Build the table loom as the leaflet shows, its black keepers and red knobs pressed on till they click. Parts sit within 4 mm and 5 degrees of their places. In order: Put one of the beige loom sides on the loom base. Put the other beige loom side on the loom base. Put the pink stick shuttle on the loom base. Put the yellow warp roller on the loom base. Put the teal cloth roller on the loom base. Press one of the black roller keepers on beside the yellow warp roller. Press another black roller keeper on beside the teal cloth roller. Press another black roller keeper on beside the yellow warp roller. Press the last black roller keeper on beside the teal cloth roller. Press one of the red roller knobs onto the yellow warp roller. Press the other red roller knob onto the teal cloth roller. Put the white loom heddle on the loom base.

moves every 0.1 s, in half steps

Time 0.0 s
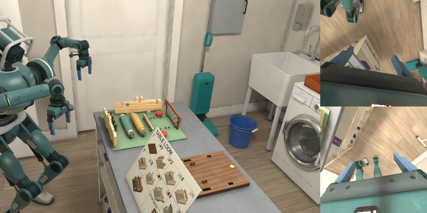C528 R393705555499600500464500407110e325661524 L388709716500600499535500594110e332667765

hold
R498500499499500498500
R493498496498500494500
R484496490494500487500
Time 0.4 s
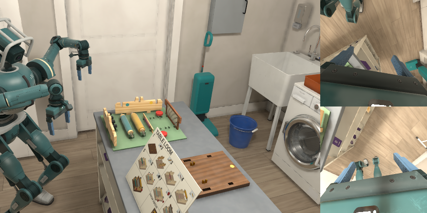C528 R392705555502600499464500407110e324661524 L388709716500600499535501594110e332667765

R476494482492500479500
R468492478489500472500
R465490475488500468500
R463488474488500466500
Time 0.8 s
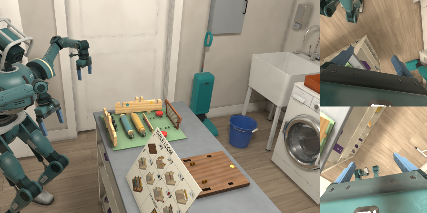C528 R385703550523597491464500407110e312662517 L388709716500600499535501594110e332667765

R461488474488500466500
R461488474488500466500
R461488474488500468500
R461488474488500468500
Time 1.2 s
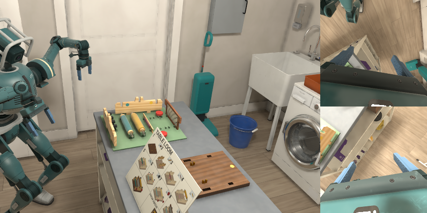C528 R377701545546587483464500407110e295667511 L388709716500600499535501594110e332667765

R461488474488500468500
R466488479489500472500
R474490483491500478500
R480492487493500483500
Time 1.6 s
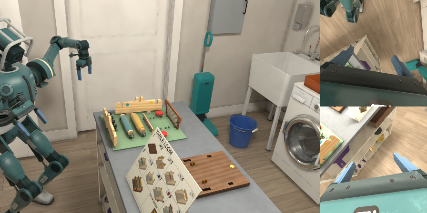C528 R370699540562575477465500406110e280675508 L388709716500600499535501594110e332667765

R485496492495500489500
R492498494498500492500
R496498495
R498500499499500498500
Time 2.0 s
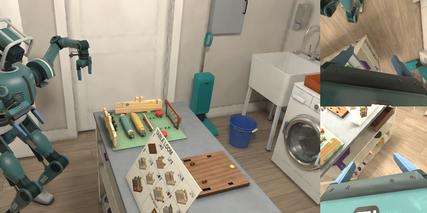C528 R368698539566571476465501406110e276679508 L388709716500600499535501594110e332667765

hold
R500500500
hold
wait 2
L502500499498498501500
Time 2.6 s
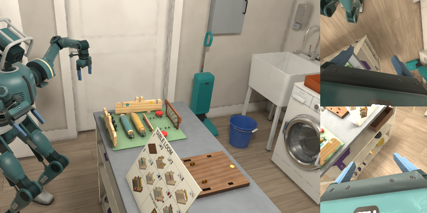C528 R368698539566571475465500406110e275679508 L388709716500600499535501594110e332667765

L503502497498494501500
L503504495496490501500
L504504493494488500500e505512503
L505506490492484500500
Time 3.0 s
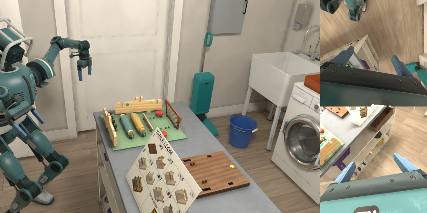C528 R368698539566571475465500406110e275679508 L389709714500600495528504596110e332668765

L509508487490480503500e512518505
L510508484489476503500e514520504
L512508484487474504500e514522504
L513508481485470506500e516520504
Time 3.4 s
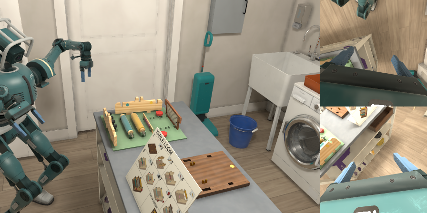C528 R368698539566571475465500406110e275679508 L391711711498599487510513599110e335672766

L514510477484466509500e518520503
L515510475484464509500e520524503
L516510470483462511500e521526502
L517510468481460514500e523528501
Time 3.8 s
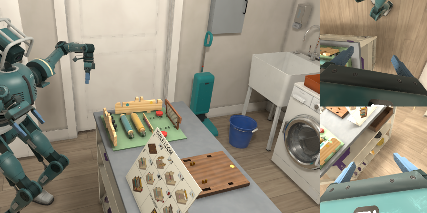C528 R368698539566571475465500406110e275679508 L394713705496596474482525595110e339677766

L519510465482456518500e527530500
L522508462483454520500e532526497
L521508460482454524500e532530497
L522506456483452526500e534528494
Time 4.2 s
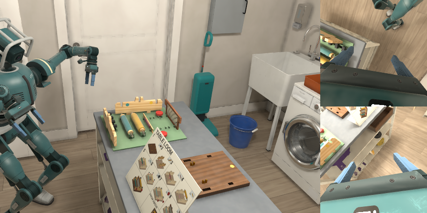C528 R368698539566571475465500406110e275679508 L399715697492591459447530579110e346683766

L522506454484452530500e536526494
L522506449485450534500e541524490
L524504447488450537500
L523502445489450541500
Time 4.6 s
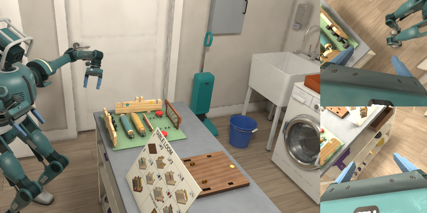C528 R368698539566571475465500406110e275679508 L403716686486584447417519552110e354689763

L520502442492450542500
L522500439495450545500
Re498500501 L521498437496450549500e547510476
R500500500 L520498435498450551500e548504473
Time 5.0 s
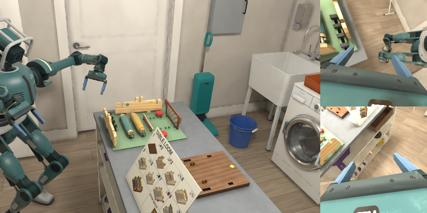C528 R368698539566571475465500406110e275679508 L408716673479576438402488518110e364693758

L518496436503450551500e546502474
L518498434505452553500e549500469
L518496434508452554500e549494467
Re500502500 L516496435512452555500e545488463
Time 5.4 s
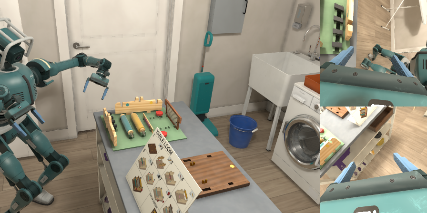C528 R368698539566571475465500406110e275679508 L411715659474570433415451483110e375692752

L514496435516452554500e544488460
L513496433518452553500e542484458
L514496435520452553500e539476457
L515496437522450552500e535472458
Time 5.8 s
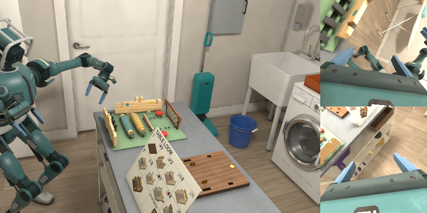C528 R368698539566571475465500407110e275679508 L414715645470568433451429450110e384688743

L513496440524450551500e533472457
L512498442525450549500e531468455
L513500446526450546500e527468457
L516498449526448544500e522462456
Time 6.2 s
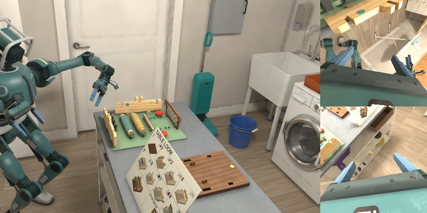C528 R368698539566571475465500406110e275679508 L417714633470570435499432427110e391682733

L515498452527448540500e518460457
L516498456526448538500e516460456
L519498459525448536500e512458457
L521498465525446534500e508458458
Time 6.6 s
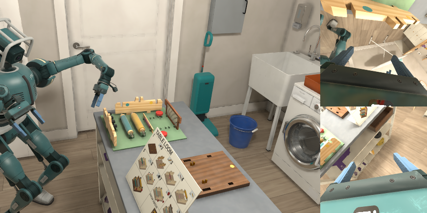C528 R368698539566571475465500407110e275679508 L421714624475574438545452424110e394673724

L521496466524446530500e504456459
L522494470523446527500e503458460
L526492474520448525500e499458463
L527492477519448521500e495458464
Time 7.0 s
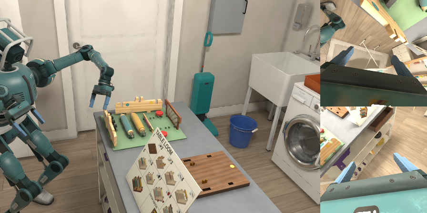C528 R368698539566571475465500406110e275679508 L426713619483580442579475444110e395664715

L525492480516448520500e494460464
L526488484513450517500e492462467
L528486488513452515500
L528486488510454512500
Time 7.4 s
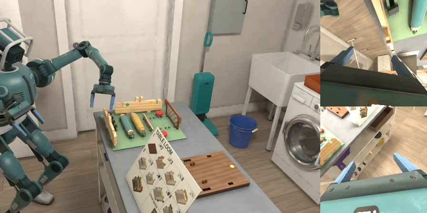C528 R368698539566571475465500407110e275679508 L432710615494584446596490474110e393656708

L526486490507456510500
L527484492507458508500
L525482494505460509500
L524484495504464507500e485470477
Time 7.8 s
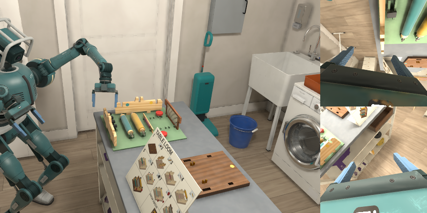C528 R368698539566571475465500406110e275679508 L438707614505586449600497504110e391651703

L520484496504468505500
L518484497501472504500
L516486499501476502500
L516488499501478502500
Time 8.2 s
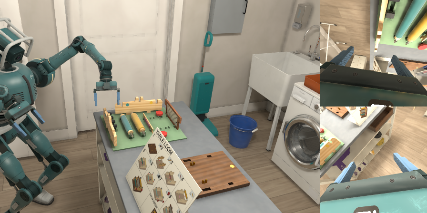C528 R368698539566571475465500406110e275679508 L441703613513587452597499524110e388646699

L512488498501482502500
L508490500500486500500
L506494500500490500500
L504498499500494500500
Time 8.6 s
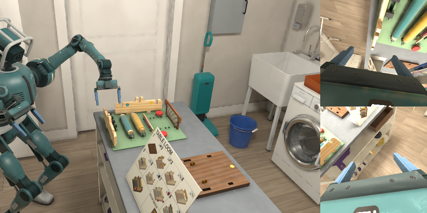C528 R368698539566571475465500406110e275679508 L443702613517587453594500533110e387644697

L502498499
hold
hold
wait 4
L502510499500500500460
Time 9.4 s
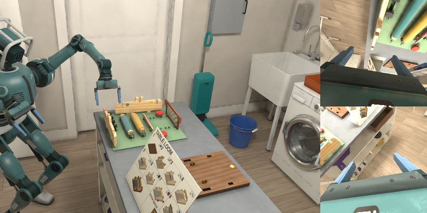C528 R368698539566571475465500406110e275679508 L443701613517587453594500534110e387643697

L502524499500500500460
L504546499500500500460
L504564499500500500460
L504572499501500498460
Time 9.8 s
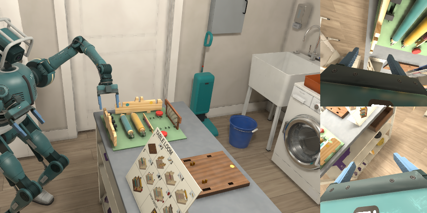C528 R368698539566571475465500406110e275679508 L444710613517587453594500533079e389646697

L504570501501500498465
L502566499
L500564500
L498560501
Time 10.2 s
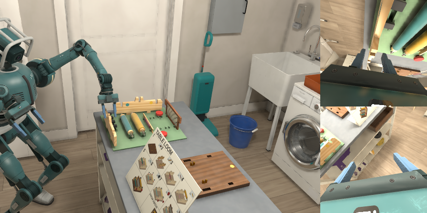C528 R368698539566571475465500406110e275679508 L444725613518587454594498533044e392651695

L500552500
L500540500
L500528500
L500518500
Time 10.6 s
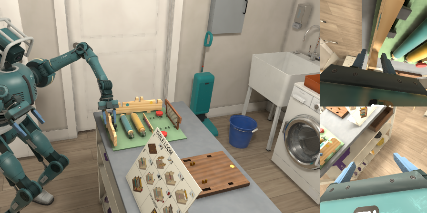C528 R368698539566571475465500406110e275679508 L444734613518587453594499533044e394654694

L500510500
L500504500500498500500
hold
hold
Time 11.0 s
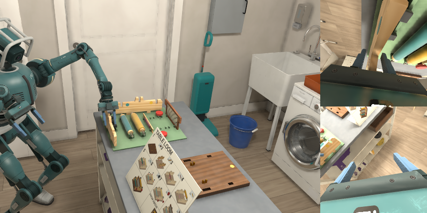C528 R368698539566571475465500406110e275679508 L444735613518587454594499534044e394654694

L500498500500500500460
L500500500500500500460
L500500500500500500460
L500500500500500500466
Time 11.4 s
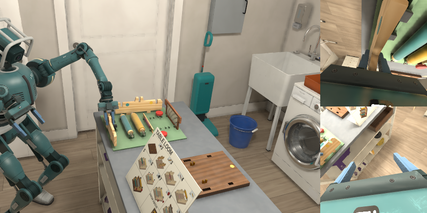C528 R368698539566571475465500406110e275679508 L444735613518587454594499534021e394654694

hold
hold
hold
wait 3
R494500502501500504500 L500488500
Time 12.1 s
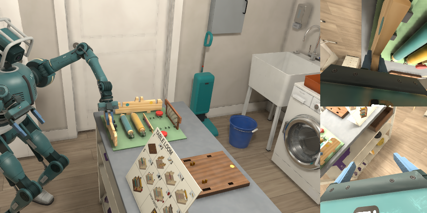C528 R368698539566571475465500406110e275679508 L444735613518587454594499534014e394654694

R489502505503500510500 L500472500
R479504508508500519500 L500442500
R470506511511500528500 L500418500
R462504513512500534500 L500402500
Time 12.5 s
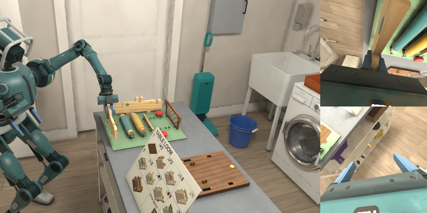C528 R363699541554582480465500407110e277677508 L444722613518587454594499534014e392650695

R460504514513500536500 L501400502500502500500
R459504516513500536500e516478504 L500412500
R459504516513500538500e516474506 L500430500
R458504515513500538500 L498450501
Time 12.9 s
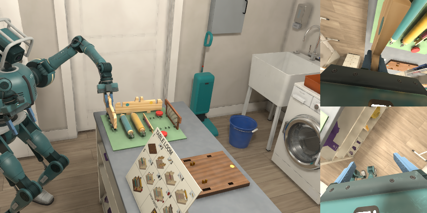C528 R355700544530595489465500406110e280672509 L444705613518587454594498533014e388645696

R458504515513500538500 L500464500
R460504514512500534500 L500480500
R466502512511500530500 L500488500
R476500509509500522500
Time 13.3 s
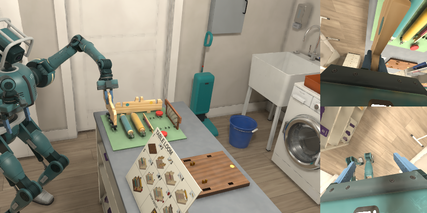C528 R347700547507600497465500406110e284670509 L444701613518587454594498534014e387643696

R483500507507500517500 L500496500
R489502505503500510500
R492502502502500506500
hold
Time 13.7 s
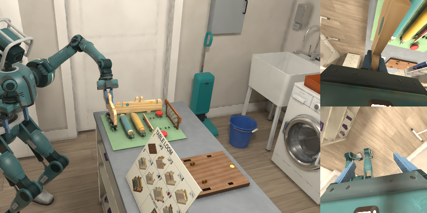C528 R345700548500600500465500406110e285669509 L444701613518587454594498534014e387643696

R498500501
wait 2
R500498500
R500490500e498484501 L500488500e498488501
R500472500e498468501 L500472500e498470501
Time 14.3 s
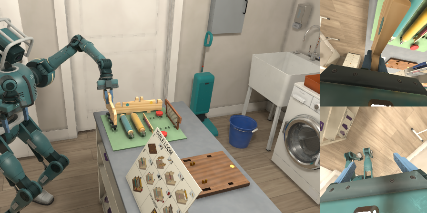C528 R345699548500600500465500406110e285668509 L444700613518587454594499534014e387643696

R500458500e500456500 L498454501e498456501
R500450500e502454501 L498448501e498454501
R500450500e502454501 L500450500e498456501
R500458500e500458500 L500458500e500458500
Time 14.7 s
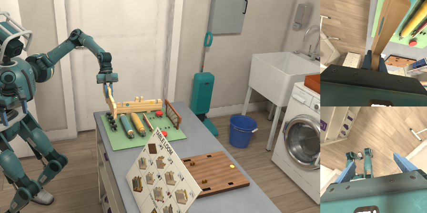C528 R345689548500600500465500406110e285659510 L444690613518587454594498534014e386633696

R500476500e499468498 L500472500e501466502
hold
hold
hold
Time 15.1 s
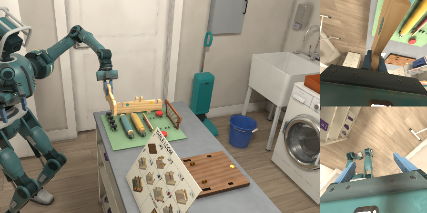C528 R345687548500600500465500406110e285655509 L444687613518587454594498534014e387629696

hold
R498498501
hold
hold
B500502499
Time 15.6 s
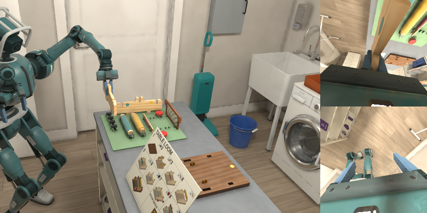C528 R345686548500600500465500406110e285655509 L444687613518587454594498534014e387629696

B500504498
B500505497
B500505497
B500506496
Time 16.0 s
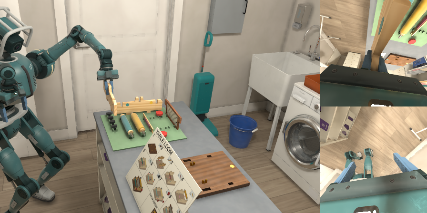C528 R345686550500600500464500407110e284655511 L445687614518587453594498533014e388629697

B500507496
B499509495
B499510495
B500511494
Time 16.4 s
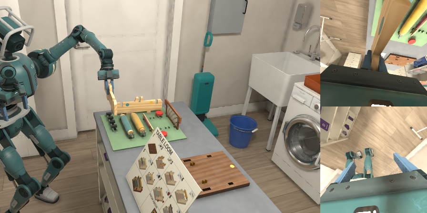C528 R344686552500600500463500407110e283655515 L445687615517587453595498532014e390629699

B500511493
B500513493
B500514492
B500515492
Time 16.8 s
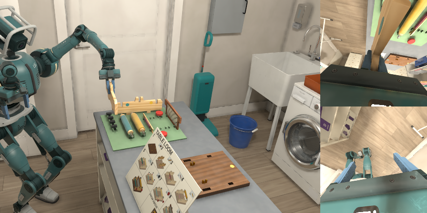C528 R344686556501600500461500408110e283655520 L447687617516587453596498530014e393629702

B499516491
B499517490
B500518489
B500519489
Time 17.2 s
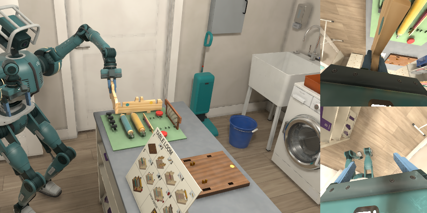C528 R344686562501600500458500409110e281655527 L448687619515587452596498527014e397629706

B500520489
B499521489
B499522488
B499523487
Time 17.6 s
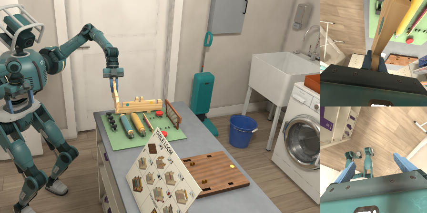C528 R344686568500600500455500411110e281655536 L450687622513587452597498524014e402629711

B500523486
B500524486
B500525485
B499527485
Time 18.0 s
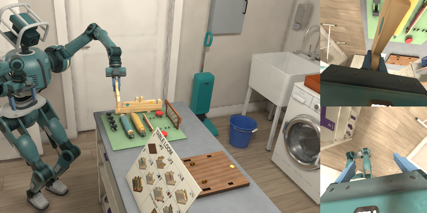C528 R345686576500600500451500413110e280655546 L453687625511587452598498519014e408629716

B499528485
B500528484
B500529483
B500530483
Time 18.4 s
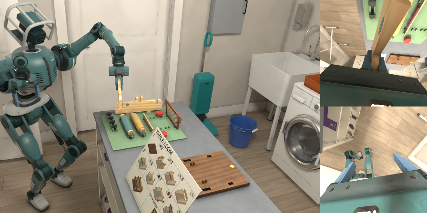C528 R346686584500600500447500415110e279655558 L456687629509587451599498515014e416629722

B499531483
B499531482
B499532482
B500533481
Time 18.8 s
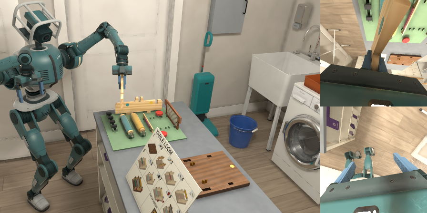C528 R347686594500600500443500418110e279655572 L460687633506587451600498510014e424629728

B500534481
B500534480
B499535480
B499535480
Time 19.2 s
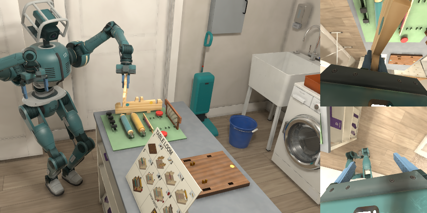C528 R349686605500600500438500421110e281655586 L464687637503587450600498504014e434629734

B500536480
B500537479
B500538479
B499537479
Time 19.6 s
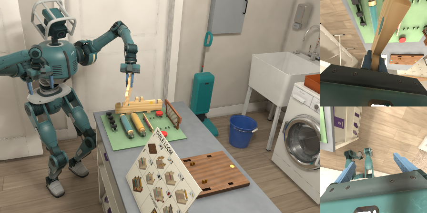C528 R353686616500600500434500425110e283655602 L469687641500587450600498498014e445629740

B499538478
B500539477
B500540477
B500540478
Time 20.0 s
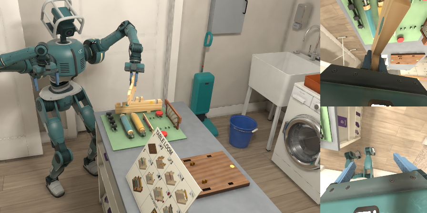C528 R357686628500600500429500430110e286655618 L474687645497587450600498491014e457629745

B499540478
B499540477
B500541476
B500541476
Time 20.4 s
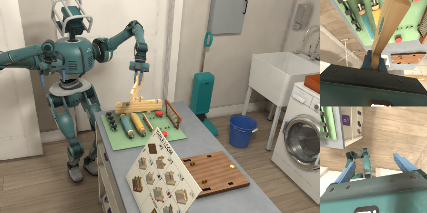C528 R361686640500600499424500435110e290655634 L480687649494587451599498484014e469629750

B500542476
B499542477
B499542477
B500542476
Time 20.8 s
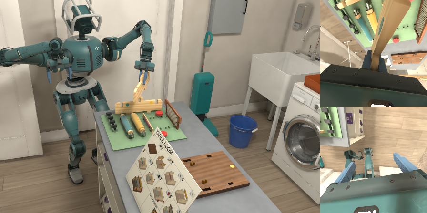C528 R368686652500600499420500440110e296655651 L487687653490587451597498478014e483629754

B500542475
L500500500 B500543475
B499543476
B499543476
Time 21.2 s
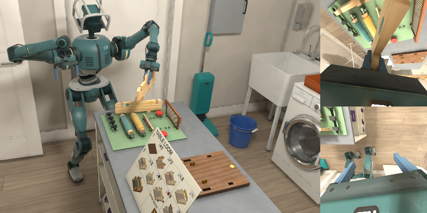C528 R375686663500600499416500446110e303655668 L493687656487587452596498471014e497629757

B500542476
B500543475
B500543476
B499543476
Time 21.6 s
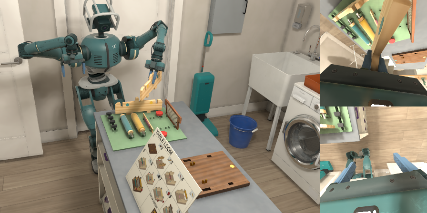C528 R382686674500600499412500452110e312655684 L500687658483587453593498464014e511629759

B499543476
B500543475
B500543475
B500543476
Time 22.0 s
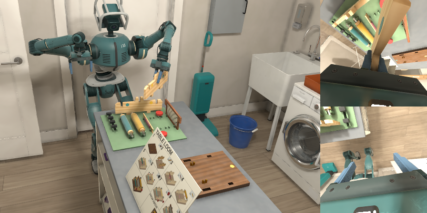C528 R391686685500600499409500459110e321655700 L507687660480587455590498457014e525629760

B499543476
B499542476
B500542476
B500542476
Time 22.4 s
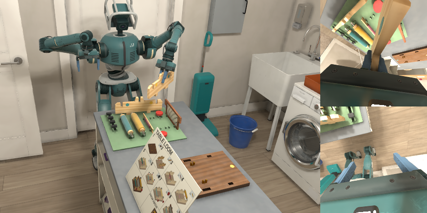C528 R400686695500600499406500465110e332655715 L514687662477587456587498451014e540629760

B500542476
B499541477
B499541477
B500541477
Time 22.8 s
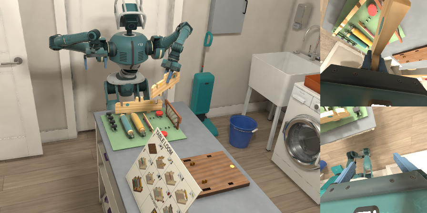C528 R410686704500600499404500472110e343655728 L522687663474587458583498445014e554629759

B500540477
B500540477
B499539477
B499539478
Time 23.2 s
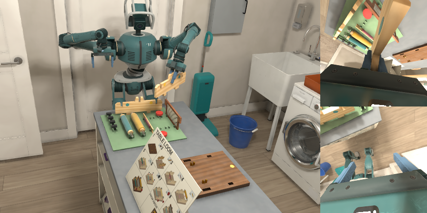C528 R420686712500600499402500479110e355655741 L529687663471587460579498439014e567629757

B500539478
B500538478
B500538478
B499537479
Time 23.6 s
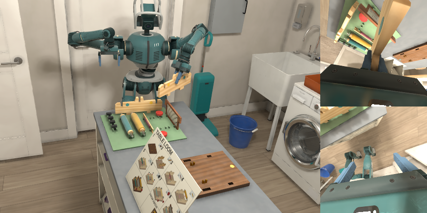C528 R430686718500600499401500485110e367655752 L535687663468587462575498434014e579629754

B499536480
B499535480
B500535480
B500535480
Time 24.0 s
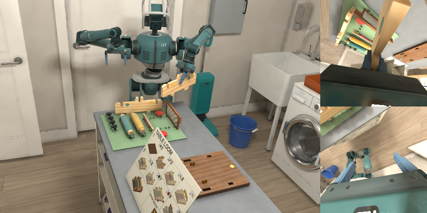C528 R439686725500600499400500491110e378655762 L541687663466587464571498430014e591629751

B500535481
B499533481
B499532482
B500532482
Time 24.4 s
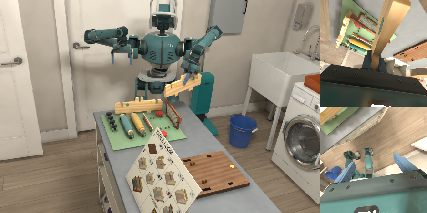C528 R449686730500600499400500496110e390655770 L547687663464587466567498426014e602629748

B500531482
B500530482
B499529483
B499529484
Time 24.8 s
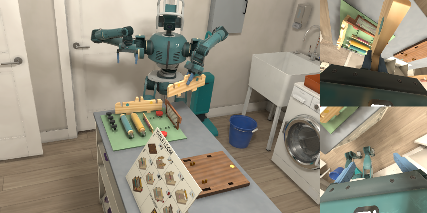C528 R457686734500600499400500502110e401655777 L552687662462587468563498423014e611629744

B499528485
B500527485
B500526485
B500525485
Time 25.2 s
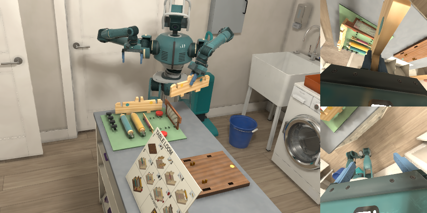C528 R466686737500600499400500506110e411655783 L557687661461587469560498420014e619629740

B499525486
B499524487
B499523487
B500521488
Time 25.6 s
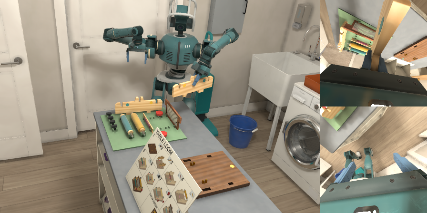C528 R473686739500600499401500510110e420655788 L561687660460587471557498418014e627629737

B500520488
B500519489
B500519489
B500518490
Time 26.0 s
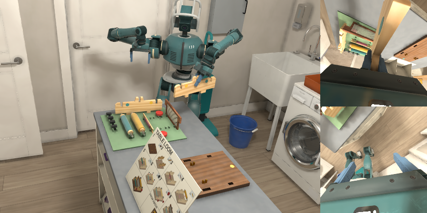C528 R479686741500600499401500513110e427655791 L564687659459587472554498416014e632629733

B499517491
B499515492
B499514492
B500513492
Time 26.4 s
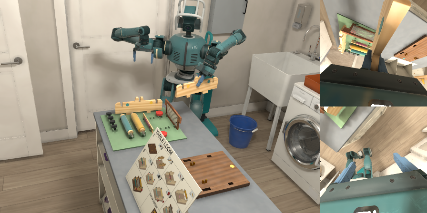C528 R483686743500600499401500516110e434655794 L567687658458587473552498414014e637629731

B500513492
B500512493
B500510494
B500509495
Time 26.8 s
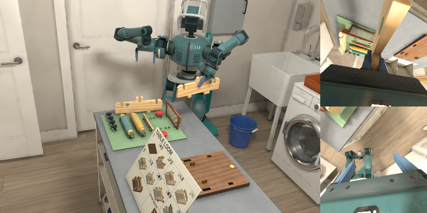C528 R487686744500600499402500518110e438655796 L569687657458587474550498413014e640629729

B500508496
B500507496
B499506497
B499505497
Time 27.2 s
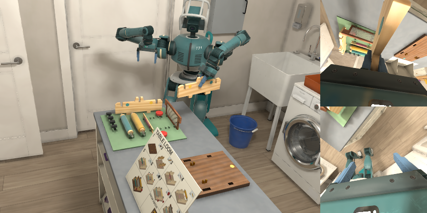C528 R489686744500600500402500519110e441655797 L570687656457587475549499413014e642629727

B500504498
hold
B500501499
hold
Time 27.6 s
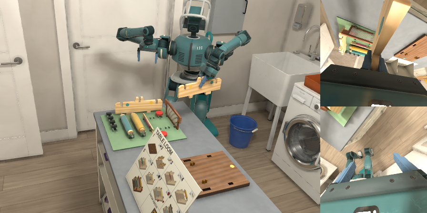C528 R490686744500600500402500520110e442655797 L570687656457587475548499412014e643629727

hold
hold
hold
hold
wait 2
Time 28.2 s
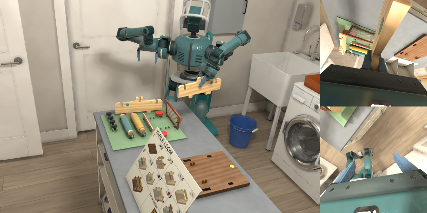C528 R490686744500600499402500520110e442655797 L570687656457587475548498412014e643629727

B500502499
B501504497
B501505496
B502506495
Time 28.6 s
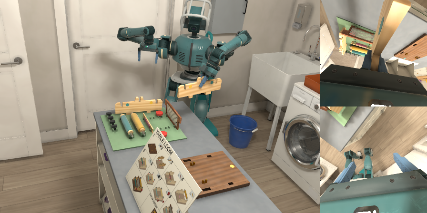C528 R491686744500600500402500520110e443655798 L570687656457587475548499412014e644629726

B502508495
B502510494
B502511492
B503512491
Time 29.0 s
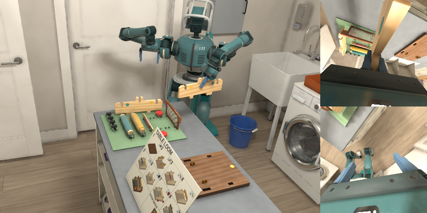C528 R494686744500600499403500523110e447655799 L571687654456587476546498411014e646629723

B503514490
B504515489
B504517488
B504518487
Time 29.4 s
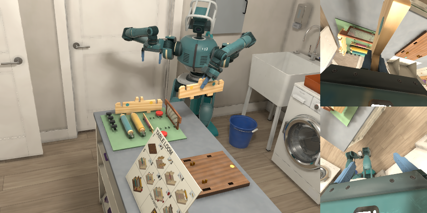C528 R498686744500600499403500526110e452655800 L572687651456587478543498410014e649629718

B504519486
B505521485
B506522484
B506524483
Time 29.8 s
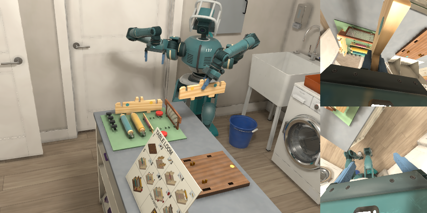C528 R503686744500600499405500530110e460655802 L573687648455587480539498408014e653629711

B506525482
B506526481
B506527480
B507528480
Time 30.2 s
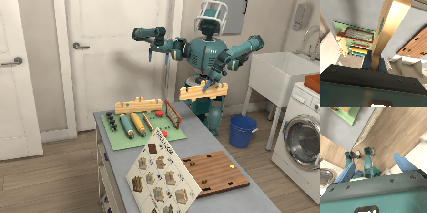C528 R510686743500600499406500535110e470655803 L575687643454587482533498406014e657629702

B507529479
B507530478
B508532477
B508533477
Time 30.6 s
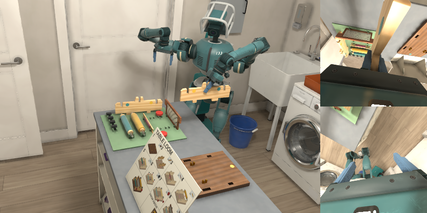C528 R518686742500600499409500541110e482655804 L576687638453587485527498404014e662629691

B508533476
B508534475
B509535474
B509536474
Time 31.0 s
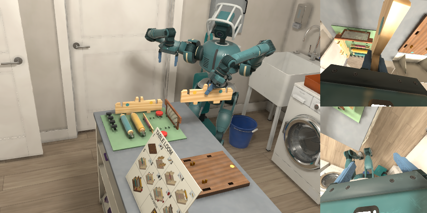C528 R527686740500600499412500548110e495655805 L577687632452587489520498402014e667629679

B509537474
B509538473
B510538472
B510539472
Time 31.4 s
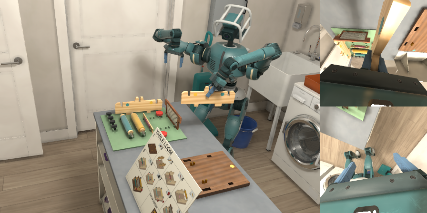C528 R536686736500600499416500555110e509655804 L577687625451587493512498401014e671629664

B510540471
B510540471
B510540471
B510540471
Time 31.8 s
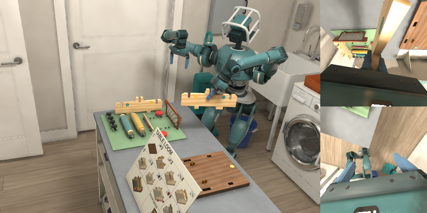C528 R545686732500600500421500562110e525655801 L577687617450587497503498400014e674629649

B510541470
B510542470
B511542470
B511542470
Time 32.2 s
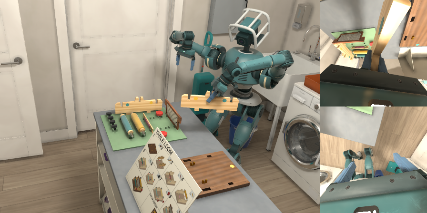C528 R555686727499600500427500569110e541655798 L577687610450587501495498400014e675629633

B511542469
B510542469
B510542469
B510542469
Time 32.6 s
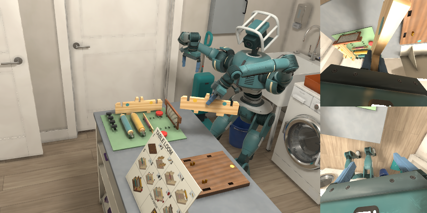C528 R564686721499600500434500575110e556655793 L575687602451587506485498401014e675629616

B511543469
B511542470
B511542470
B510541470
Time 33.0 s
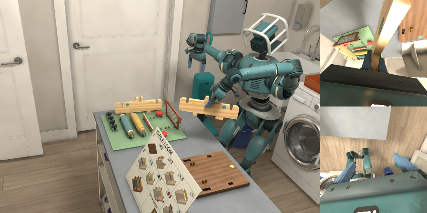C528 R573686714499600500441500581110e571655786 L573687595451587510477498403014e674629600

B510542470
B510541471
B510541471
B510540471
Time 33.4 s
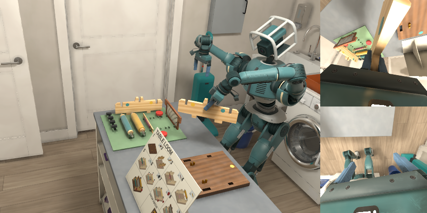C528 R581686706499600500448500585110e585655779 L570687588453587514468498405014e672629584

B510540471
B510539472
B510538472
B509537472
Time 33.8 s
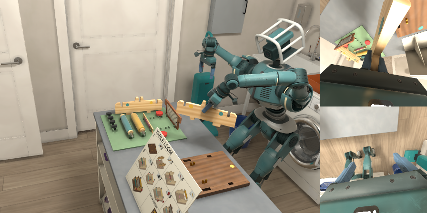C528 R587686699499600500455500590110e598655770 L567687581454587518460498408014e668629569

B509537473
B509537474
B509536474
B508534475
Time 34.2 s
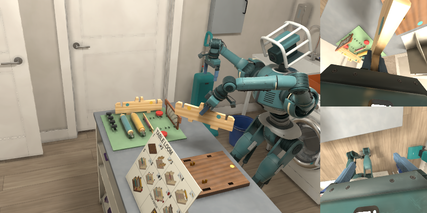C528 R593686691499600500463500593110e609655761 L563687576455587522453499412014e663629555

B508534476
B508533476
B508532477
B508531478
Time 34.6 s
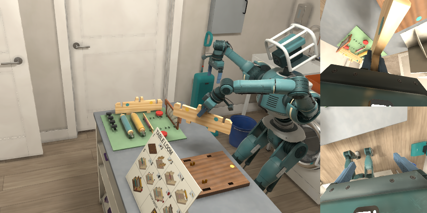C528 R597686684499600500469500595110e619655753 L560687571457587525447498415014e658629543

B507530479
B507529479
B507527480
B507526481
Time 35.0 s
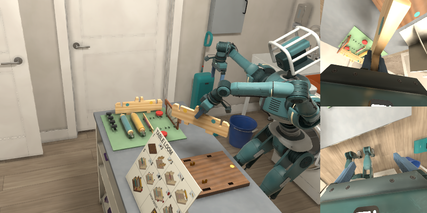C528 R601686677499600500475500597110e627655745 L557687567459587528442498418014e652629533

B506525482
B505524482
B505523483
B505521485
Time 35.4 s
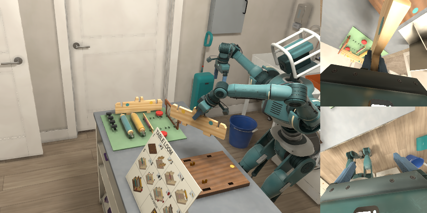C528 R604686672499600500480500598110e633655738 L554687564460587530438498421014e648629525

B505520486
B504519487
B504518487
B504516488
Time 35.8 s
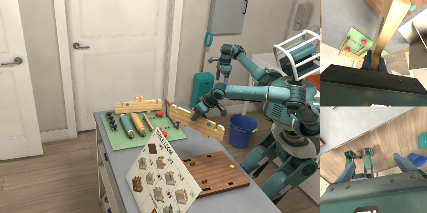C528 R605686667499600500484500599110e638655732 L552687561461587531435498424014e644629519

B504514490
B503512491
B502511492
B502510492
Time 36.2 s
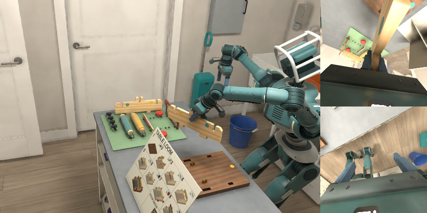C528 R606686665499600500486500599110e640655728 L550687560462587532433498425014e641629515

B502509494
B502507495
B501505496
B501504497
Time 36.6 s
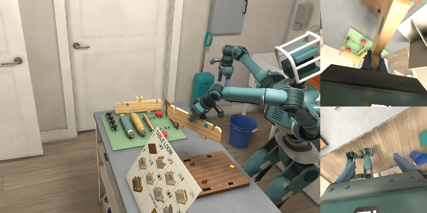C528 R607686663499600500488500599110e642655725 L549687559463587533432499426014e639629513

hold
hold
hold
hold
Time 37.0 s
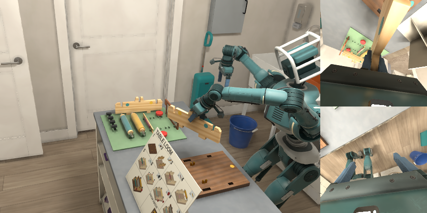C528 R607686663499600500488500599110e642655725 L549687559463587533432498427014e639629512

L503500497500504500500
L508504491500510500500
L514510483500522500500
L519516480500530500500
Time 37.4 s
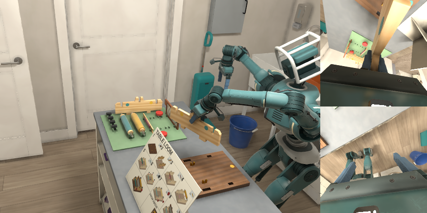C528 R607686663499600500488500599110e642655725 L551689557467587537424498435014e639631509

L522518475500534500500e499542454
L525518472500538500500
L524520470502538501500
L525520472502538501500
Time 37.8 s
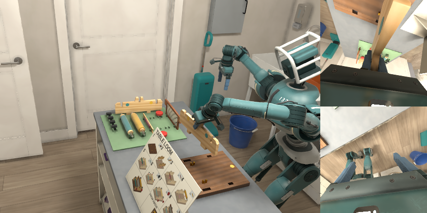C528 R607686663499600500488500599110e642655725 L556693551478587545409499458014e639640500

L527520471500540500500
L526518469500540500500
L524520470500540500500
L524520470500538500500
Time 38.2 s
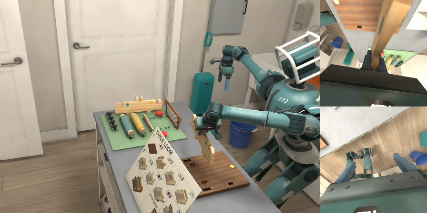C528 R607686663499600500488500599110e642655725 L561698545492587549401499486014e638646496

L527520471500538500500
L526520469500538500500
L526520467500540500500
L526520467500540500500
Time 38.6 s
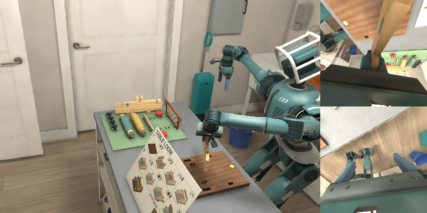C528 R607686663499600500488500599110e642655725 L567702538507587549401499515014e637651494

L526520469500538500500
L526520469500538500500
L526520469500538500500
L526522467500538500500
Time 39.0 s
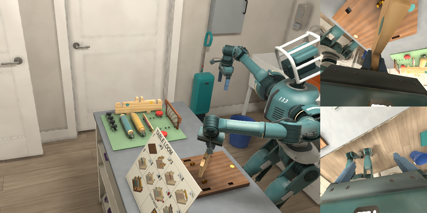C528 R607686663499600500488500599110e642655725 L573707531521587545409500542014e636655494

L526522467500540500500
L523520466500540500500
L523520466500540500500
L523520466500538500500
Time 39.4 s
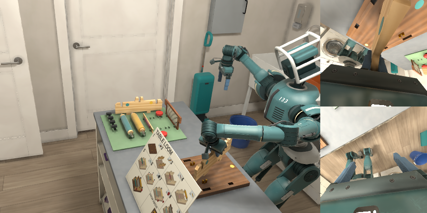C528 R607686663499600500488500599110e642655725 L578712524533587537426500567014e634658494

L526520467500538500500
L525520465500538500500
L523522466500536500500e500502500
L520524469500534500500
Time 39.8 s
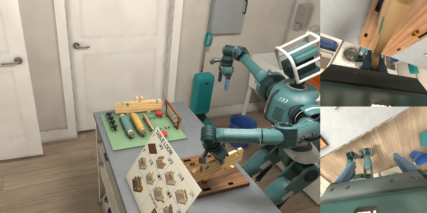C528 R607686663499600500488500599110e642655725 L583716517542586527446500584014e634660494

L519526473500532500500
L517530474500528500500
L513530480500522500500
L509526487498514501500
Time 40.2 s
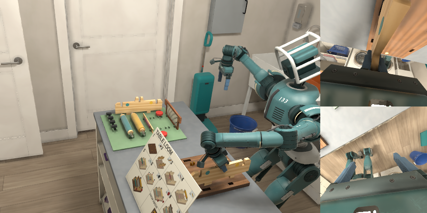C528 R607686663499600500488500599110e642655725 L586723512547586518464500593014e634662493

L505522494498508501500
L501516498
hold
L500500500501500502500
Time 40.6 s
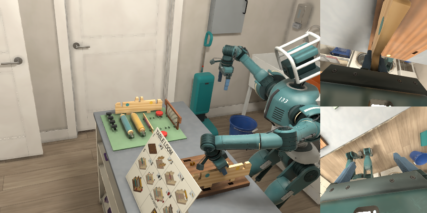C528 R607686663499600500488500599110e642655725 L586726512547586517466501594014e634663493

L500498500
hold
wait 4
L500502500
L501506502
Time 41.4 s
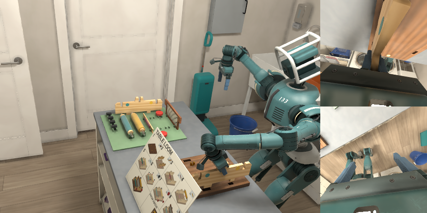C528 R607686663499600500488500599110e642655725 L586726511547587517466500594014e634663493

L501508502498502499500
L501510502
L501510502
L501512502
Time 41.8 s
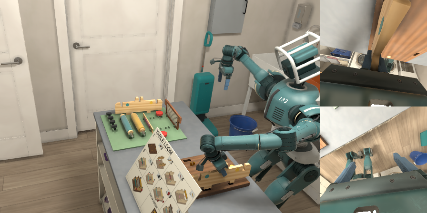C528 R607686663499600500488500599110e642655725 L587728512547587516467501594014e634664493

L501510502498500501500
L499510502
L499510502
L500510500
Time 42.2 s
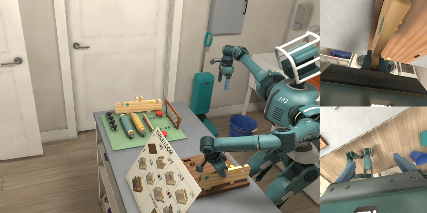C528 R607686663499600500488500599110e642655725 L587731512547587515467502594014e633665493

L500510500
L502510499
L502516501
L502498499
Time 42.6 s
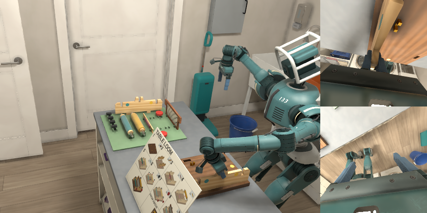C528 R607686663499600500488500599110e642655725 L586732512547587515466502594014e633666493

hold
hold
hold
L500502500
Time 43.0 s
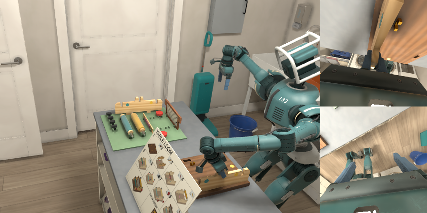C528 R607686663499600500488500599110e642655725 L586731512547587515467502594014e633665493

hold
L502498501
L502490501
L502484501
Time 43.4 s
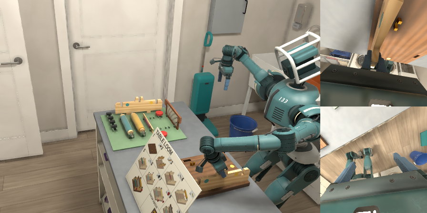C528 R607686663499600500488500599110e642655725 L586730512547587515467502594014e633665493

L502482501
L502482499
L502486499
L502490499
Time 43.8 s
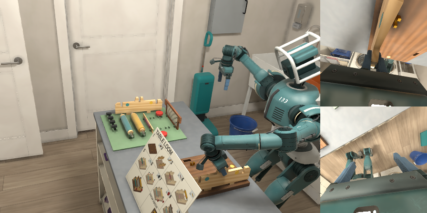C528 R607686663499600500488500599110e642655725 L586727512547587515466502594014e634664493

hold
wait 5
L500500500
L500504500
L498508501
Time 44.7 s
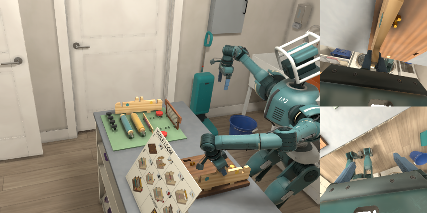C528 R607686663499600500488500599110e642655725 L586727512547587515466502594014e634664493

L498510499
L499510498
L500510500
L500508500500500500500
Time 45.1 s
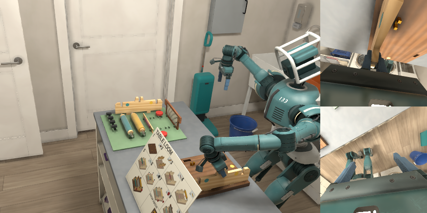C528 R607686663499600500488500599110e642655725 L586730512547587515466502594014e633665493

L500508500
L500506500
L500506500
hold
L500508500
hold
L500500500
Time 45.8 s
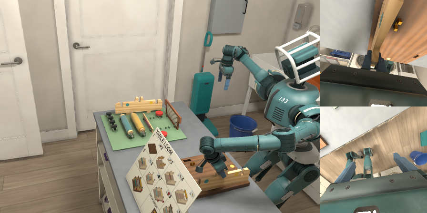C528 R607686663499600500488500599110e642655725 L586730512547587515466502594014e633665493

hold
hold
hold
hold
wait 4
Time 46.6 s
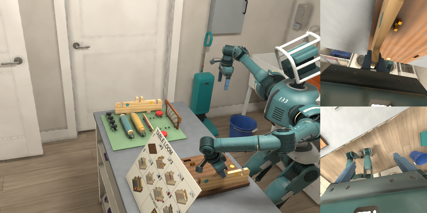C528 R607686663499600500488500599110e642655725 L586730512547587515466502594014e633665493

L500500500500500500522
hold
hold
hold
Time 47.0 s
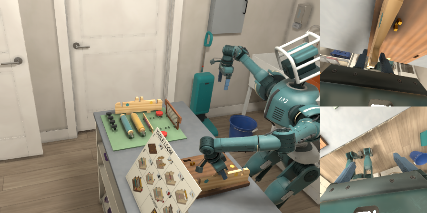C528 R607686663499600500488500599110e642655725 L586730512547587515466502594036e633665493

hold
hold
L500496500
L500486500
L500468500
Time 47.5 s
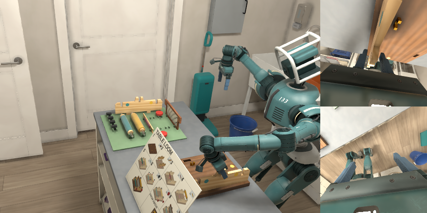C528 R607686663499600500488500599110e642655725 L586728512547587515466502594036e633665493

L500448500
L500440500
L502444499
L502458499
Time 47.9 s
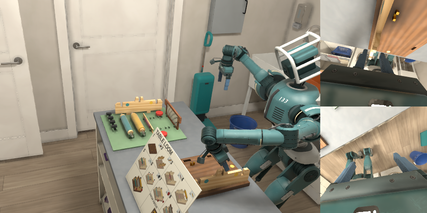C528 R607686663499600500488500599110e642655725 L586717512547587515466502594036e635660493

L500470500
L500480500
L500488500
L500492500
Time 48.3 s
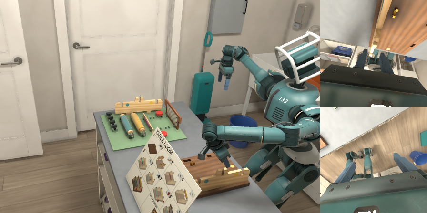C528 R607686663499600500488500599110e642655725 L586713512547587515466502594036e635658493

hold
hold
hold
B500498497
B500494488
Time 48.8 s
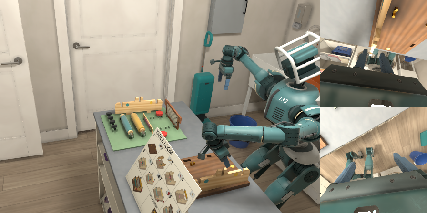C528 R607686663499600500488500599110e643655725 L586713512547587515466502594036e635658494

B500487476
B500480463
B500474452
B500470442
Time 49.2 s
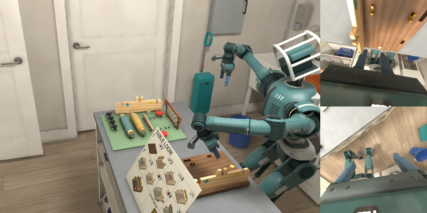C528 R613686679499600500498500600110e654655737 L577713531548587511476502597036e623658508

B500467437
B499465434
B499465434
B499466436
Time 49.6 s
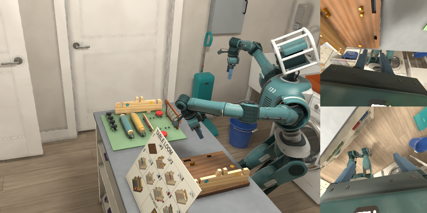C528 R628686708499600500517500599110e679655757 L564713570550587501495502600036e605658538

B500469441
B500474449
B500479459
B500485472
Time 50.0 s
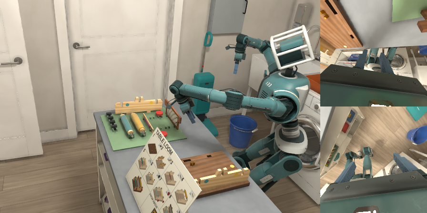C528 R643686729499600500532500595110e702655769 L559713602549587493510502599036e595658564

B500492485
B501497495
B506496500
B512491501
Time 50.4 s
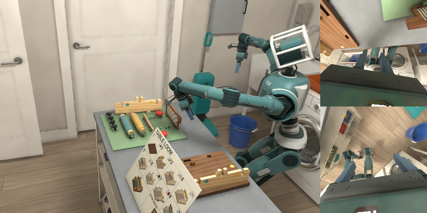C528 R646686732499600500534500594110e706655772 L559713608549587492513502599036e593658569

B519485500
B525480499
B531476499
B536473500
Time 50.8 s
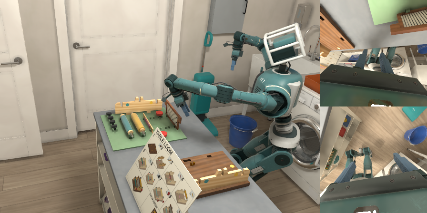C528 R640686743499600500535500594110e699655783 L552713619549587492513502599036e587658580

B540470500
B544466500
B546464499
B548463500
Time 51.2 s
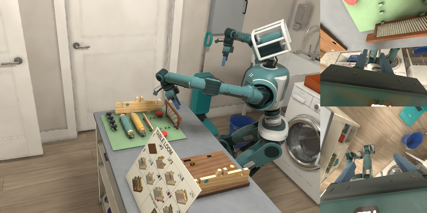C528 R627686763499600500535500594110e687655802 L540713638549587492513502599036e574658599

B549462500
B549462500
B549462499
B547463499
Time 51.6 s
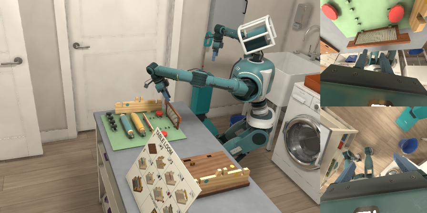C528 R613686785500600500535500594110e673655824 L525713661549587492513502599036e560658622

B545465500
B542468500
B538471500
B533475500
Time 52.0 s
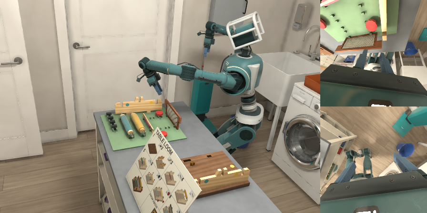C528 R601686805500600500535500594110e661655843 L513713680549587492513502599036e548658641

B528479500
B522483499
B516487499
B509492500
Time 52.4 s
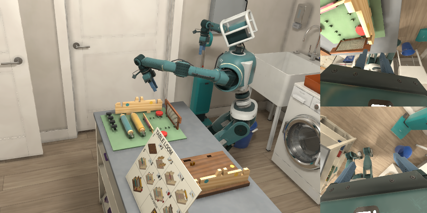C528 R595686815500600500535500594110e655655854 L506713691549587492513502599036e541658652

hold
hold
L496500495501498504508 B500500500
L489500493500494506500
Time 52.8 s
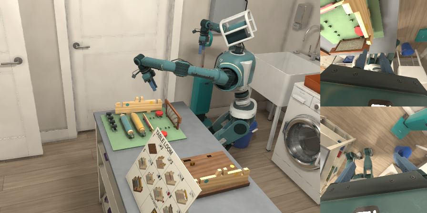C528 R594686816499600500535500594110e654655855 L506713691548587492513502599036e541658652

L480498487500490513500
L471498479499486519500
L462498472499480525500
L458498471498478528500
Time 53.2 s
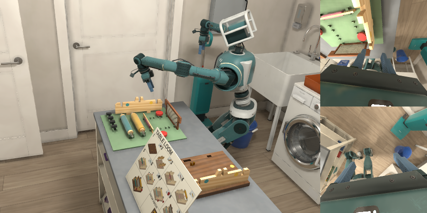C528 R594686816499600500535500594110e654655855 L500712688537593496502503600044e543657648

L457496469498478528500
L457496469498478530500
L457498469500480529500
L458498471500480527500
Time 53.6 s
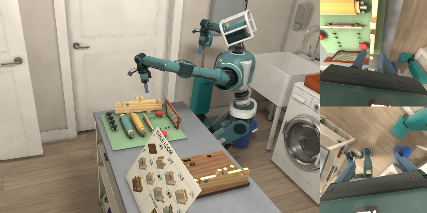C528 R594686816499600500535500594110e654655855 L491712681517599500486503599044e546656642

L463502474499482523500
L468508478497484520500
L476514484500488515500
L484516490501492510500
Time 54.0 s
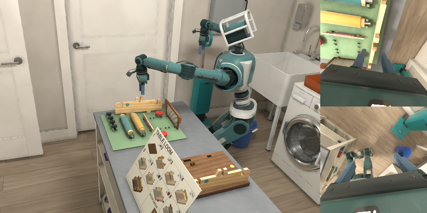C528 R594686816499600500535500594110e654655855 L484713676503600500475500597044e548656638

L492516494500496506500
L497514497
hold
hold
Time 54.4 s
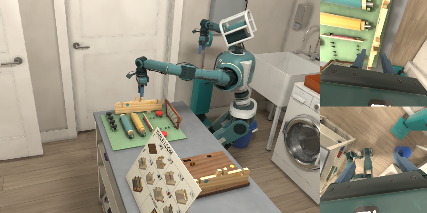C528 R594686816500600500535500594110e654655855 L483716675500600500473500596044e548657637

hold
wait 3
L492510502498500501500
L485522505
L487542506
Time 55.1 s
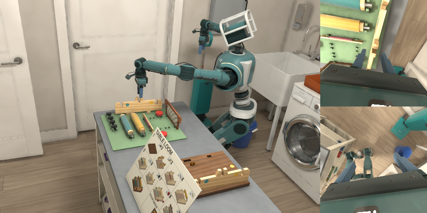C528 R594686816499600500535500594110e654655855 L481719676500600500473500596044e547658638

L494558502498500501500
L500564500e493518504
L500560500e493516504
L498546501
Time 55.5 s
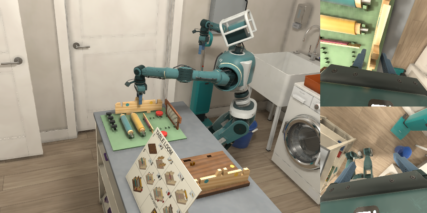C528 R594686816499600500535500594110e654655855 L481731676500600499473501596044e545662640

L500534500
L500520500
L500512500
L500506500
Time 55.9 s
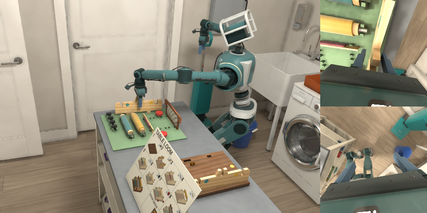C528 R594686816499600500535500594110e654655855 L481736676500600499473501596044e545664640

hold
hold
L498500501500500500460
L498500501500500500460
L500500500500500500460
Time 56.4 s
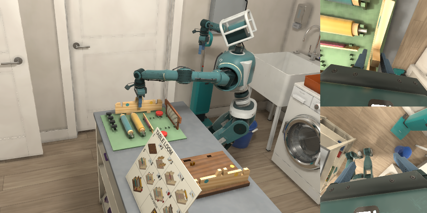C528 R594686816500600500535500594110e654655855 L481736676500600499473501596033e545664640

L500498500500500500467
L500498500
hold
hold
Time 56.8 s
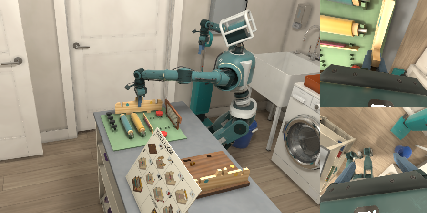C528 R594686816500600500535500594110e654655855 L481736676500600499473501596014e545664640

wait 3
L500486500
L499468498
L500440492
L503420480
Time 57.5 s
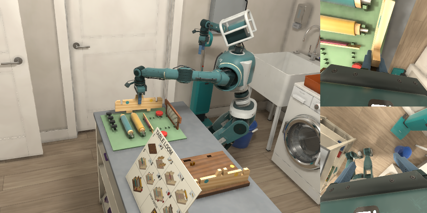C528 R594686816500600500535500594110e654655855 L481730676500600499473501596014e546662639

L504414457
L503424432
L503446411
L503464399
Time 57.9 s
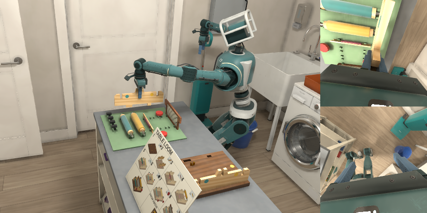C528 R594686816500600500535500594110e654655855 L481714663499600499473501596014e550658632

L505480392502498499500e531502457
L507490389e532506459
L517496390500498500500e533510457
L528498391
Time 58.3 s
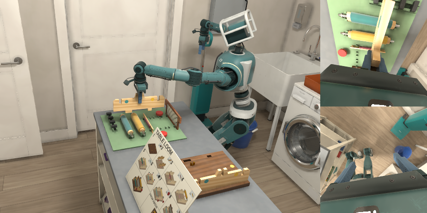C528 R594686816500600500535500594110e654655855 L483711639500600500472500596014e557659623

L542498398
L554498402500498500500
L567498409
L575498415500498500500
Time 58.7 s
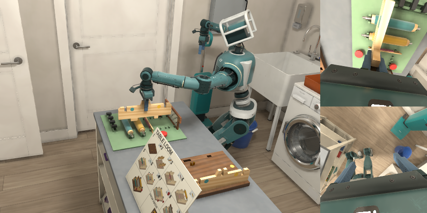C528 R594686816500600500535500594110e654655855 L494711618500600499471500596014e569665611

L581498422
L585498427500498500500
L588498430
L589496434499498498500
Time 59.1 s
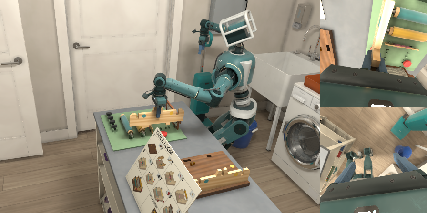C528 R594686816500600500535500594110e654655855 L511711602499600500470500595014e584679601

L580496441499498498500
L571498450
L567498451499498498500
L577496444
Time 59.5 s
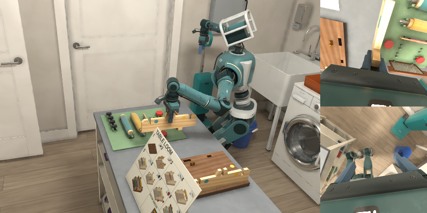C528 R594686816500600500535500594110e654655855 L527711591500600500469500595014e596688598

L586496437500498500500
L587500436
L584504439500498500500e575490494
L579508443e579476497
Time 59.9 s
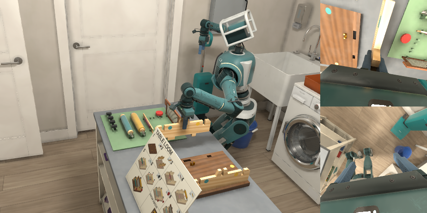C528 R594686816500600500535500594110e654655855 L545712577500600500468500595014e612687596

L576514446e580466501
L570522448498498501500e570468504
L563528454e562466506
L553538461500498500500e552468507
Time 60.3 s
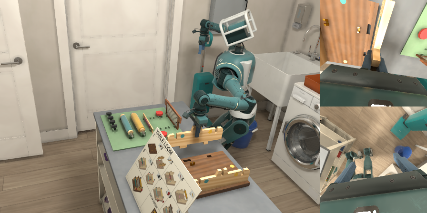C528 R594686816500600500535500594110e654655855 L560716566500600500467500595014e627680597

L541544471e533472507
L526542482e522488504
L512534490e511502503
L503524497e504504501
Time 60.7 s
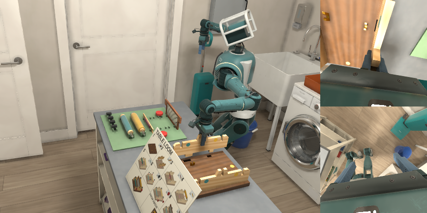C528 R594686816499600500535500594110e654655855 L566725562500600500467500594014e633677598

L502516499
hold
L500500500
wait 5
L498500501
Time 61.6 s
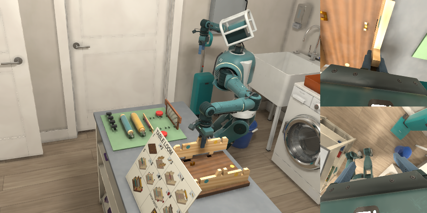C528 R594686816499600500535500594110e654655855 L567728562500600500467500594014e633677598

L496504499
L495508497500498500500
L495510497
L496510499502500499500
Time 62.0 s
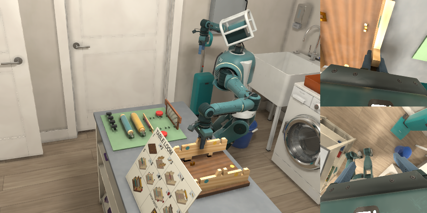C528 R594686816500600500535500594110e654655855 L566729561500600500466500594014e632678598

L498508501
L498508501
L500508500
L500510500
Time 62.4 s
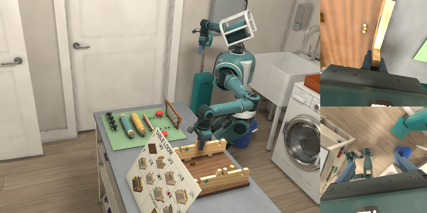C528 R594686816500600500535500594110e654655855 L565732561500600501466499594014e631678598

L500510500
L500508500
L500508500
L500508500
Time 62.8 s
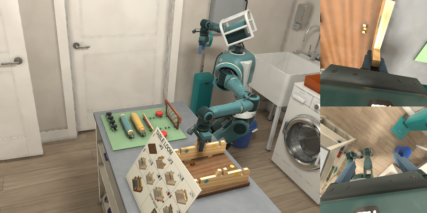C528 R594686816500600500535500594110e654655855 L565734561500600501466499594014e631679598

L500508500
L500508500
L500506500
L501506502
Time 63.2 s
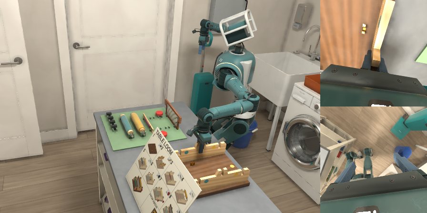C528 R594686816500600500535500594110e654655855 L565736561500600501466499594014e631679598

L501504502
L500502500
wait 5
L500500500
hold
hold
hold
L500498500
hold
hold
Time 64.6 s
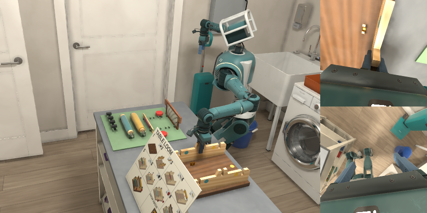C528 R594686816500600500535500594110e654655855 L565736561500600501466499594014e631679598

hold
L500500500500500500522
hold
hold
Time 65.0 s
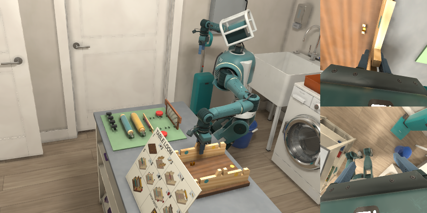C528 R594686816499600500535500594110e654655855 L565736561500600501466499594031e631679598

hold
hold
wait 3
L500490500
L500474500
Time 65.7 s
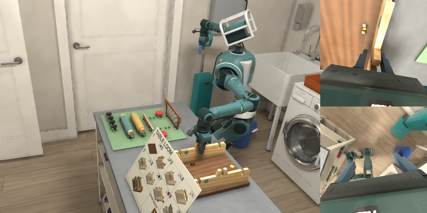C528 R594686816500600500535500594110e654655855 L565735561500600501466499594036e631679598

L501448502
L501426502500498500500
L493414511498494501500e496482499
L482420522498488501504e487478498
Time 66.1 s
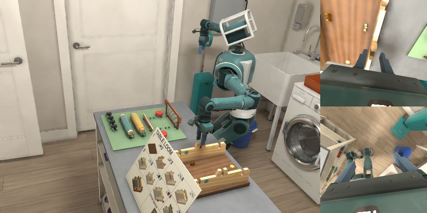C528 R594686816499600500535500594110e654655855 L564719563499600500463500593037e631675598

L462448541496478501500
L450478557494468502500
L442498565494464502500
L442508565494462502500
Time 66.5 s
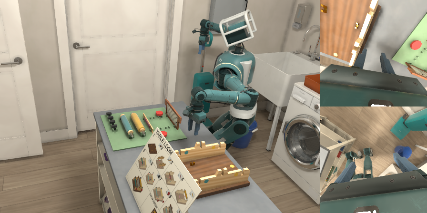C528 R594686816500600500535500594110e654655855 L554715575499600496443503582040e627672597

L440514566494462502500
L440516566495462504500e458508494
L442516565495462504500
L442514565494462502500
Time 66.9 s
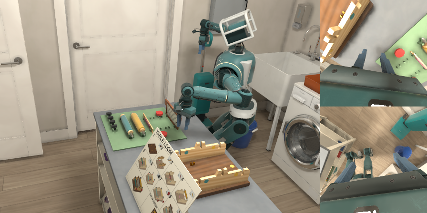C528 R594686816499600500535500594110e654655855 L541718589498600491423504563040e619672596

L443516567494462502500
L441516568493462504500
L442516565493462504500
L442514565494462502500
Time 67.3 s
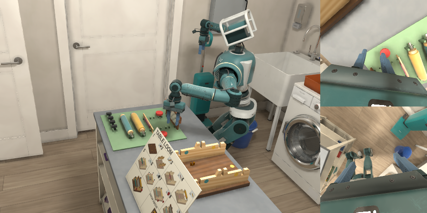C528 R594686816499600500535500594110e654655855 L529721603499599486408505540040e606672596

L442514565494462502500
L442516565492464502500
L443516567493464504500
L443514567495462504500
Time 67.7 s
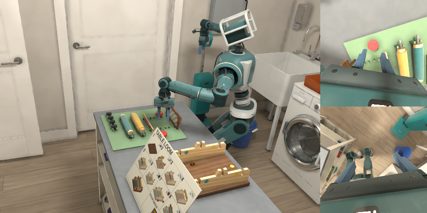C528 R594686816499600500535500594110e654655855 L517724617502598481401504514040e589675600

L443514567495462504500
L443516567492462502500
L444516565492464502500
L446518564495464504500
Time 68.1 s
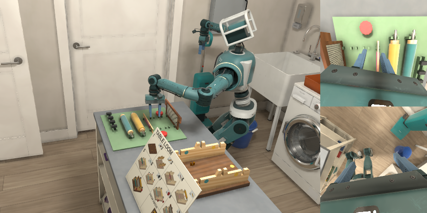C528 R594686816499600500535500594110e654655855 L505728631506597477401503486040e571680608

L453522558495468504500e437510546
L459528550494472502500
L469526534496480501500
L482528522499488502500
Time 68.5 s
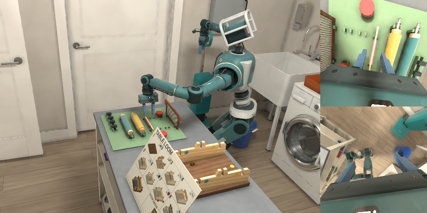C528 R594686816500600500535500594110e654655855 L497733641509597476405501468040e560682618

L492522509
L497516503500498500500
hold
hold
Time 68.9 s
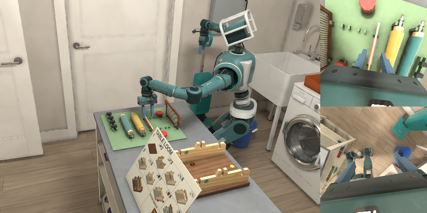C528 R594686816499600500535500594110e654655855 L497736642509597476406500467040e558683619

L500500500
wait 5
L500514500499500502500
L501530502
L501548502497500505500
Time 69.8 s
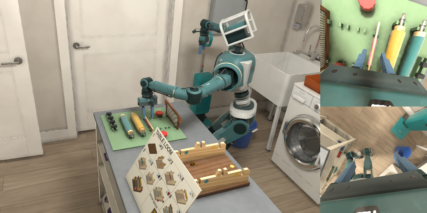C528 R594686816499600500535500594110e654655855 L497739642508597475406499467040e559684619

L499554504498500507500
L499550502497500505500
L499536502
L499522502499500502500
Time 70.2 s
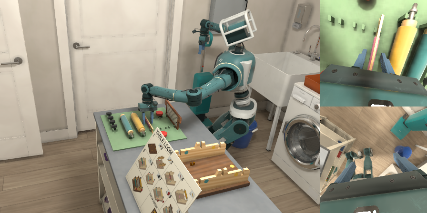C528 R594686816499600500535500594110e654655855 L496749642505596474406495467040e559687619

L500512500
L500506500
hold
hold
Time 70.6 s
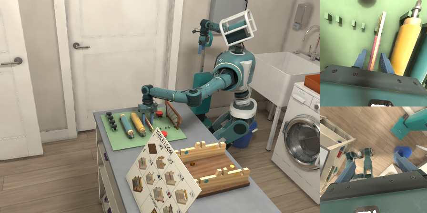C528 R594686816499600500535500594110e654655855 L496751642504596473406495467040e559687619

L500500500500502500460
hold
hold
hold
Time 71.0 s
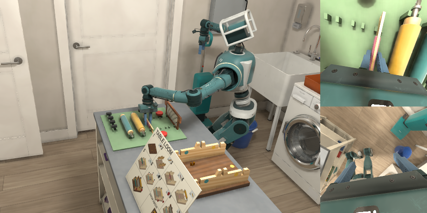C528 R594686816499600500535500594110e654655855 L497751642504596473406495468015e559687619

hold
hold
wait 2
L498488499
L499472498
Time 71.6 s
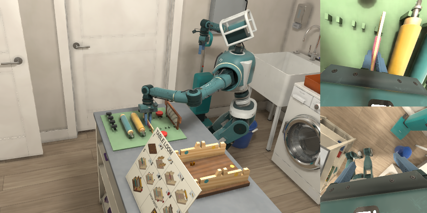C528 R594686816499600500535500594110e654655855 L497750642504596473406495468013e559687619

L503448491501500502500
L511430480
L523428460
L537438441
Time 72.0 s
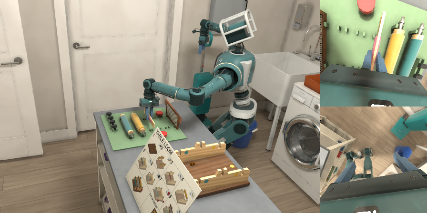C528 R594686816500600500535500594110e654655855 L499737638503596473406494468013e563683615

L546454424501500498500
L550464416
L551472414
L553478413
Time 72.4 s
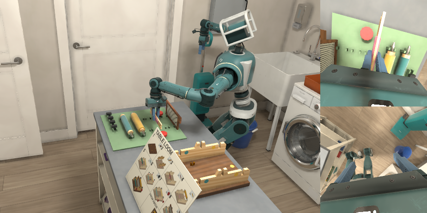C528 R594686816500600500535500594110e654655855 L509729621504597474406495467013e576679605

L555484411499500498500
L554484409
L554484409501498498500
L554484409
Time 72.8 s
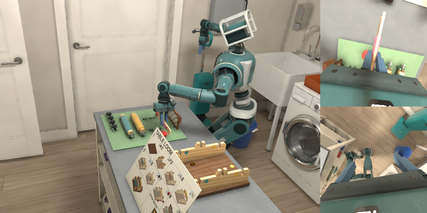C528 R594686816500600500535500594110e654655855 L520725602505597475406496467013e591675599

L554486409e564490485
L554486409499500498500e557492489
L553486411e554494492
L553486411e546492494
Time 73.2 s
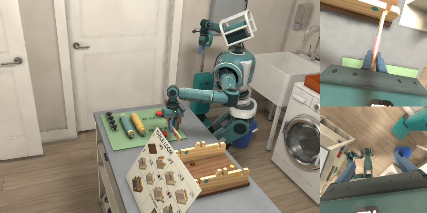C528 R594686816499600500535500594110e654655855 L532722582506597475406497467013e604672597

L554486409e545492497
L554484409500500500500e537496497
L554484409e529496498
L553486411501500498500
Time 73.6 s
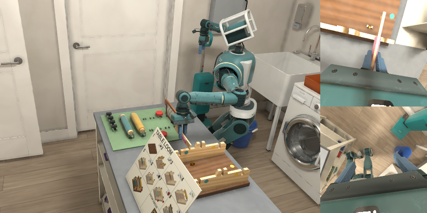C528 R594686816499600500535500594110e654655855 L543719563506597475406498467013e612671596

L553488411
L551490412
L550496416
L545504422
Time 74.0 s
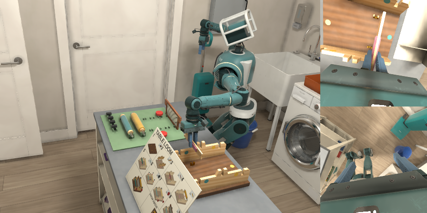C528 R594686816499600500535500594110e654655855 L554717544508597476406499467013e614670596

L538516432
L531526445
L520530463
L511528480500500500500e494512500
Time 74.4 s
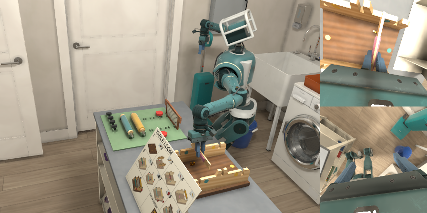C528 R594686816499600500535500594110e654655855 L561722532508597475406500467013e613671596

L504522493e495516497
L501516498e500508500
hold
hold
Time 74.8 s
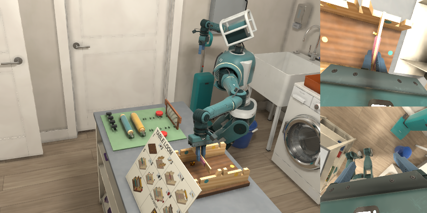C528 R594686816499600500535500594110e654655855 L562726531508597475406500467013e612673596

hold
hold
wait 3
L501510502499500498500
L501520502499502496500
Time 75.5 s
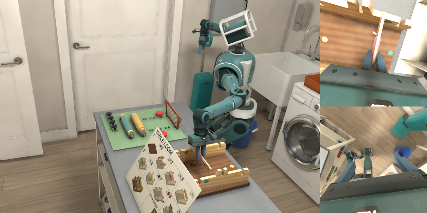C528 R594686816499600500535500594110e654655855 L562726531509597475406500467013e613673596

L500534500
L500542500
L500544500
L500540500
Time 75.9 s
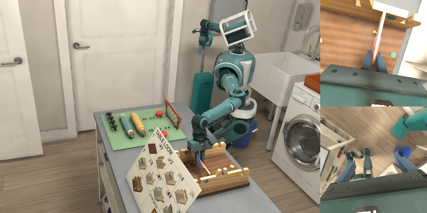C528 R594686816499600500535500594110e654655855 L562734531510596475405501468013e612674596

L500532500
L500522500
L500514500
L500508500
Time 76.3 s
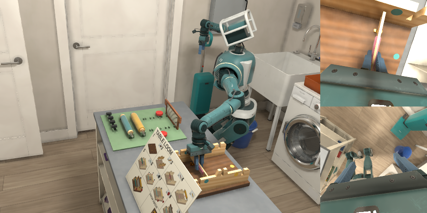C528 R594686816499600500535500594110e654655855 L562740531510596475405501468013e611675596

L500504500
hold
hold
hold
L502502499
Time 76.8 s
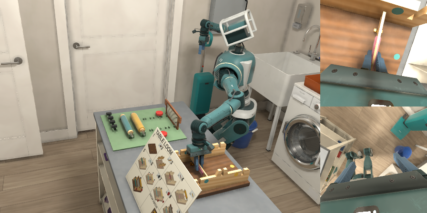C528 R594686816499600500535500594110e654655855 L562740531509596475405501468013e611675596

L502506499500498500500
L502510499
L500512500
L498510501
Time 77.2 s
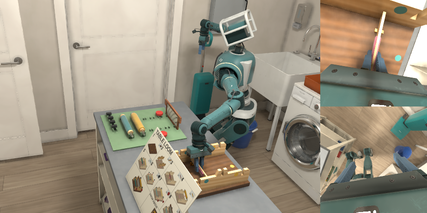C528 R594686816499600500535500594110e654655855 L562742531510596475406501467013e611676596

L498510501
L500510500
L500512500
L500510500
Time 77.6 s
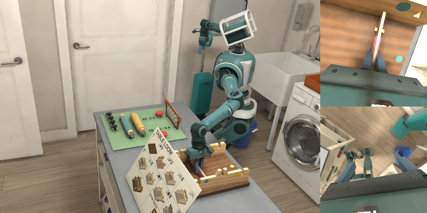C528 R594686816499600500535500594110e654655855 L562745531510596475406501467013e610676596

L500508500
L500508500
L500508500e504508499
hold
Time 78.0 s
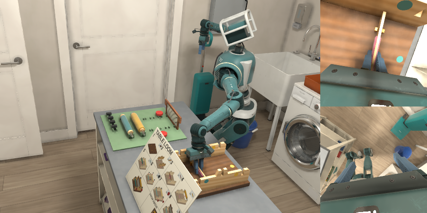C528 R594686816499600500535500594110e654655855 L562745531509596474406500467013e610677596

L500508500
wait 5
L499502498500500500500
hold
hold
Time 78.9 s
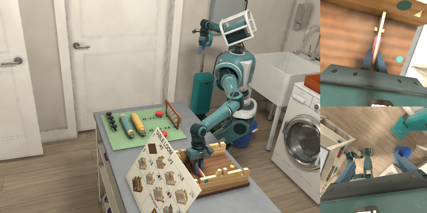C528 R594686816499600500535500594110e654655855 L562745531509596474406500467013e610677596

hold
L500500500
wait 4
L500500500500500500521
hold
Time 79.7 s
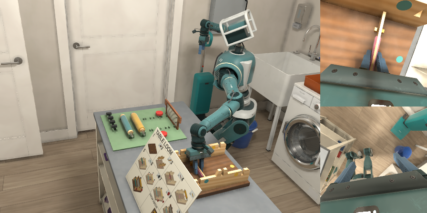C528 R594686816499600500535500594110e654655855 L562745531510596474406501467023e610677596

hold
hold
hold
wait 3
L501492502
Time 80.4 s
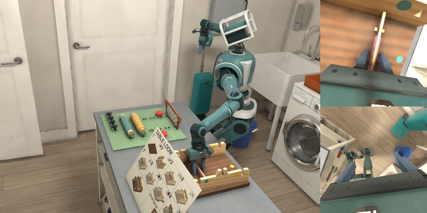C528 R594686816500600500535500594110e654655855 L562745531510596474406501467034e610677596

L501478502502500501500
L499452502
L492430509500500500526
L472426525500502500500
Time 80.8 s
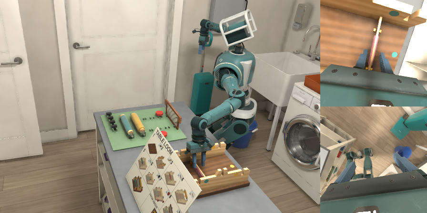C528 R594686816499600500535500594110e654655855 L561734532509596475406500467039e612674596

L451436544502500501500e487490500
L432456558506500500500e471498502
L421474565507500502500e461502501
L416486569507500502500e453504504
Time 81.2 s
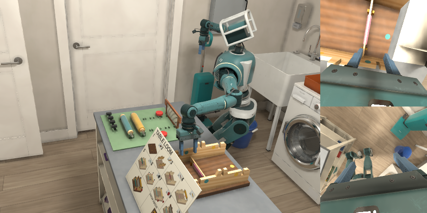C528 R594686816500600500535500594110e654655855 L546725545508597479406500467060e607673596

L416492569505500503500e451508504
L417498571507500502500
L417502573507500502500
L420504576507500502500
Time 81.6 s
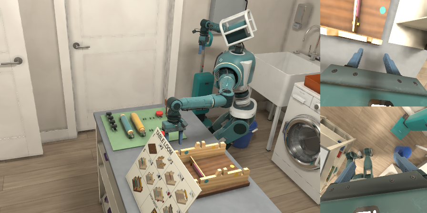C528 R594686816499600500535500594110e654655855 L528725560506598483406500467060e596675598

L423502577507500502500
L426500581507500502500
L428502582505500503500
L432502587505500503500
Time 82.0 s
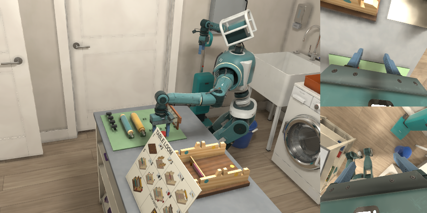C528 R594686816500600500535500594110e654655855 L513726577504599487406500467060e585676601

L436502588507500502500
L440502591507502502500
L443502594507500502500
L448502597507500502500
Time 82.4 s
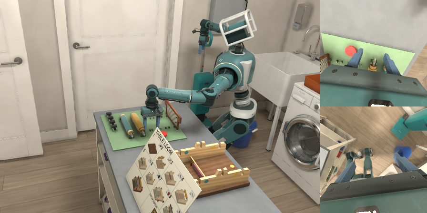C528 R594686816500600500535500594110e654655855 L500726597503600492406500467060e575678606

L450502596507500502500
L452500598507500502500
L454500599507500502500
L454502599505500503500e458500533
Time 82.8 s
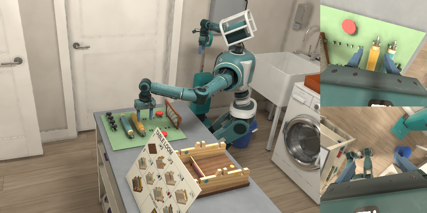C528 R594686816499600500535500594110e654655855 L491726618501600497406500467060e566680612

L456504597505500503500
L461510585505500503500
L467518572504500501500
L477522549504500501500
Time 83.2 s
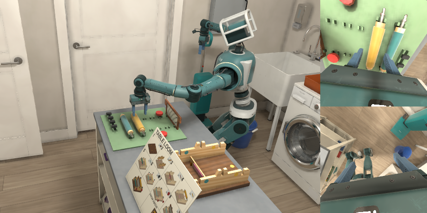C528 R594686816499600500535500594110e654655855 L483729635500600500406500467060e557681620

L486524529
L493520512
L497516505
hold
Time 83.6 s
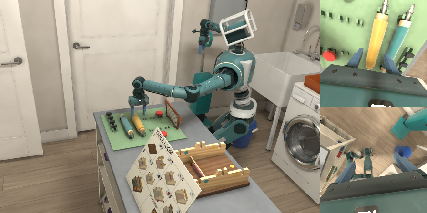C528 R594686816499600500535500594110e654655855 L482733638500600500406500467060e555682622

hold
hold
L500500500
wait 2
L500508500
L498520501
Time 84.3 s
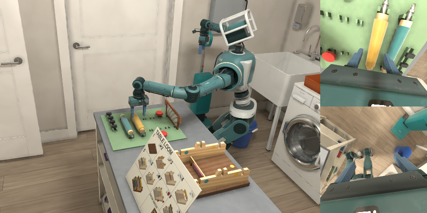C528 R594686816499600500535500594110e654655855 L482734638500600501406500467060e555682622

L498536499
L498548499498500501500
L498550499
L498542501
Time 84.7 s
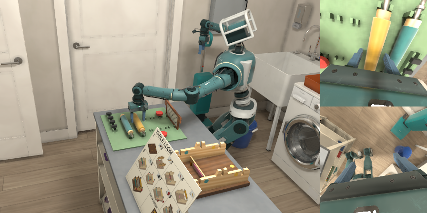C528 R594686816499600500535500594110e654655855 L481743638500600500406500467060e555685623

L498530501
L498522499
L499514498
L500508500
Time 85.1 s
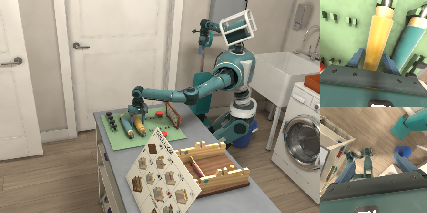C528 R594686816499600500535500594110e654655855 L481748638500600500406500467060e555687623

L500504500
hold
hold
L500500500499500498460
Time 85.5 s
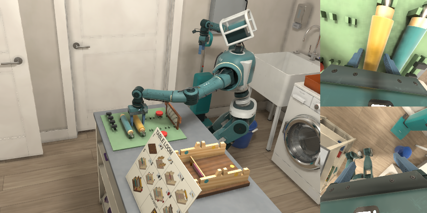C528 R594686816499600500535500594110e654655855 L481748638500600500406500467059e555687623

L500500500499500498460
L500500500498500501460
L500500500498500501460
L498500501500500500490
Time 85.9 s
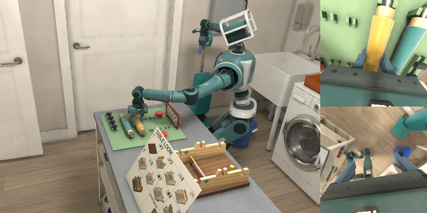C528 R594686816499600500535500594110e654655855 L481748638500600499406500467041e555687623

L500500500500500500490
L498500501500500500490
hold
hold
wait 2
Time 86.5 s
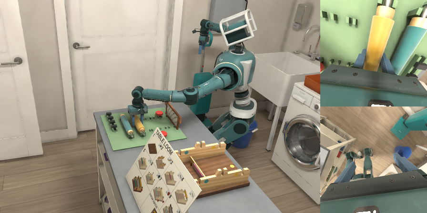C528 R594686816499600500535500594110e654655855 L481748638501600499406500467041e555687624

L500486500
L499468498
L507442494
L517422489
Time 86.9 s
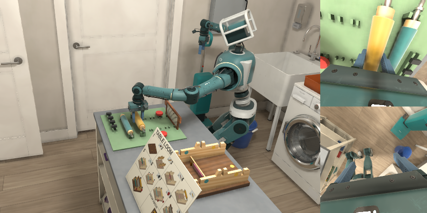C528 R594686816500600500535500594110e654655855 L482740637500600499406500467041e555685623

L538416472
L556426458
L571440445
L576452442
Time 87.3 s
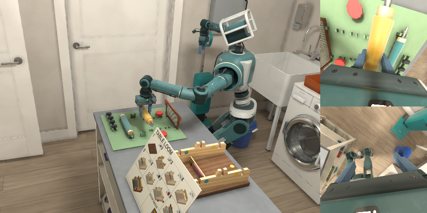C528 R594686816500600500535500594110e654655855 L494725627500600499406500467041e565680613

L582464438500500500500
L586472437
L589478434
L590482431e590486460
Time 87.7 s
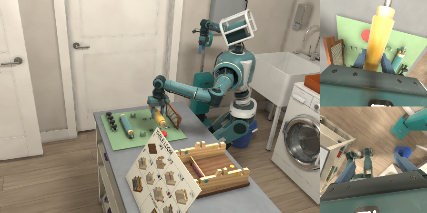C528 R594686816500600500535500594110e654655855 L512720614499600499406499467041e583676602

L590484431e591492469
L589486434e593494476
L589488434e591490483
L589488434e593492489
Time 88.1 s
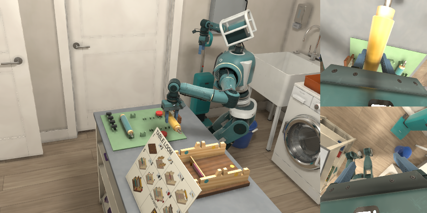C528 R594686816500600500535500594110e654655855 L530717599500600499406500467041e603674597

L590488431
L590488431
L591490433
L589490434502500499500
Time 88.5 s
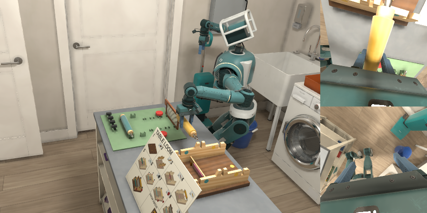C528 R594686816500600500535500594110e654655855 L549715585500600500406500467041e621672596

L588488432e573482514
L588486432500500500500
L589488434
L589490434
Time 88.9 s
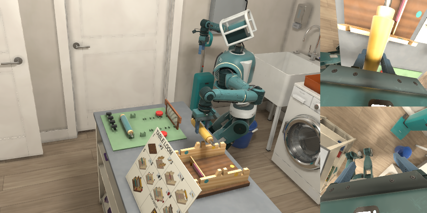C528 R594686816499600500535500594110e654655855 L568713571500600500406500467041e636669600

L585492435
L584496437e538504514
L580502441
L575506442500500500500
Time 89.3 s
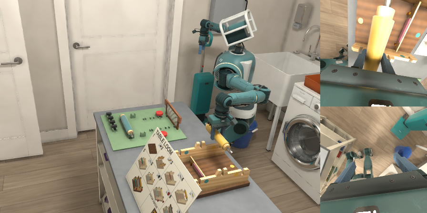C528 R594686816500600500535500594110e654655855 L586713557500600500406500467041e644669603

L569514446
L565522451
L556536458
L544542466e506524500
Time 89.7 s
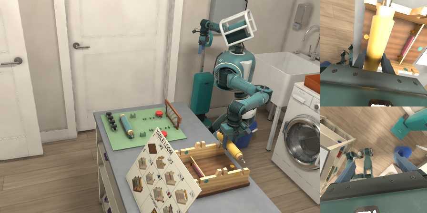C528 R594686816499600500535500594110e654655855 L599719547500600500406500467041e648670604

L527542477
L512536490
L503524497
L502514499
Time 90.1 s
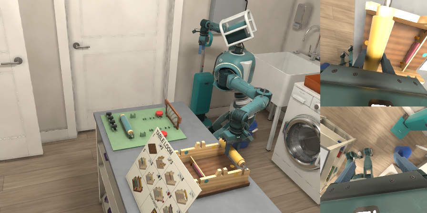C528 R594686816499600500535500594110e654655855 L601725545500600500405500467041e648674604

L500506500
hold
hold
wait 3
L501502502
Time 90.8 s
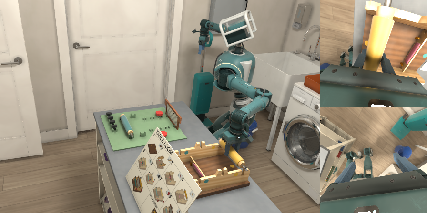C528 R594686816500600500535500594110e654655855 L601726545500600500405500467041e648675604

L501506502
L501510504
L501510504
L501510504
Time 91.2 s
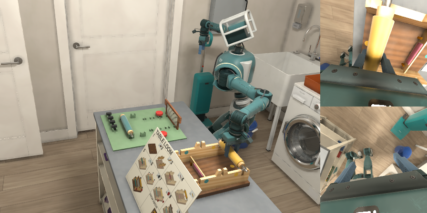C528 R594686816500600500535500594110e654655855 L601728546500600500405500467041e649676604

L501510502
L501510502
L501510502
L501510502
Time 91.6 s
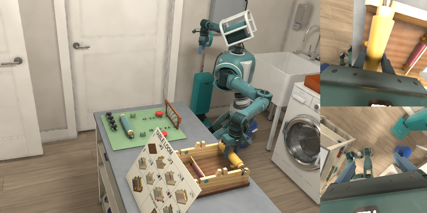C528 R594686816500600500535500594110e654655855 L601731546500600500405500467041e649676605

L500510500
L500510500
L500510500
L500510500
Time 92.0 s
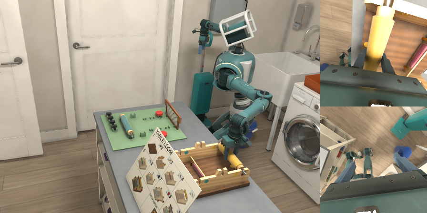C528 R594686816500600500535500594110e654655855 L601733546500600500406500467041e649677605

L500510500
L500510500
L500510500
L500510500
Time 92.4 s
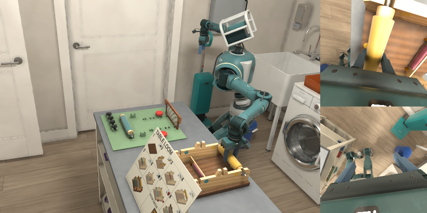C528 R594686816500600500535500594110e654655855 L601736546500600500406500467041e649678605

L500510500
L500510500
L500510500
L500508500
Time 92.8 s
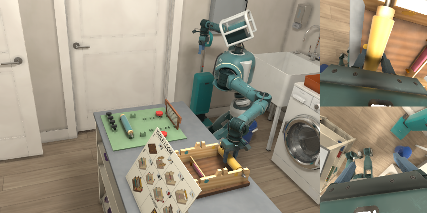C528 R594686816499600500535500594110e654655855 L601738546500600499405500467041e649679605

L501508502
L501508502
hold
L500500500
hold
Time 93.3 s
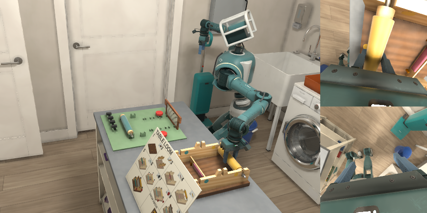C528 R594686816500600500535500594110e654655855 L601738546500600499405500467041e649679605

hold
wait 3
L501502502500500500517
hold
hold
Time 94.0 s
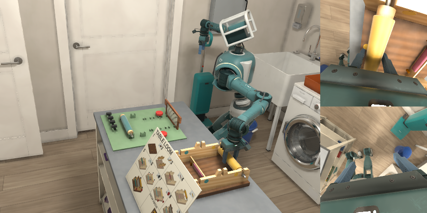C528 R594686816499600500535500594110e654655855 L602738546501600499405500467053e650679605

hold
hold
hold
L498486501
L498468501
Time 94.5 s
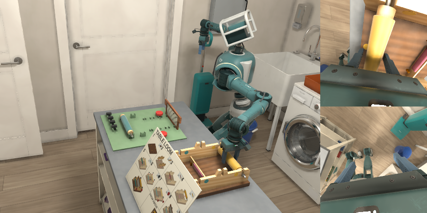C528 R594686816499600500535500594110e654655855 L601737546500600499405500467058e650679605

L498442501
L491424505500500500496
L468424520499500502500
L440438537497500503500e491480497
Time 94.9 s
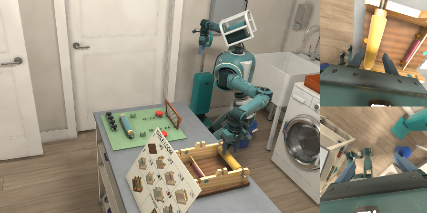C528 R594686816499600500535500594110e654655855 L598723548500600499405499467054e649672605

L423460548494498502500e488490495
L412478554494498502500e478494490
L408490557494500502500e471494488
L406498557495500504500e466500485
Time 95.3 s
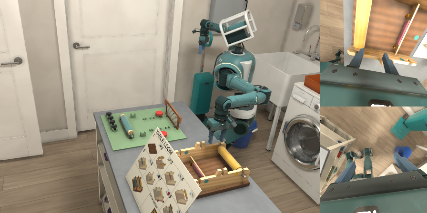C528 R594686816500600500535500594110e654655855 L581717559498600495406496467054e645670603

L406504557495500504500e459502483
L406506555495500504500e453498483
L406508557495498504500e447500483
L405506558493498504500e443502484
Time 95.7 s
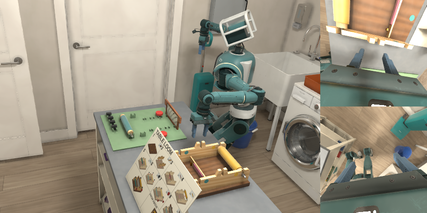C528 R594686816500600500535500594110e654655855 L561718571496599490406493466054e635670599

L405506558493500504500e435504484
L405508558494500502500e427502486
L406506557495500504500e424506489
L405506558493500504500
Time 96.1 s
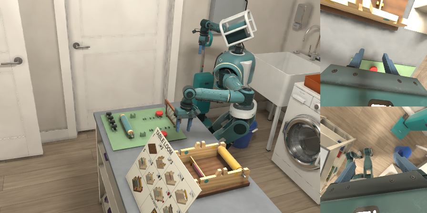C528 R594686816499600500535500594110e654655855 L541720584493599486406489466054e620671596

L406506557493498504500
L406508557495498504500
L405508558495500504500
L405506558493500504500
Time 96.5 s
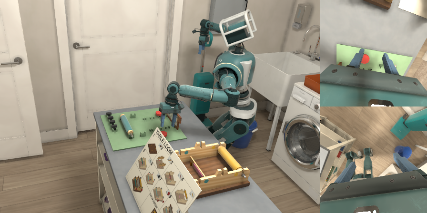C528 R594686816499600500535500594110e654655855 L521721596491598481407485466054e600673597

L406506557493500504500
L406506557493500504500
L406508557493498504500
L406508557494498502500
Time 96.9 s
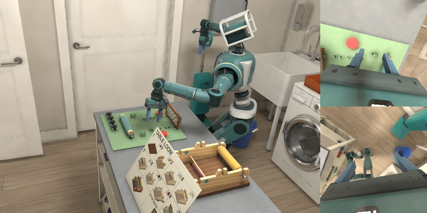C528 R594686816499600500535500594110e654655855 L501723608489596476408481467054e580678603

L405508558495500504500
L405506560493500504500e410514562
L406506557493500504500e414504569
L406506557493500504500e419502578
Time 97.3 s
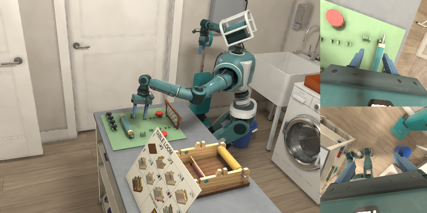C528 R594686816499600500535500594110e654655855 L481724621487595472408478467054e560681617

L417514550495500504500e428508580
L430520544495500504500e443506574
L450526529
L469526515497500503500
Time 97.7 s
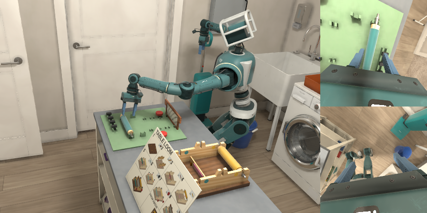C528 R594686816500600500535500594110e654655855 L466728630486594469409475468054e548682632

L485522505
L494516502
L498508501
hold
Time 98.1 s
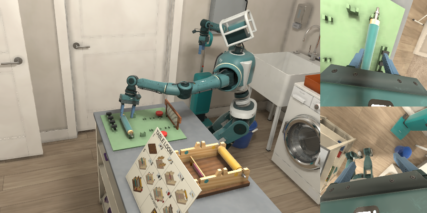C528 R594686816499600500535500594110e654655855 L464731631485593468409474468054e546684635

hold
hold
hold
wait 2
L500514500
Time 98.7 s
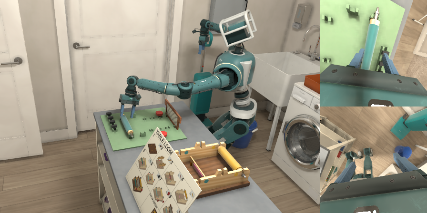C528 R594686816499600500535500594110e654655855 L464731631485593468409474468054e546684634

L500530500
L500546500498500501500
L498554501
L500550500
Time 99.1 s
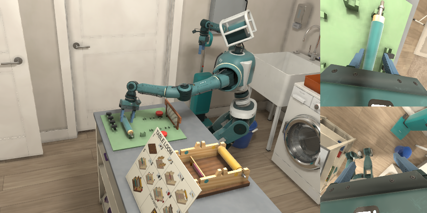C528 R594686816499600500535500594110e654655855 L464741631485593467409474468054e547687635

L500536500
L500522500498500501500
L500512500
L500506500
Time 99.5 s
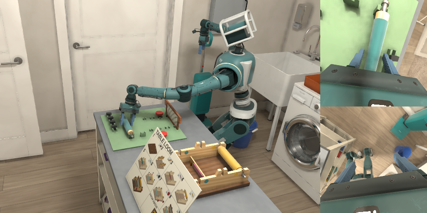C528 R594686816499600500535500594110e654655855 L464746631485593466409473468054e547689636

hold
hold
L500500500500500500460
L500500500500500500460
L500500500500500500460
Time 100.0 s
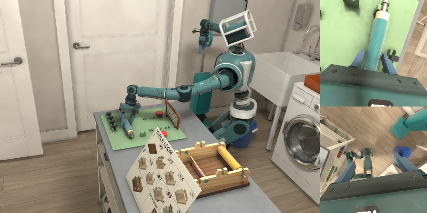C528 R594686816499600500535500594110e654655855 L464746631484593466409473468043e547689636

L500500500500500500460
L500500500500500500464
hold
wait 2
L500488500
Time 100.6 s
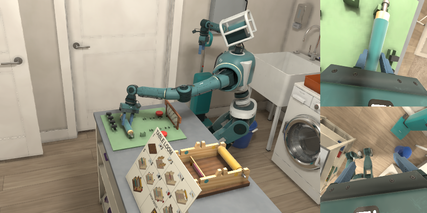C528 R594686816499600500535500594110e654655855 L464746631485593466409473468035e547689636

L500476500
L500462500
L500456500
L500458500
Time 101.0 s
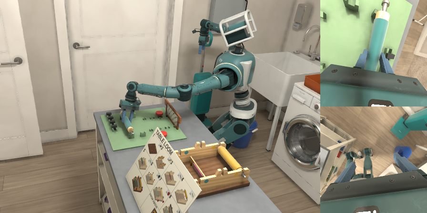C528 R594686816500600500535500594110e654655855 L464739631484593466409473468035e547687635

L500470500
L500482500
L500490500
L500494500
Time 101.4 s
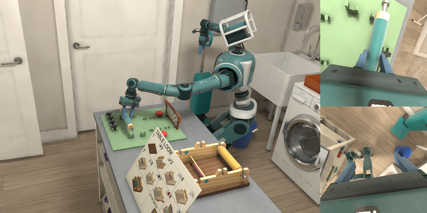C528 R594686816500600500535500594110e654655855 L464735631485593466409473468035e546685635

hold
hold
B500500501
B502497511
B506493526
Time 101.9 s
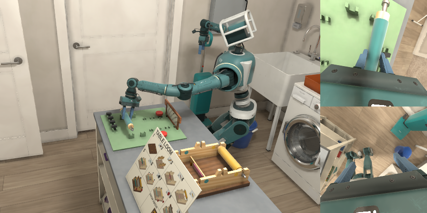C528 R593686816499600500534500594110e652655856 L465735630485593466409473467035e547685634

B508489536
B507490533
L501498502 B504495519
hold
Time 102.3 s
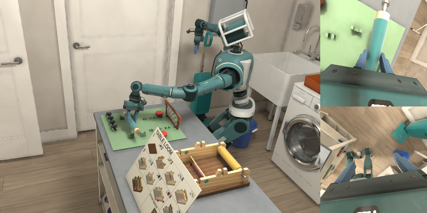C528 R584686816500600500526500597110e639655860 L472734619488593465413473460035e554685630

hold
hold
hold
hold
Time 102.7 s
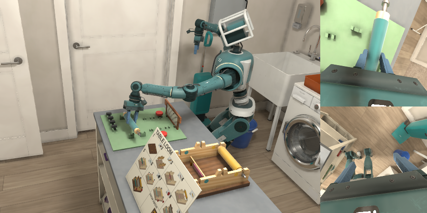C528 R584686815500600500526500597110e640655860 L472734619488593465412473460035e554685630

L509498489
L520494477
L537490456500502500500
L552488436
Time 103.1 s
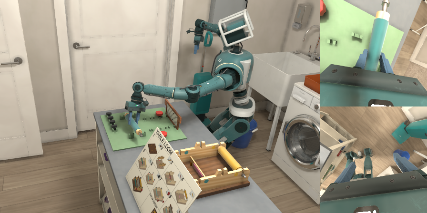C528 R584686815500600500526500597110e640655860 L476734614488593465412473460035e558685625

L564486422500502500500
L569484417
L568482415502502499500
L568482415
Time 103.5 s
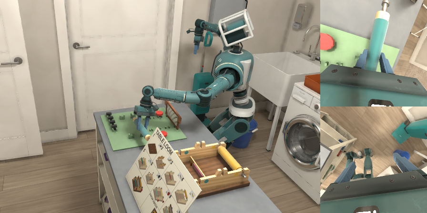C528 R584686815500600500526500597110e640655860 L490731597487593465412473461035e572683612

L571484416500504500500
L571484416
L570484414500502500500
L570484414
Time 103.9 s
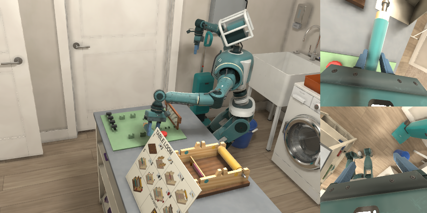C528 R584686815500600500526500597110e640655860 L505728579486593466411474463035e587679603

L569484417500502500500
L569482417500504500500
L570484414
L570484414500502500500
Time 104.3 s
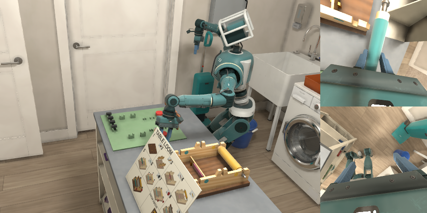C528 R584686815499600500526500597110e640655860 L519724560486593467410474465035e600675599

L569484417
L571484416500502500500e536496494
L571486416500504500500
L567486417
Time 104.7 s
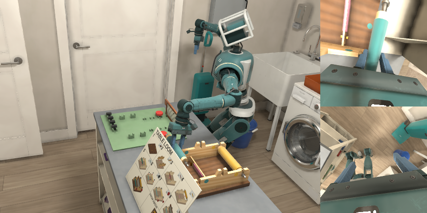C528 R584686815499600500526500597110e640655860 L534722542485593467409474467035e608674598

L563492423
L554502436498502501500
L538512453
L524516470
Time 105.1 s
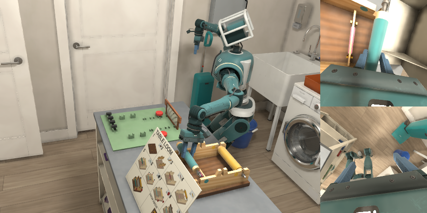C528 R584686815499600500526500597110e640655860 L546722528485593467409474468035e609673598

L511518486
L503514497
L500506500
hold
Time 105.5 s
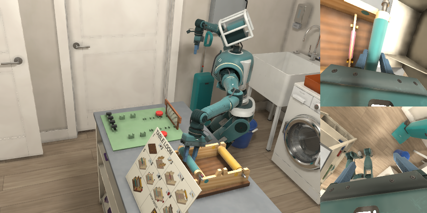C528 R584686815499600500526500597110e640655860 L547725527485593467409474468035e609674598

L500500500
hold
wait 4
L500500500502502499500
L502506499
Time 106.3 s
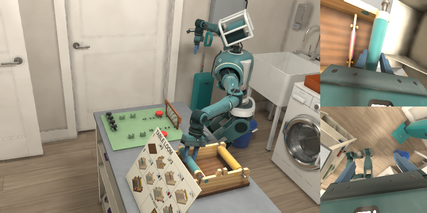C528 R584686815499600500526500597110e640655860 L547725526485593467409474468035e608674598

L502510499504502501500
L502510499
L500510500
L500510500
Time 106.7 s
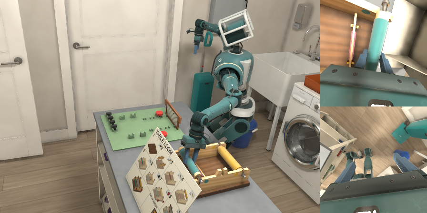C528 R584686815499600500526500597110e640655860 L547727526485594469409475468035e608674598

L500510500
L502510499
L500510500
L500510500
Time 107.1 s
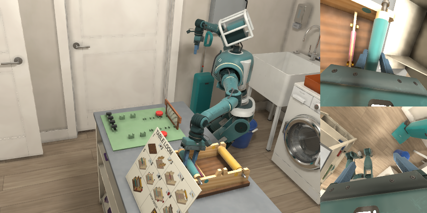C528 R584686815499600500526500597110e640655860 L547730526485594469409475468035e607675598

L501510502
L502510501
L502510499
L502510499499502498500
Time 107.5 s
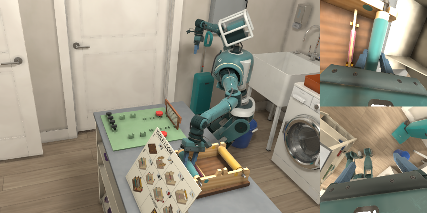C528 R584686815499600500526500597110e640655860 L547732526484594470409474468035e607675598

L502510499
L502510499
L502510499
L502510501
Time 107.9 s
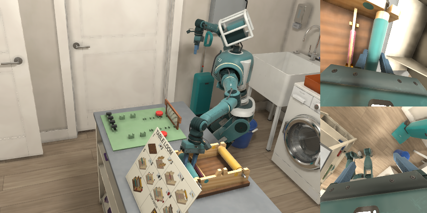C528 R584686815499600500526500597110e640655860 L547735526485594470409475468035e607675598

L502508501
L502508501
L502508501
L502506501
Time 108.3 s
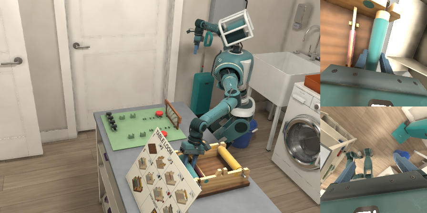C528 R584686815499600500526500597110e640655860 L547736526485594469408475469035e607675598

L502504499
hold
hold
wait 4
L500500500500500500500
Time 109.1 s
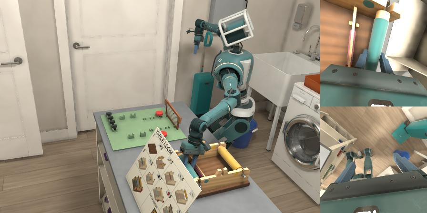C528 R584686816499600500526500597110e640655860 L547736526485594469408475469035e607675598

hold
hold
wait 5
L500500500500500500517
hold
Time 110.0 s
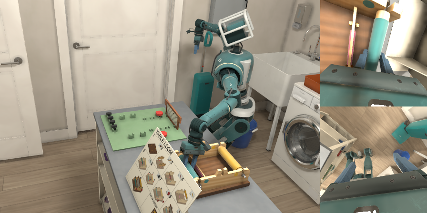C528 R584686815499600500526500597110e640655860 L547736526485594469408475469035e607675598

hold
hold
hold
hold
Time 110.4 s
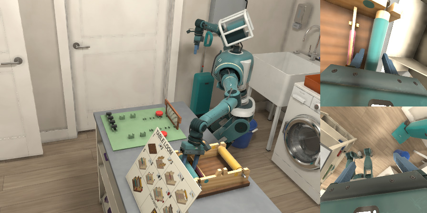C528 R584686815499600500526500597110e640655860 L547736526485594469408475469052e607675598

L500490500502500499500
L501474502
L497448505500502500500
L489430512498506501484
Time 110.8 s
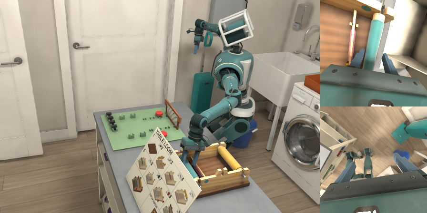C528 R584686815499600500526500597110e640655860 L547728527485594469408475469052e607674598

L464436534496516499500
L439458556491526498500
L425480570489532497500
L422494573489532499500
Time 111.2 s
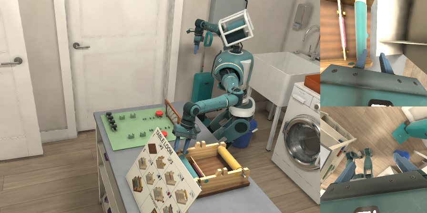C528 R584686815500600500526500597110e640655860 L534721539480592467404475489036e609672598

L419502577489534499500e485510500
L417506577489534499500
L417506579489534499500
L419508577489534499500
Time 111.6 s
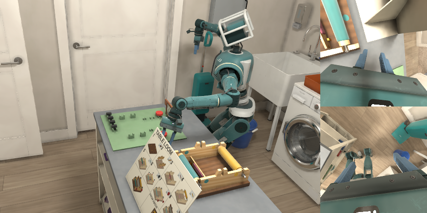C528 R584686815500600500526500597110e640655860 L517722556472590466404476515036e605674599

L419508578491534498500
L419506578491534498500
L419506578489534499500
L419506577489534499500
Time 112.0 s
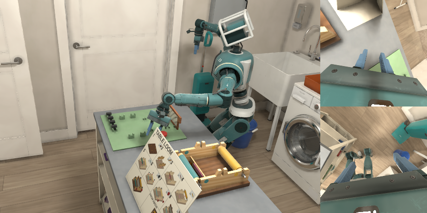C528 R584686815499600500526500597110e640655860 L500723572464587467411479540036e595677600

L419508577489534499500
L419508578489534499500
L419506578489534499500
L419506578489534499500
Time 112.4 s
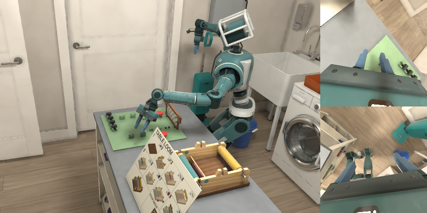C528 R584686815499600500526500597110e640655860 L482724589458586470423484562036e583681605

L419506578489534499500e438512535
L419506578489534499500e435506540
L419506578489534499500
L420508580489534499500
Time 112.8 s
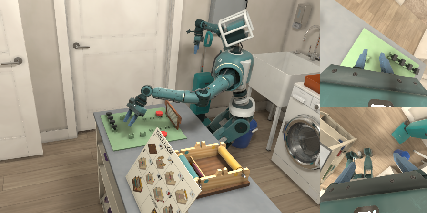C528 R584686815499600500526500597110e640656860 L465726606452584475441491580036e569683614

L422508580489534499500
L423508577490532501500
L431514569492530500500
L441522560492526500500
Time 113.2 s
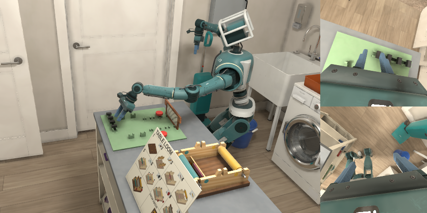C528 R584686815499600500526500597110e640655860 L450728621447583480461497592036e556685627

L458526542494518500500
L476526526496510501500
L491522511
L497516503
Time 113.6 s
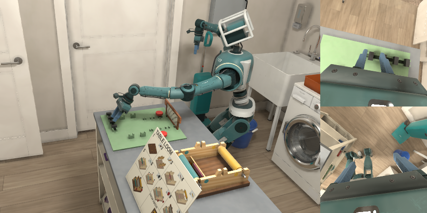C528 R584686815499600500526500597110e640655860 L445733626446582482468499595036e551687635

hold
hold
L500500500
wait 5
L499510498
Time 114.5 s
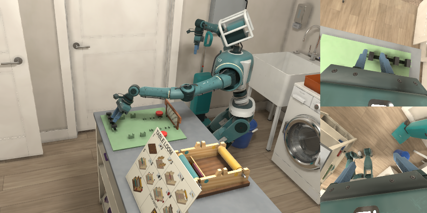C528 R584686815499600500526500597110e640655860 L445734626446582482467499595036e551687635

L499522498499500498500
L500538500
L500544500498502499500
L499540498
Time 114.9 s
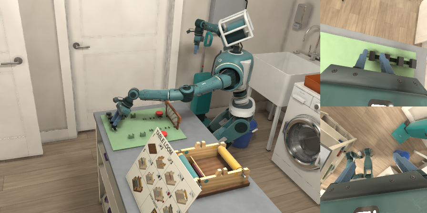C528 R584686815499600500526500597110e640655860 L445741626446582482468500595036e550690637

L499528498498500501500
L499518498
L500510500
hold
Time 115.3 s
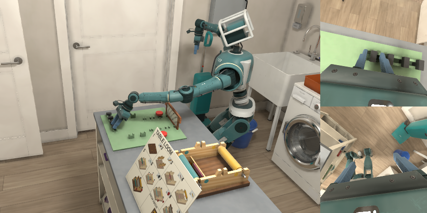C528 R584686815499600500526500597110e640655860 L445745626446582481468501595036e550692638

hold
L500500500500500500464
hold
hold
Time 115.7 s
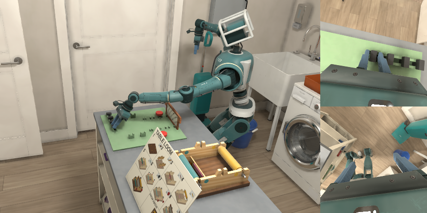C528 R584686815499600500526500597110e640655860 L445745626446582481468501595021e550692638

hold
hold
hold
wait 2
L500486500
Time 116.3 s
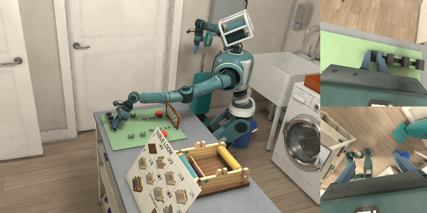C528 R584686815499600500526500597110e640655860 L445745626446582481468501595017e550692638

L501470498
L511448488
L525434478
L548438457
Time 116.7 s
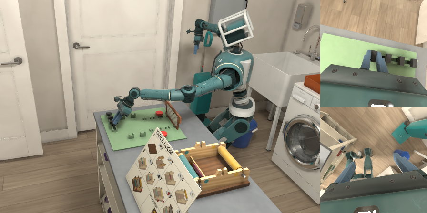C528 R584686815500600500526500597110e640655860 L447735624446582481468501595017e553688632

L566454441
L577472431
L581480428
L583484427
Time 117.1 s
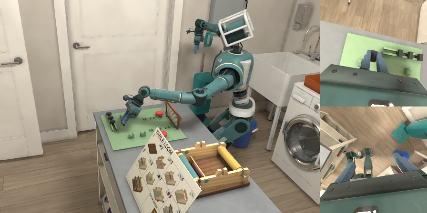C528 R584686815500600500526500597110e640655860 L462728610446582481468501595017e568685615

L582486425
L583488427
L583488427
L583486427500500500500
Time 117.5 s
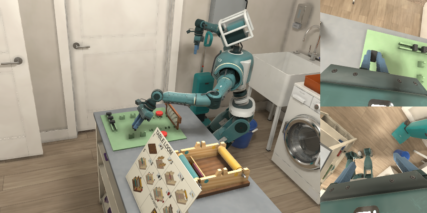C528 R584686815500600500526500597110e640655860 L480725595446582481468501595017e585681604

L583486427
L583488429
L586488431
L586486432
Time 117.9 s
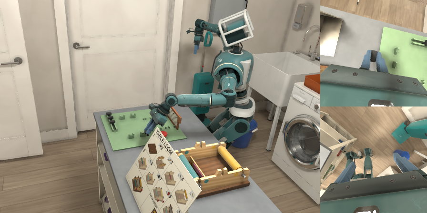C528 R584686815500600500526500597110e640655860 L498723579446582481468501595017e602674599

L587486434e579476493
L589488436e574480497
L590488438e571486500
L591488441
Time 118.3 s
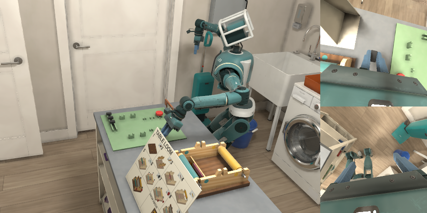C528 R584686815499600500526500597110e640655860 L517720565446582481468501595017e618670598

L592486443
L594486443
L595486442
L597488446e560510511
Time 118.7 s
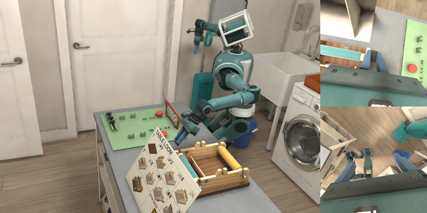C528 R584686815500600500526500597110e640655860 L536717553446582481467501595017e632668600

L597488448
L598488450501502502500
L598488452
L599488454
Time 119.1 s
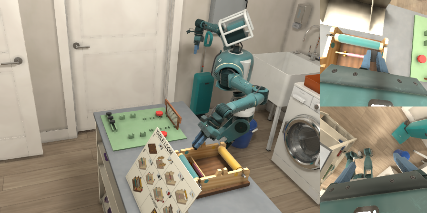C528 R584686815499600500526500597110e640655860 L557714542445582481468500595017e644670603

L599488454
L599486456
L599486456e521510508
L599488456e514512504
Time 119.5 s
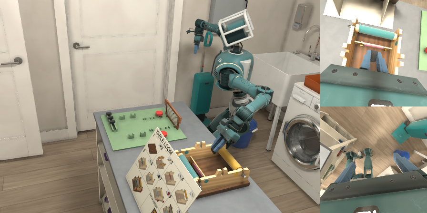C528 R584686815499600500526500597110e640655860 L578711533446582481468500595017e650672605

L598492456e506510500
L592498458
L586504460
L575516465500500500500
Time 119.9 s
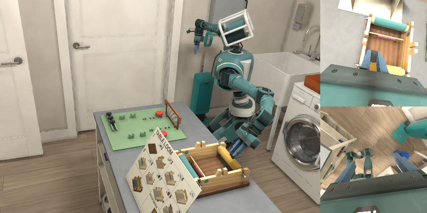C528 R584686815499600500526500597110e640655860 L598711524446582481468500595017e650674605

L564526470
L542532479
L522532489
L509526495
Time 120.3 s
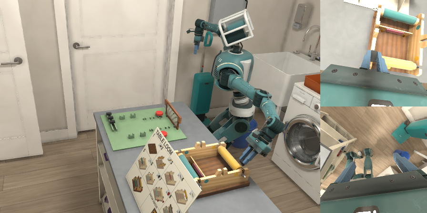C528 R584686815499600500526500597110e640655860 L608717519446582482468500595017e647677604

L504516499500498500500
L502508499
hold
hold
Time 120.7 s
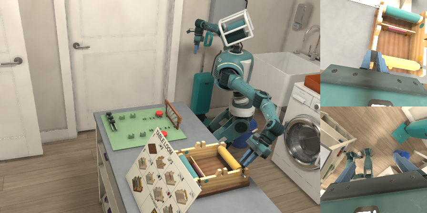C528 R584686815499600500526500597110e640655860 L608719519446582481467500595017e647678604

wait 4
L501502502
L501506504
L503510503499500498500
L503510503
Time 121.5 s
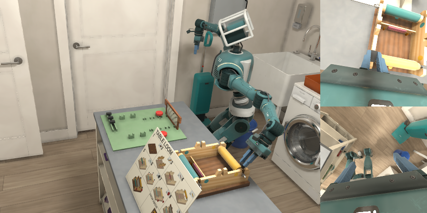C528 R584686815499600500526500597110e640655860 L609720519446582481467500595017e649678604

L503510503499498498500
L501512504
L501512504
L501512502
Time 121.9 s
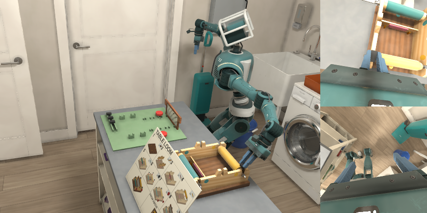C528 R584686815499600500526500597110e640655860 L609722520447583481467501594017e650679605

L502510501
L500512500
L500512500
L500512500
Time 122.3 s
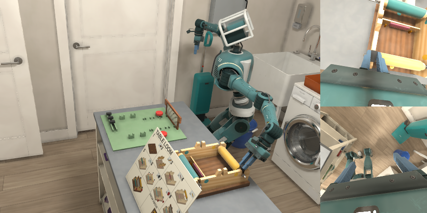C528 R584686815499600500526500597110e640655860 L609725520447583480467501594017e651681605

L500510500
L500510500
L500512500
L500512500
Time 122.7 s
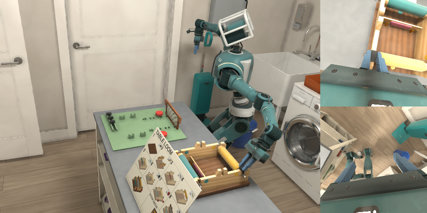C528 R584686815499600500526500597110e640655860 L609727520447583480467501594017e651682605

L500516500
L500520500
L500524500
L499502498502500499500
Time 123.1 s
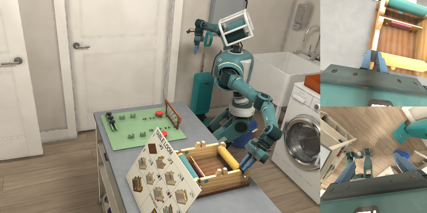C528 R584687816499600500526500597110e640655860 L609727520447582479466502594017e651682606

L500502500
hold
hold
hold
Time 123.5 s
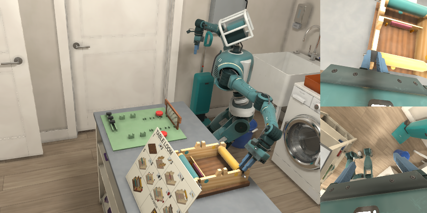C528 R584686815499600500526500597110e640655860 L609727520447582480466501594017e651682606

hold
L500502500502500499513
hold
hold
L501500502
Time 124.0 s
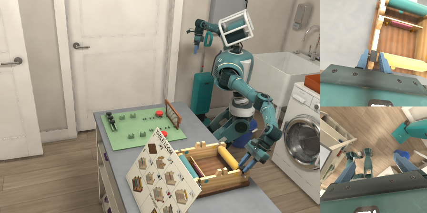C528 R584686815499600500526500597110e640655860 L609727520447583481466501594030e650682605

L501496502
L500488500
L498476501
L498466501
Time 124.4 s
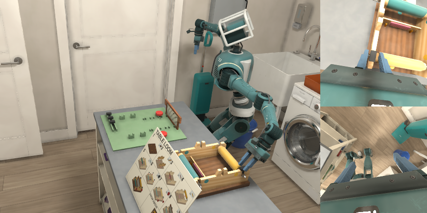C528 R584686815499600500526500597110e640655860 L609725520447583481466501594030e651681605

L500464500
L500470500
L500480500
L500488500
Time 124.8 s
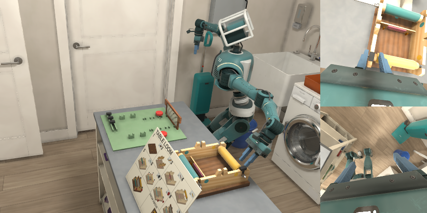C528 R584686815499600500526500597110e640655860 L609719520447583481466501594030e651677605

L500492500
hold
hold
hold
B500500498
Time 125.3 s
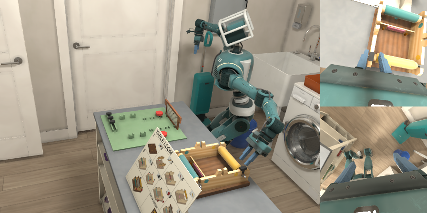C528 R584686815499600500526500597110e640655860 L609717520447583481466501594030e651677605

B501499488
B502498473
B502498457
B503497444
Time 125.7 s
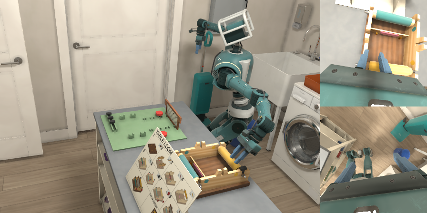C528 R590686820500600500532500595110e649655861 L594717524446583484473501596030e642677606

B503496434
B504496429
B504496428
B504496431
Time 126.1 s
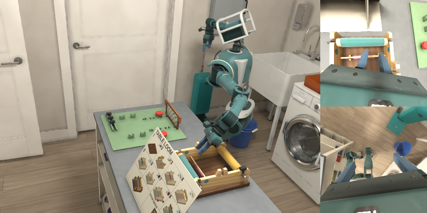C528 R609686831499600500551500586110e674655859 L553717540444583496493501600030e616677611

B503496437
B503497448
B502498462
B501499478
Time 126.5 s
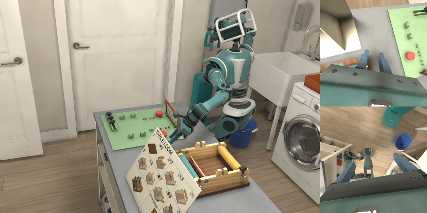C528 R624686837499600500564500577110e694655854 L524717558444583504509501600030e597677618

hold
hold
hold
hold
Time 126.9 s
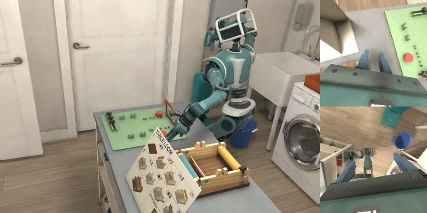C528 R626686837500600500565500576110e695655853 L522718560444583505510501599030e596677619

hold
L492500509500498500507
L480502518
L461506537500494500500
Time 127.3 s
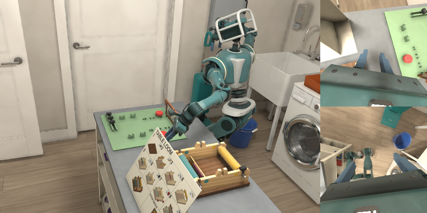C528 R626686837500600500565500576110e695655853 L520718562444583505509501600037e597677619

L443508553500490500500
L432508566500490500500
L427508570500490500500
L424508573500488500500
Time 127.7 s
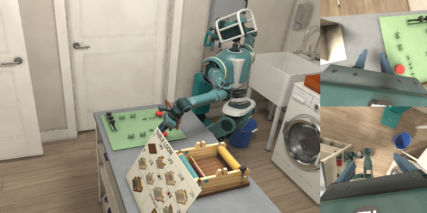C528 R626686837500600500565500576110e695655853 L507719575444583501502501600037e599675619

L422508573500488500500e477484501
L424510573500488500500e471484502
L424510573500488500500e459484502
L424508573502488499500
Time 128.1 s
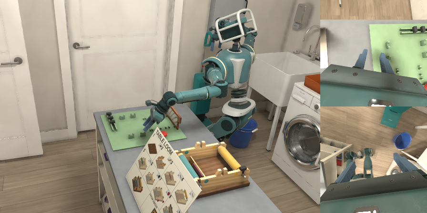C528 R626686837500600500565500576110e695655853 L490722590444583495493501600037e592671619

L422506573501488502500
L424508573501488502500
L424510573500488500500
L424510573500488500500e430494517
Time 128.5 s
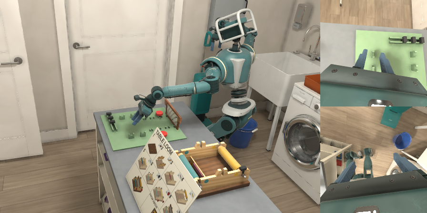C528 R626686837500600500565500576110e695655853 L474723606444582491485500599037e579666621

L424510573500488500500e427504520
L424508573501486502500e428508524
L424508573500486500500e421514530
L426510572500488500500e422524534
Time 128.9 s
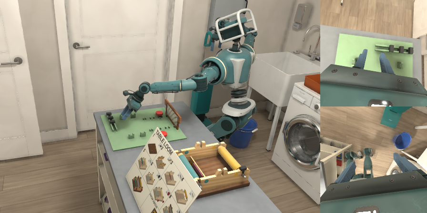C528 R626686837500600500565500576110e695655853 L458725622445582486476500597037e563668626

L429512569500488500500
L435516561501490502500
L446522551501492502500
L464526534498494501500
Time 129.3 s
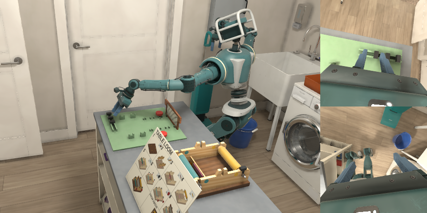C528 R626686837500600500565500576110e695655853 L444729635446582482469500595037e549674634

L479524521498496501500
L490520509
L497516503
L498508501
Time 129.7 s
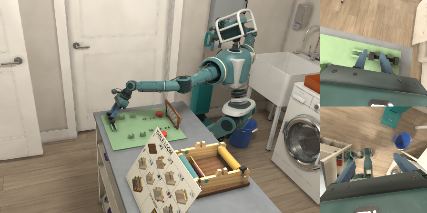C528 R626686837500600500565500576110e695655853 L441733638446582481467500594037e545677637

hold
hold
hold
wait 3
L500512500
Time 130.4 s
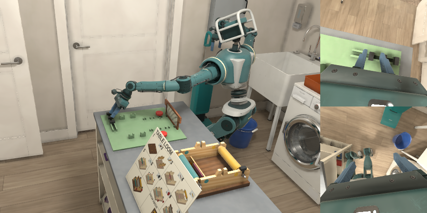C528 R626686837500600500565500576110e695655853 L441734638446582481467500594037e545677637

L501524498
L501540498
L499546498
L500540500
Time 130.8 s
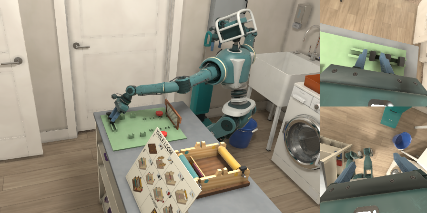C528 R626686837500600500565500576110e695655853 L441742638446582481467500595037e544678638

L499528498499500498500
L499518498
L500512500
L500506500
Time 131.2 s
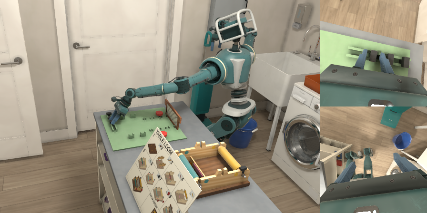C528 R626686837500600500565500576110e695655853 L441746637447582481467501595037e543679639

hold
hold
L500500500500502500463
hold
L502500499500500500500
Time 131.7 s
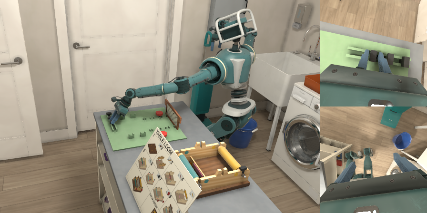C528 R626686837500600500565500576110e695655853 L441746637446582481468501595023e543679639

hold
L500500500
hold
hold
hold
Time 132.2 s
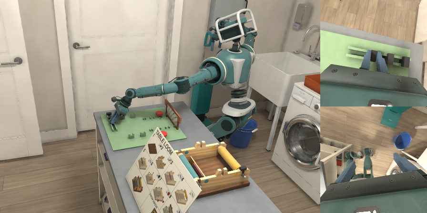C528 R626686837500600500565500576110e695655853 L441746637446582481468501595017e543679639

L500486500
L500470500
L500444500
L500420500
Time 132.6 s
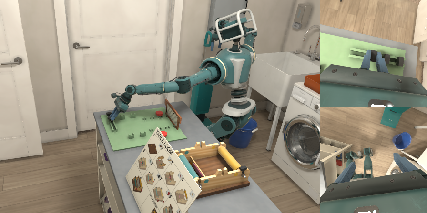C528 R626686837500600500565500576110e695655853 L441737637446582481468501595017e544677638

L502404499
L502398499
L500410500
L500426500
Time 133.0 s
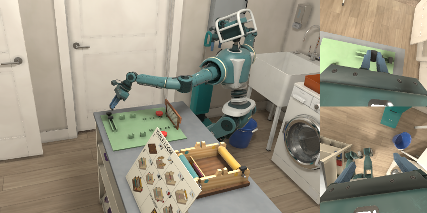C528 R626686837500600500565500576110e695655853 L441717637446582481468501595017e546675637

L500450500
L500466500
L500480500
L500488500
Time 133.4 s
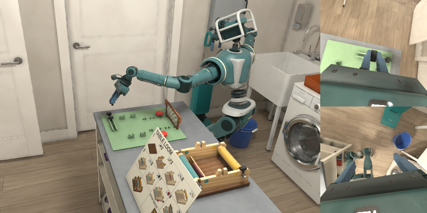C528 R626686837500600500565500576110e695655853 L441711637446582481467501595017e545675637

hold
hold
hold
B499500504
B496501515
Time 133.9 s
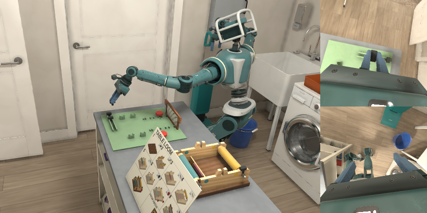C528 R625686837500600500564500577110e695655853 L442710636447582480467501594017e545675637

B491503531
B486504546
B482505559
B480505567
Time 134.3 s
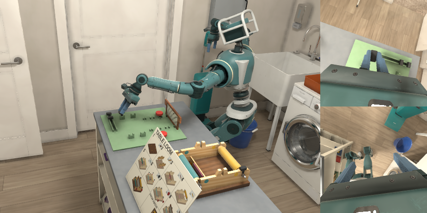C528 R614686828500600500552500585110e683655855 L462710603450582473453501589017e561675621

B479506571
B479505571
B480505567
B483504559
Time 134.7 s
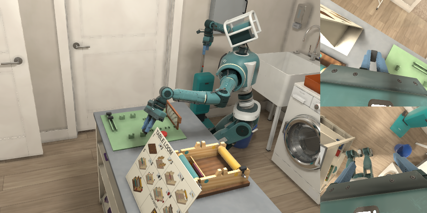C528 R601686813500600500534500594110e662655853 L497710562456582464437500577017e591675600

B486504548
B491503533
B496502516
B499502509
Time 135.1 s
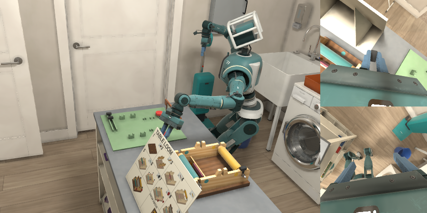C528 R596686806500600500526500597110e652655851 L514710547459582460430500572017e608675591

B500505517
B501510534
B501515550
B501519561
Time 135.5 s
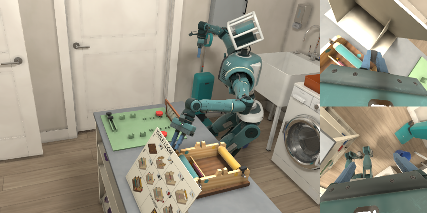C528 R585686795499600500515500599110e639655847 L532710529464582456423501564017e618675584

B500522568
B500523572
B500522571
B500520565
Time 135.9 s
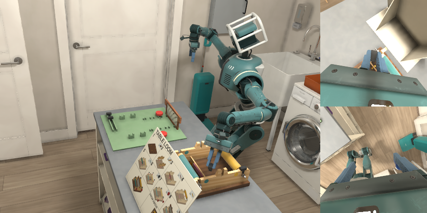C528 R569686770500600500495500600110e611655832 L572711498474582449411501546017e644675570

B501517556
B501513543
B500508528
B500504512
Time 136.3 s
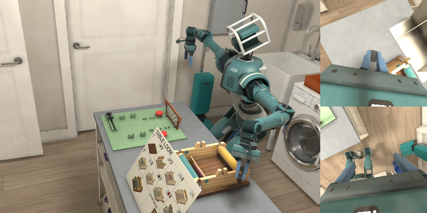C528 R562686755500600500483500599110e595655819 L596711485480582447407501536017e662675565

hold
hold
hold
hold
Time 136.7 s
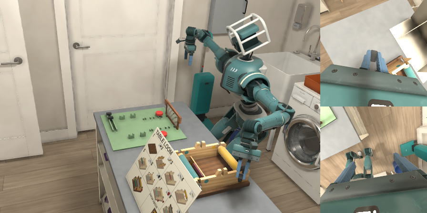C528 R562686755499600500484500599110e594655819 L595710485480582447407501536017e662675564

hold
hold
L492500502500504500500
L483500505500510500500
L468502512500520500500
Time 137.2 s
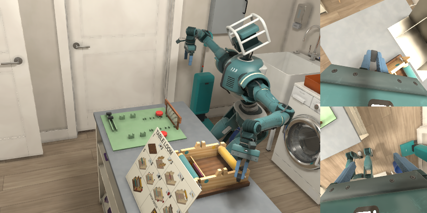C528 R562686755499600500484500599110e594655819 L593710486477582448409501541017e662676564

L455504516500528500500
L444504521501534502500
L438504523501536502500
L436504523501538502500
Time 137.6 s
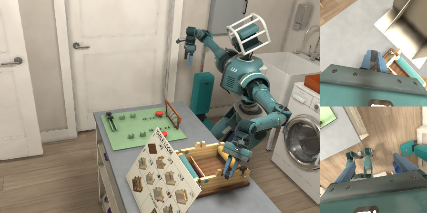C528 R562686755499600500484500599110e594655819 L581711491465582455422500562017e658677564

L438504523500540500500
L438504523498540501500
L438504523499538502500
L440506524501536502500
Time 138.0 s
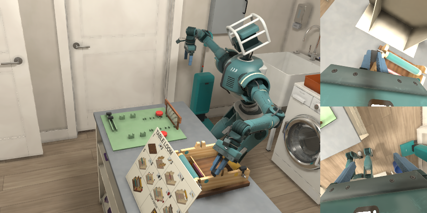C528 R562686755499600500484500599110e594655819 L568712495453582467442500582017e650680563

L442508524500536500500
L448514522500532500500
L455518518501528502500
L466520512501520502500
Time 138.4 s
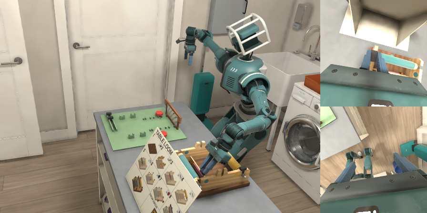C528 R562686755499600500484500599110e594655819 L558715500447582478462499592017e641682564

L478522509500514500500
L489520505
L496516501
L500508500500500500500
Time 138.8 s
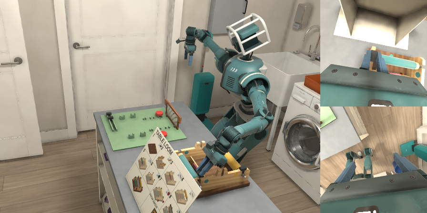C528 R562686755499600500484500599110e594655819 L555719501446582480466500594017e638683564

L500504500
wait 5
L500502500
L499506502498502499500
L499510502
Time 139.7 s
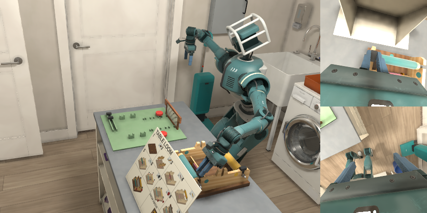C528 R562686755499600500484500599110e594655819 L555720501446582480466500594017e638684564

L499512502
L499510502498500499500
L498510501
L500512500
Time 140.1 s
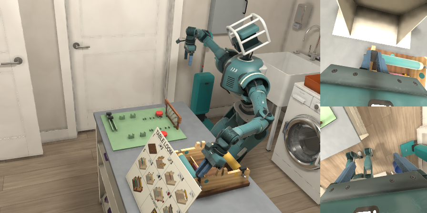C528 R562686755499600500484500599110e594655819 L555722501447582479467502594017e639684564

L500512500
L500510500
L500510500
L500512500
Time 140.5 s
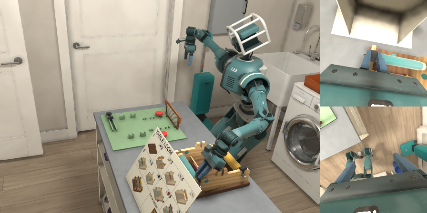C528 R562686755499600500484500599110e594655819 L555725501447582479467502594017e639685564

L500512500
L500510500
L500510500
L500512500
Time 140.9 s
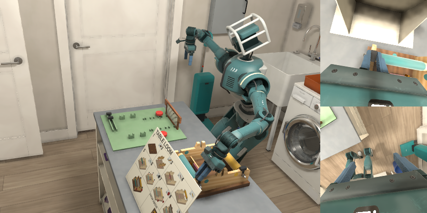C528 R562686755499600500484500599110e594655819 L555727501447582479467502594017e639686564

L500512500
L500518500
L500522500
L500526500
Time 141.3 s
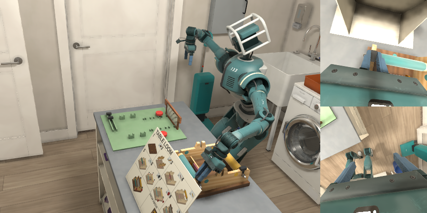C528 R562686756499600500484500599110e594655819 L555727501446581479466502594017e639686564

L500526500
L499504498501500498500
L500504500
hold
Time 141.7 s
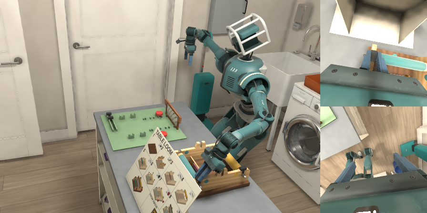C528 R562686755499600500484500599110e594655819 L555727501446582479466502594017e639686564

L500504500
hold
hold
L500502500
hold
hold
hold
L500500500
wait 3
L500500500500500500513
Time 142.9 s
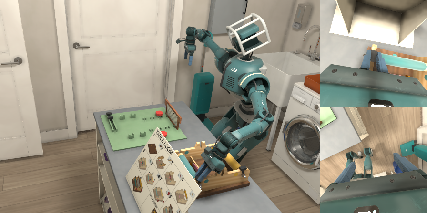C528 R562686755499600500484500599110e594655819 L555727501447582479466502594017e639686564

hold
hold
hold
hold
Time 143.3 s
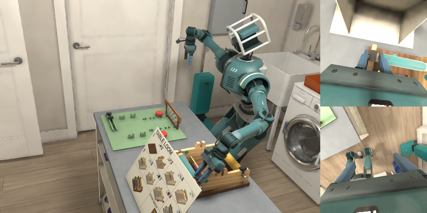C528 R562686755499600500484500599110e594655819 L555727501447582479466502594030e639686564

L500492500
L501484502
L501470502
L500464500499502498500
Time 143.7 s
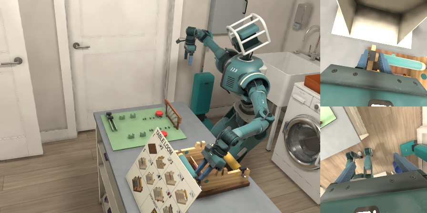C528 R562686755499600500484500599110e594655819 L555723501447582479466502594030e639685564

L500466500
L500476500
L500486500
L500492500
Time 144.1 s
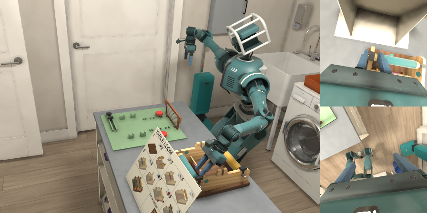C528 R562686755499600500484500599110e594655819 L555718501447582479467502594030e638683564

L500496500
hold
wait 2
B500499499
B501494494
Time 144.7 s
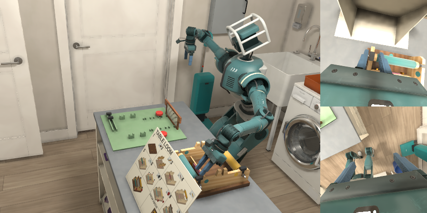C528 R562686755499600500484500599110e594655819 L555718501447582479467502594030e638683564

B501488487
B501481480
B502476474
B502471470
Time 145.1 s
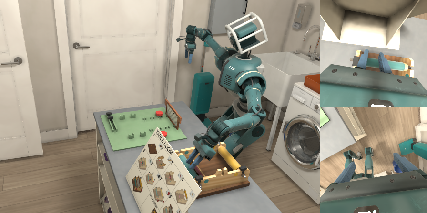C528 R563686767499600500489500599110e599655829 L543718514446582482472502596030e629683572

B502468466
B502465463
B502464462
B502464462
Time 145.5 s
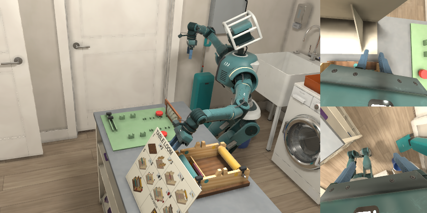C528 R568686790499600500499500600110e610655848 L521718541445582488483503598030e613683590

B502465463
B502468465
B502471469
B502476474
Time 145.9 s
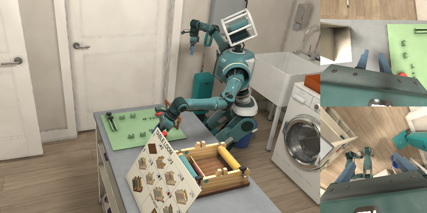C528 R575686812499600500510500600110e623655865 L502718569444582494493503600030e599683608

B502481480
B501487486
B500493492
B502496497
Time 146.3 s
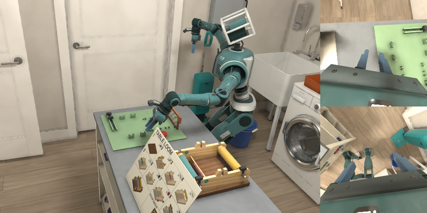C528 R579686822499600500514500599110e629655872 L495718582444582496497503600030e593683616

B508493498
B516485497
B523477495
B528471494
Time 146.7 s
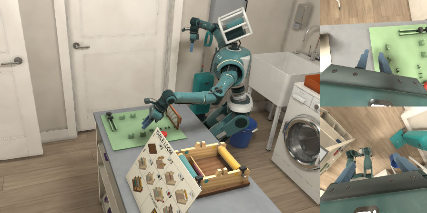C528 R575686828499600500515500599110e625655878 L489718589443582497498502600030e587683623

B532468493
B534466492
B534467492
B531469492
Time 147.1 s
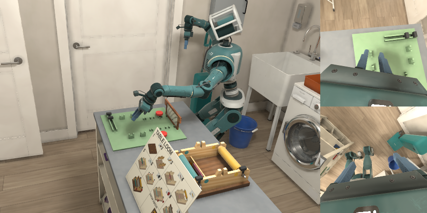C528 R565686846499600500517500598110e616655895 L473718609443582498501503600030e573683640

B527473494
B521478495
B514486497
B507494498
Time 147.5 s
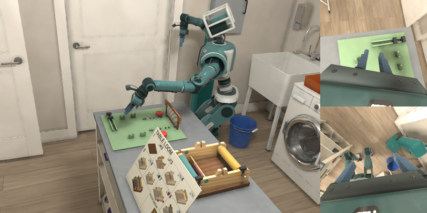C528 R558687858500600500519500598110e611655906 L463718623444583499502503600030e563683652

hold
hold
hold
hold
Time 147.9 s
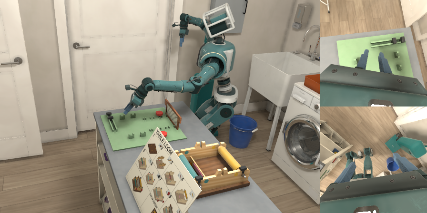C528 R558686858499600500519500598110e611655906 L463718623443582499502503600030e563683653

hold
hold
L493502506500498500507
L484506517500494500500
L466514533500488500500
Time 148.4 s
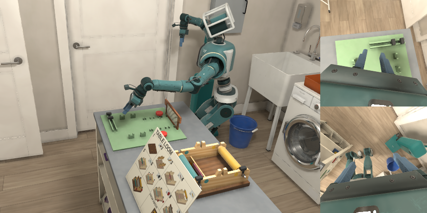C528 R558686858499600500519500598110e611655906 L461719625443582497499502600037e562684653

L454520547502482499500
L442524559502478501500
L437526563502474501500
L434528566502474499500
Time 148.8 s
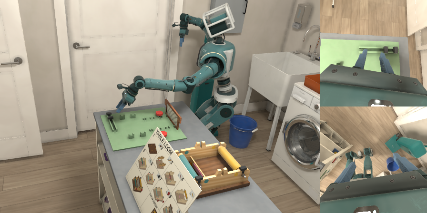C528 R558686858499600500519500598110e611655906 L448724637444582490483501598037e554686658

L436528565500474500500
L448532555500478500500
L462534541501484502500
L476532524501490502500
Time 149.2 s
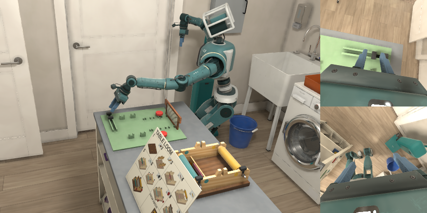C528 R558686858499600500519500598110e611655906 L438730648445582482469500595037e543688668

L487528512500494500500
L493522506
L497516503
L500508500
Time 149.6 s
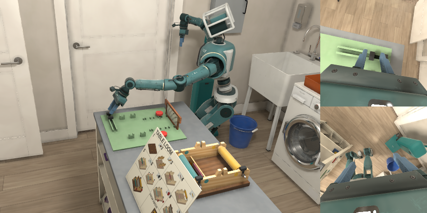C528 R558686858499600500519500598110e611655906 L437734649446582481467500595037e541690671

hold
hold
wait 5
L500510500
L498522501
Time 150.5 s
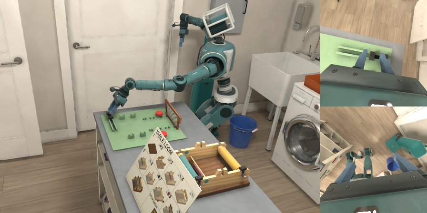C528 R558686858499600500519500598110e611655906 L437735649446582481467500595037e542690671

L498536501
L498542501
L498536501
L500526500498500499500
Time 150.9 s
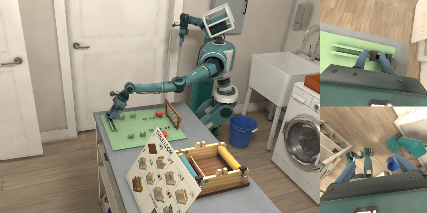C528 R558686858499600500519500598110e611655906 L437743649446582481467500595037e541693673

L499516498
L500510500
hold
L500502500
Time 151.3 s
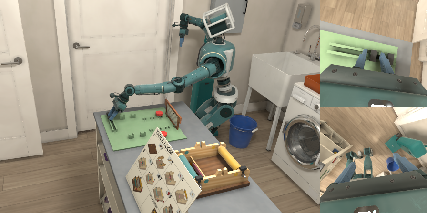C528 R558686858499600500519500598110e611655906 L437745649446582480467501595037e540694674

hold
L498500501500500500463
hold
hold
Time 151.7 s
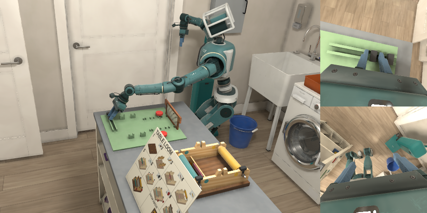C528 R558686858499600500519500598110e611655906 L436745649446582480467501595025e540694674

hold
hold
hold
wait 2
L502488499
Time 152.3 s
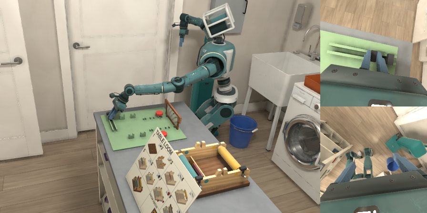C528 R558686858499600500519500598110e611655906 L437745649446582480467501595017e540694674

L504472499
L513448494
L528434488
L553438474
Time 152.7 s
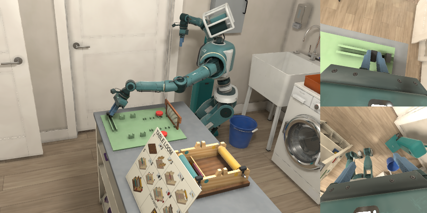C528 R558686858500600500519500598110e611655906 L439736648446582480467502594017e544691669

L574454461
L588472453
L594482453
L598486452
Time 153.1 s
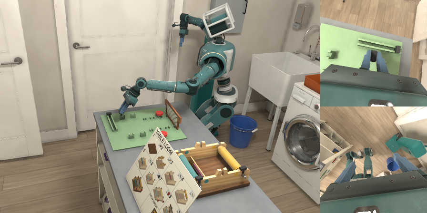C528 R558686858500600500519500598110e611655906 L457729639446582480467501594017e562687654

L598488452
L596488450500500500500
L596490450
L596490452
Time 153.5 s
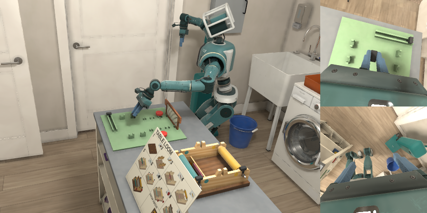C528 R558686858500600500519500598110e611655906 L477726629446582480467501594017e582677645

L598490452
L596488452e584450496
L596488450e584458502
L596490452e577464506
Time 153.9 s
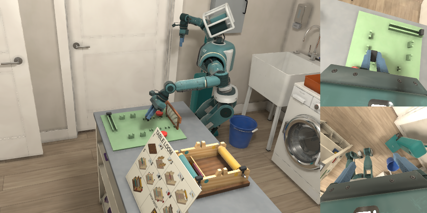C528 R558686858499600500519500598110e611655906 L498724618446582480467501594017e601666644

L596490452e576468511
L596490452e573478514
L596488450
L596490452502500501500
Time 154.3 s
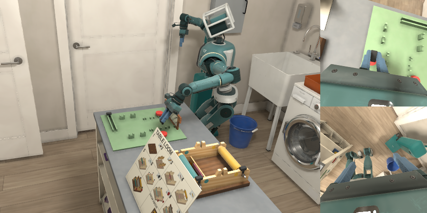C528 R558686858500600500519500598110e611656906 L518722608446582480467501594017e617661647

L596488452
L596490450
L596490450
L596490452e554516519
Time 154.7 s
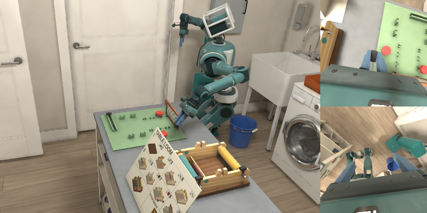C528 R558686858499600500519500598110e611655906 L539719597446582481467500594017e630662651

L596488452e549522519
L596490452e540524515
L596490450
L596490450
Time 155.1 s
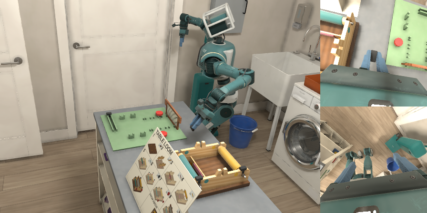C528 R558686858499600500519500598110e611655906 L559717587446582481466500594017e639667654

L594488453
L596488452
L593492454
L584500458
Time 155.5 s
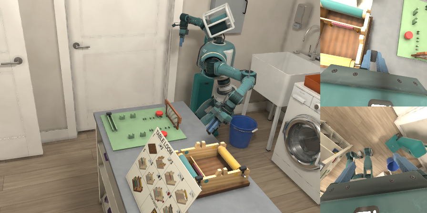C528 R558686858499600500519500598110e611655906 L579715577446582481466500594017e642670656

L571508464500500500500
L551514474
L528520483
L512520492
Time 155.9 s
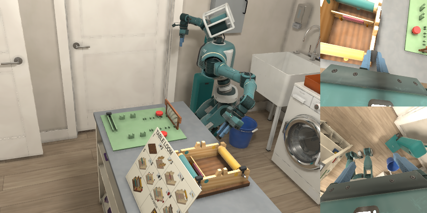C528 R558686858499600500519500598110e611655906 L591717571446582481467500594017e641673654

L505516496500498500500
L504508499
hold
hold
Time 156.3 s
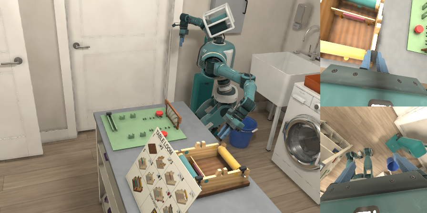C528 R558686858499600500519500598110e611655906 L591719571446582480466500594017e641674654

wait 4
L500502500
L498508501
L498512501498502499500
L498512501
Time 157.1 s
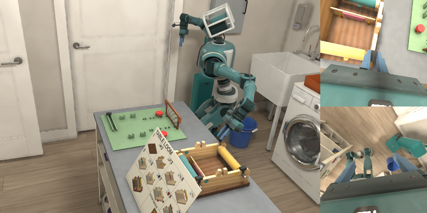C528 R558686858499600500519500598110e611655906 L591721571447582480467501594017e641674654

L500512500
L500512500
L498512501
L498512501
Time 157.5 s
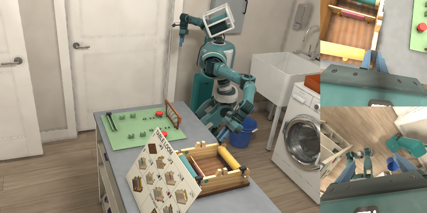C528 R558686858499600500519500598110e611655906 L591723571447582480467501594017e641676654

L500512500
L500510500
L500510500
L500512500
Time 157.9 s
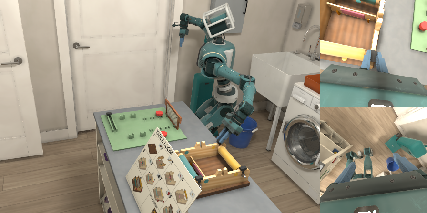C528 R558686858499600500519500598110e611655906 L591726571447582480467501594017e641677654

L500512500
L500510500
L500510500499500498500
L500516500
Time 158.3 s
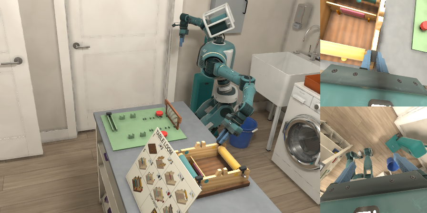C528 R558686858499600500519500598110e611655906 L591727571447582479466502594017e641678654

L500520500
L500524500
L499502498502500499500
hold
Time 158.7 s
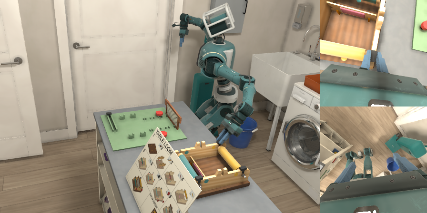C528 R558687858499600500519500598110e611655906 L591727571447582479466502594017e641678654

hold
L500502500
hold
hold
L500502500500500500513
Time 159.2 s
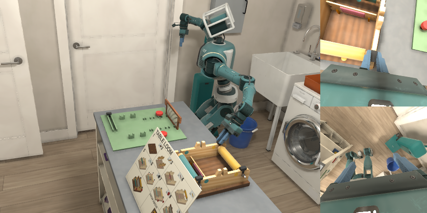C528 R558686858499600500519500598110e611655906 L591727571447582480466502594017e641677654

hold
hold
hold
hold
hold
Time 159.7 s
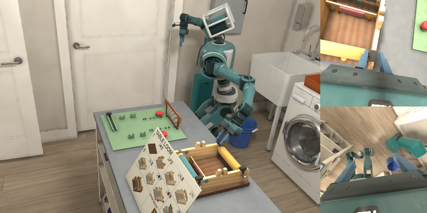C528 R558686858499600500519500598110e611655906 L591727571447582480466502594030e641677654

L500488500
L497472503500500500507
L479454513
L457446525
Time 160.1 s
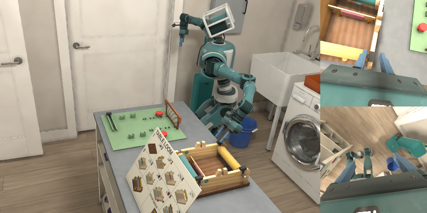C528 R558686858499600500519500598110e611655906 L589722572447582480466502594037e641674655

L432460539
L414482549
L405498553
L403504554
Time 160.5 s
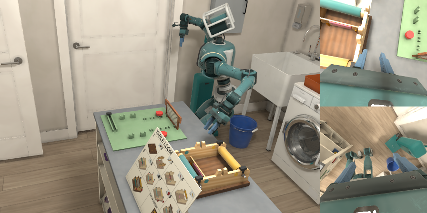C528 R558686858499600500519500598110e611655906 L573717581447582479466502594037e642667656

L403506554e480482489
L401508554e476482488
L402508556e466478485
L404508556e462478484
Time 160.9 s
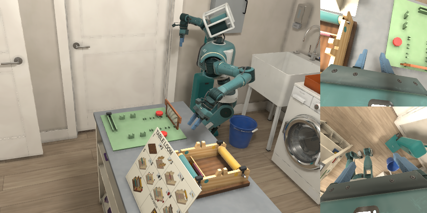C528 R558686858499600500519500598110e611655906 L552718593447582480466501594037e637663654

L403506554
L403506554
L403508554
L404508556
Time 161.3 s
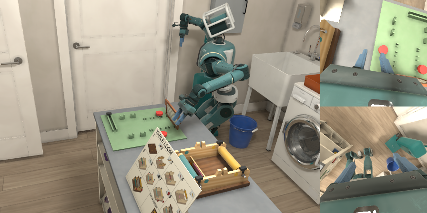C528 R558686858499600500519500598110e611655906 L532720605446582480467501594037e626658650

L403508554e434498480
L401506554e432508481
L403506554e428514482
L404506556e424522483
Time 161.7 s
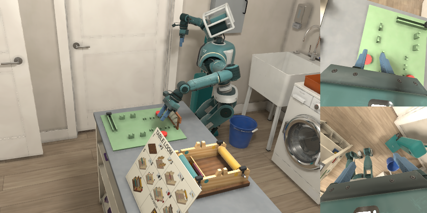C528 R558686858499600500519500598110e611655906 L511722616446582480467501594037e612658646

L403508554500500500500
L403508554
L403508554
L403506554
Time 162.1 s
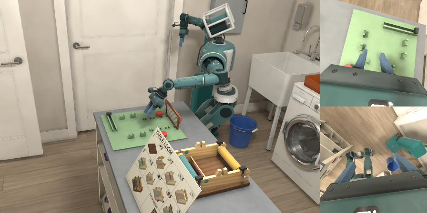C528 R558686858499600500519500598110e611655906 L491723628446582481467501594037e595667644

L405508553
L405508553
L403508554502500501500
L404508556
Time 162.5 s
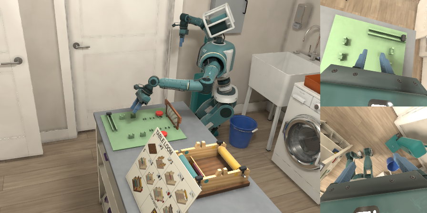C528 R558686858499600500519500598110e611655906 L470725640446582481467500594037e575682647

L404508556e404548548
L403508554
L403506554
L407512553
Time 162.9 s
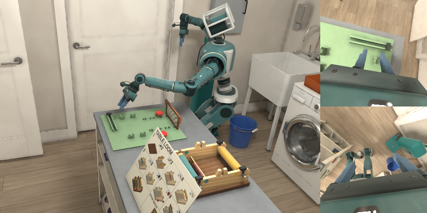C528 R558686858499600500519500598110e611655906 L450726652446582482467500594037e554691659

L416516548
L429522540
L450526528501500502500
L469526515
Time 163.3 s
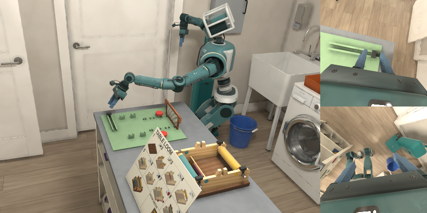C528 R558686858499600500519500598110e611655906 L435731661446582482467500594037e539692674

L487522504
L494516502
hold
hold
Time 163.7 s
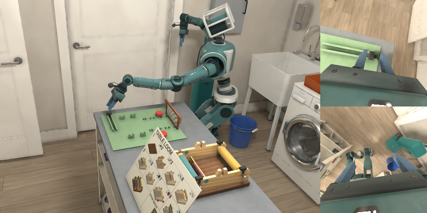C528 R558686858499600500519500598110e611655906 L433734662446582482467500594037e538693677

L499500498
hold
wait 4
L500510500
L499522498
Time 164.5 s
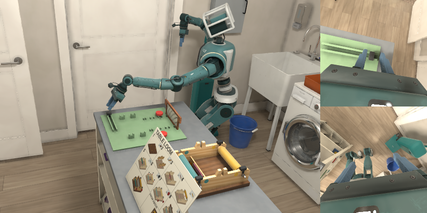C528 R558686858499600500519500598110e611655906 L433735661446582481467500594037e538693677

L499538498
L499544498498502499500
L498538501
L498526501
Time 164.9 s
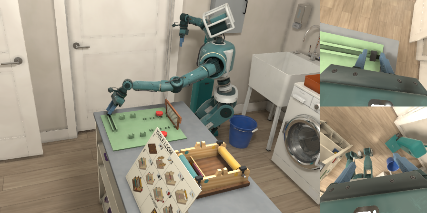C528 R558686858499600500519500598110e611655906 L433743661446582481468501595037e537696678

L500518500
L502512499
hold
hold
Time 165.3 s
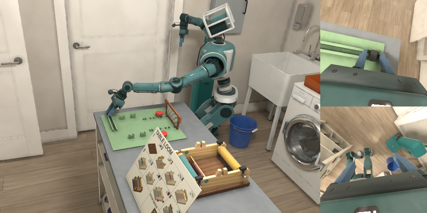C528 R558686858499600500519500598110e611655906 L433745661446582481468501595037e537697679

hold
L500498500500500500463
hold
hold
hold
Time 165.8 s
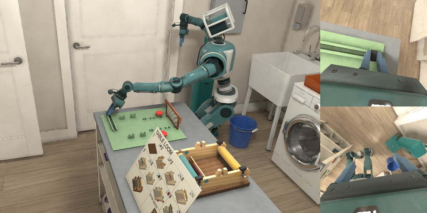C528 R558686858499600500519500598110e611655906 L433745661446582481468501595018e537697679

hold
hold
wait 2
L500490500
L500476500
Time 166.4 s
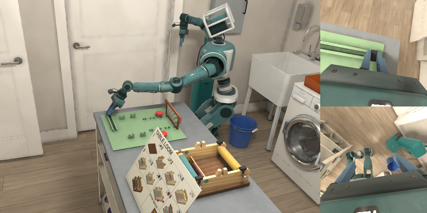C528 R558686858499600500519500598110e611655906 L433744661446582481468501595017e537697679

L500454500
L502436501
L506420505
L515418508
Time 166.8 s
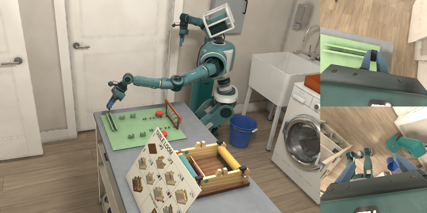C528 R558686858499600500519500598110e611655906 L433729662446582481468501595017e538692676

L530426518
L545442526
L550468529
L546490528
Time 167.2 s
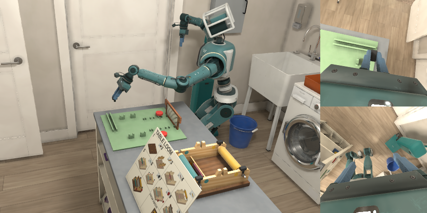C528 R558686858499600500519500598110e611655906 L443719667446582481468501595017e545690667

L534502521
L524502516
L516502510500500500500
L510502505
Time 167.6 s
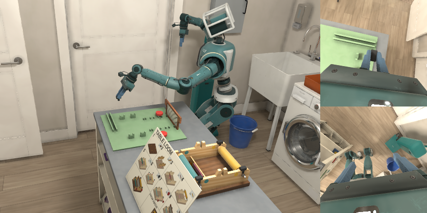C528 R558686858499600500519500598110e611655906 L447720670445582481468501595017e549690663

hold
hold
hold
B498502500
B493507502
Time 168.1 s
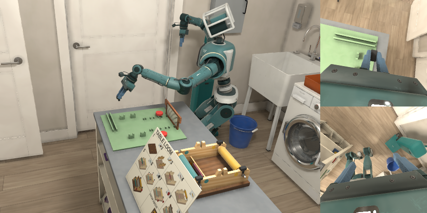C528 R558686858500600500519500598110e611655906 L448720670446582481468501595017e549690663

B485515504
B477522505
B471528506
B467531507
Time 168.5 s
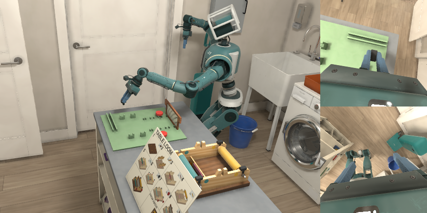C528 R565686845500600500517500598110e616655896 L458720655446582480466501594017e558690652

B465533508
B466532508
B469530507
B474525505
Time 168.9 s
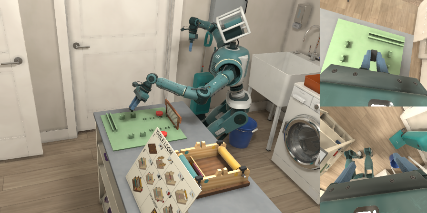C528 R575686828499600500515500599110e625655880 L472720636446582479464501593017e572690635

B481519504
B488511503
hold
B499504505
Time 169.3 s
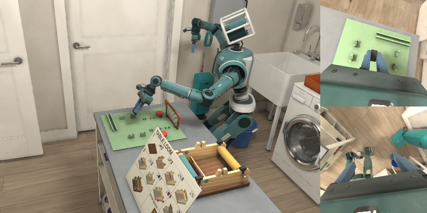C528 R578686823499600500514500599110e628655873 L476720630446582479464501593017e578690628

B500510512
B499518520
B497524526
B496528532
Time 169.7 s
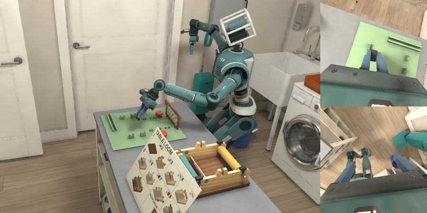C528 R573686810500600500508500600110e621655866 L483720612448582475458501591017e584690618

B495532536
B495534539
L500500500 B495536541
B495535540
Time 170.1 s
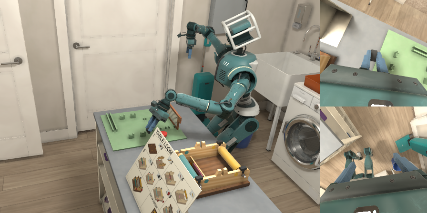C528 R565686787500600500497500600110e608655848 L500720579451582469448501585017e598690597

B495534539
B495530535
B496526531
B497521525
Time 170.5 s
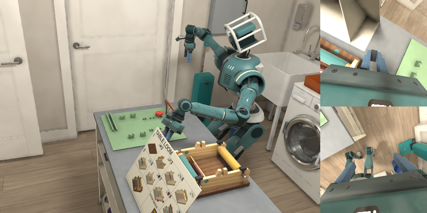C528 R562686766499600500487500599110e597655830 L517720552454582465439501580017e614690580

B498516518
B499509510
hold
hold
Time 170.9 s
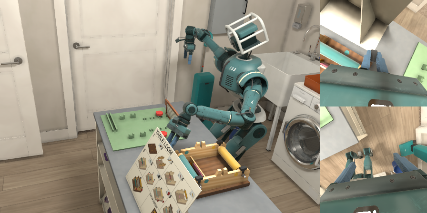C528 R561686760499600500484500599110e594655823 L522720546455582464437501578017e620690574

L507496504500504500500 B500500500
L516496506500510500500
L534492509500520500500
L544488516500530500500
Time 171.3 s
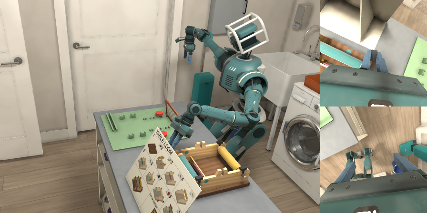C528 R561686760499600500484500599110e594655824 L527719547452582468446501584017e625690572

L550488521500532500500
L547492519502530499500
L538498514502524499500
L526504509500518500500
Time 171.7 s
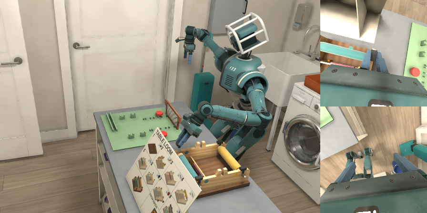C528 R561686760499600500484500599110e594655824 L536717551447582479463500593017e638686569

L514512506500510500500
L505512503
L501508502
L500504500
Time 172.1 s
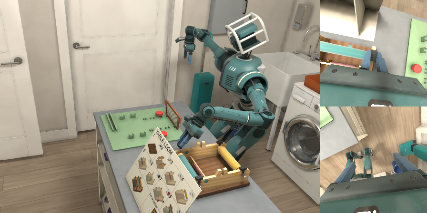C528 R561686760499600500484500599110e594655824 L537719551446582480466500594017e641686569

hold
hold
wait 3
L500502500
L499506502500502500500
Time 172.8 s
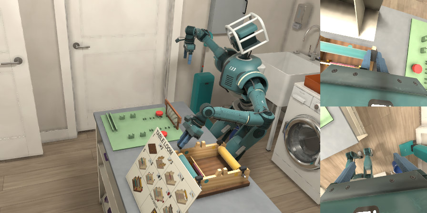C528 R561686760499600500484500599110e594655824 L537720551446582480466500594017e641686569

L499510502
L499512502
L499512502
L499512502
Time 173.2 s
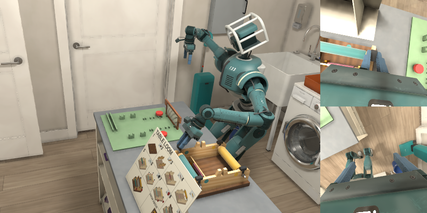C528 R561686760499600500484500599110e594655824 L537722552446582481467500594017e641686569

L500512500500502500500
L500512500
L499512498
L500510500
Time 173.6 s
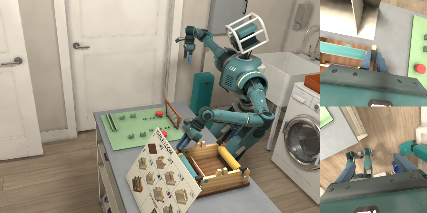C528 R561686760499600500484500599110e594655824 L537725552446582481467500595017e642687569

L500510500
L500512500
L500512500
L500512500
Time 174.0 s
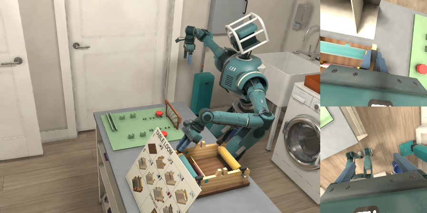C528 R561686760499600500484500599110e594655824 L537727552446582481467500595017e642687569

L499512498
L499514498
L499520498499500498500
L499524498
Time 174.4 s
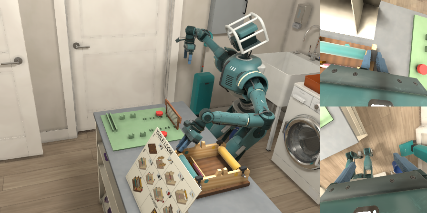C528 R561686761499600500484500599110e594655824 L537727552445581481467500595017e642687569

L499528498
L499530498
L499502498501500498500
hold
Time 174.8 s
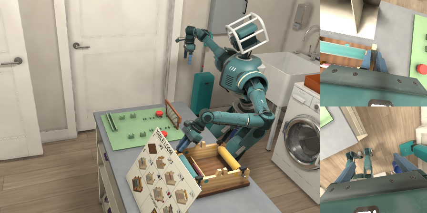C528 R561686760499600500484500599110e594655824 L537727552445582481467500595017e642687569

hold
hold
hold
hold
L499502498498500499513
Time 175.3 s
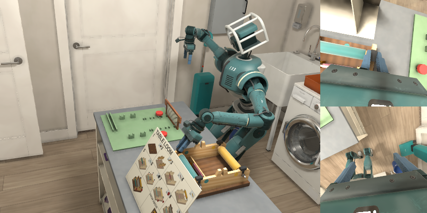C528 R561686760499600500484500599110e594655824 L537727552446582481467500595017e642687569

hold
L498502501500500500500
hold
L500500500
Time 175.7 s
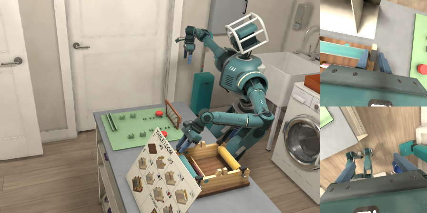C528 R561686760499600500484500599110e594655824 L537728552446582481467501595030e642687569

hold
hold
L500486500
L499472504500500500538
L497458524505496494500
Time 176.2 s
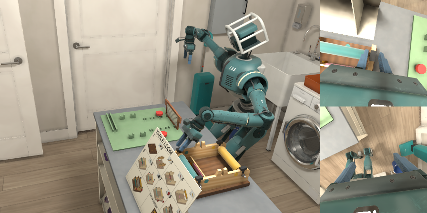C528 R561686760499600500484500599110e594655824 L537724552446582481467500594035e642687569

L492454548509492489500
L485468575514488483500
L482490595517484480500
L481506604518482478500
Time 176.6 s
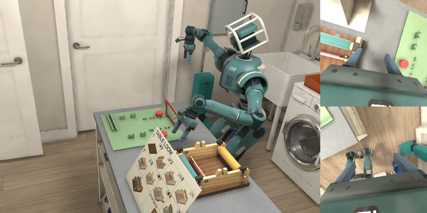C528 R561686760499600500484500599110e594655824 L534718569459590485458495590068e631689570

L480512606520480477500
L478516609522482477500
L480516608522482477500
L480516608520482475500
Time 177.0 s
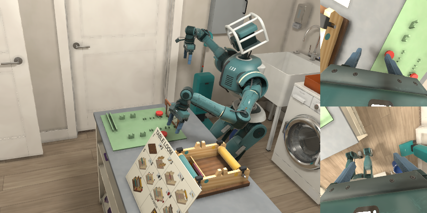C528 R561686760499600500484500599110e594655824 L529721592476597495444490582068e615692577

L480516608520482475500
L478514609520482477500
L478514609520482477500e435496549
L478514609520482477500e441484547
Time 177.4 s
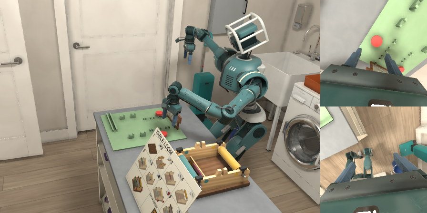C528 R561686760499600500484500599110e594655824 L525725615493599507432490573068e599693587

L480512608520482477500e447482547
L479512611521482479500e444492556
L478512609521482479500
L478512609520482477500
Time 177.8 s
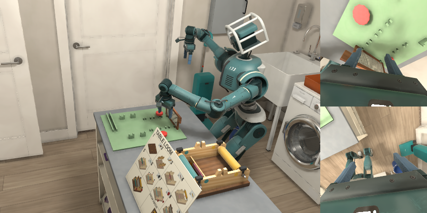C528 R561686760499600500484500599110e594655824 L521727638507597522421492561068e587691599

L478512609520482477500
L478510609521482479500
L478512607521482479500
L480518594517484480500
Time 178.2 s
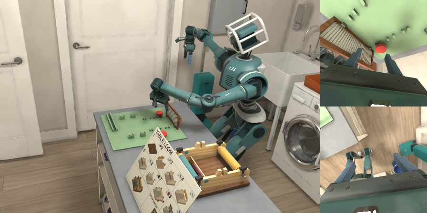C528 R561686760499600500484500599110e594655824 L516730661519591537413498549068e578692615

L484522578514486485500
L489526553510490491500
L495526531507494494500
L496522514
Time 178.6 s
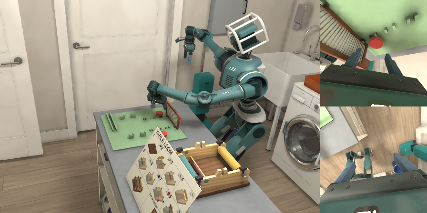C528 R561686760499600500484500599110e594655824 L514735671522587544410501543068e575694626

L497516505
L500508500
hold
hold
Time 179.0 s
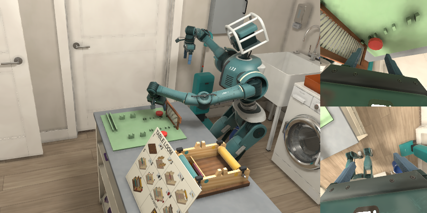C528 R561686760499600500484500599110e594655824 L514736671522587544410501544068e575694627

hold
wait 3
L500508508
L503518516502500499500
L504536513
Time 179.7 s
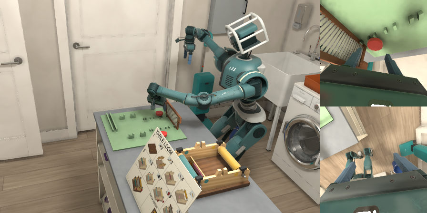C528 R561686760499600500484500599110e594655824 L515739673522587545410501544068e575695627

L502544506
L501542502
L499530502
L500520500
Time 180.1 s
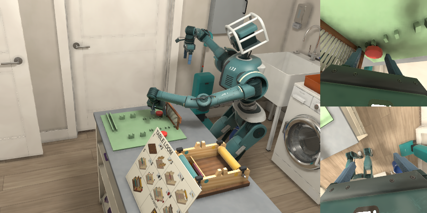C528 R561686760499600500484500599110e594655824 L515747674523586545410501544068e575699629

L500512500
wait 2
L500500500500500500460
L500500500500500500460
L500500500500500500460
hold
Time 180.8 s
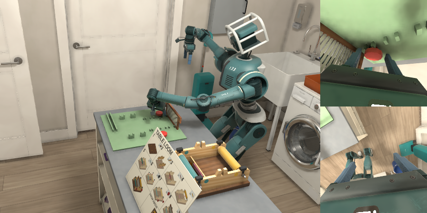C528 R561686760499600500484500599110e594655824 L515748674522586545410501544068e575699629

hold
L500500500500500500460
L500500500500500500460
L499500498500500500460
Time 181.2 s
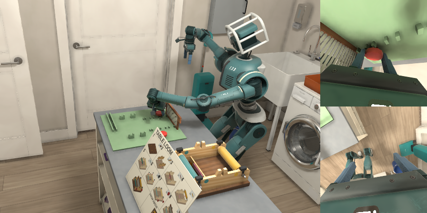C528 R561686760499600500484500599110e594655824 L515748674523586545410501544046e575699629

L498500499500500500490
L498500499501500502490
L498500499501500502490
hold
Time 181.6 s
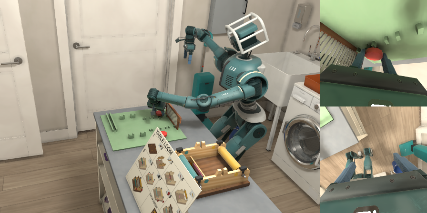C528 R561686760499600500484500599110e594655824 L515748674522586545410500544046e575700629

hold
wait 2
L498488499
L498472499
L500444500
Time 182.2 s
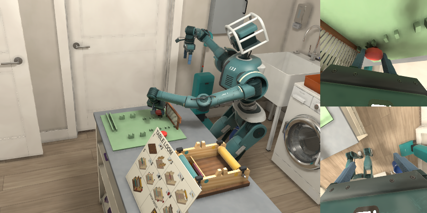C528 R561686760499600500484500599110e594655824 L515745674522586545410500544046e575698628

L502420501
L500402500
L500394500
L502392499
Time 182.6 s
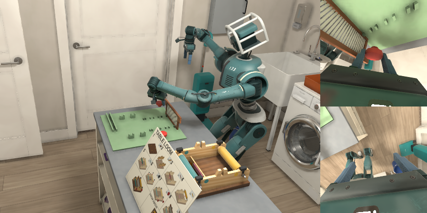C528 R561686760499600500484500599110e594655824 L515726674522586545410500543046e574690626

L502394499
L500410500
L501428502
L501450502
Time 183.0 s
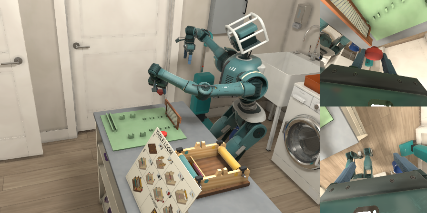C528 R561686760499600500484500599110e594655824 L515707674522586545410500543046e572679628

L500466500
L500480500
L500488500
hold
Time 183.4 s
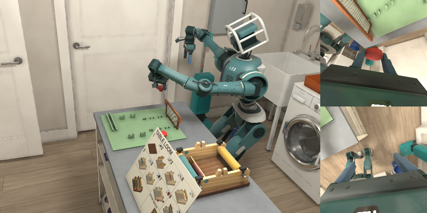C528 R561686760499600500484500599110e594655824 L515702674522586545410500543046e572676629

hold
hold
hold
B499503500
B499506500
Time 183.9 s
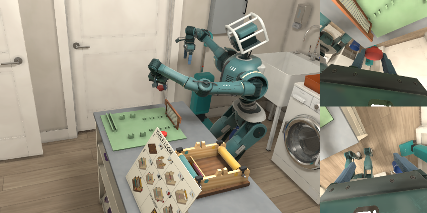C528 R561686760499600500484500599110e594655823 L515701673522586545410500543046e572676629

B499509500
B498512500
B497515500
B497518500
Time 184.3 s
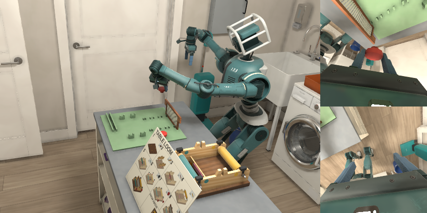C528 R563686754499600500484500599110e596655819 L517701668522586545410500543046e574676624

B497520501
B496523501
B495526500
B495528500
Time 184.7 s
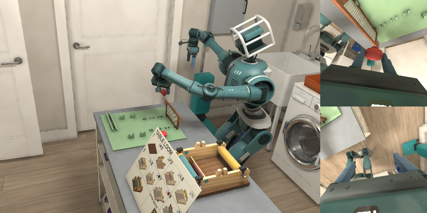C528 R566686745499600500484500599110e599655809 L520701658522586545410500543046e577676615

B495530500
B495532501
B494534500
B494535500
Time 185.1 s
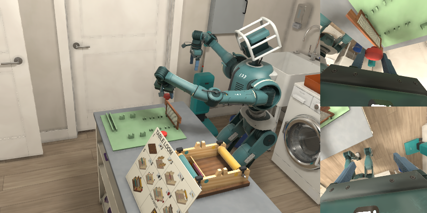C528 R571686731499600500484500599110e603655796 L525701645522586545410500543046e582676602

B493537500
B493538501
B493539501
B493540501
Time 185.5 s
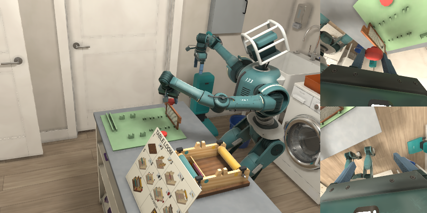C528 R576686716499600500484500599110e608655781 L530701629522586545410500543046e587676587

B493541500
B493541500
B493541501
B493541501
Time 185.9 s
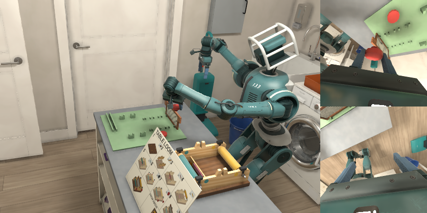C528 R582686699499600500483500599110e614655764 L536701612522586545410500543046e593676570

B493540500
B493539500
B493538501
B494538501
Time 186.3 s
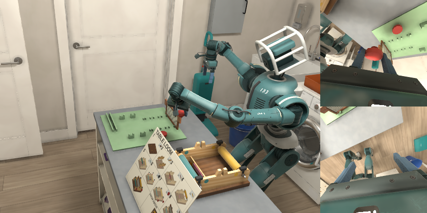C528 R588686683499600500483500599110e619655748 L542701596522586545410500543046e599676554

B494536500
B494535500
B494533500
B495531501
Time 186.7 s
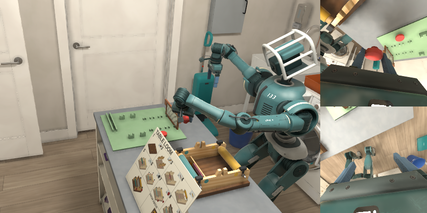C528 R593686669499600500483500599110e624655734 L547701582522586545410500543046e604676540

B495529501
B495527500
B495524500
B496521500
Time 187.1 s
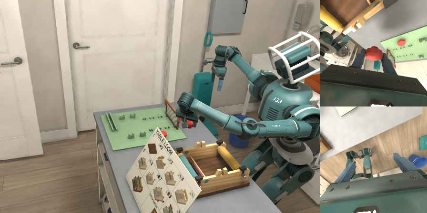C528 R596686658499600500483500599110e628655723 L551701571522586546410500543046e608676528

B497519500
B498516500
B498513501
B498510501
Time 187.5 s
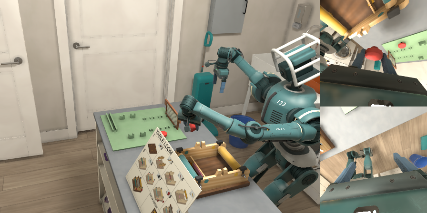C528 R598686652499600500483500599110e630655716 L553701565522586546409500542046e610676522

B498508500
hold
hold
hold
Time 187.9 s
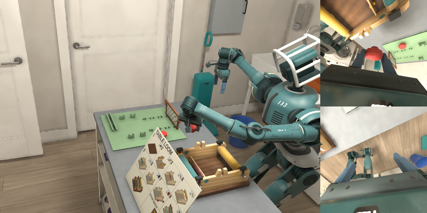C528 R599686651499600500483500599110e631655714 L553701564522586545409500542046e611676520

hold
hold
L502488499
L503474497501502504500
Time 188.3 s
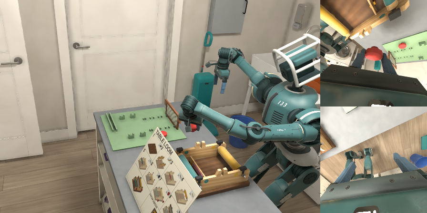C528 R599686651499600500483500599110e631655714 L554700564521586546410500543046e611675520

L511464488501510510500
R499500498500500500460 L520464477499518519500e515490452
R497502489500500500460 L525474472501522525500e520492434
R493506475500498500460 L526486469502524527500e526496427
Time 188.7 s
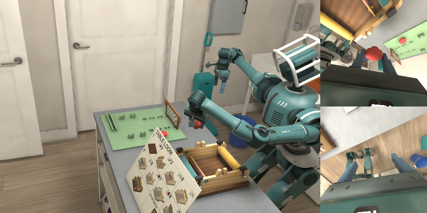C528 R598687649499600500483500599094e630655714 L558694559514589543417487554046e614673511

R482512453500498500460 L528498469501524525500e533498428
R474518433500496500460 L531504470501524525500e534504431
R469522417500494500463 L531508470502526527500e537514435
R467524410 L529510471502526527500e537518441
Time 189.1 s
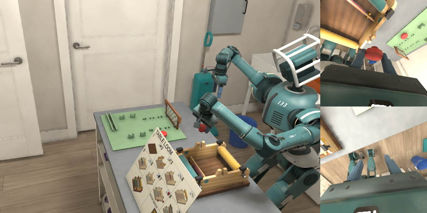C528 R593690634500600500480500598058e622649705 L564695553505590543432472568046e621674496

R465524404500496500500 L528512469502524527500
R463524405500494500500 L528514469502524527500
R463524405498494501500 L531516470502526527500
R465524404498494501500e451490414 L531516470502526527500
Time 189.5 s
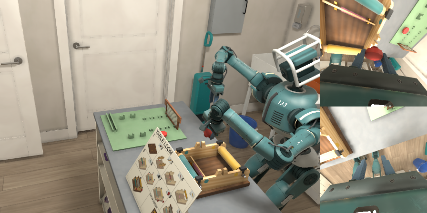C528 R585696614500600500476500597044e609645688 L570698546495590544453459578046e629679485

R465524404e457492411 L529516471502526527500
R463526405500496500500e460500408 L529516471502526527500
R463524405498494501500e466506406 L529516471502526527500
R463524405499494502500e471508404 L529514471500524527500
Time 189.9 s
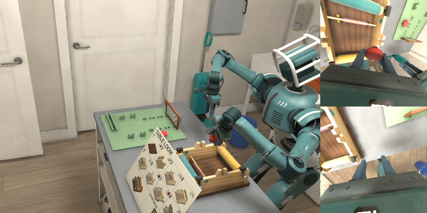C528 R578701594501600500473500596044e600645668 L576701540486587547478451584046e639684476

R463524403499494502500 L531514470500524527500
R463524405500494500500 L531516470502526527500e559526466
R464526406500494500500 L531516472502526527500
R465528410 L529516472502526529500
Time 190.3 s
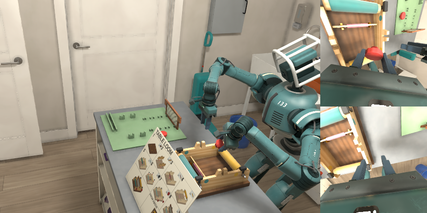C528 R570707574501600501469499595044e596649647 L583704534477583551504449586046e651689468

R471530423498496501500 L531514472502526529500
R475532438498496501500 L531516472502526527500
R484530459 L529514472502526527500
R489526478 L529514472502526527500
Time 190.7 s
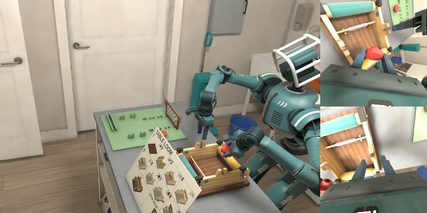C528 R566713563501600500467500594044e596655632 L589707528471577557530451582046e666690463

R495520491 L532514474502526527500
R497516497 L534514473500526527500
L531514472502526527500
L532516474502526527500
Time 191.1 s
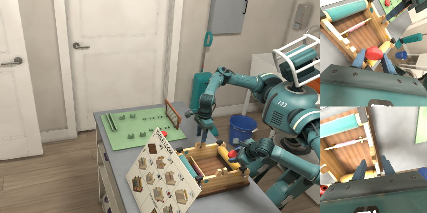C528 R565716562500600500467500594044e595657631 L596711522467570564554458573046e681687460

L532516474502526529500
L532516474502526527500
R500500500 L532516474502526527500
L530518474502526527500
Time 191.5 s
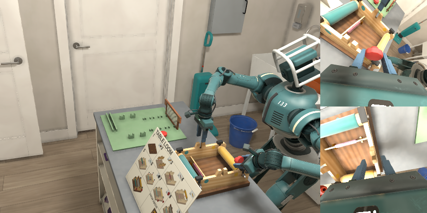C528 R565716562500600500467500594044e595657631 L603714516466563570573470561046e693680459

L530520474501524525500
L528522475501522525500
L529526477501522525500
L527528477501522523500
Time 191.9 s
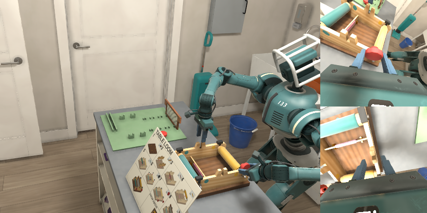C528 R565716562500600500467500594044e595657631 L609719511468556576586484548046e700674460

L525534478501520523500
L525540480502520520500
L524548482501518518500
L519552486500514515500
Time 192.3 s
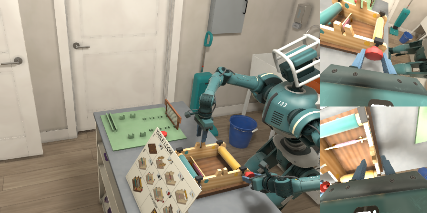C528 R565716562500600500467500594044e595657631 L614728507470551581593497536046e701673461

L512548490499510511500
L505538494
L501526498
L500516500500500500500
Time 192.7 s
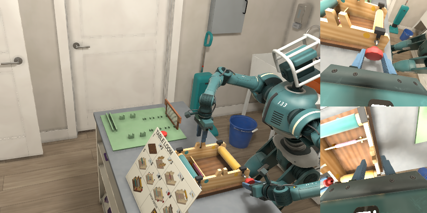C528 R565716562500600500467500594044e595657631 L615736506472550582594500533046e699675460

L500508500
hold
hold
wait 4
R500510500
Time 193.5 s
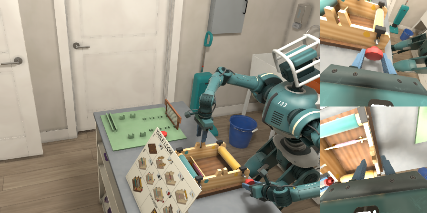C528 R565716562500600500467500594044e595657631 L615736506471550582594500533046e699676460

R500524500500498500500
R500540500
R498548499
R499550498501500502500
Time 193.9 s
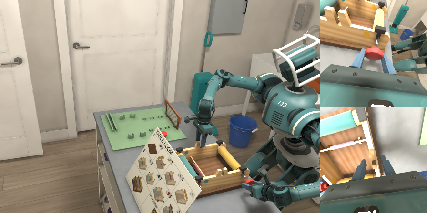C528 R565724562500600500466500594044e594661631 L615736506471550582594500533046e699676460

R499548498
R500538500501498502500e497514497
R500528500e499506498
R500518500
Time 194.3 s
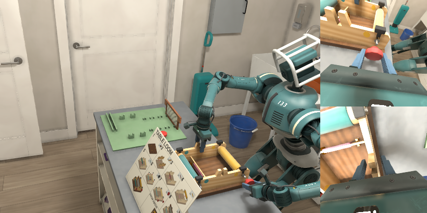C528 R565732562499600501466499594044e594664630 L615736506471550582594500533046e699676460

R499510498
R500504500
hold
R500500500500500500460
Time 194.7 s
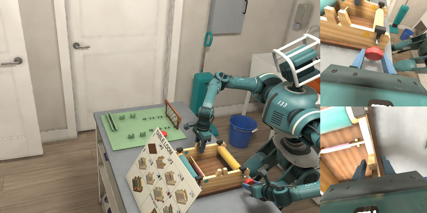C528 R565733562499600500466499594044e594665630 L615736506471550582594500533046e699676460

R500500500500500500460
R500500500500500500460
R500500500500500500466
hold
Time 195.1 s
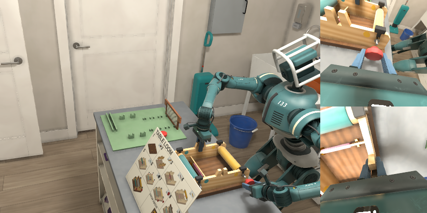C528 R565733561499600500466499594014e594665630 L615736506471550582594500533046e699676460

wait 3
R500502500
R501506498
R501514498
R503522495
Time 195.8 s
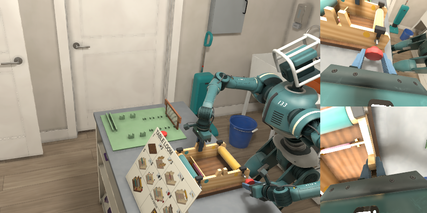C528 R565733561499600501466499594014e594665629 L615736506471550582594500533046e699676460

R502530493
R504534493
R504538493
hold
hold
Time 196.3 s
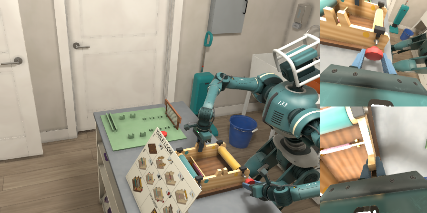C528 R565733561498600502466498594014e594665628 L616736506471550582594500533046e699676460

hold
hold
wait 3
L494502495
hold
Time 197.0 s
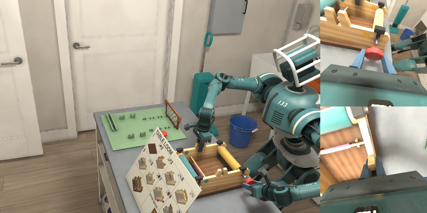C528 R565733561498600502466498594014e594665628 L615736506471550582594500533046e699676460

L495502497
hold
hold
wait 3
L496502501
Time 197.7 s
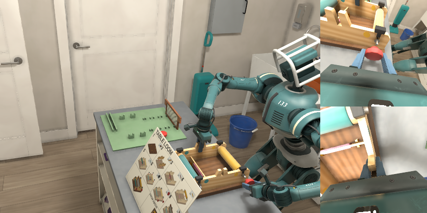C528 R565733561498600502466498594014e594665628 L615736506471550582594500533046e699676460

L497504505
L498504509500498500500
L498504509498498499500
L497504509498498499500
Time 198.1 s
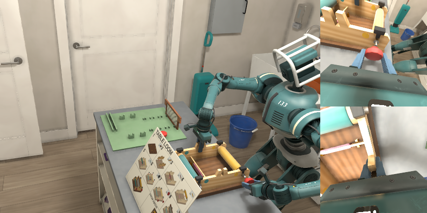C528 R565734561498600502466498594014e594665628 L615736508471551581594500534046e699676460

L497504509
L497504511499498498500
L497504509
L495502510
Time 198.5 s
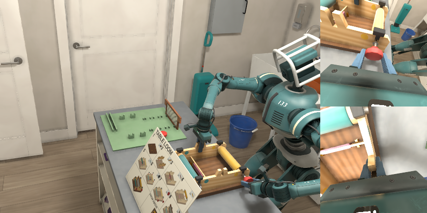C528 R565734561498600502466498594014e594665628 L615737510470552580594500535046e699676460

L495502510
L494502508
L494502508
L492504509
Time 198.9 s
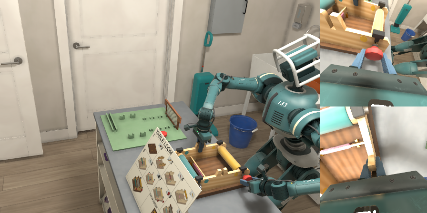C528 R565734561498600502466498594014e594665628 L614737512470552580594500535046e699676460

L492504509
L494504508
L494504508
L494504508
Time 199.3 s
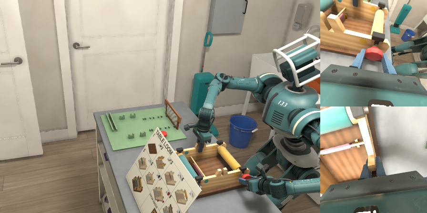C528 R565734561498600501466498594014e594665628 L614737514470552580594500535046e698677460

L494504508
L493504511
L492504515
L491504517
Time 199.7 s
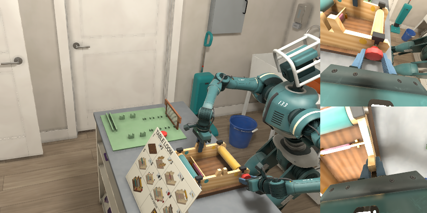C528 R565734561498600501466499594014e594666629 L613737515470552580594500535046e698677460

L489504520500498500500
R496504499500500500500 L498502499500500500500
L497504497
hold
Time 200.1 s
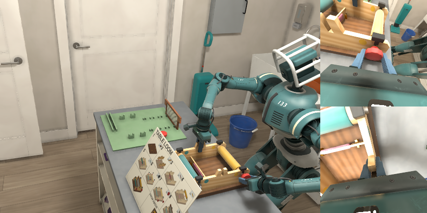C528 R565734561499600500466499594014e594665630 L613736515470552580594500535046e698677460

hold
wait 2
L498504494
L500504492
L499504490
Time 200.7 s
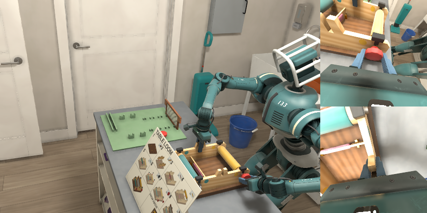C528 R565734561498600500466499594014e594665629 L613736515470552580594500535046e698677460

hold
hold
R499502498 L499502498500500500500
hold
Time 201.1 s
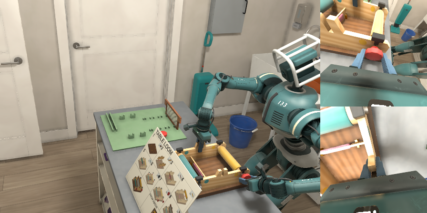C528 R565734561498600500466499594014e594665629 L613736515470552580594500535046e698677460

hold
hold
R500500500 L500500500
hold
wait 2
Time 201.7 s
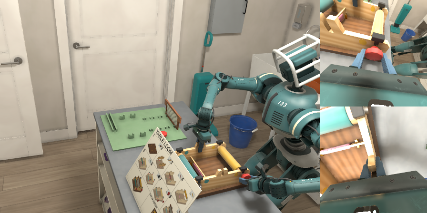C528 R565734561498600500466499594014e594665630 L613736515470552580594500535046e698677460

R500500500500500500522 L500500500500500500518
hold
hold
hold
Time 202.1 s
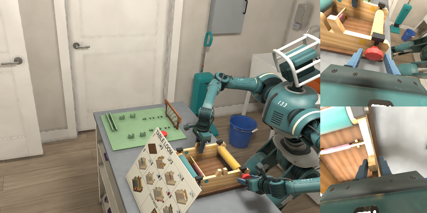C528 R565734561498600500466499594036e594665630 L613736515470552580594500535064e698677460

hold
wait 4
L502500501
hold
hold
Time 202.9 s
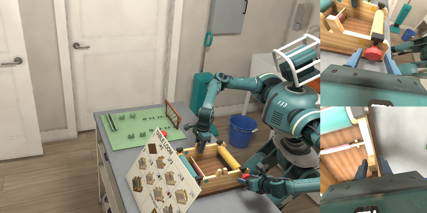C528 R565734561498600500466499594036e594665630 L614736515470552580594500535064e698677460

L500500500
R498490499 L501490498
R498476499 L500474494
R500450500 L499446496500498500500
R501430504 L493424506500498500504
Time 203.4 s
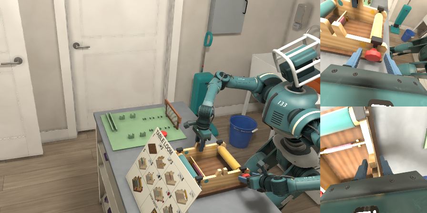C528 R564729561498600501466499594036e594663630 L614731514470552580593500536064e700674460

R508422521 L476420526498494499500
R515428544 L457432546497490497500
R524448568 L440454564496486495500
R532470585 L430474573496484495500
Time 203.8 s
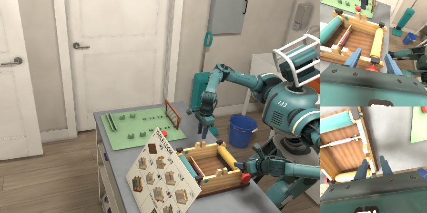C528 R568714570498600500466499594036e594654640 L606716523466554577591499541068e696678460

R536486594e505474601 L422488575497482497500
R538492599501500498500e510480603 L421494578497480497500e402572508
R539496601e516486602 L419500578495480497500
R536496600 L420504580495480497500
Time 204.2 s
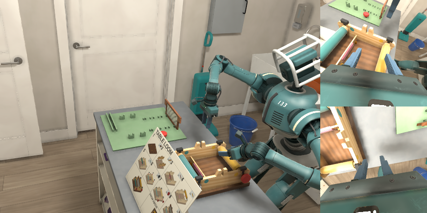C528 R576711590498600500466499594036e596650662 L589714539458557570585498552068e676693461

R536498600 L419506578496480495500
R536498600 L421506578496480495500
R538498599 L421508578494480495500
R538498599e547508594 L421508578494480495500
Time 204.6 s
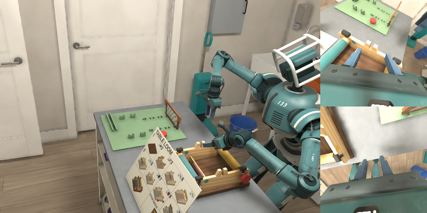C528 R583711610498600500466499594036e603650683 L572715557451561563577498563068e652701471

R536498600501500498500e555510594 L421508578496480495500
R536498600 L422508580496480495500
R538498599 L423510579494480495500
R538498599 L421510578494482495500
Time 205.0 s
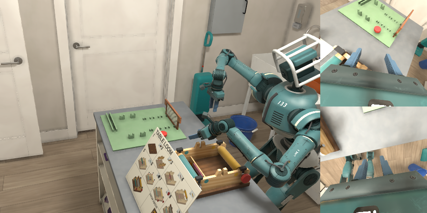C528 R591710631499600500465500594036e616654702 L556716574445564554568497573068e632702488

R533498588 L422510575495482497500
R526498574 L424510575495482497500
R520498553 L426514574494482495500
R513498538 L428518572496482495500
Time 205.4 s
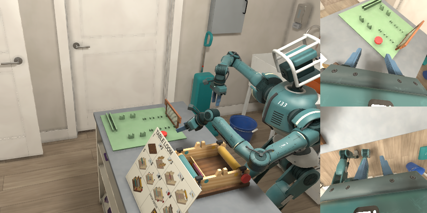C528 R597709647499600500465500594036e629662715 L540717590440567544558498581068e618700508

R507500525 L432522566496482495500
R506500515 L435528563496484495500
R504500507499500498500 L441534560495486497500
R501500502 L447542553495488497500
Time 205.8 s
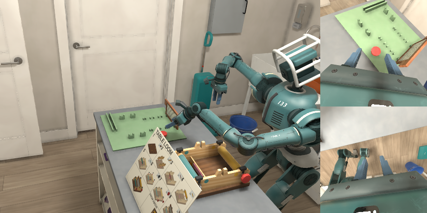C528 R599709651500600500465500594036e632664717 L526721605438569536549499587068e612696531

L456550542497488497500
L465556531498490499500
L478554517
L488546508
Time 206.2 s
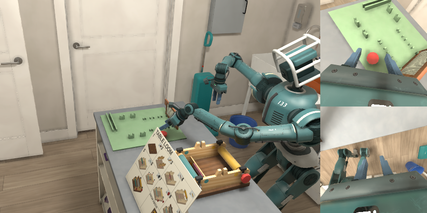C528 R599709651500600500465500594036e632664717 L519731613436571531543500590068e612695547

L494534500
L498520501500498500500
L499510498
hold
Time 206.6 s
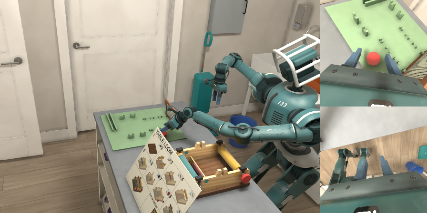C528 R599709651500600500465500594036e632664717 L518736613436571530542500591068e613697549

hold
hold
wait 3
L500512500
L502524501
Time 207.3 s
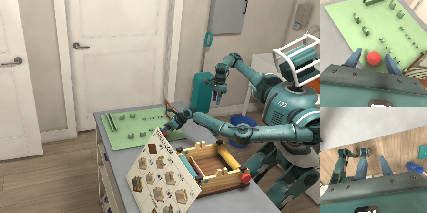C528 R599709651500600500465500594036e632664717 L518737613436571530542500591068e613697549

L504536505498502501500
L504542505
L504538505
L503528503
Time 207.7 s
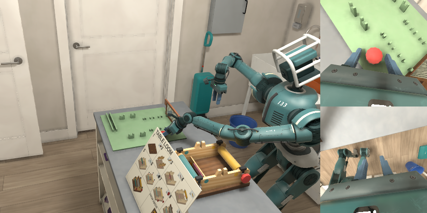C528 R599709651500600500465500594036e632664717 L519745614436571530543501590068e614700551

L501516502
L501512502
L501506502498502501500
hold
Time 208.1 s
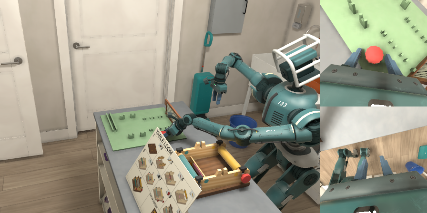C528 R599709651500600500465500594036e632664717 L519747614436571530544502590068e614701552

L500498500500500500500
L500500500500500500460
L500500500500500500460
L500500500500500500460
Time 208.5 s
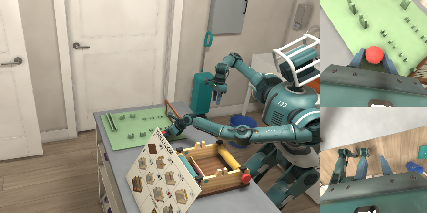C528 R599709651500600500465500594036e632664717 L519747614436571530544502590049e614701553

L500500500500500500460
L500500500500500500490
L500500500500500500490
L500500500500500500490
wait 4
L500486500
L501468498
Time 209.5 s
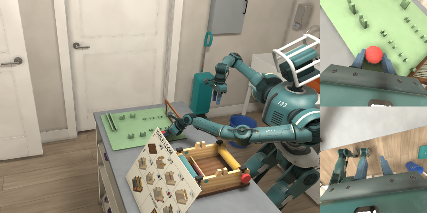C528 R599709651500600500465500594036e632664717 L519746614436571530544502590046e614701552

L503442491503496497500
L506424477507490494500
L513422461511484488500
L519432444516480483500
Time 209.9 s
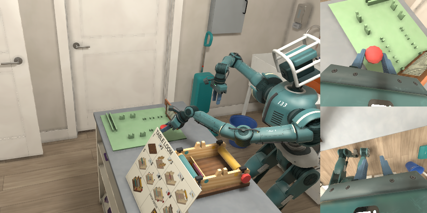C528 R599709651500600500465500594036e632664717 L521732610437572529538496593046e612696544

L520448435519476480500
R499500498500500500508 L522460435518474478500
R495500489 L522470435518474478500
R489500472e476478482 L522474433519474480500
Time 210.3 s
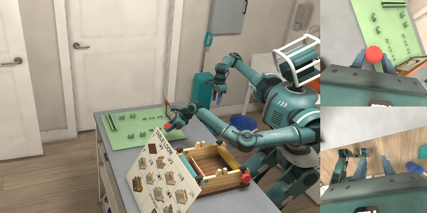C528 R598709650500600500466500594044e631664716 L525723596443577528519479596046e611695531

R480500446e453464462 L524480432519474480500
R471500425e437454442 L524484432518474478500
R466500408e426456426 L524486432518474478500
R464500400501500502500 L522486433518474478500
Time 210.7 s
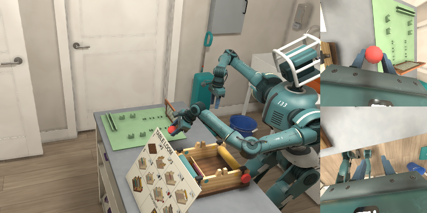C528 R593709635501600501466500594044e619655705 L530719582450581529496464593046e613696519

R463500396 L524488434518474478500
R460500395 L524490434520474477500
R460500395e446478401 L524490434521474479500
R460500395 L524490434519474480500
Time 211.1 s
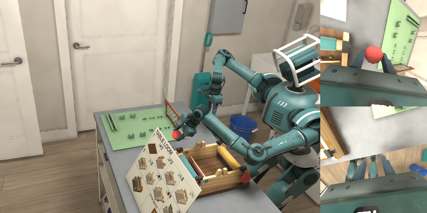C528 R584709613500600501466499594044e605649685 L535717568457584532472453584046e617697510

R461500397 L524490432518472478500
R461500397 L522490435518472478500
R460500395 L522490435518474478500
R460500395e480502391 L524490434519474480500e519508467
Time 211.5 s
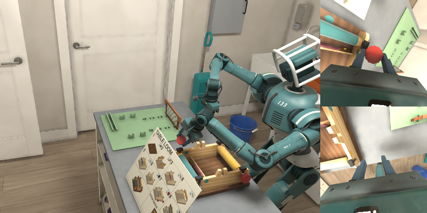C528 R576710591500600501466499594044e597649663 L540715554464586536448449569046e621698501

R461500397501500502500 L524488434519474480500e520508469
R461502399 L524488434518474478500
R465508410 L522490435518474478500
R469514424 L522490435521474479500
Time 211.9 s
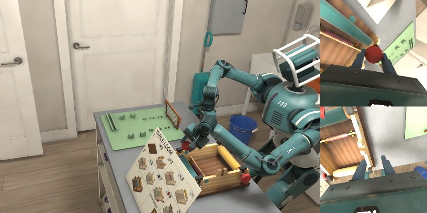C528 R569710570500600502466498594044e595652640 L545712539469586541429451550046e625699494

R478520446 L522488435521474479500
R486522467 L522488435518474478500
R492520486 L523490437518474478500
R497516497 L523490437519474480500
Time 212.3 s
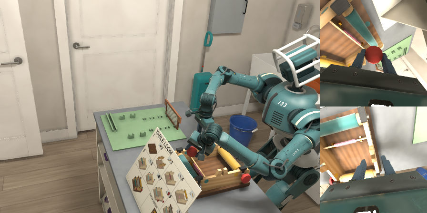C528 R565715562499600502466498594044e596656630 L549710526474584548414457527046e630699488

R498508501 L521492437519474480500
L522496439517476480500
L520500440517476480500
R500500500 L520504442517476480500
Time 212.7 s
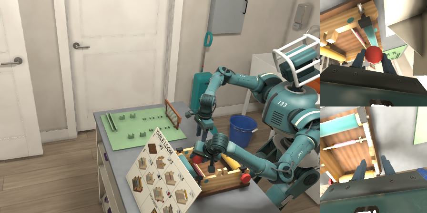C528 R565716562499600502466498594044e596657630 L554709513476580555405468505046e634698483

L518506442518476482500
L519510444516478483500
L517516447516480483500
L518524449516480483500
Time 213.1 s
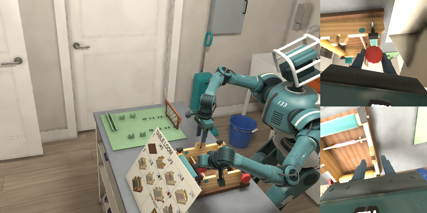C528 R565716562499600502466498594044e596657630 L558711501477576561403482486046e639699479

L516532449514480483500
L515540452512480484500
L513552459512482486500e514522498
L511560466509486489500
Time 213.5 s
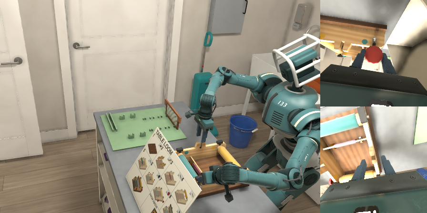C528 R565716562499600502466498594044e596657630 L561720491477573565404495471046e642701477

L508564477507490494500
L504562484505494496500
L502552491503496497500
L499538498
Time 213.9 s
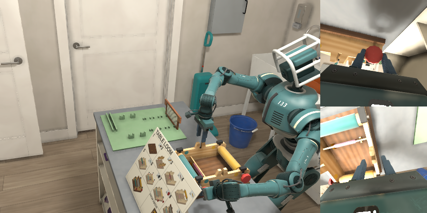C528 R565716562499600502466498594044e596657630 L562733487476571567406500466046e644706478

L500524500
L500516500
hold
L500502500
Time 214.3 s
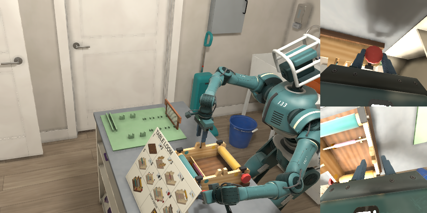C528 R565716562499600502466498594044e596657630 L562736487476571566406500466046e644707478

hold
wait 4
R500510500
R500524500
R499540498
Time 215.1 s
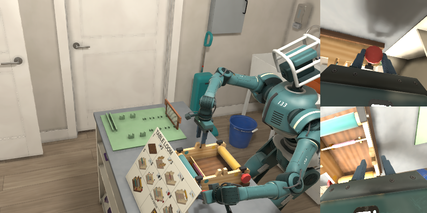C528 R565719562499600502466498594044e595658630 L562736487476571566406500466046e644707478

R499550498
R499552498498500499500
R499548498
R498538499
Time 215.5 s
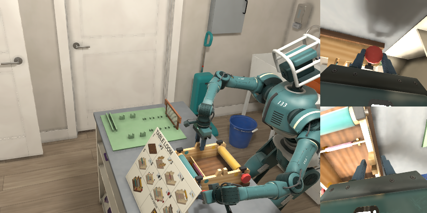C528 R565729562500600501466499594044e594663630 L562736487476571566406500466046e644707478

R499528498
R499516498
R500510500
hold
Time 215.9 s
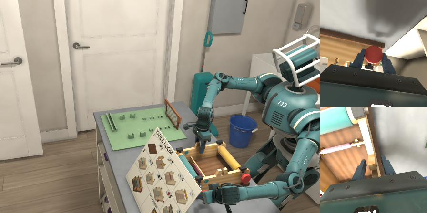C528 R565733561500600501466499594044e594665630 L562736487476571566406500466046e644707478

R500502500
R500500500500500500460
R500500500500500500460
R500500500500500500460
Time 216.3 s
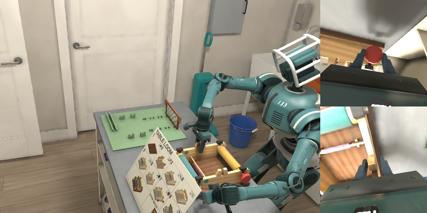C528 R565733561500600501466499594031e594666630 L562736487476571566406500466046e644707478

R500500500500500500465
hold
hold
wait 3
R499506498
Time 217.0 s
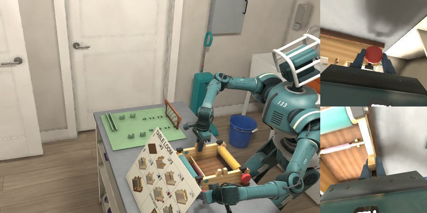C528 R565733561500600500466499594014e594666630 L562736487476571566406500466046e644707478

R501512498
R503522495
R502530493
R502534493
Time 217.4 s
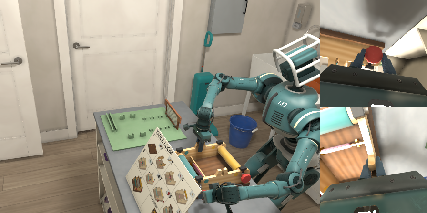C528 R565733561499600501466499594014e594666629 L562736487476571566406500466046e644707478

R502536493
R504536493
hold
hold
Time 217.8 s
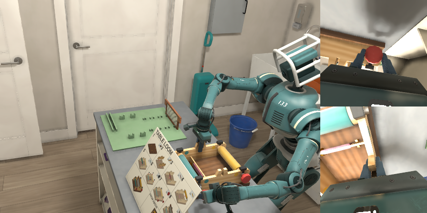C528 R565733561499600502466498594014e594666628 L562736487476571566406500466046e644707478

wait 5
L494506495
hold
L495504497
hold
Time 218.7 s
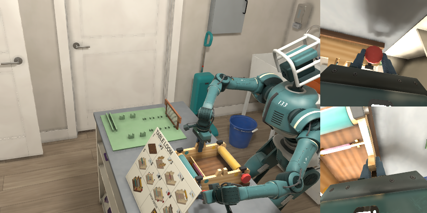C528 R565733561499600502466498594014e594666628 L562736487476571566406500466046e644707479

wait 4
L496504501
L493504506
L492504509
L492504509500502500500
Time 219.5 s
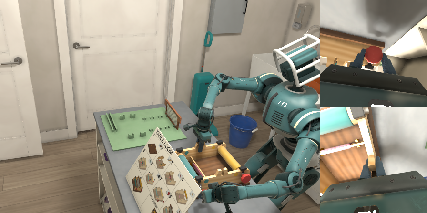C528 R565733561499600502466498594014e594666628 L561736488476571566406500466046e644707479

L494504508
L495502510
L495504510502500499500
L492504509
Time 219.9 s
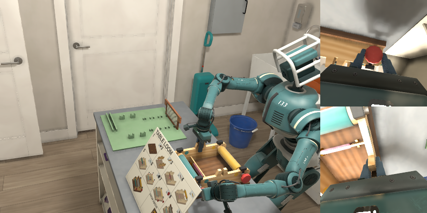C528 R565733561499600502466498594014e594666628 L561736490476571566406500466046e644708479

L492504509
L492502509
L494504508
L494504508
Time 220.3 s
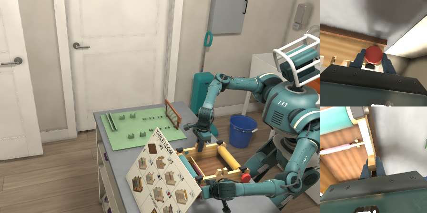C528 R565733561499600502466498594014e594666628 L560736493476571567406500466046e643708480

L494504508
L492504509
L492504509
L492504509
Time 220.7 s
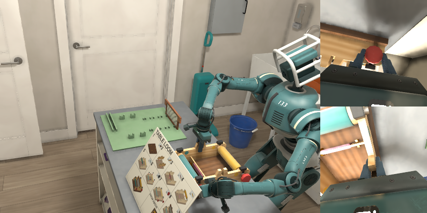C528 R565733561499600502466498594014e594666628 L559736495476571567406500466046e643708480

L494504508
L494506508
L493506511
L491506513
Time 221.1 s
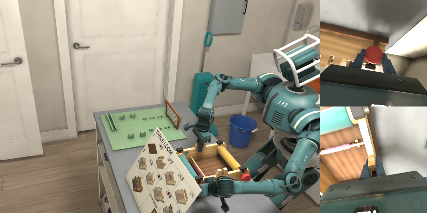C528 R565733561499600501466498594014e594666628 L559736495476571566406500466046e643709480

L491504517
L489504520502502499500
L488506522
L487506525
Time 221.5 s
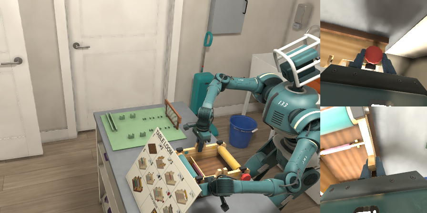C528 R565733561499600500467499594014e594666629 L559736496476571566406500466046e643709481

R496504499500500500500 L496504499500500500500
L496504499502500499500
L498504499
hold
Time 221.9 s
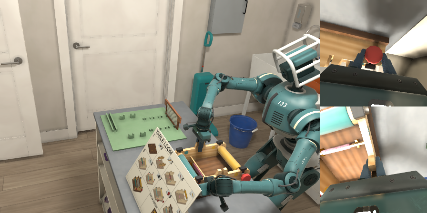C528 R565733561499600500467500594014e594666630 L559736496477571566406501467046e642708481

hold
hold
L498506499501500502500
L499506496
L500506494
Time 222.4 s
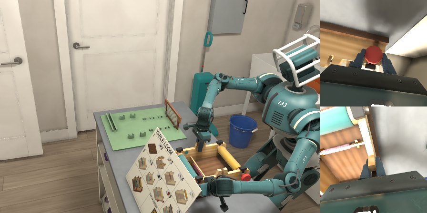C528 R565733561499600500467500594014e593666630 L559736496477571567406500467046e643709480

L500506492502500499500
hold
hold
hold
R499502498 L499502498500500500500
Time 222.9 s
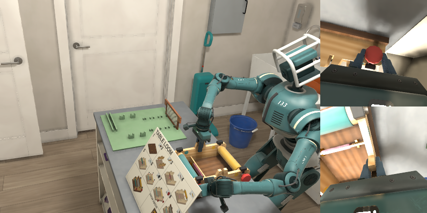C528 R565733561499600500467500594014e594666630 L559736496477570567406501467046e643708481

hold
hold
hold
R500500500 L500500500
hold
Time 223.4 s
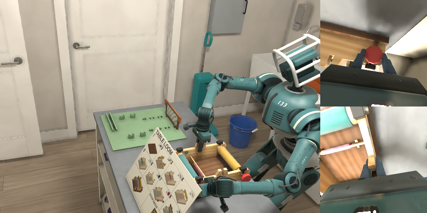C528 R565733561499600500467499594014e594666630 L559736496477570567406501467046e643709480

hold
hold
R500500500500500500522 L499502498500500500518
hold
hold
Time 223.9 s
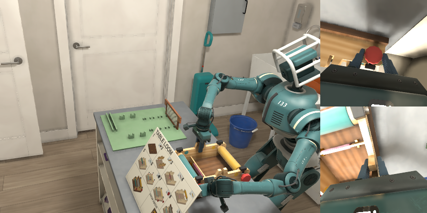C528 R565733561499600500466499594027e593666630 L559736496477571567406501467055e643708480

hold
hold
hold
L501500502
hold
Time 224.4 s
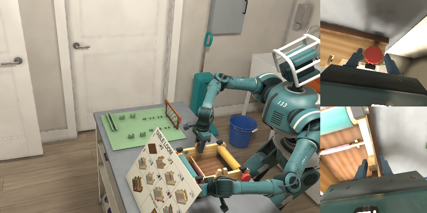C528 R565733561499600500467499594036e593666630 L559736496477570567406501467064e643709480

L500500500
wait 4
L502498501
hold
hold
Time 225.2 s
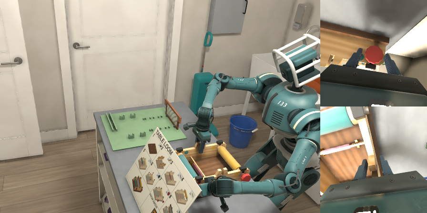C528 R565733561499600500467499594036e593666630 L559736496477570567406500467064e643709480

hold
R498490499 L501490498
R498474499 L501476496
R498448499 L503450497498500501500
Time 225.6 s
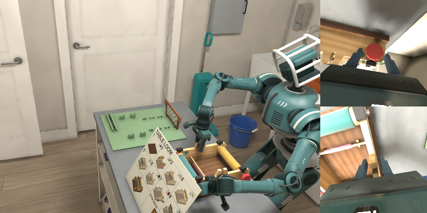C528 R564730561499600500466499594036e594665630 L559732495477570567406501467064e643708480

R497430503499502498518 L508432500496500499500
R492422523499510498500 L535428504489500497500
R488432545499520496500 L563440508479500494500
R483454561498530494500 L586456510472500490500
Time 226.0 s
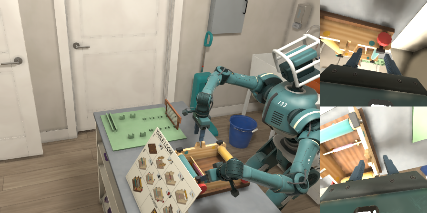C528 R562714567501600499476501597054e594658634 L568718496478578559406499467064e648704475

R479474571498534494500 L597470511467500487500e570476454
R477490576498536494500 L603484511467500487500e572470455
R477494578496536493500 L607488510467500487500e573462459
R477498578496536493500 L609488509464500486500e569454465
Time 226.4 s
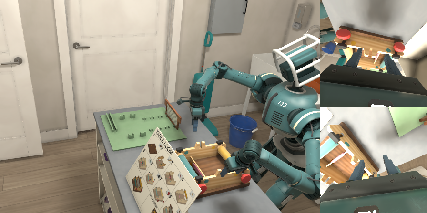C528 R558712583505600496502504600054e593656648 L590714498485591538406499466064e663698466

R475500578498536494500 L608486512464500486500e562452471
R475500578498536494500 L608486512464502486500e558450476
R477500576498536492500 L607488510467502487500e550456485
R477498576498538492500 L596488507471500488500e543468489
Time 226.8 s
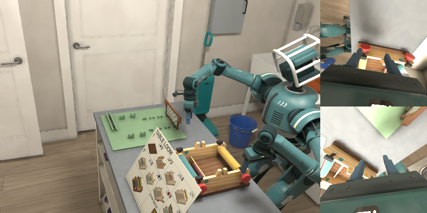C528 R553712600508599493529505596054e594656662 L612711501494599514406499467064e675688461

R475500578498538494500 L581490505476500488500e529480493
R475500576496536495500 L559492503481500491500e518480497
R475498576496536495500 L541494504486500494500e513482496
R477498576498536494500 L526496503493500496500e506486500
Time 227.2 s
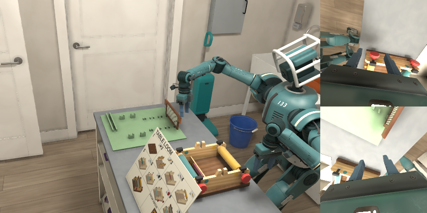C528 R548712616510599488554505584054e597657673 L624710501498600501406499466064e681683459

R475500578498536492500 L517498501495500497500
R475500576496536493500
R477502578496536495500 L502500501499500498500
R475498576498536494500e515500531
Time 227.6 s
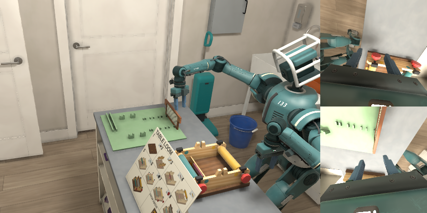C528 R543712632510598483575504567054e600659682 L625709502500600499406499466064e681683459

R475498576498536494500
R474500574498536494500
R478504573498536494500
R480510566498532494500
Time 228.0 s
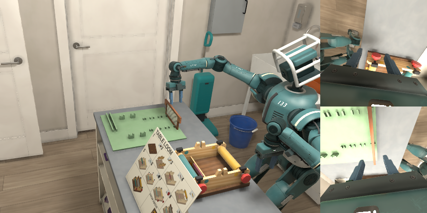C528 R538712648510597478589501545054e602660687 L625709502500600499406500466064e681683459

R481514556499526496500
R485520540499518496500
R491524526499512498500
R495520512
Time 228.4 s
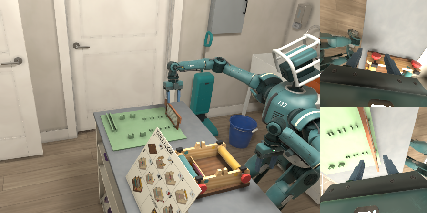C528 R535716656509597476594499533054e602663689 L625709502500600499406500466064e681683459

R499514504500502500500
R500508500
hold
hold
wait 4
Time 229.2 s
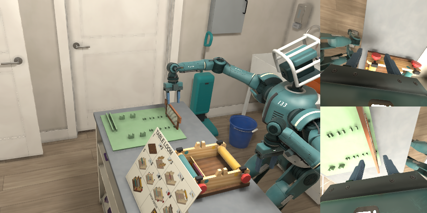C528 R535718656509597476594499533054e602664689 L625709502500600499406500466064e681683459

R500514500
R500528500
R498546501
R500556500500498500500
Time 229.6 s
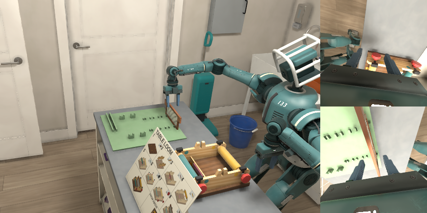C528 R535725656509597476594499533054e602666689 L625709502500600499406500466064e681683459

R499550498
R499536498
R499522498
R500514500
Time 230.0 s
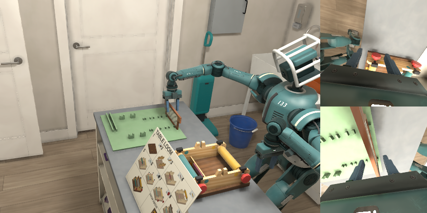C528 R535732655509597476594499534054e601670689 L625709502500600499406500466064e681683459

hold
hold
R500500500500500500460
R500500500500500500460
R500500500500500500460
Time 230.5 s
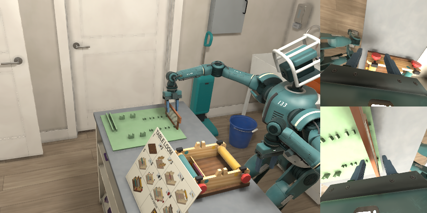C528 R535732656509597476594499534045e601670689 L625709502500600499406500466064e681683459

R500500500500500500460
R500500500500500500465
hold
hold
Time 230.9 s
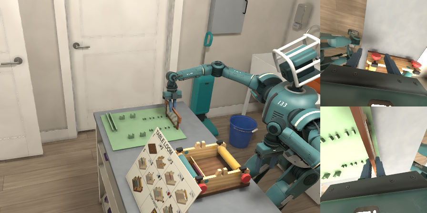C528 R535732656509597476594499534010e601670689 L625709502500600499406500466064e681683459

hold
hold
hold
R500486500
R502470499e502480499
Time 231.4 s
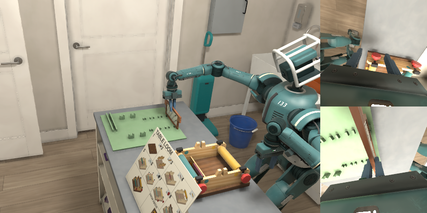C528 R535730656509597476594499534010e601670689 L625709502500600499406500466064e681683459

R512444490
R526430476
R548434457
R568450440
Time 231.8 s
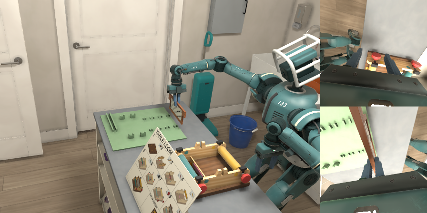C528 R542718649509597477594500534010e605663692 L625709502500600499406500466064e681683459

R577464431
R580472426
R578478420e512478507
R573478416e505474494
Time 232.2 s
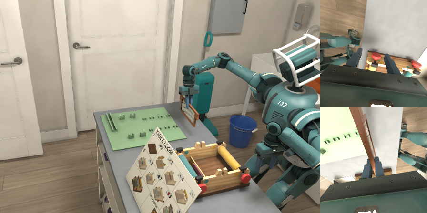C528 R558712633509597477594500534010e609658697 L625709502500600499406500466064e681683459

R564476408e494474479
R556476402e486474467
R547476398e480470454
R538476397
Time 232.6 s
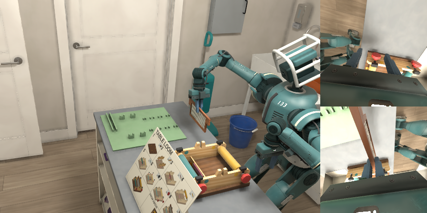C528 R569707613509597477594499534010e607652690 L625709502500600499406500466064e681683459

R529476393
R520476392
R513476390
R509476389498500501500
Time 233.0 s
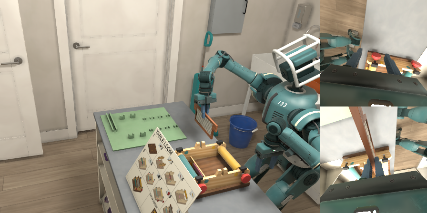C528 R573702590509597477594499534010e600648673 L625709502500600499406500466064e681683459

R505476390e483480403
R503476391e491482398
R502476389
R502476389
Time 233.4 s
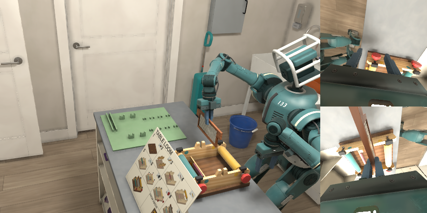C528 R574697566509597476594499534010e598645652 L625709502500600499406500466064e681683459

R503476391
R503478393
R503486399
R503496411
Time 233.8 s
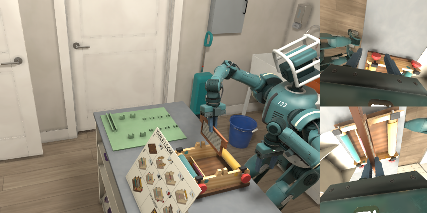C528 R575693544509597476594499534010e600646628 L625709502500600499406500466064e681683459

R500508437
R499516463
R499516482
R500514492
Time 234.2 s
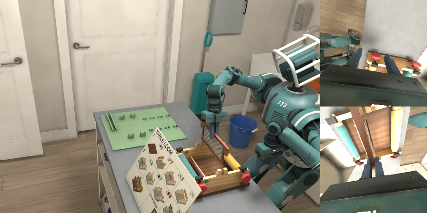C528 R575696536509597476594500534010e603650617 L625709502500600499406500466064e681683459

R499508498
hold
hold
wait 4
R500502500
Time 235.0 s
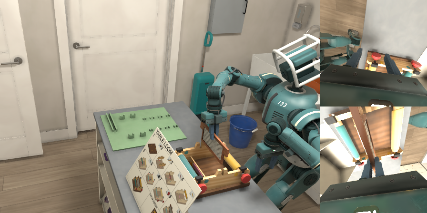C528 R575697536509597476594500534010e603651617 L625709502500600499406500466064e681683459

R500506500
R502510499
R502512499501500502500
R502512499
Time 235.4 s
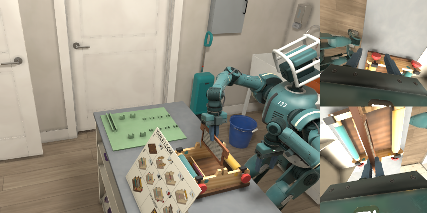C528 R575699536508597476594501534010e602651617 L625709502500600499406500466064e681683459

R502510499
R502510499
R500512500
R500512500
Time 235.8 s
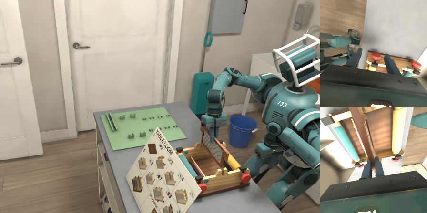C528 R575702536508597476594501534010e602652618 L625709502500600499406500466064e681683459

R500510500
R500510500
R500510500
R500512500
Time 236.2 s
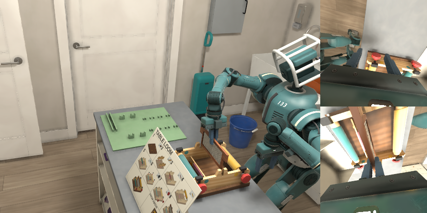C528 R575704536508597476594501534010e601653618 L625709502500600499406500466064e681683459

R500512500
R500510500
R500510500
R500512500
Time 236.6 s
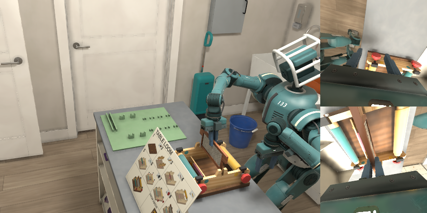C528 R575707536508597476594501534010e601654618 L625709502500600499406500466064e681683459

R500512500
R500510500
R500510500
R500510500e501496498
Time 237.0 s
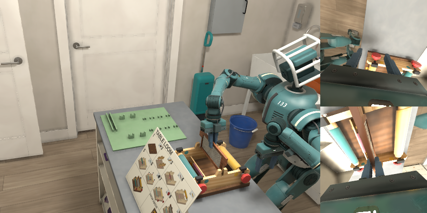C528 R575709536508597476594501534010e600655618 L625709502500600499406500466064e681683459

R500510500
R500510500
R500512500
R500510500
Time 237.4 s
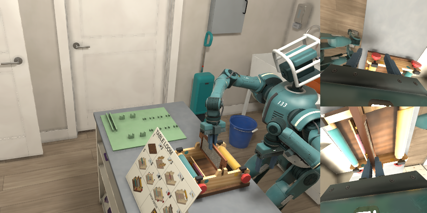C528 R575711536508597476594501534010e600655618 L625709502500600499406500466064e681683459

R500510500
R500510500
R500512500
R500512500
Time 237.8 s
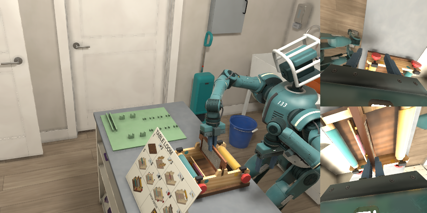C528 R575714536508597476594501534010e600656618 L625709502500600499406500466064e681683459

R500512500
R500510500
R500510500
R500510500
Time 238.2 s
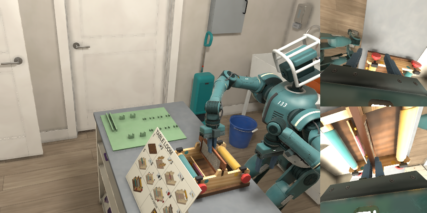C528 R575716536508597476594501534010e600657618 L625709502500600499406500466064e681683459

R500512500
R500512500
R500510500
R500510500
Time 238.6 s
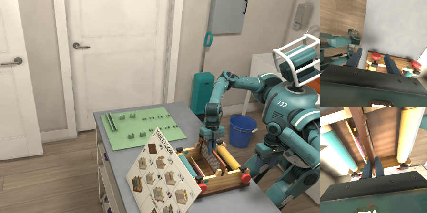C528 R575719536508597476594501534010e599658618 L625709502500600499406500466064e681683459

R500510500
R500512500
R500510500
R500510500
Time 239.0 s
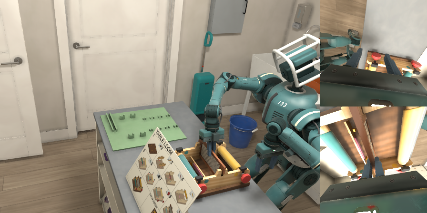C528 R575721536508597476594501534010e599660618 L625709502500600499406500466064e681683459

R498510501
R498512501
R500510500
R500510500
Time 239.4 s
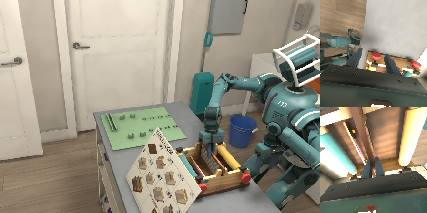C528 R575723536508597476594501534010e599661618 L625709502500600499406500466064e681683459

R500512500
R500512500
R500510500
R500510500
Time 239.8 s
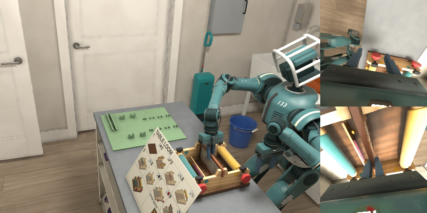C528 R575726536508597476594501534010e598662618 L625709502500600499406500466064e681683459

R500510500
R500510500
R500500500
hold
hold
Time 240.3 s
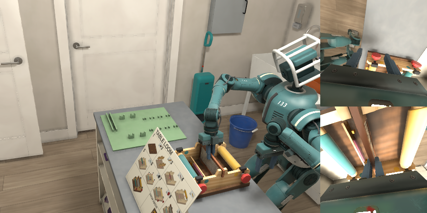C528 R575726536508597476594501534010e598662618 L625709502500600499406500466064e681683459

hold
hold
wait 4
R500500500500500500525
hold
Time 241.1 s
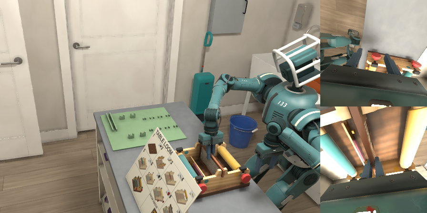C528 R575726536508597476594501534014e598662618 L625709502500600499406500466064e681683459

hold
hold
hold
hold
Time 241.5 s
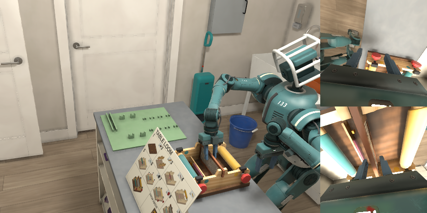C528 R575726536508597476594501534035e598662618 L625709502500600499406500466064e681683459

R500494500
R500480500
R500458500
R500434500
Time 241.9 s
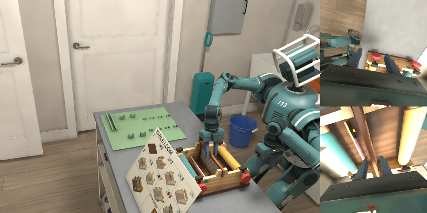C528 R575720536508597476594501534035e599660619 L625709502500600499406500466064e681683459

R502416501
R506408505
R516414520
R532426543
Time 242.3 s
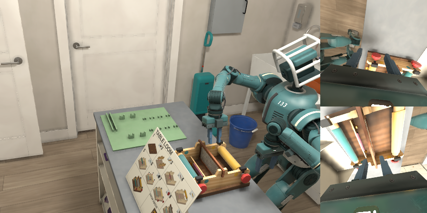C528 R577702539508597476594501534035e601651621 L625709501500600499406500466064e681683459

R549446565
R563468577e499446594
R569484584
R568490588
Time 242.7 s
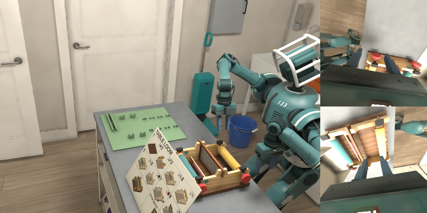C528 R590695555507597476594501534035e601640640 L625709502500600499406500466064e681683459

R564492583
R557494571
R543496552
R528498538
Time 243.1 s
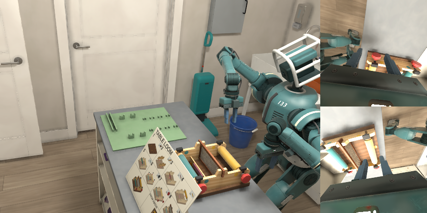C528 R601693569507597476594501534035e603636656 L625709502500600499406500466064e681683459

R518500524
R510500514502500499500
R506500507
hold
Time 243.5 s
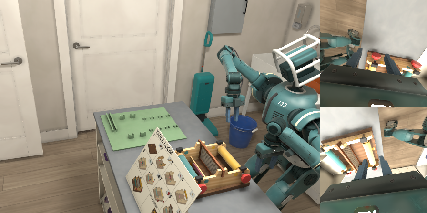C528 R603693571508597476594501534035e603636659 L625709502500600499406500466064e681683459

hold
hold
hold
hold
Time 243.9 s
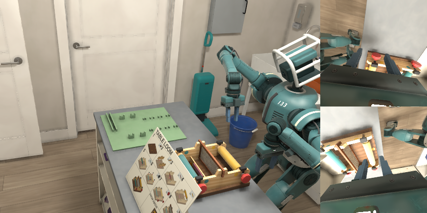C528 R603693571508597476594501534035e603636659 L625709502500600499406500466064e681683459

hold
hold
hold
hold
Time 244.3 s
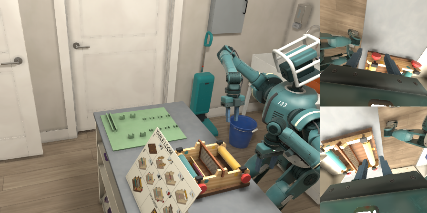C528 R603693571508597476594501534035e603636659 L625709502500600499406500466064e681683459

done
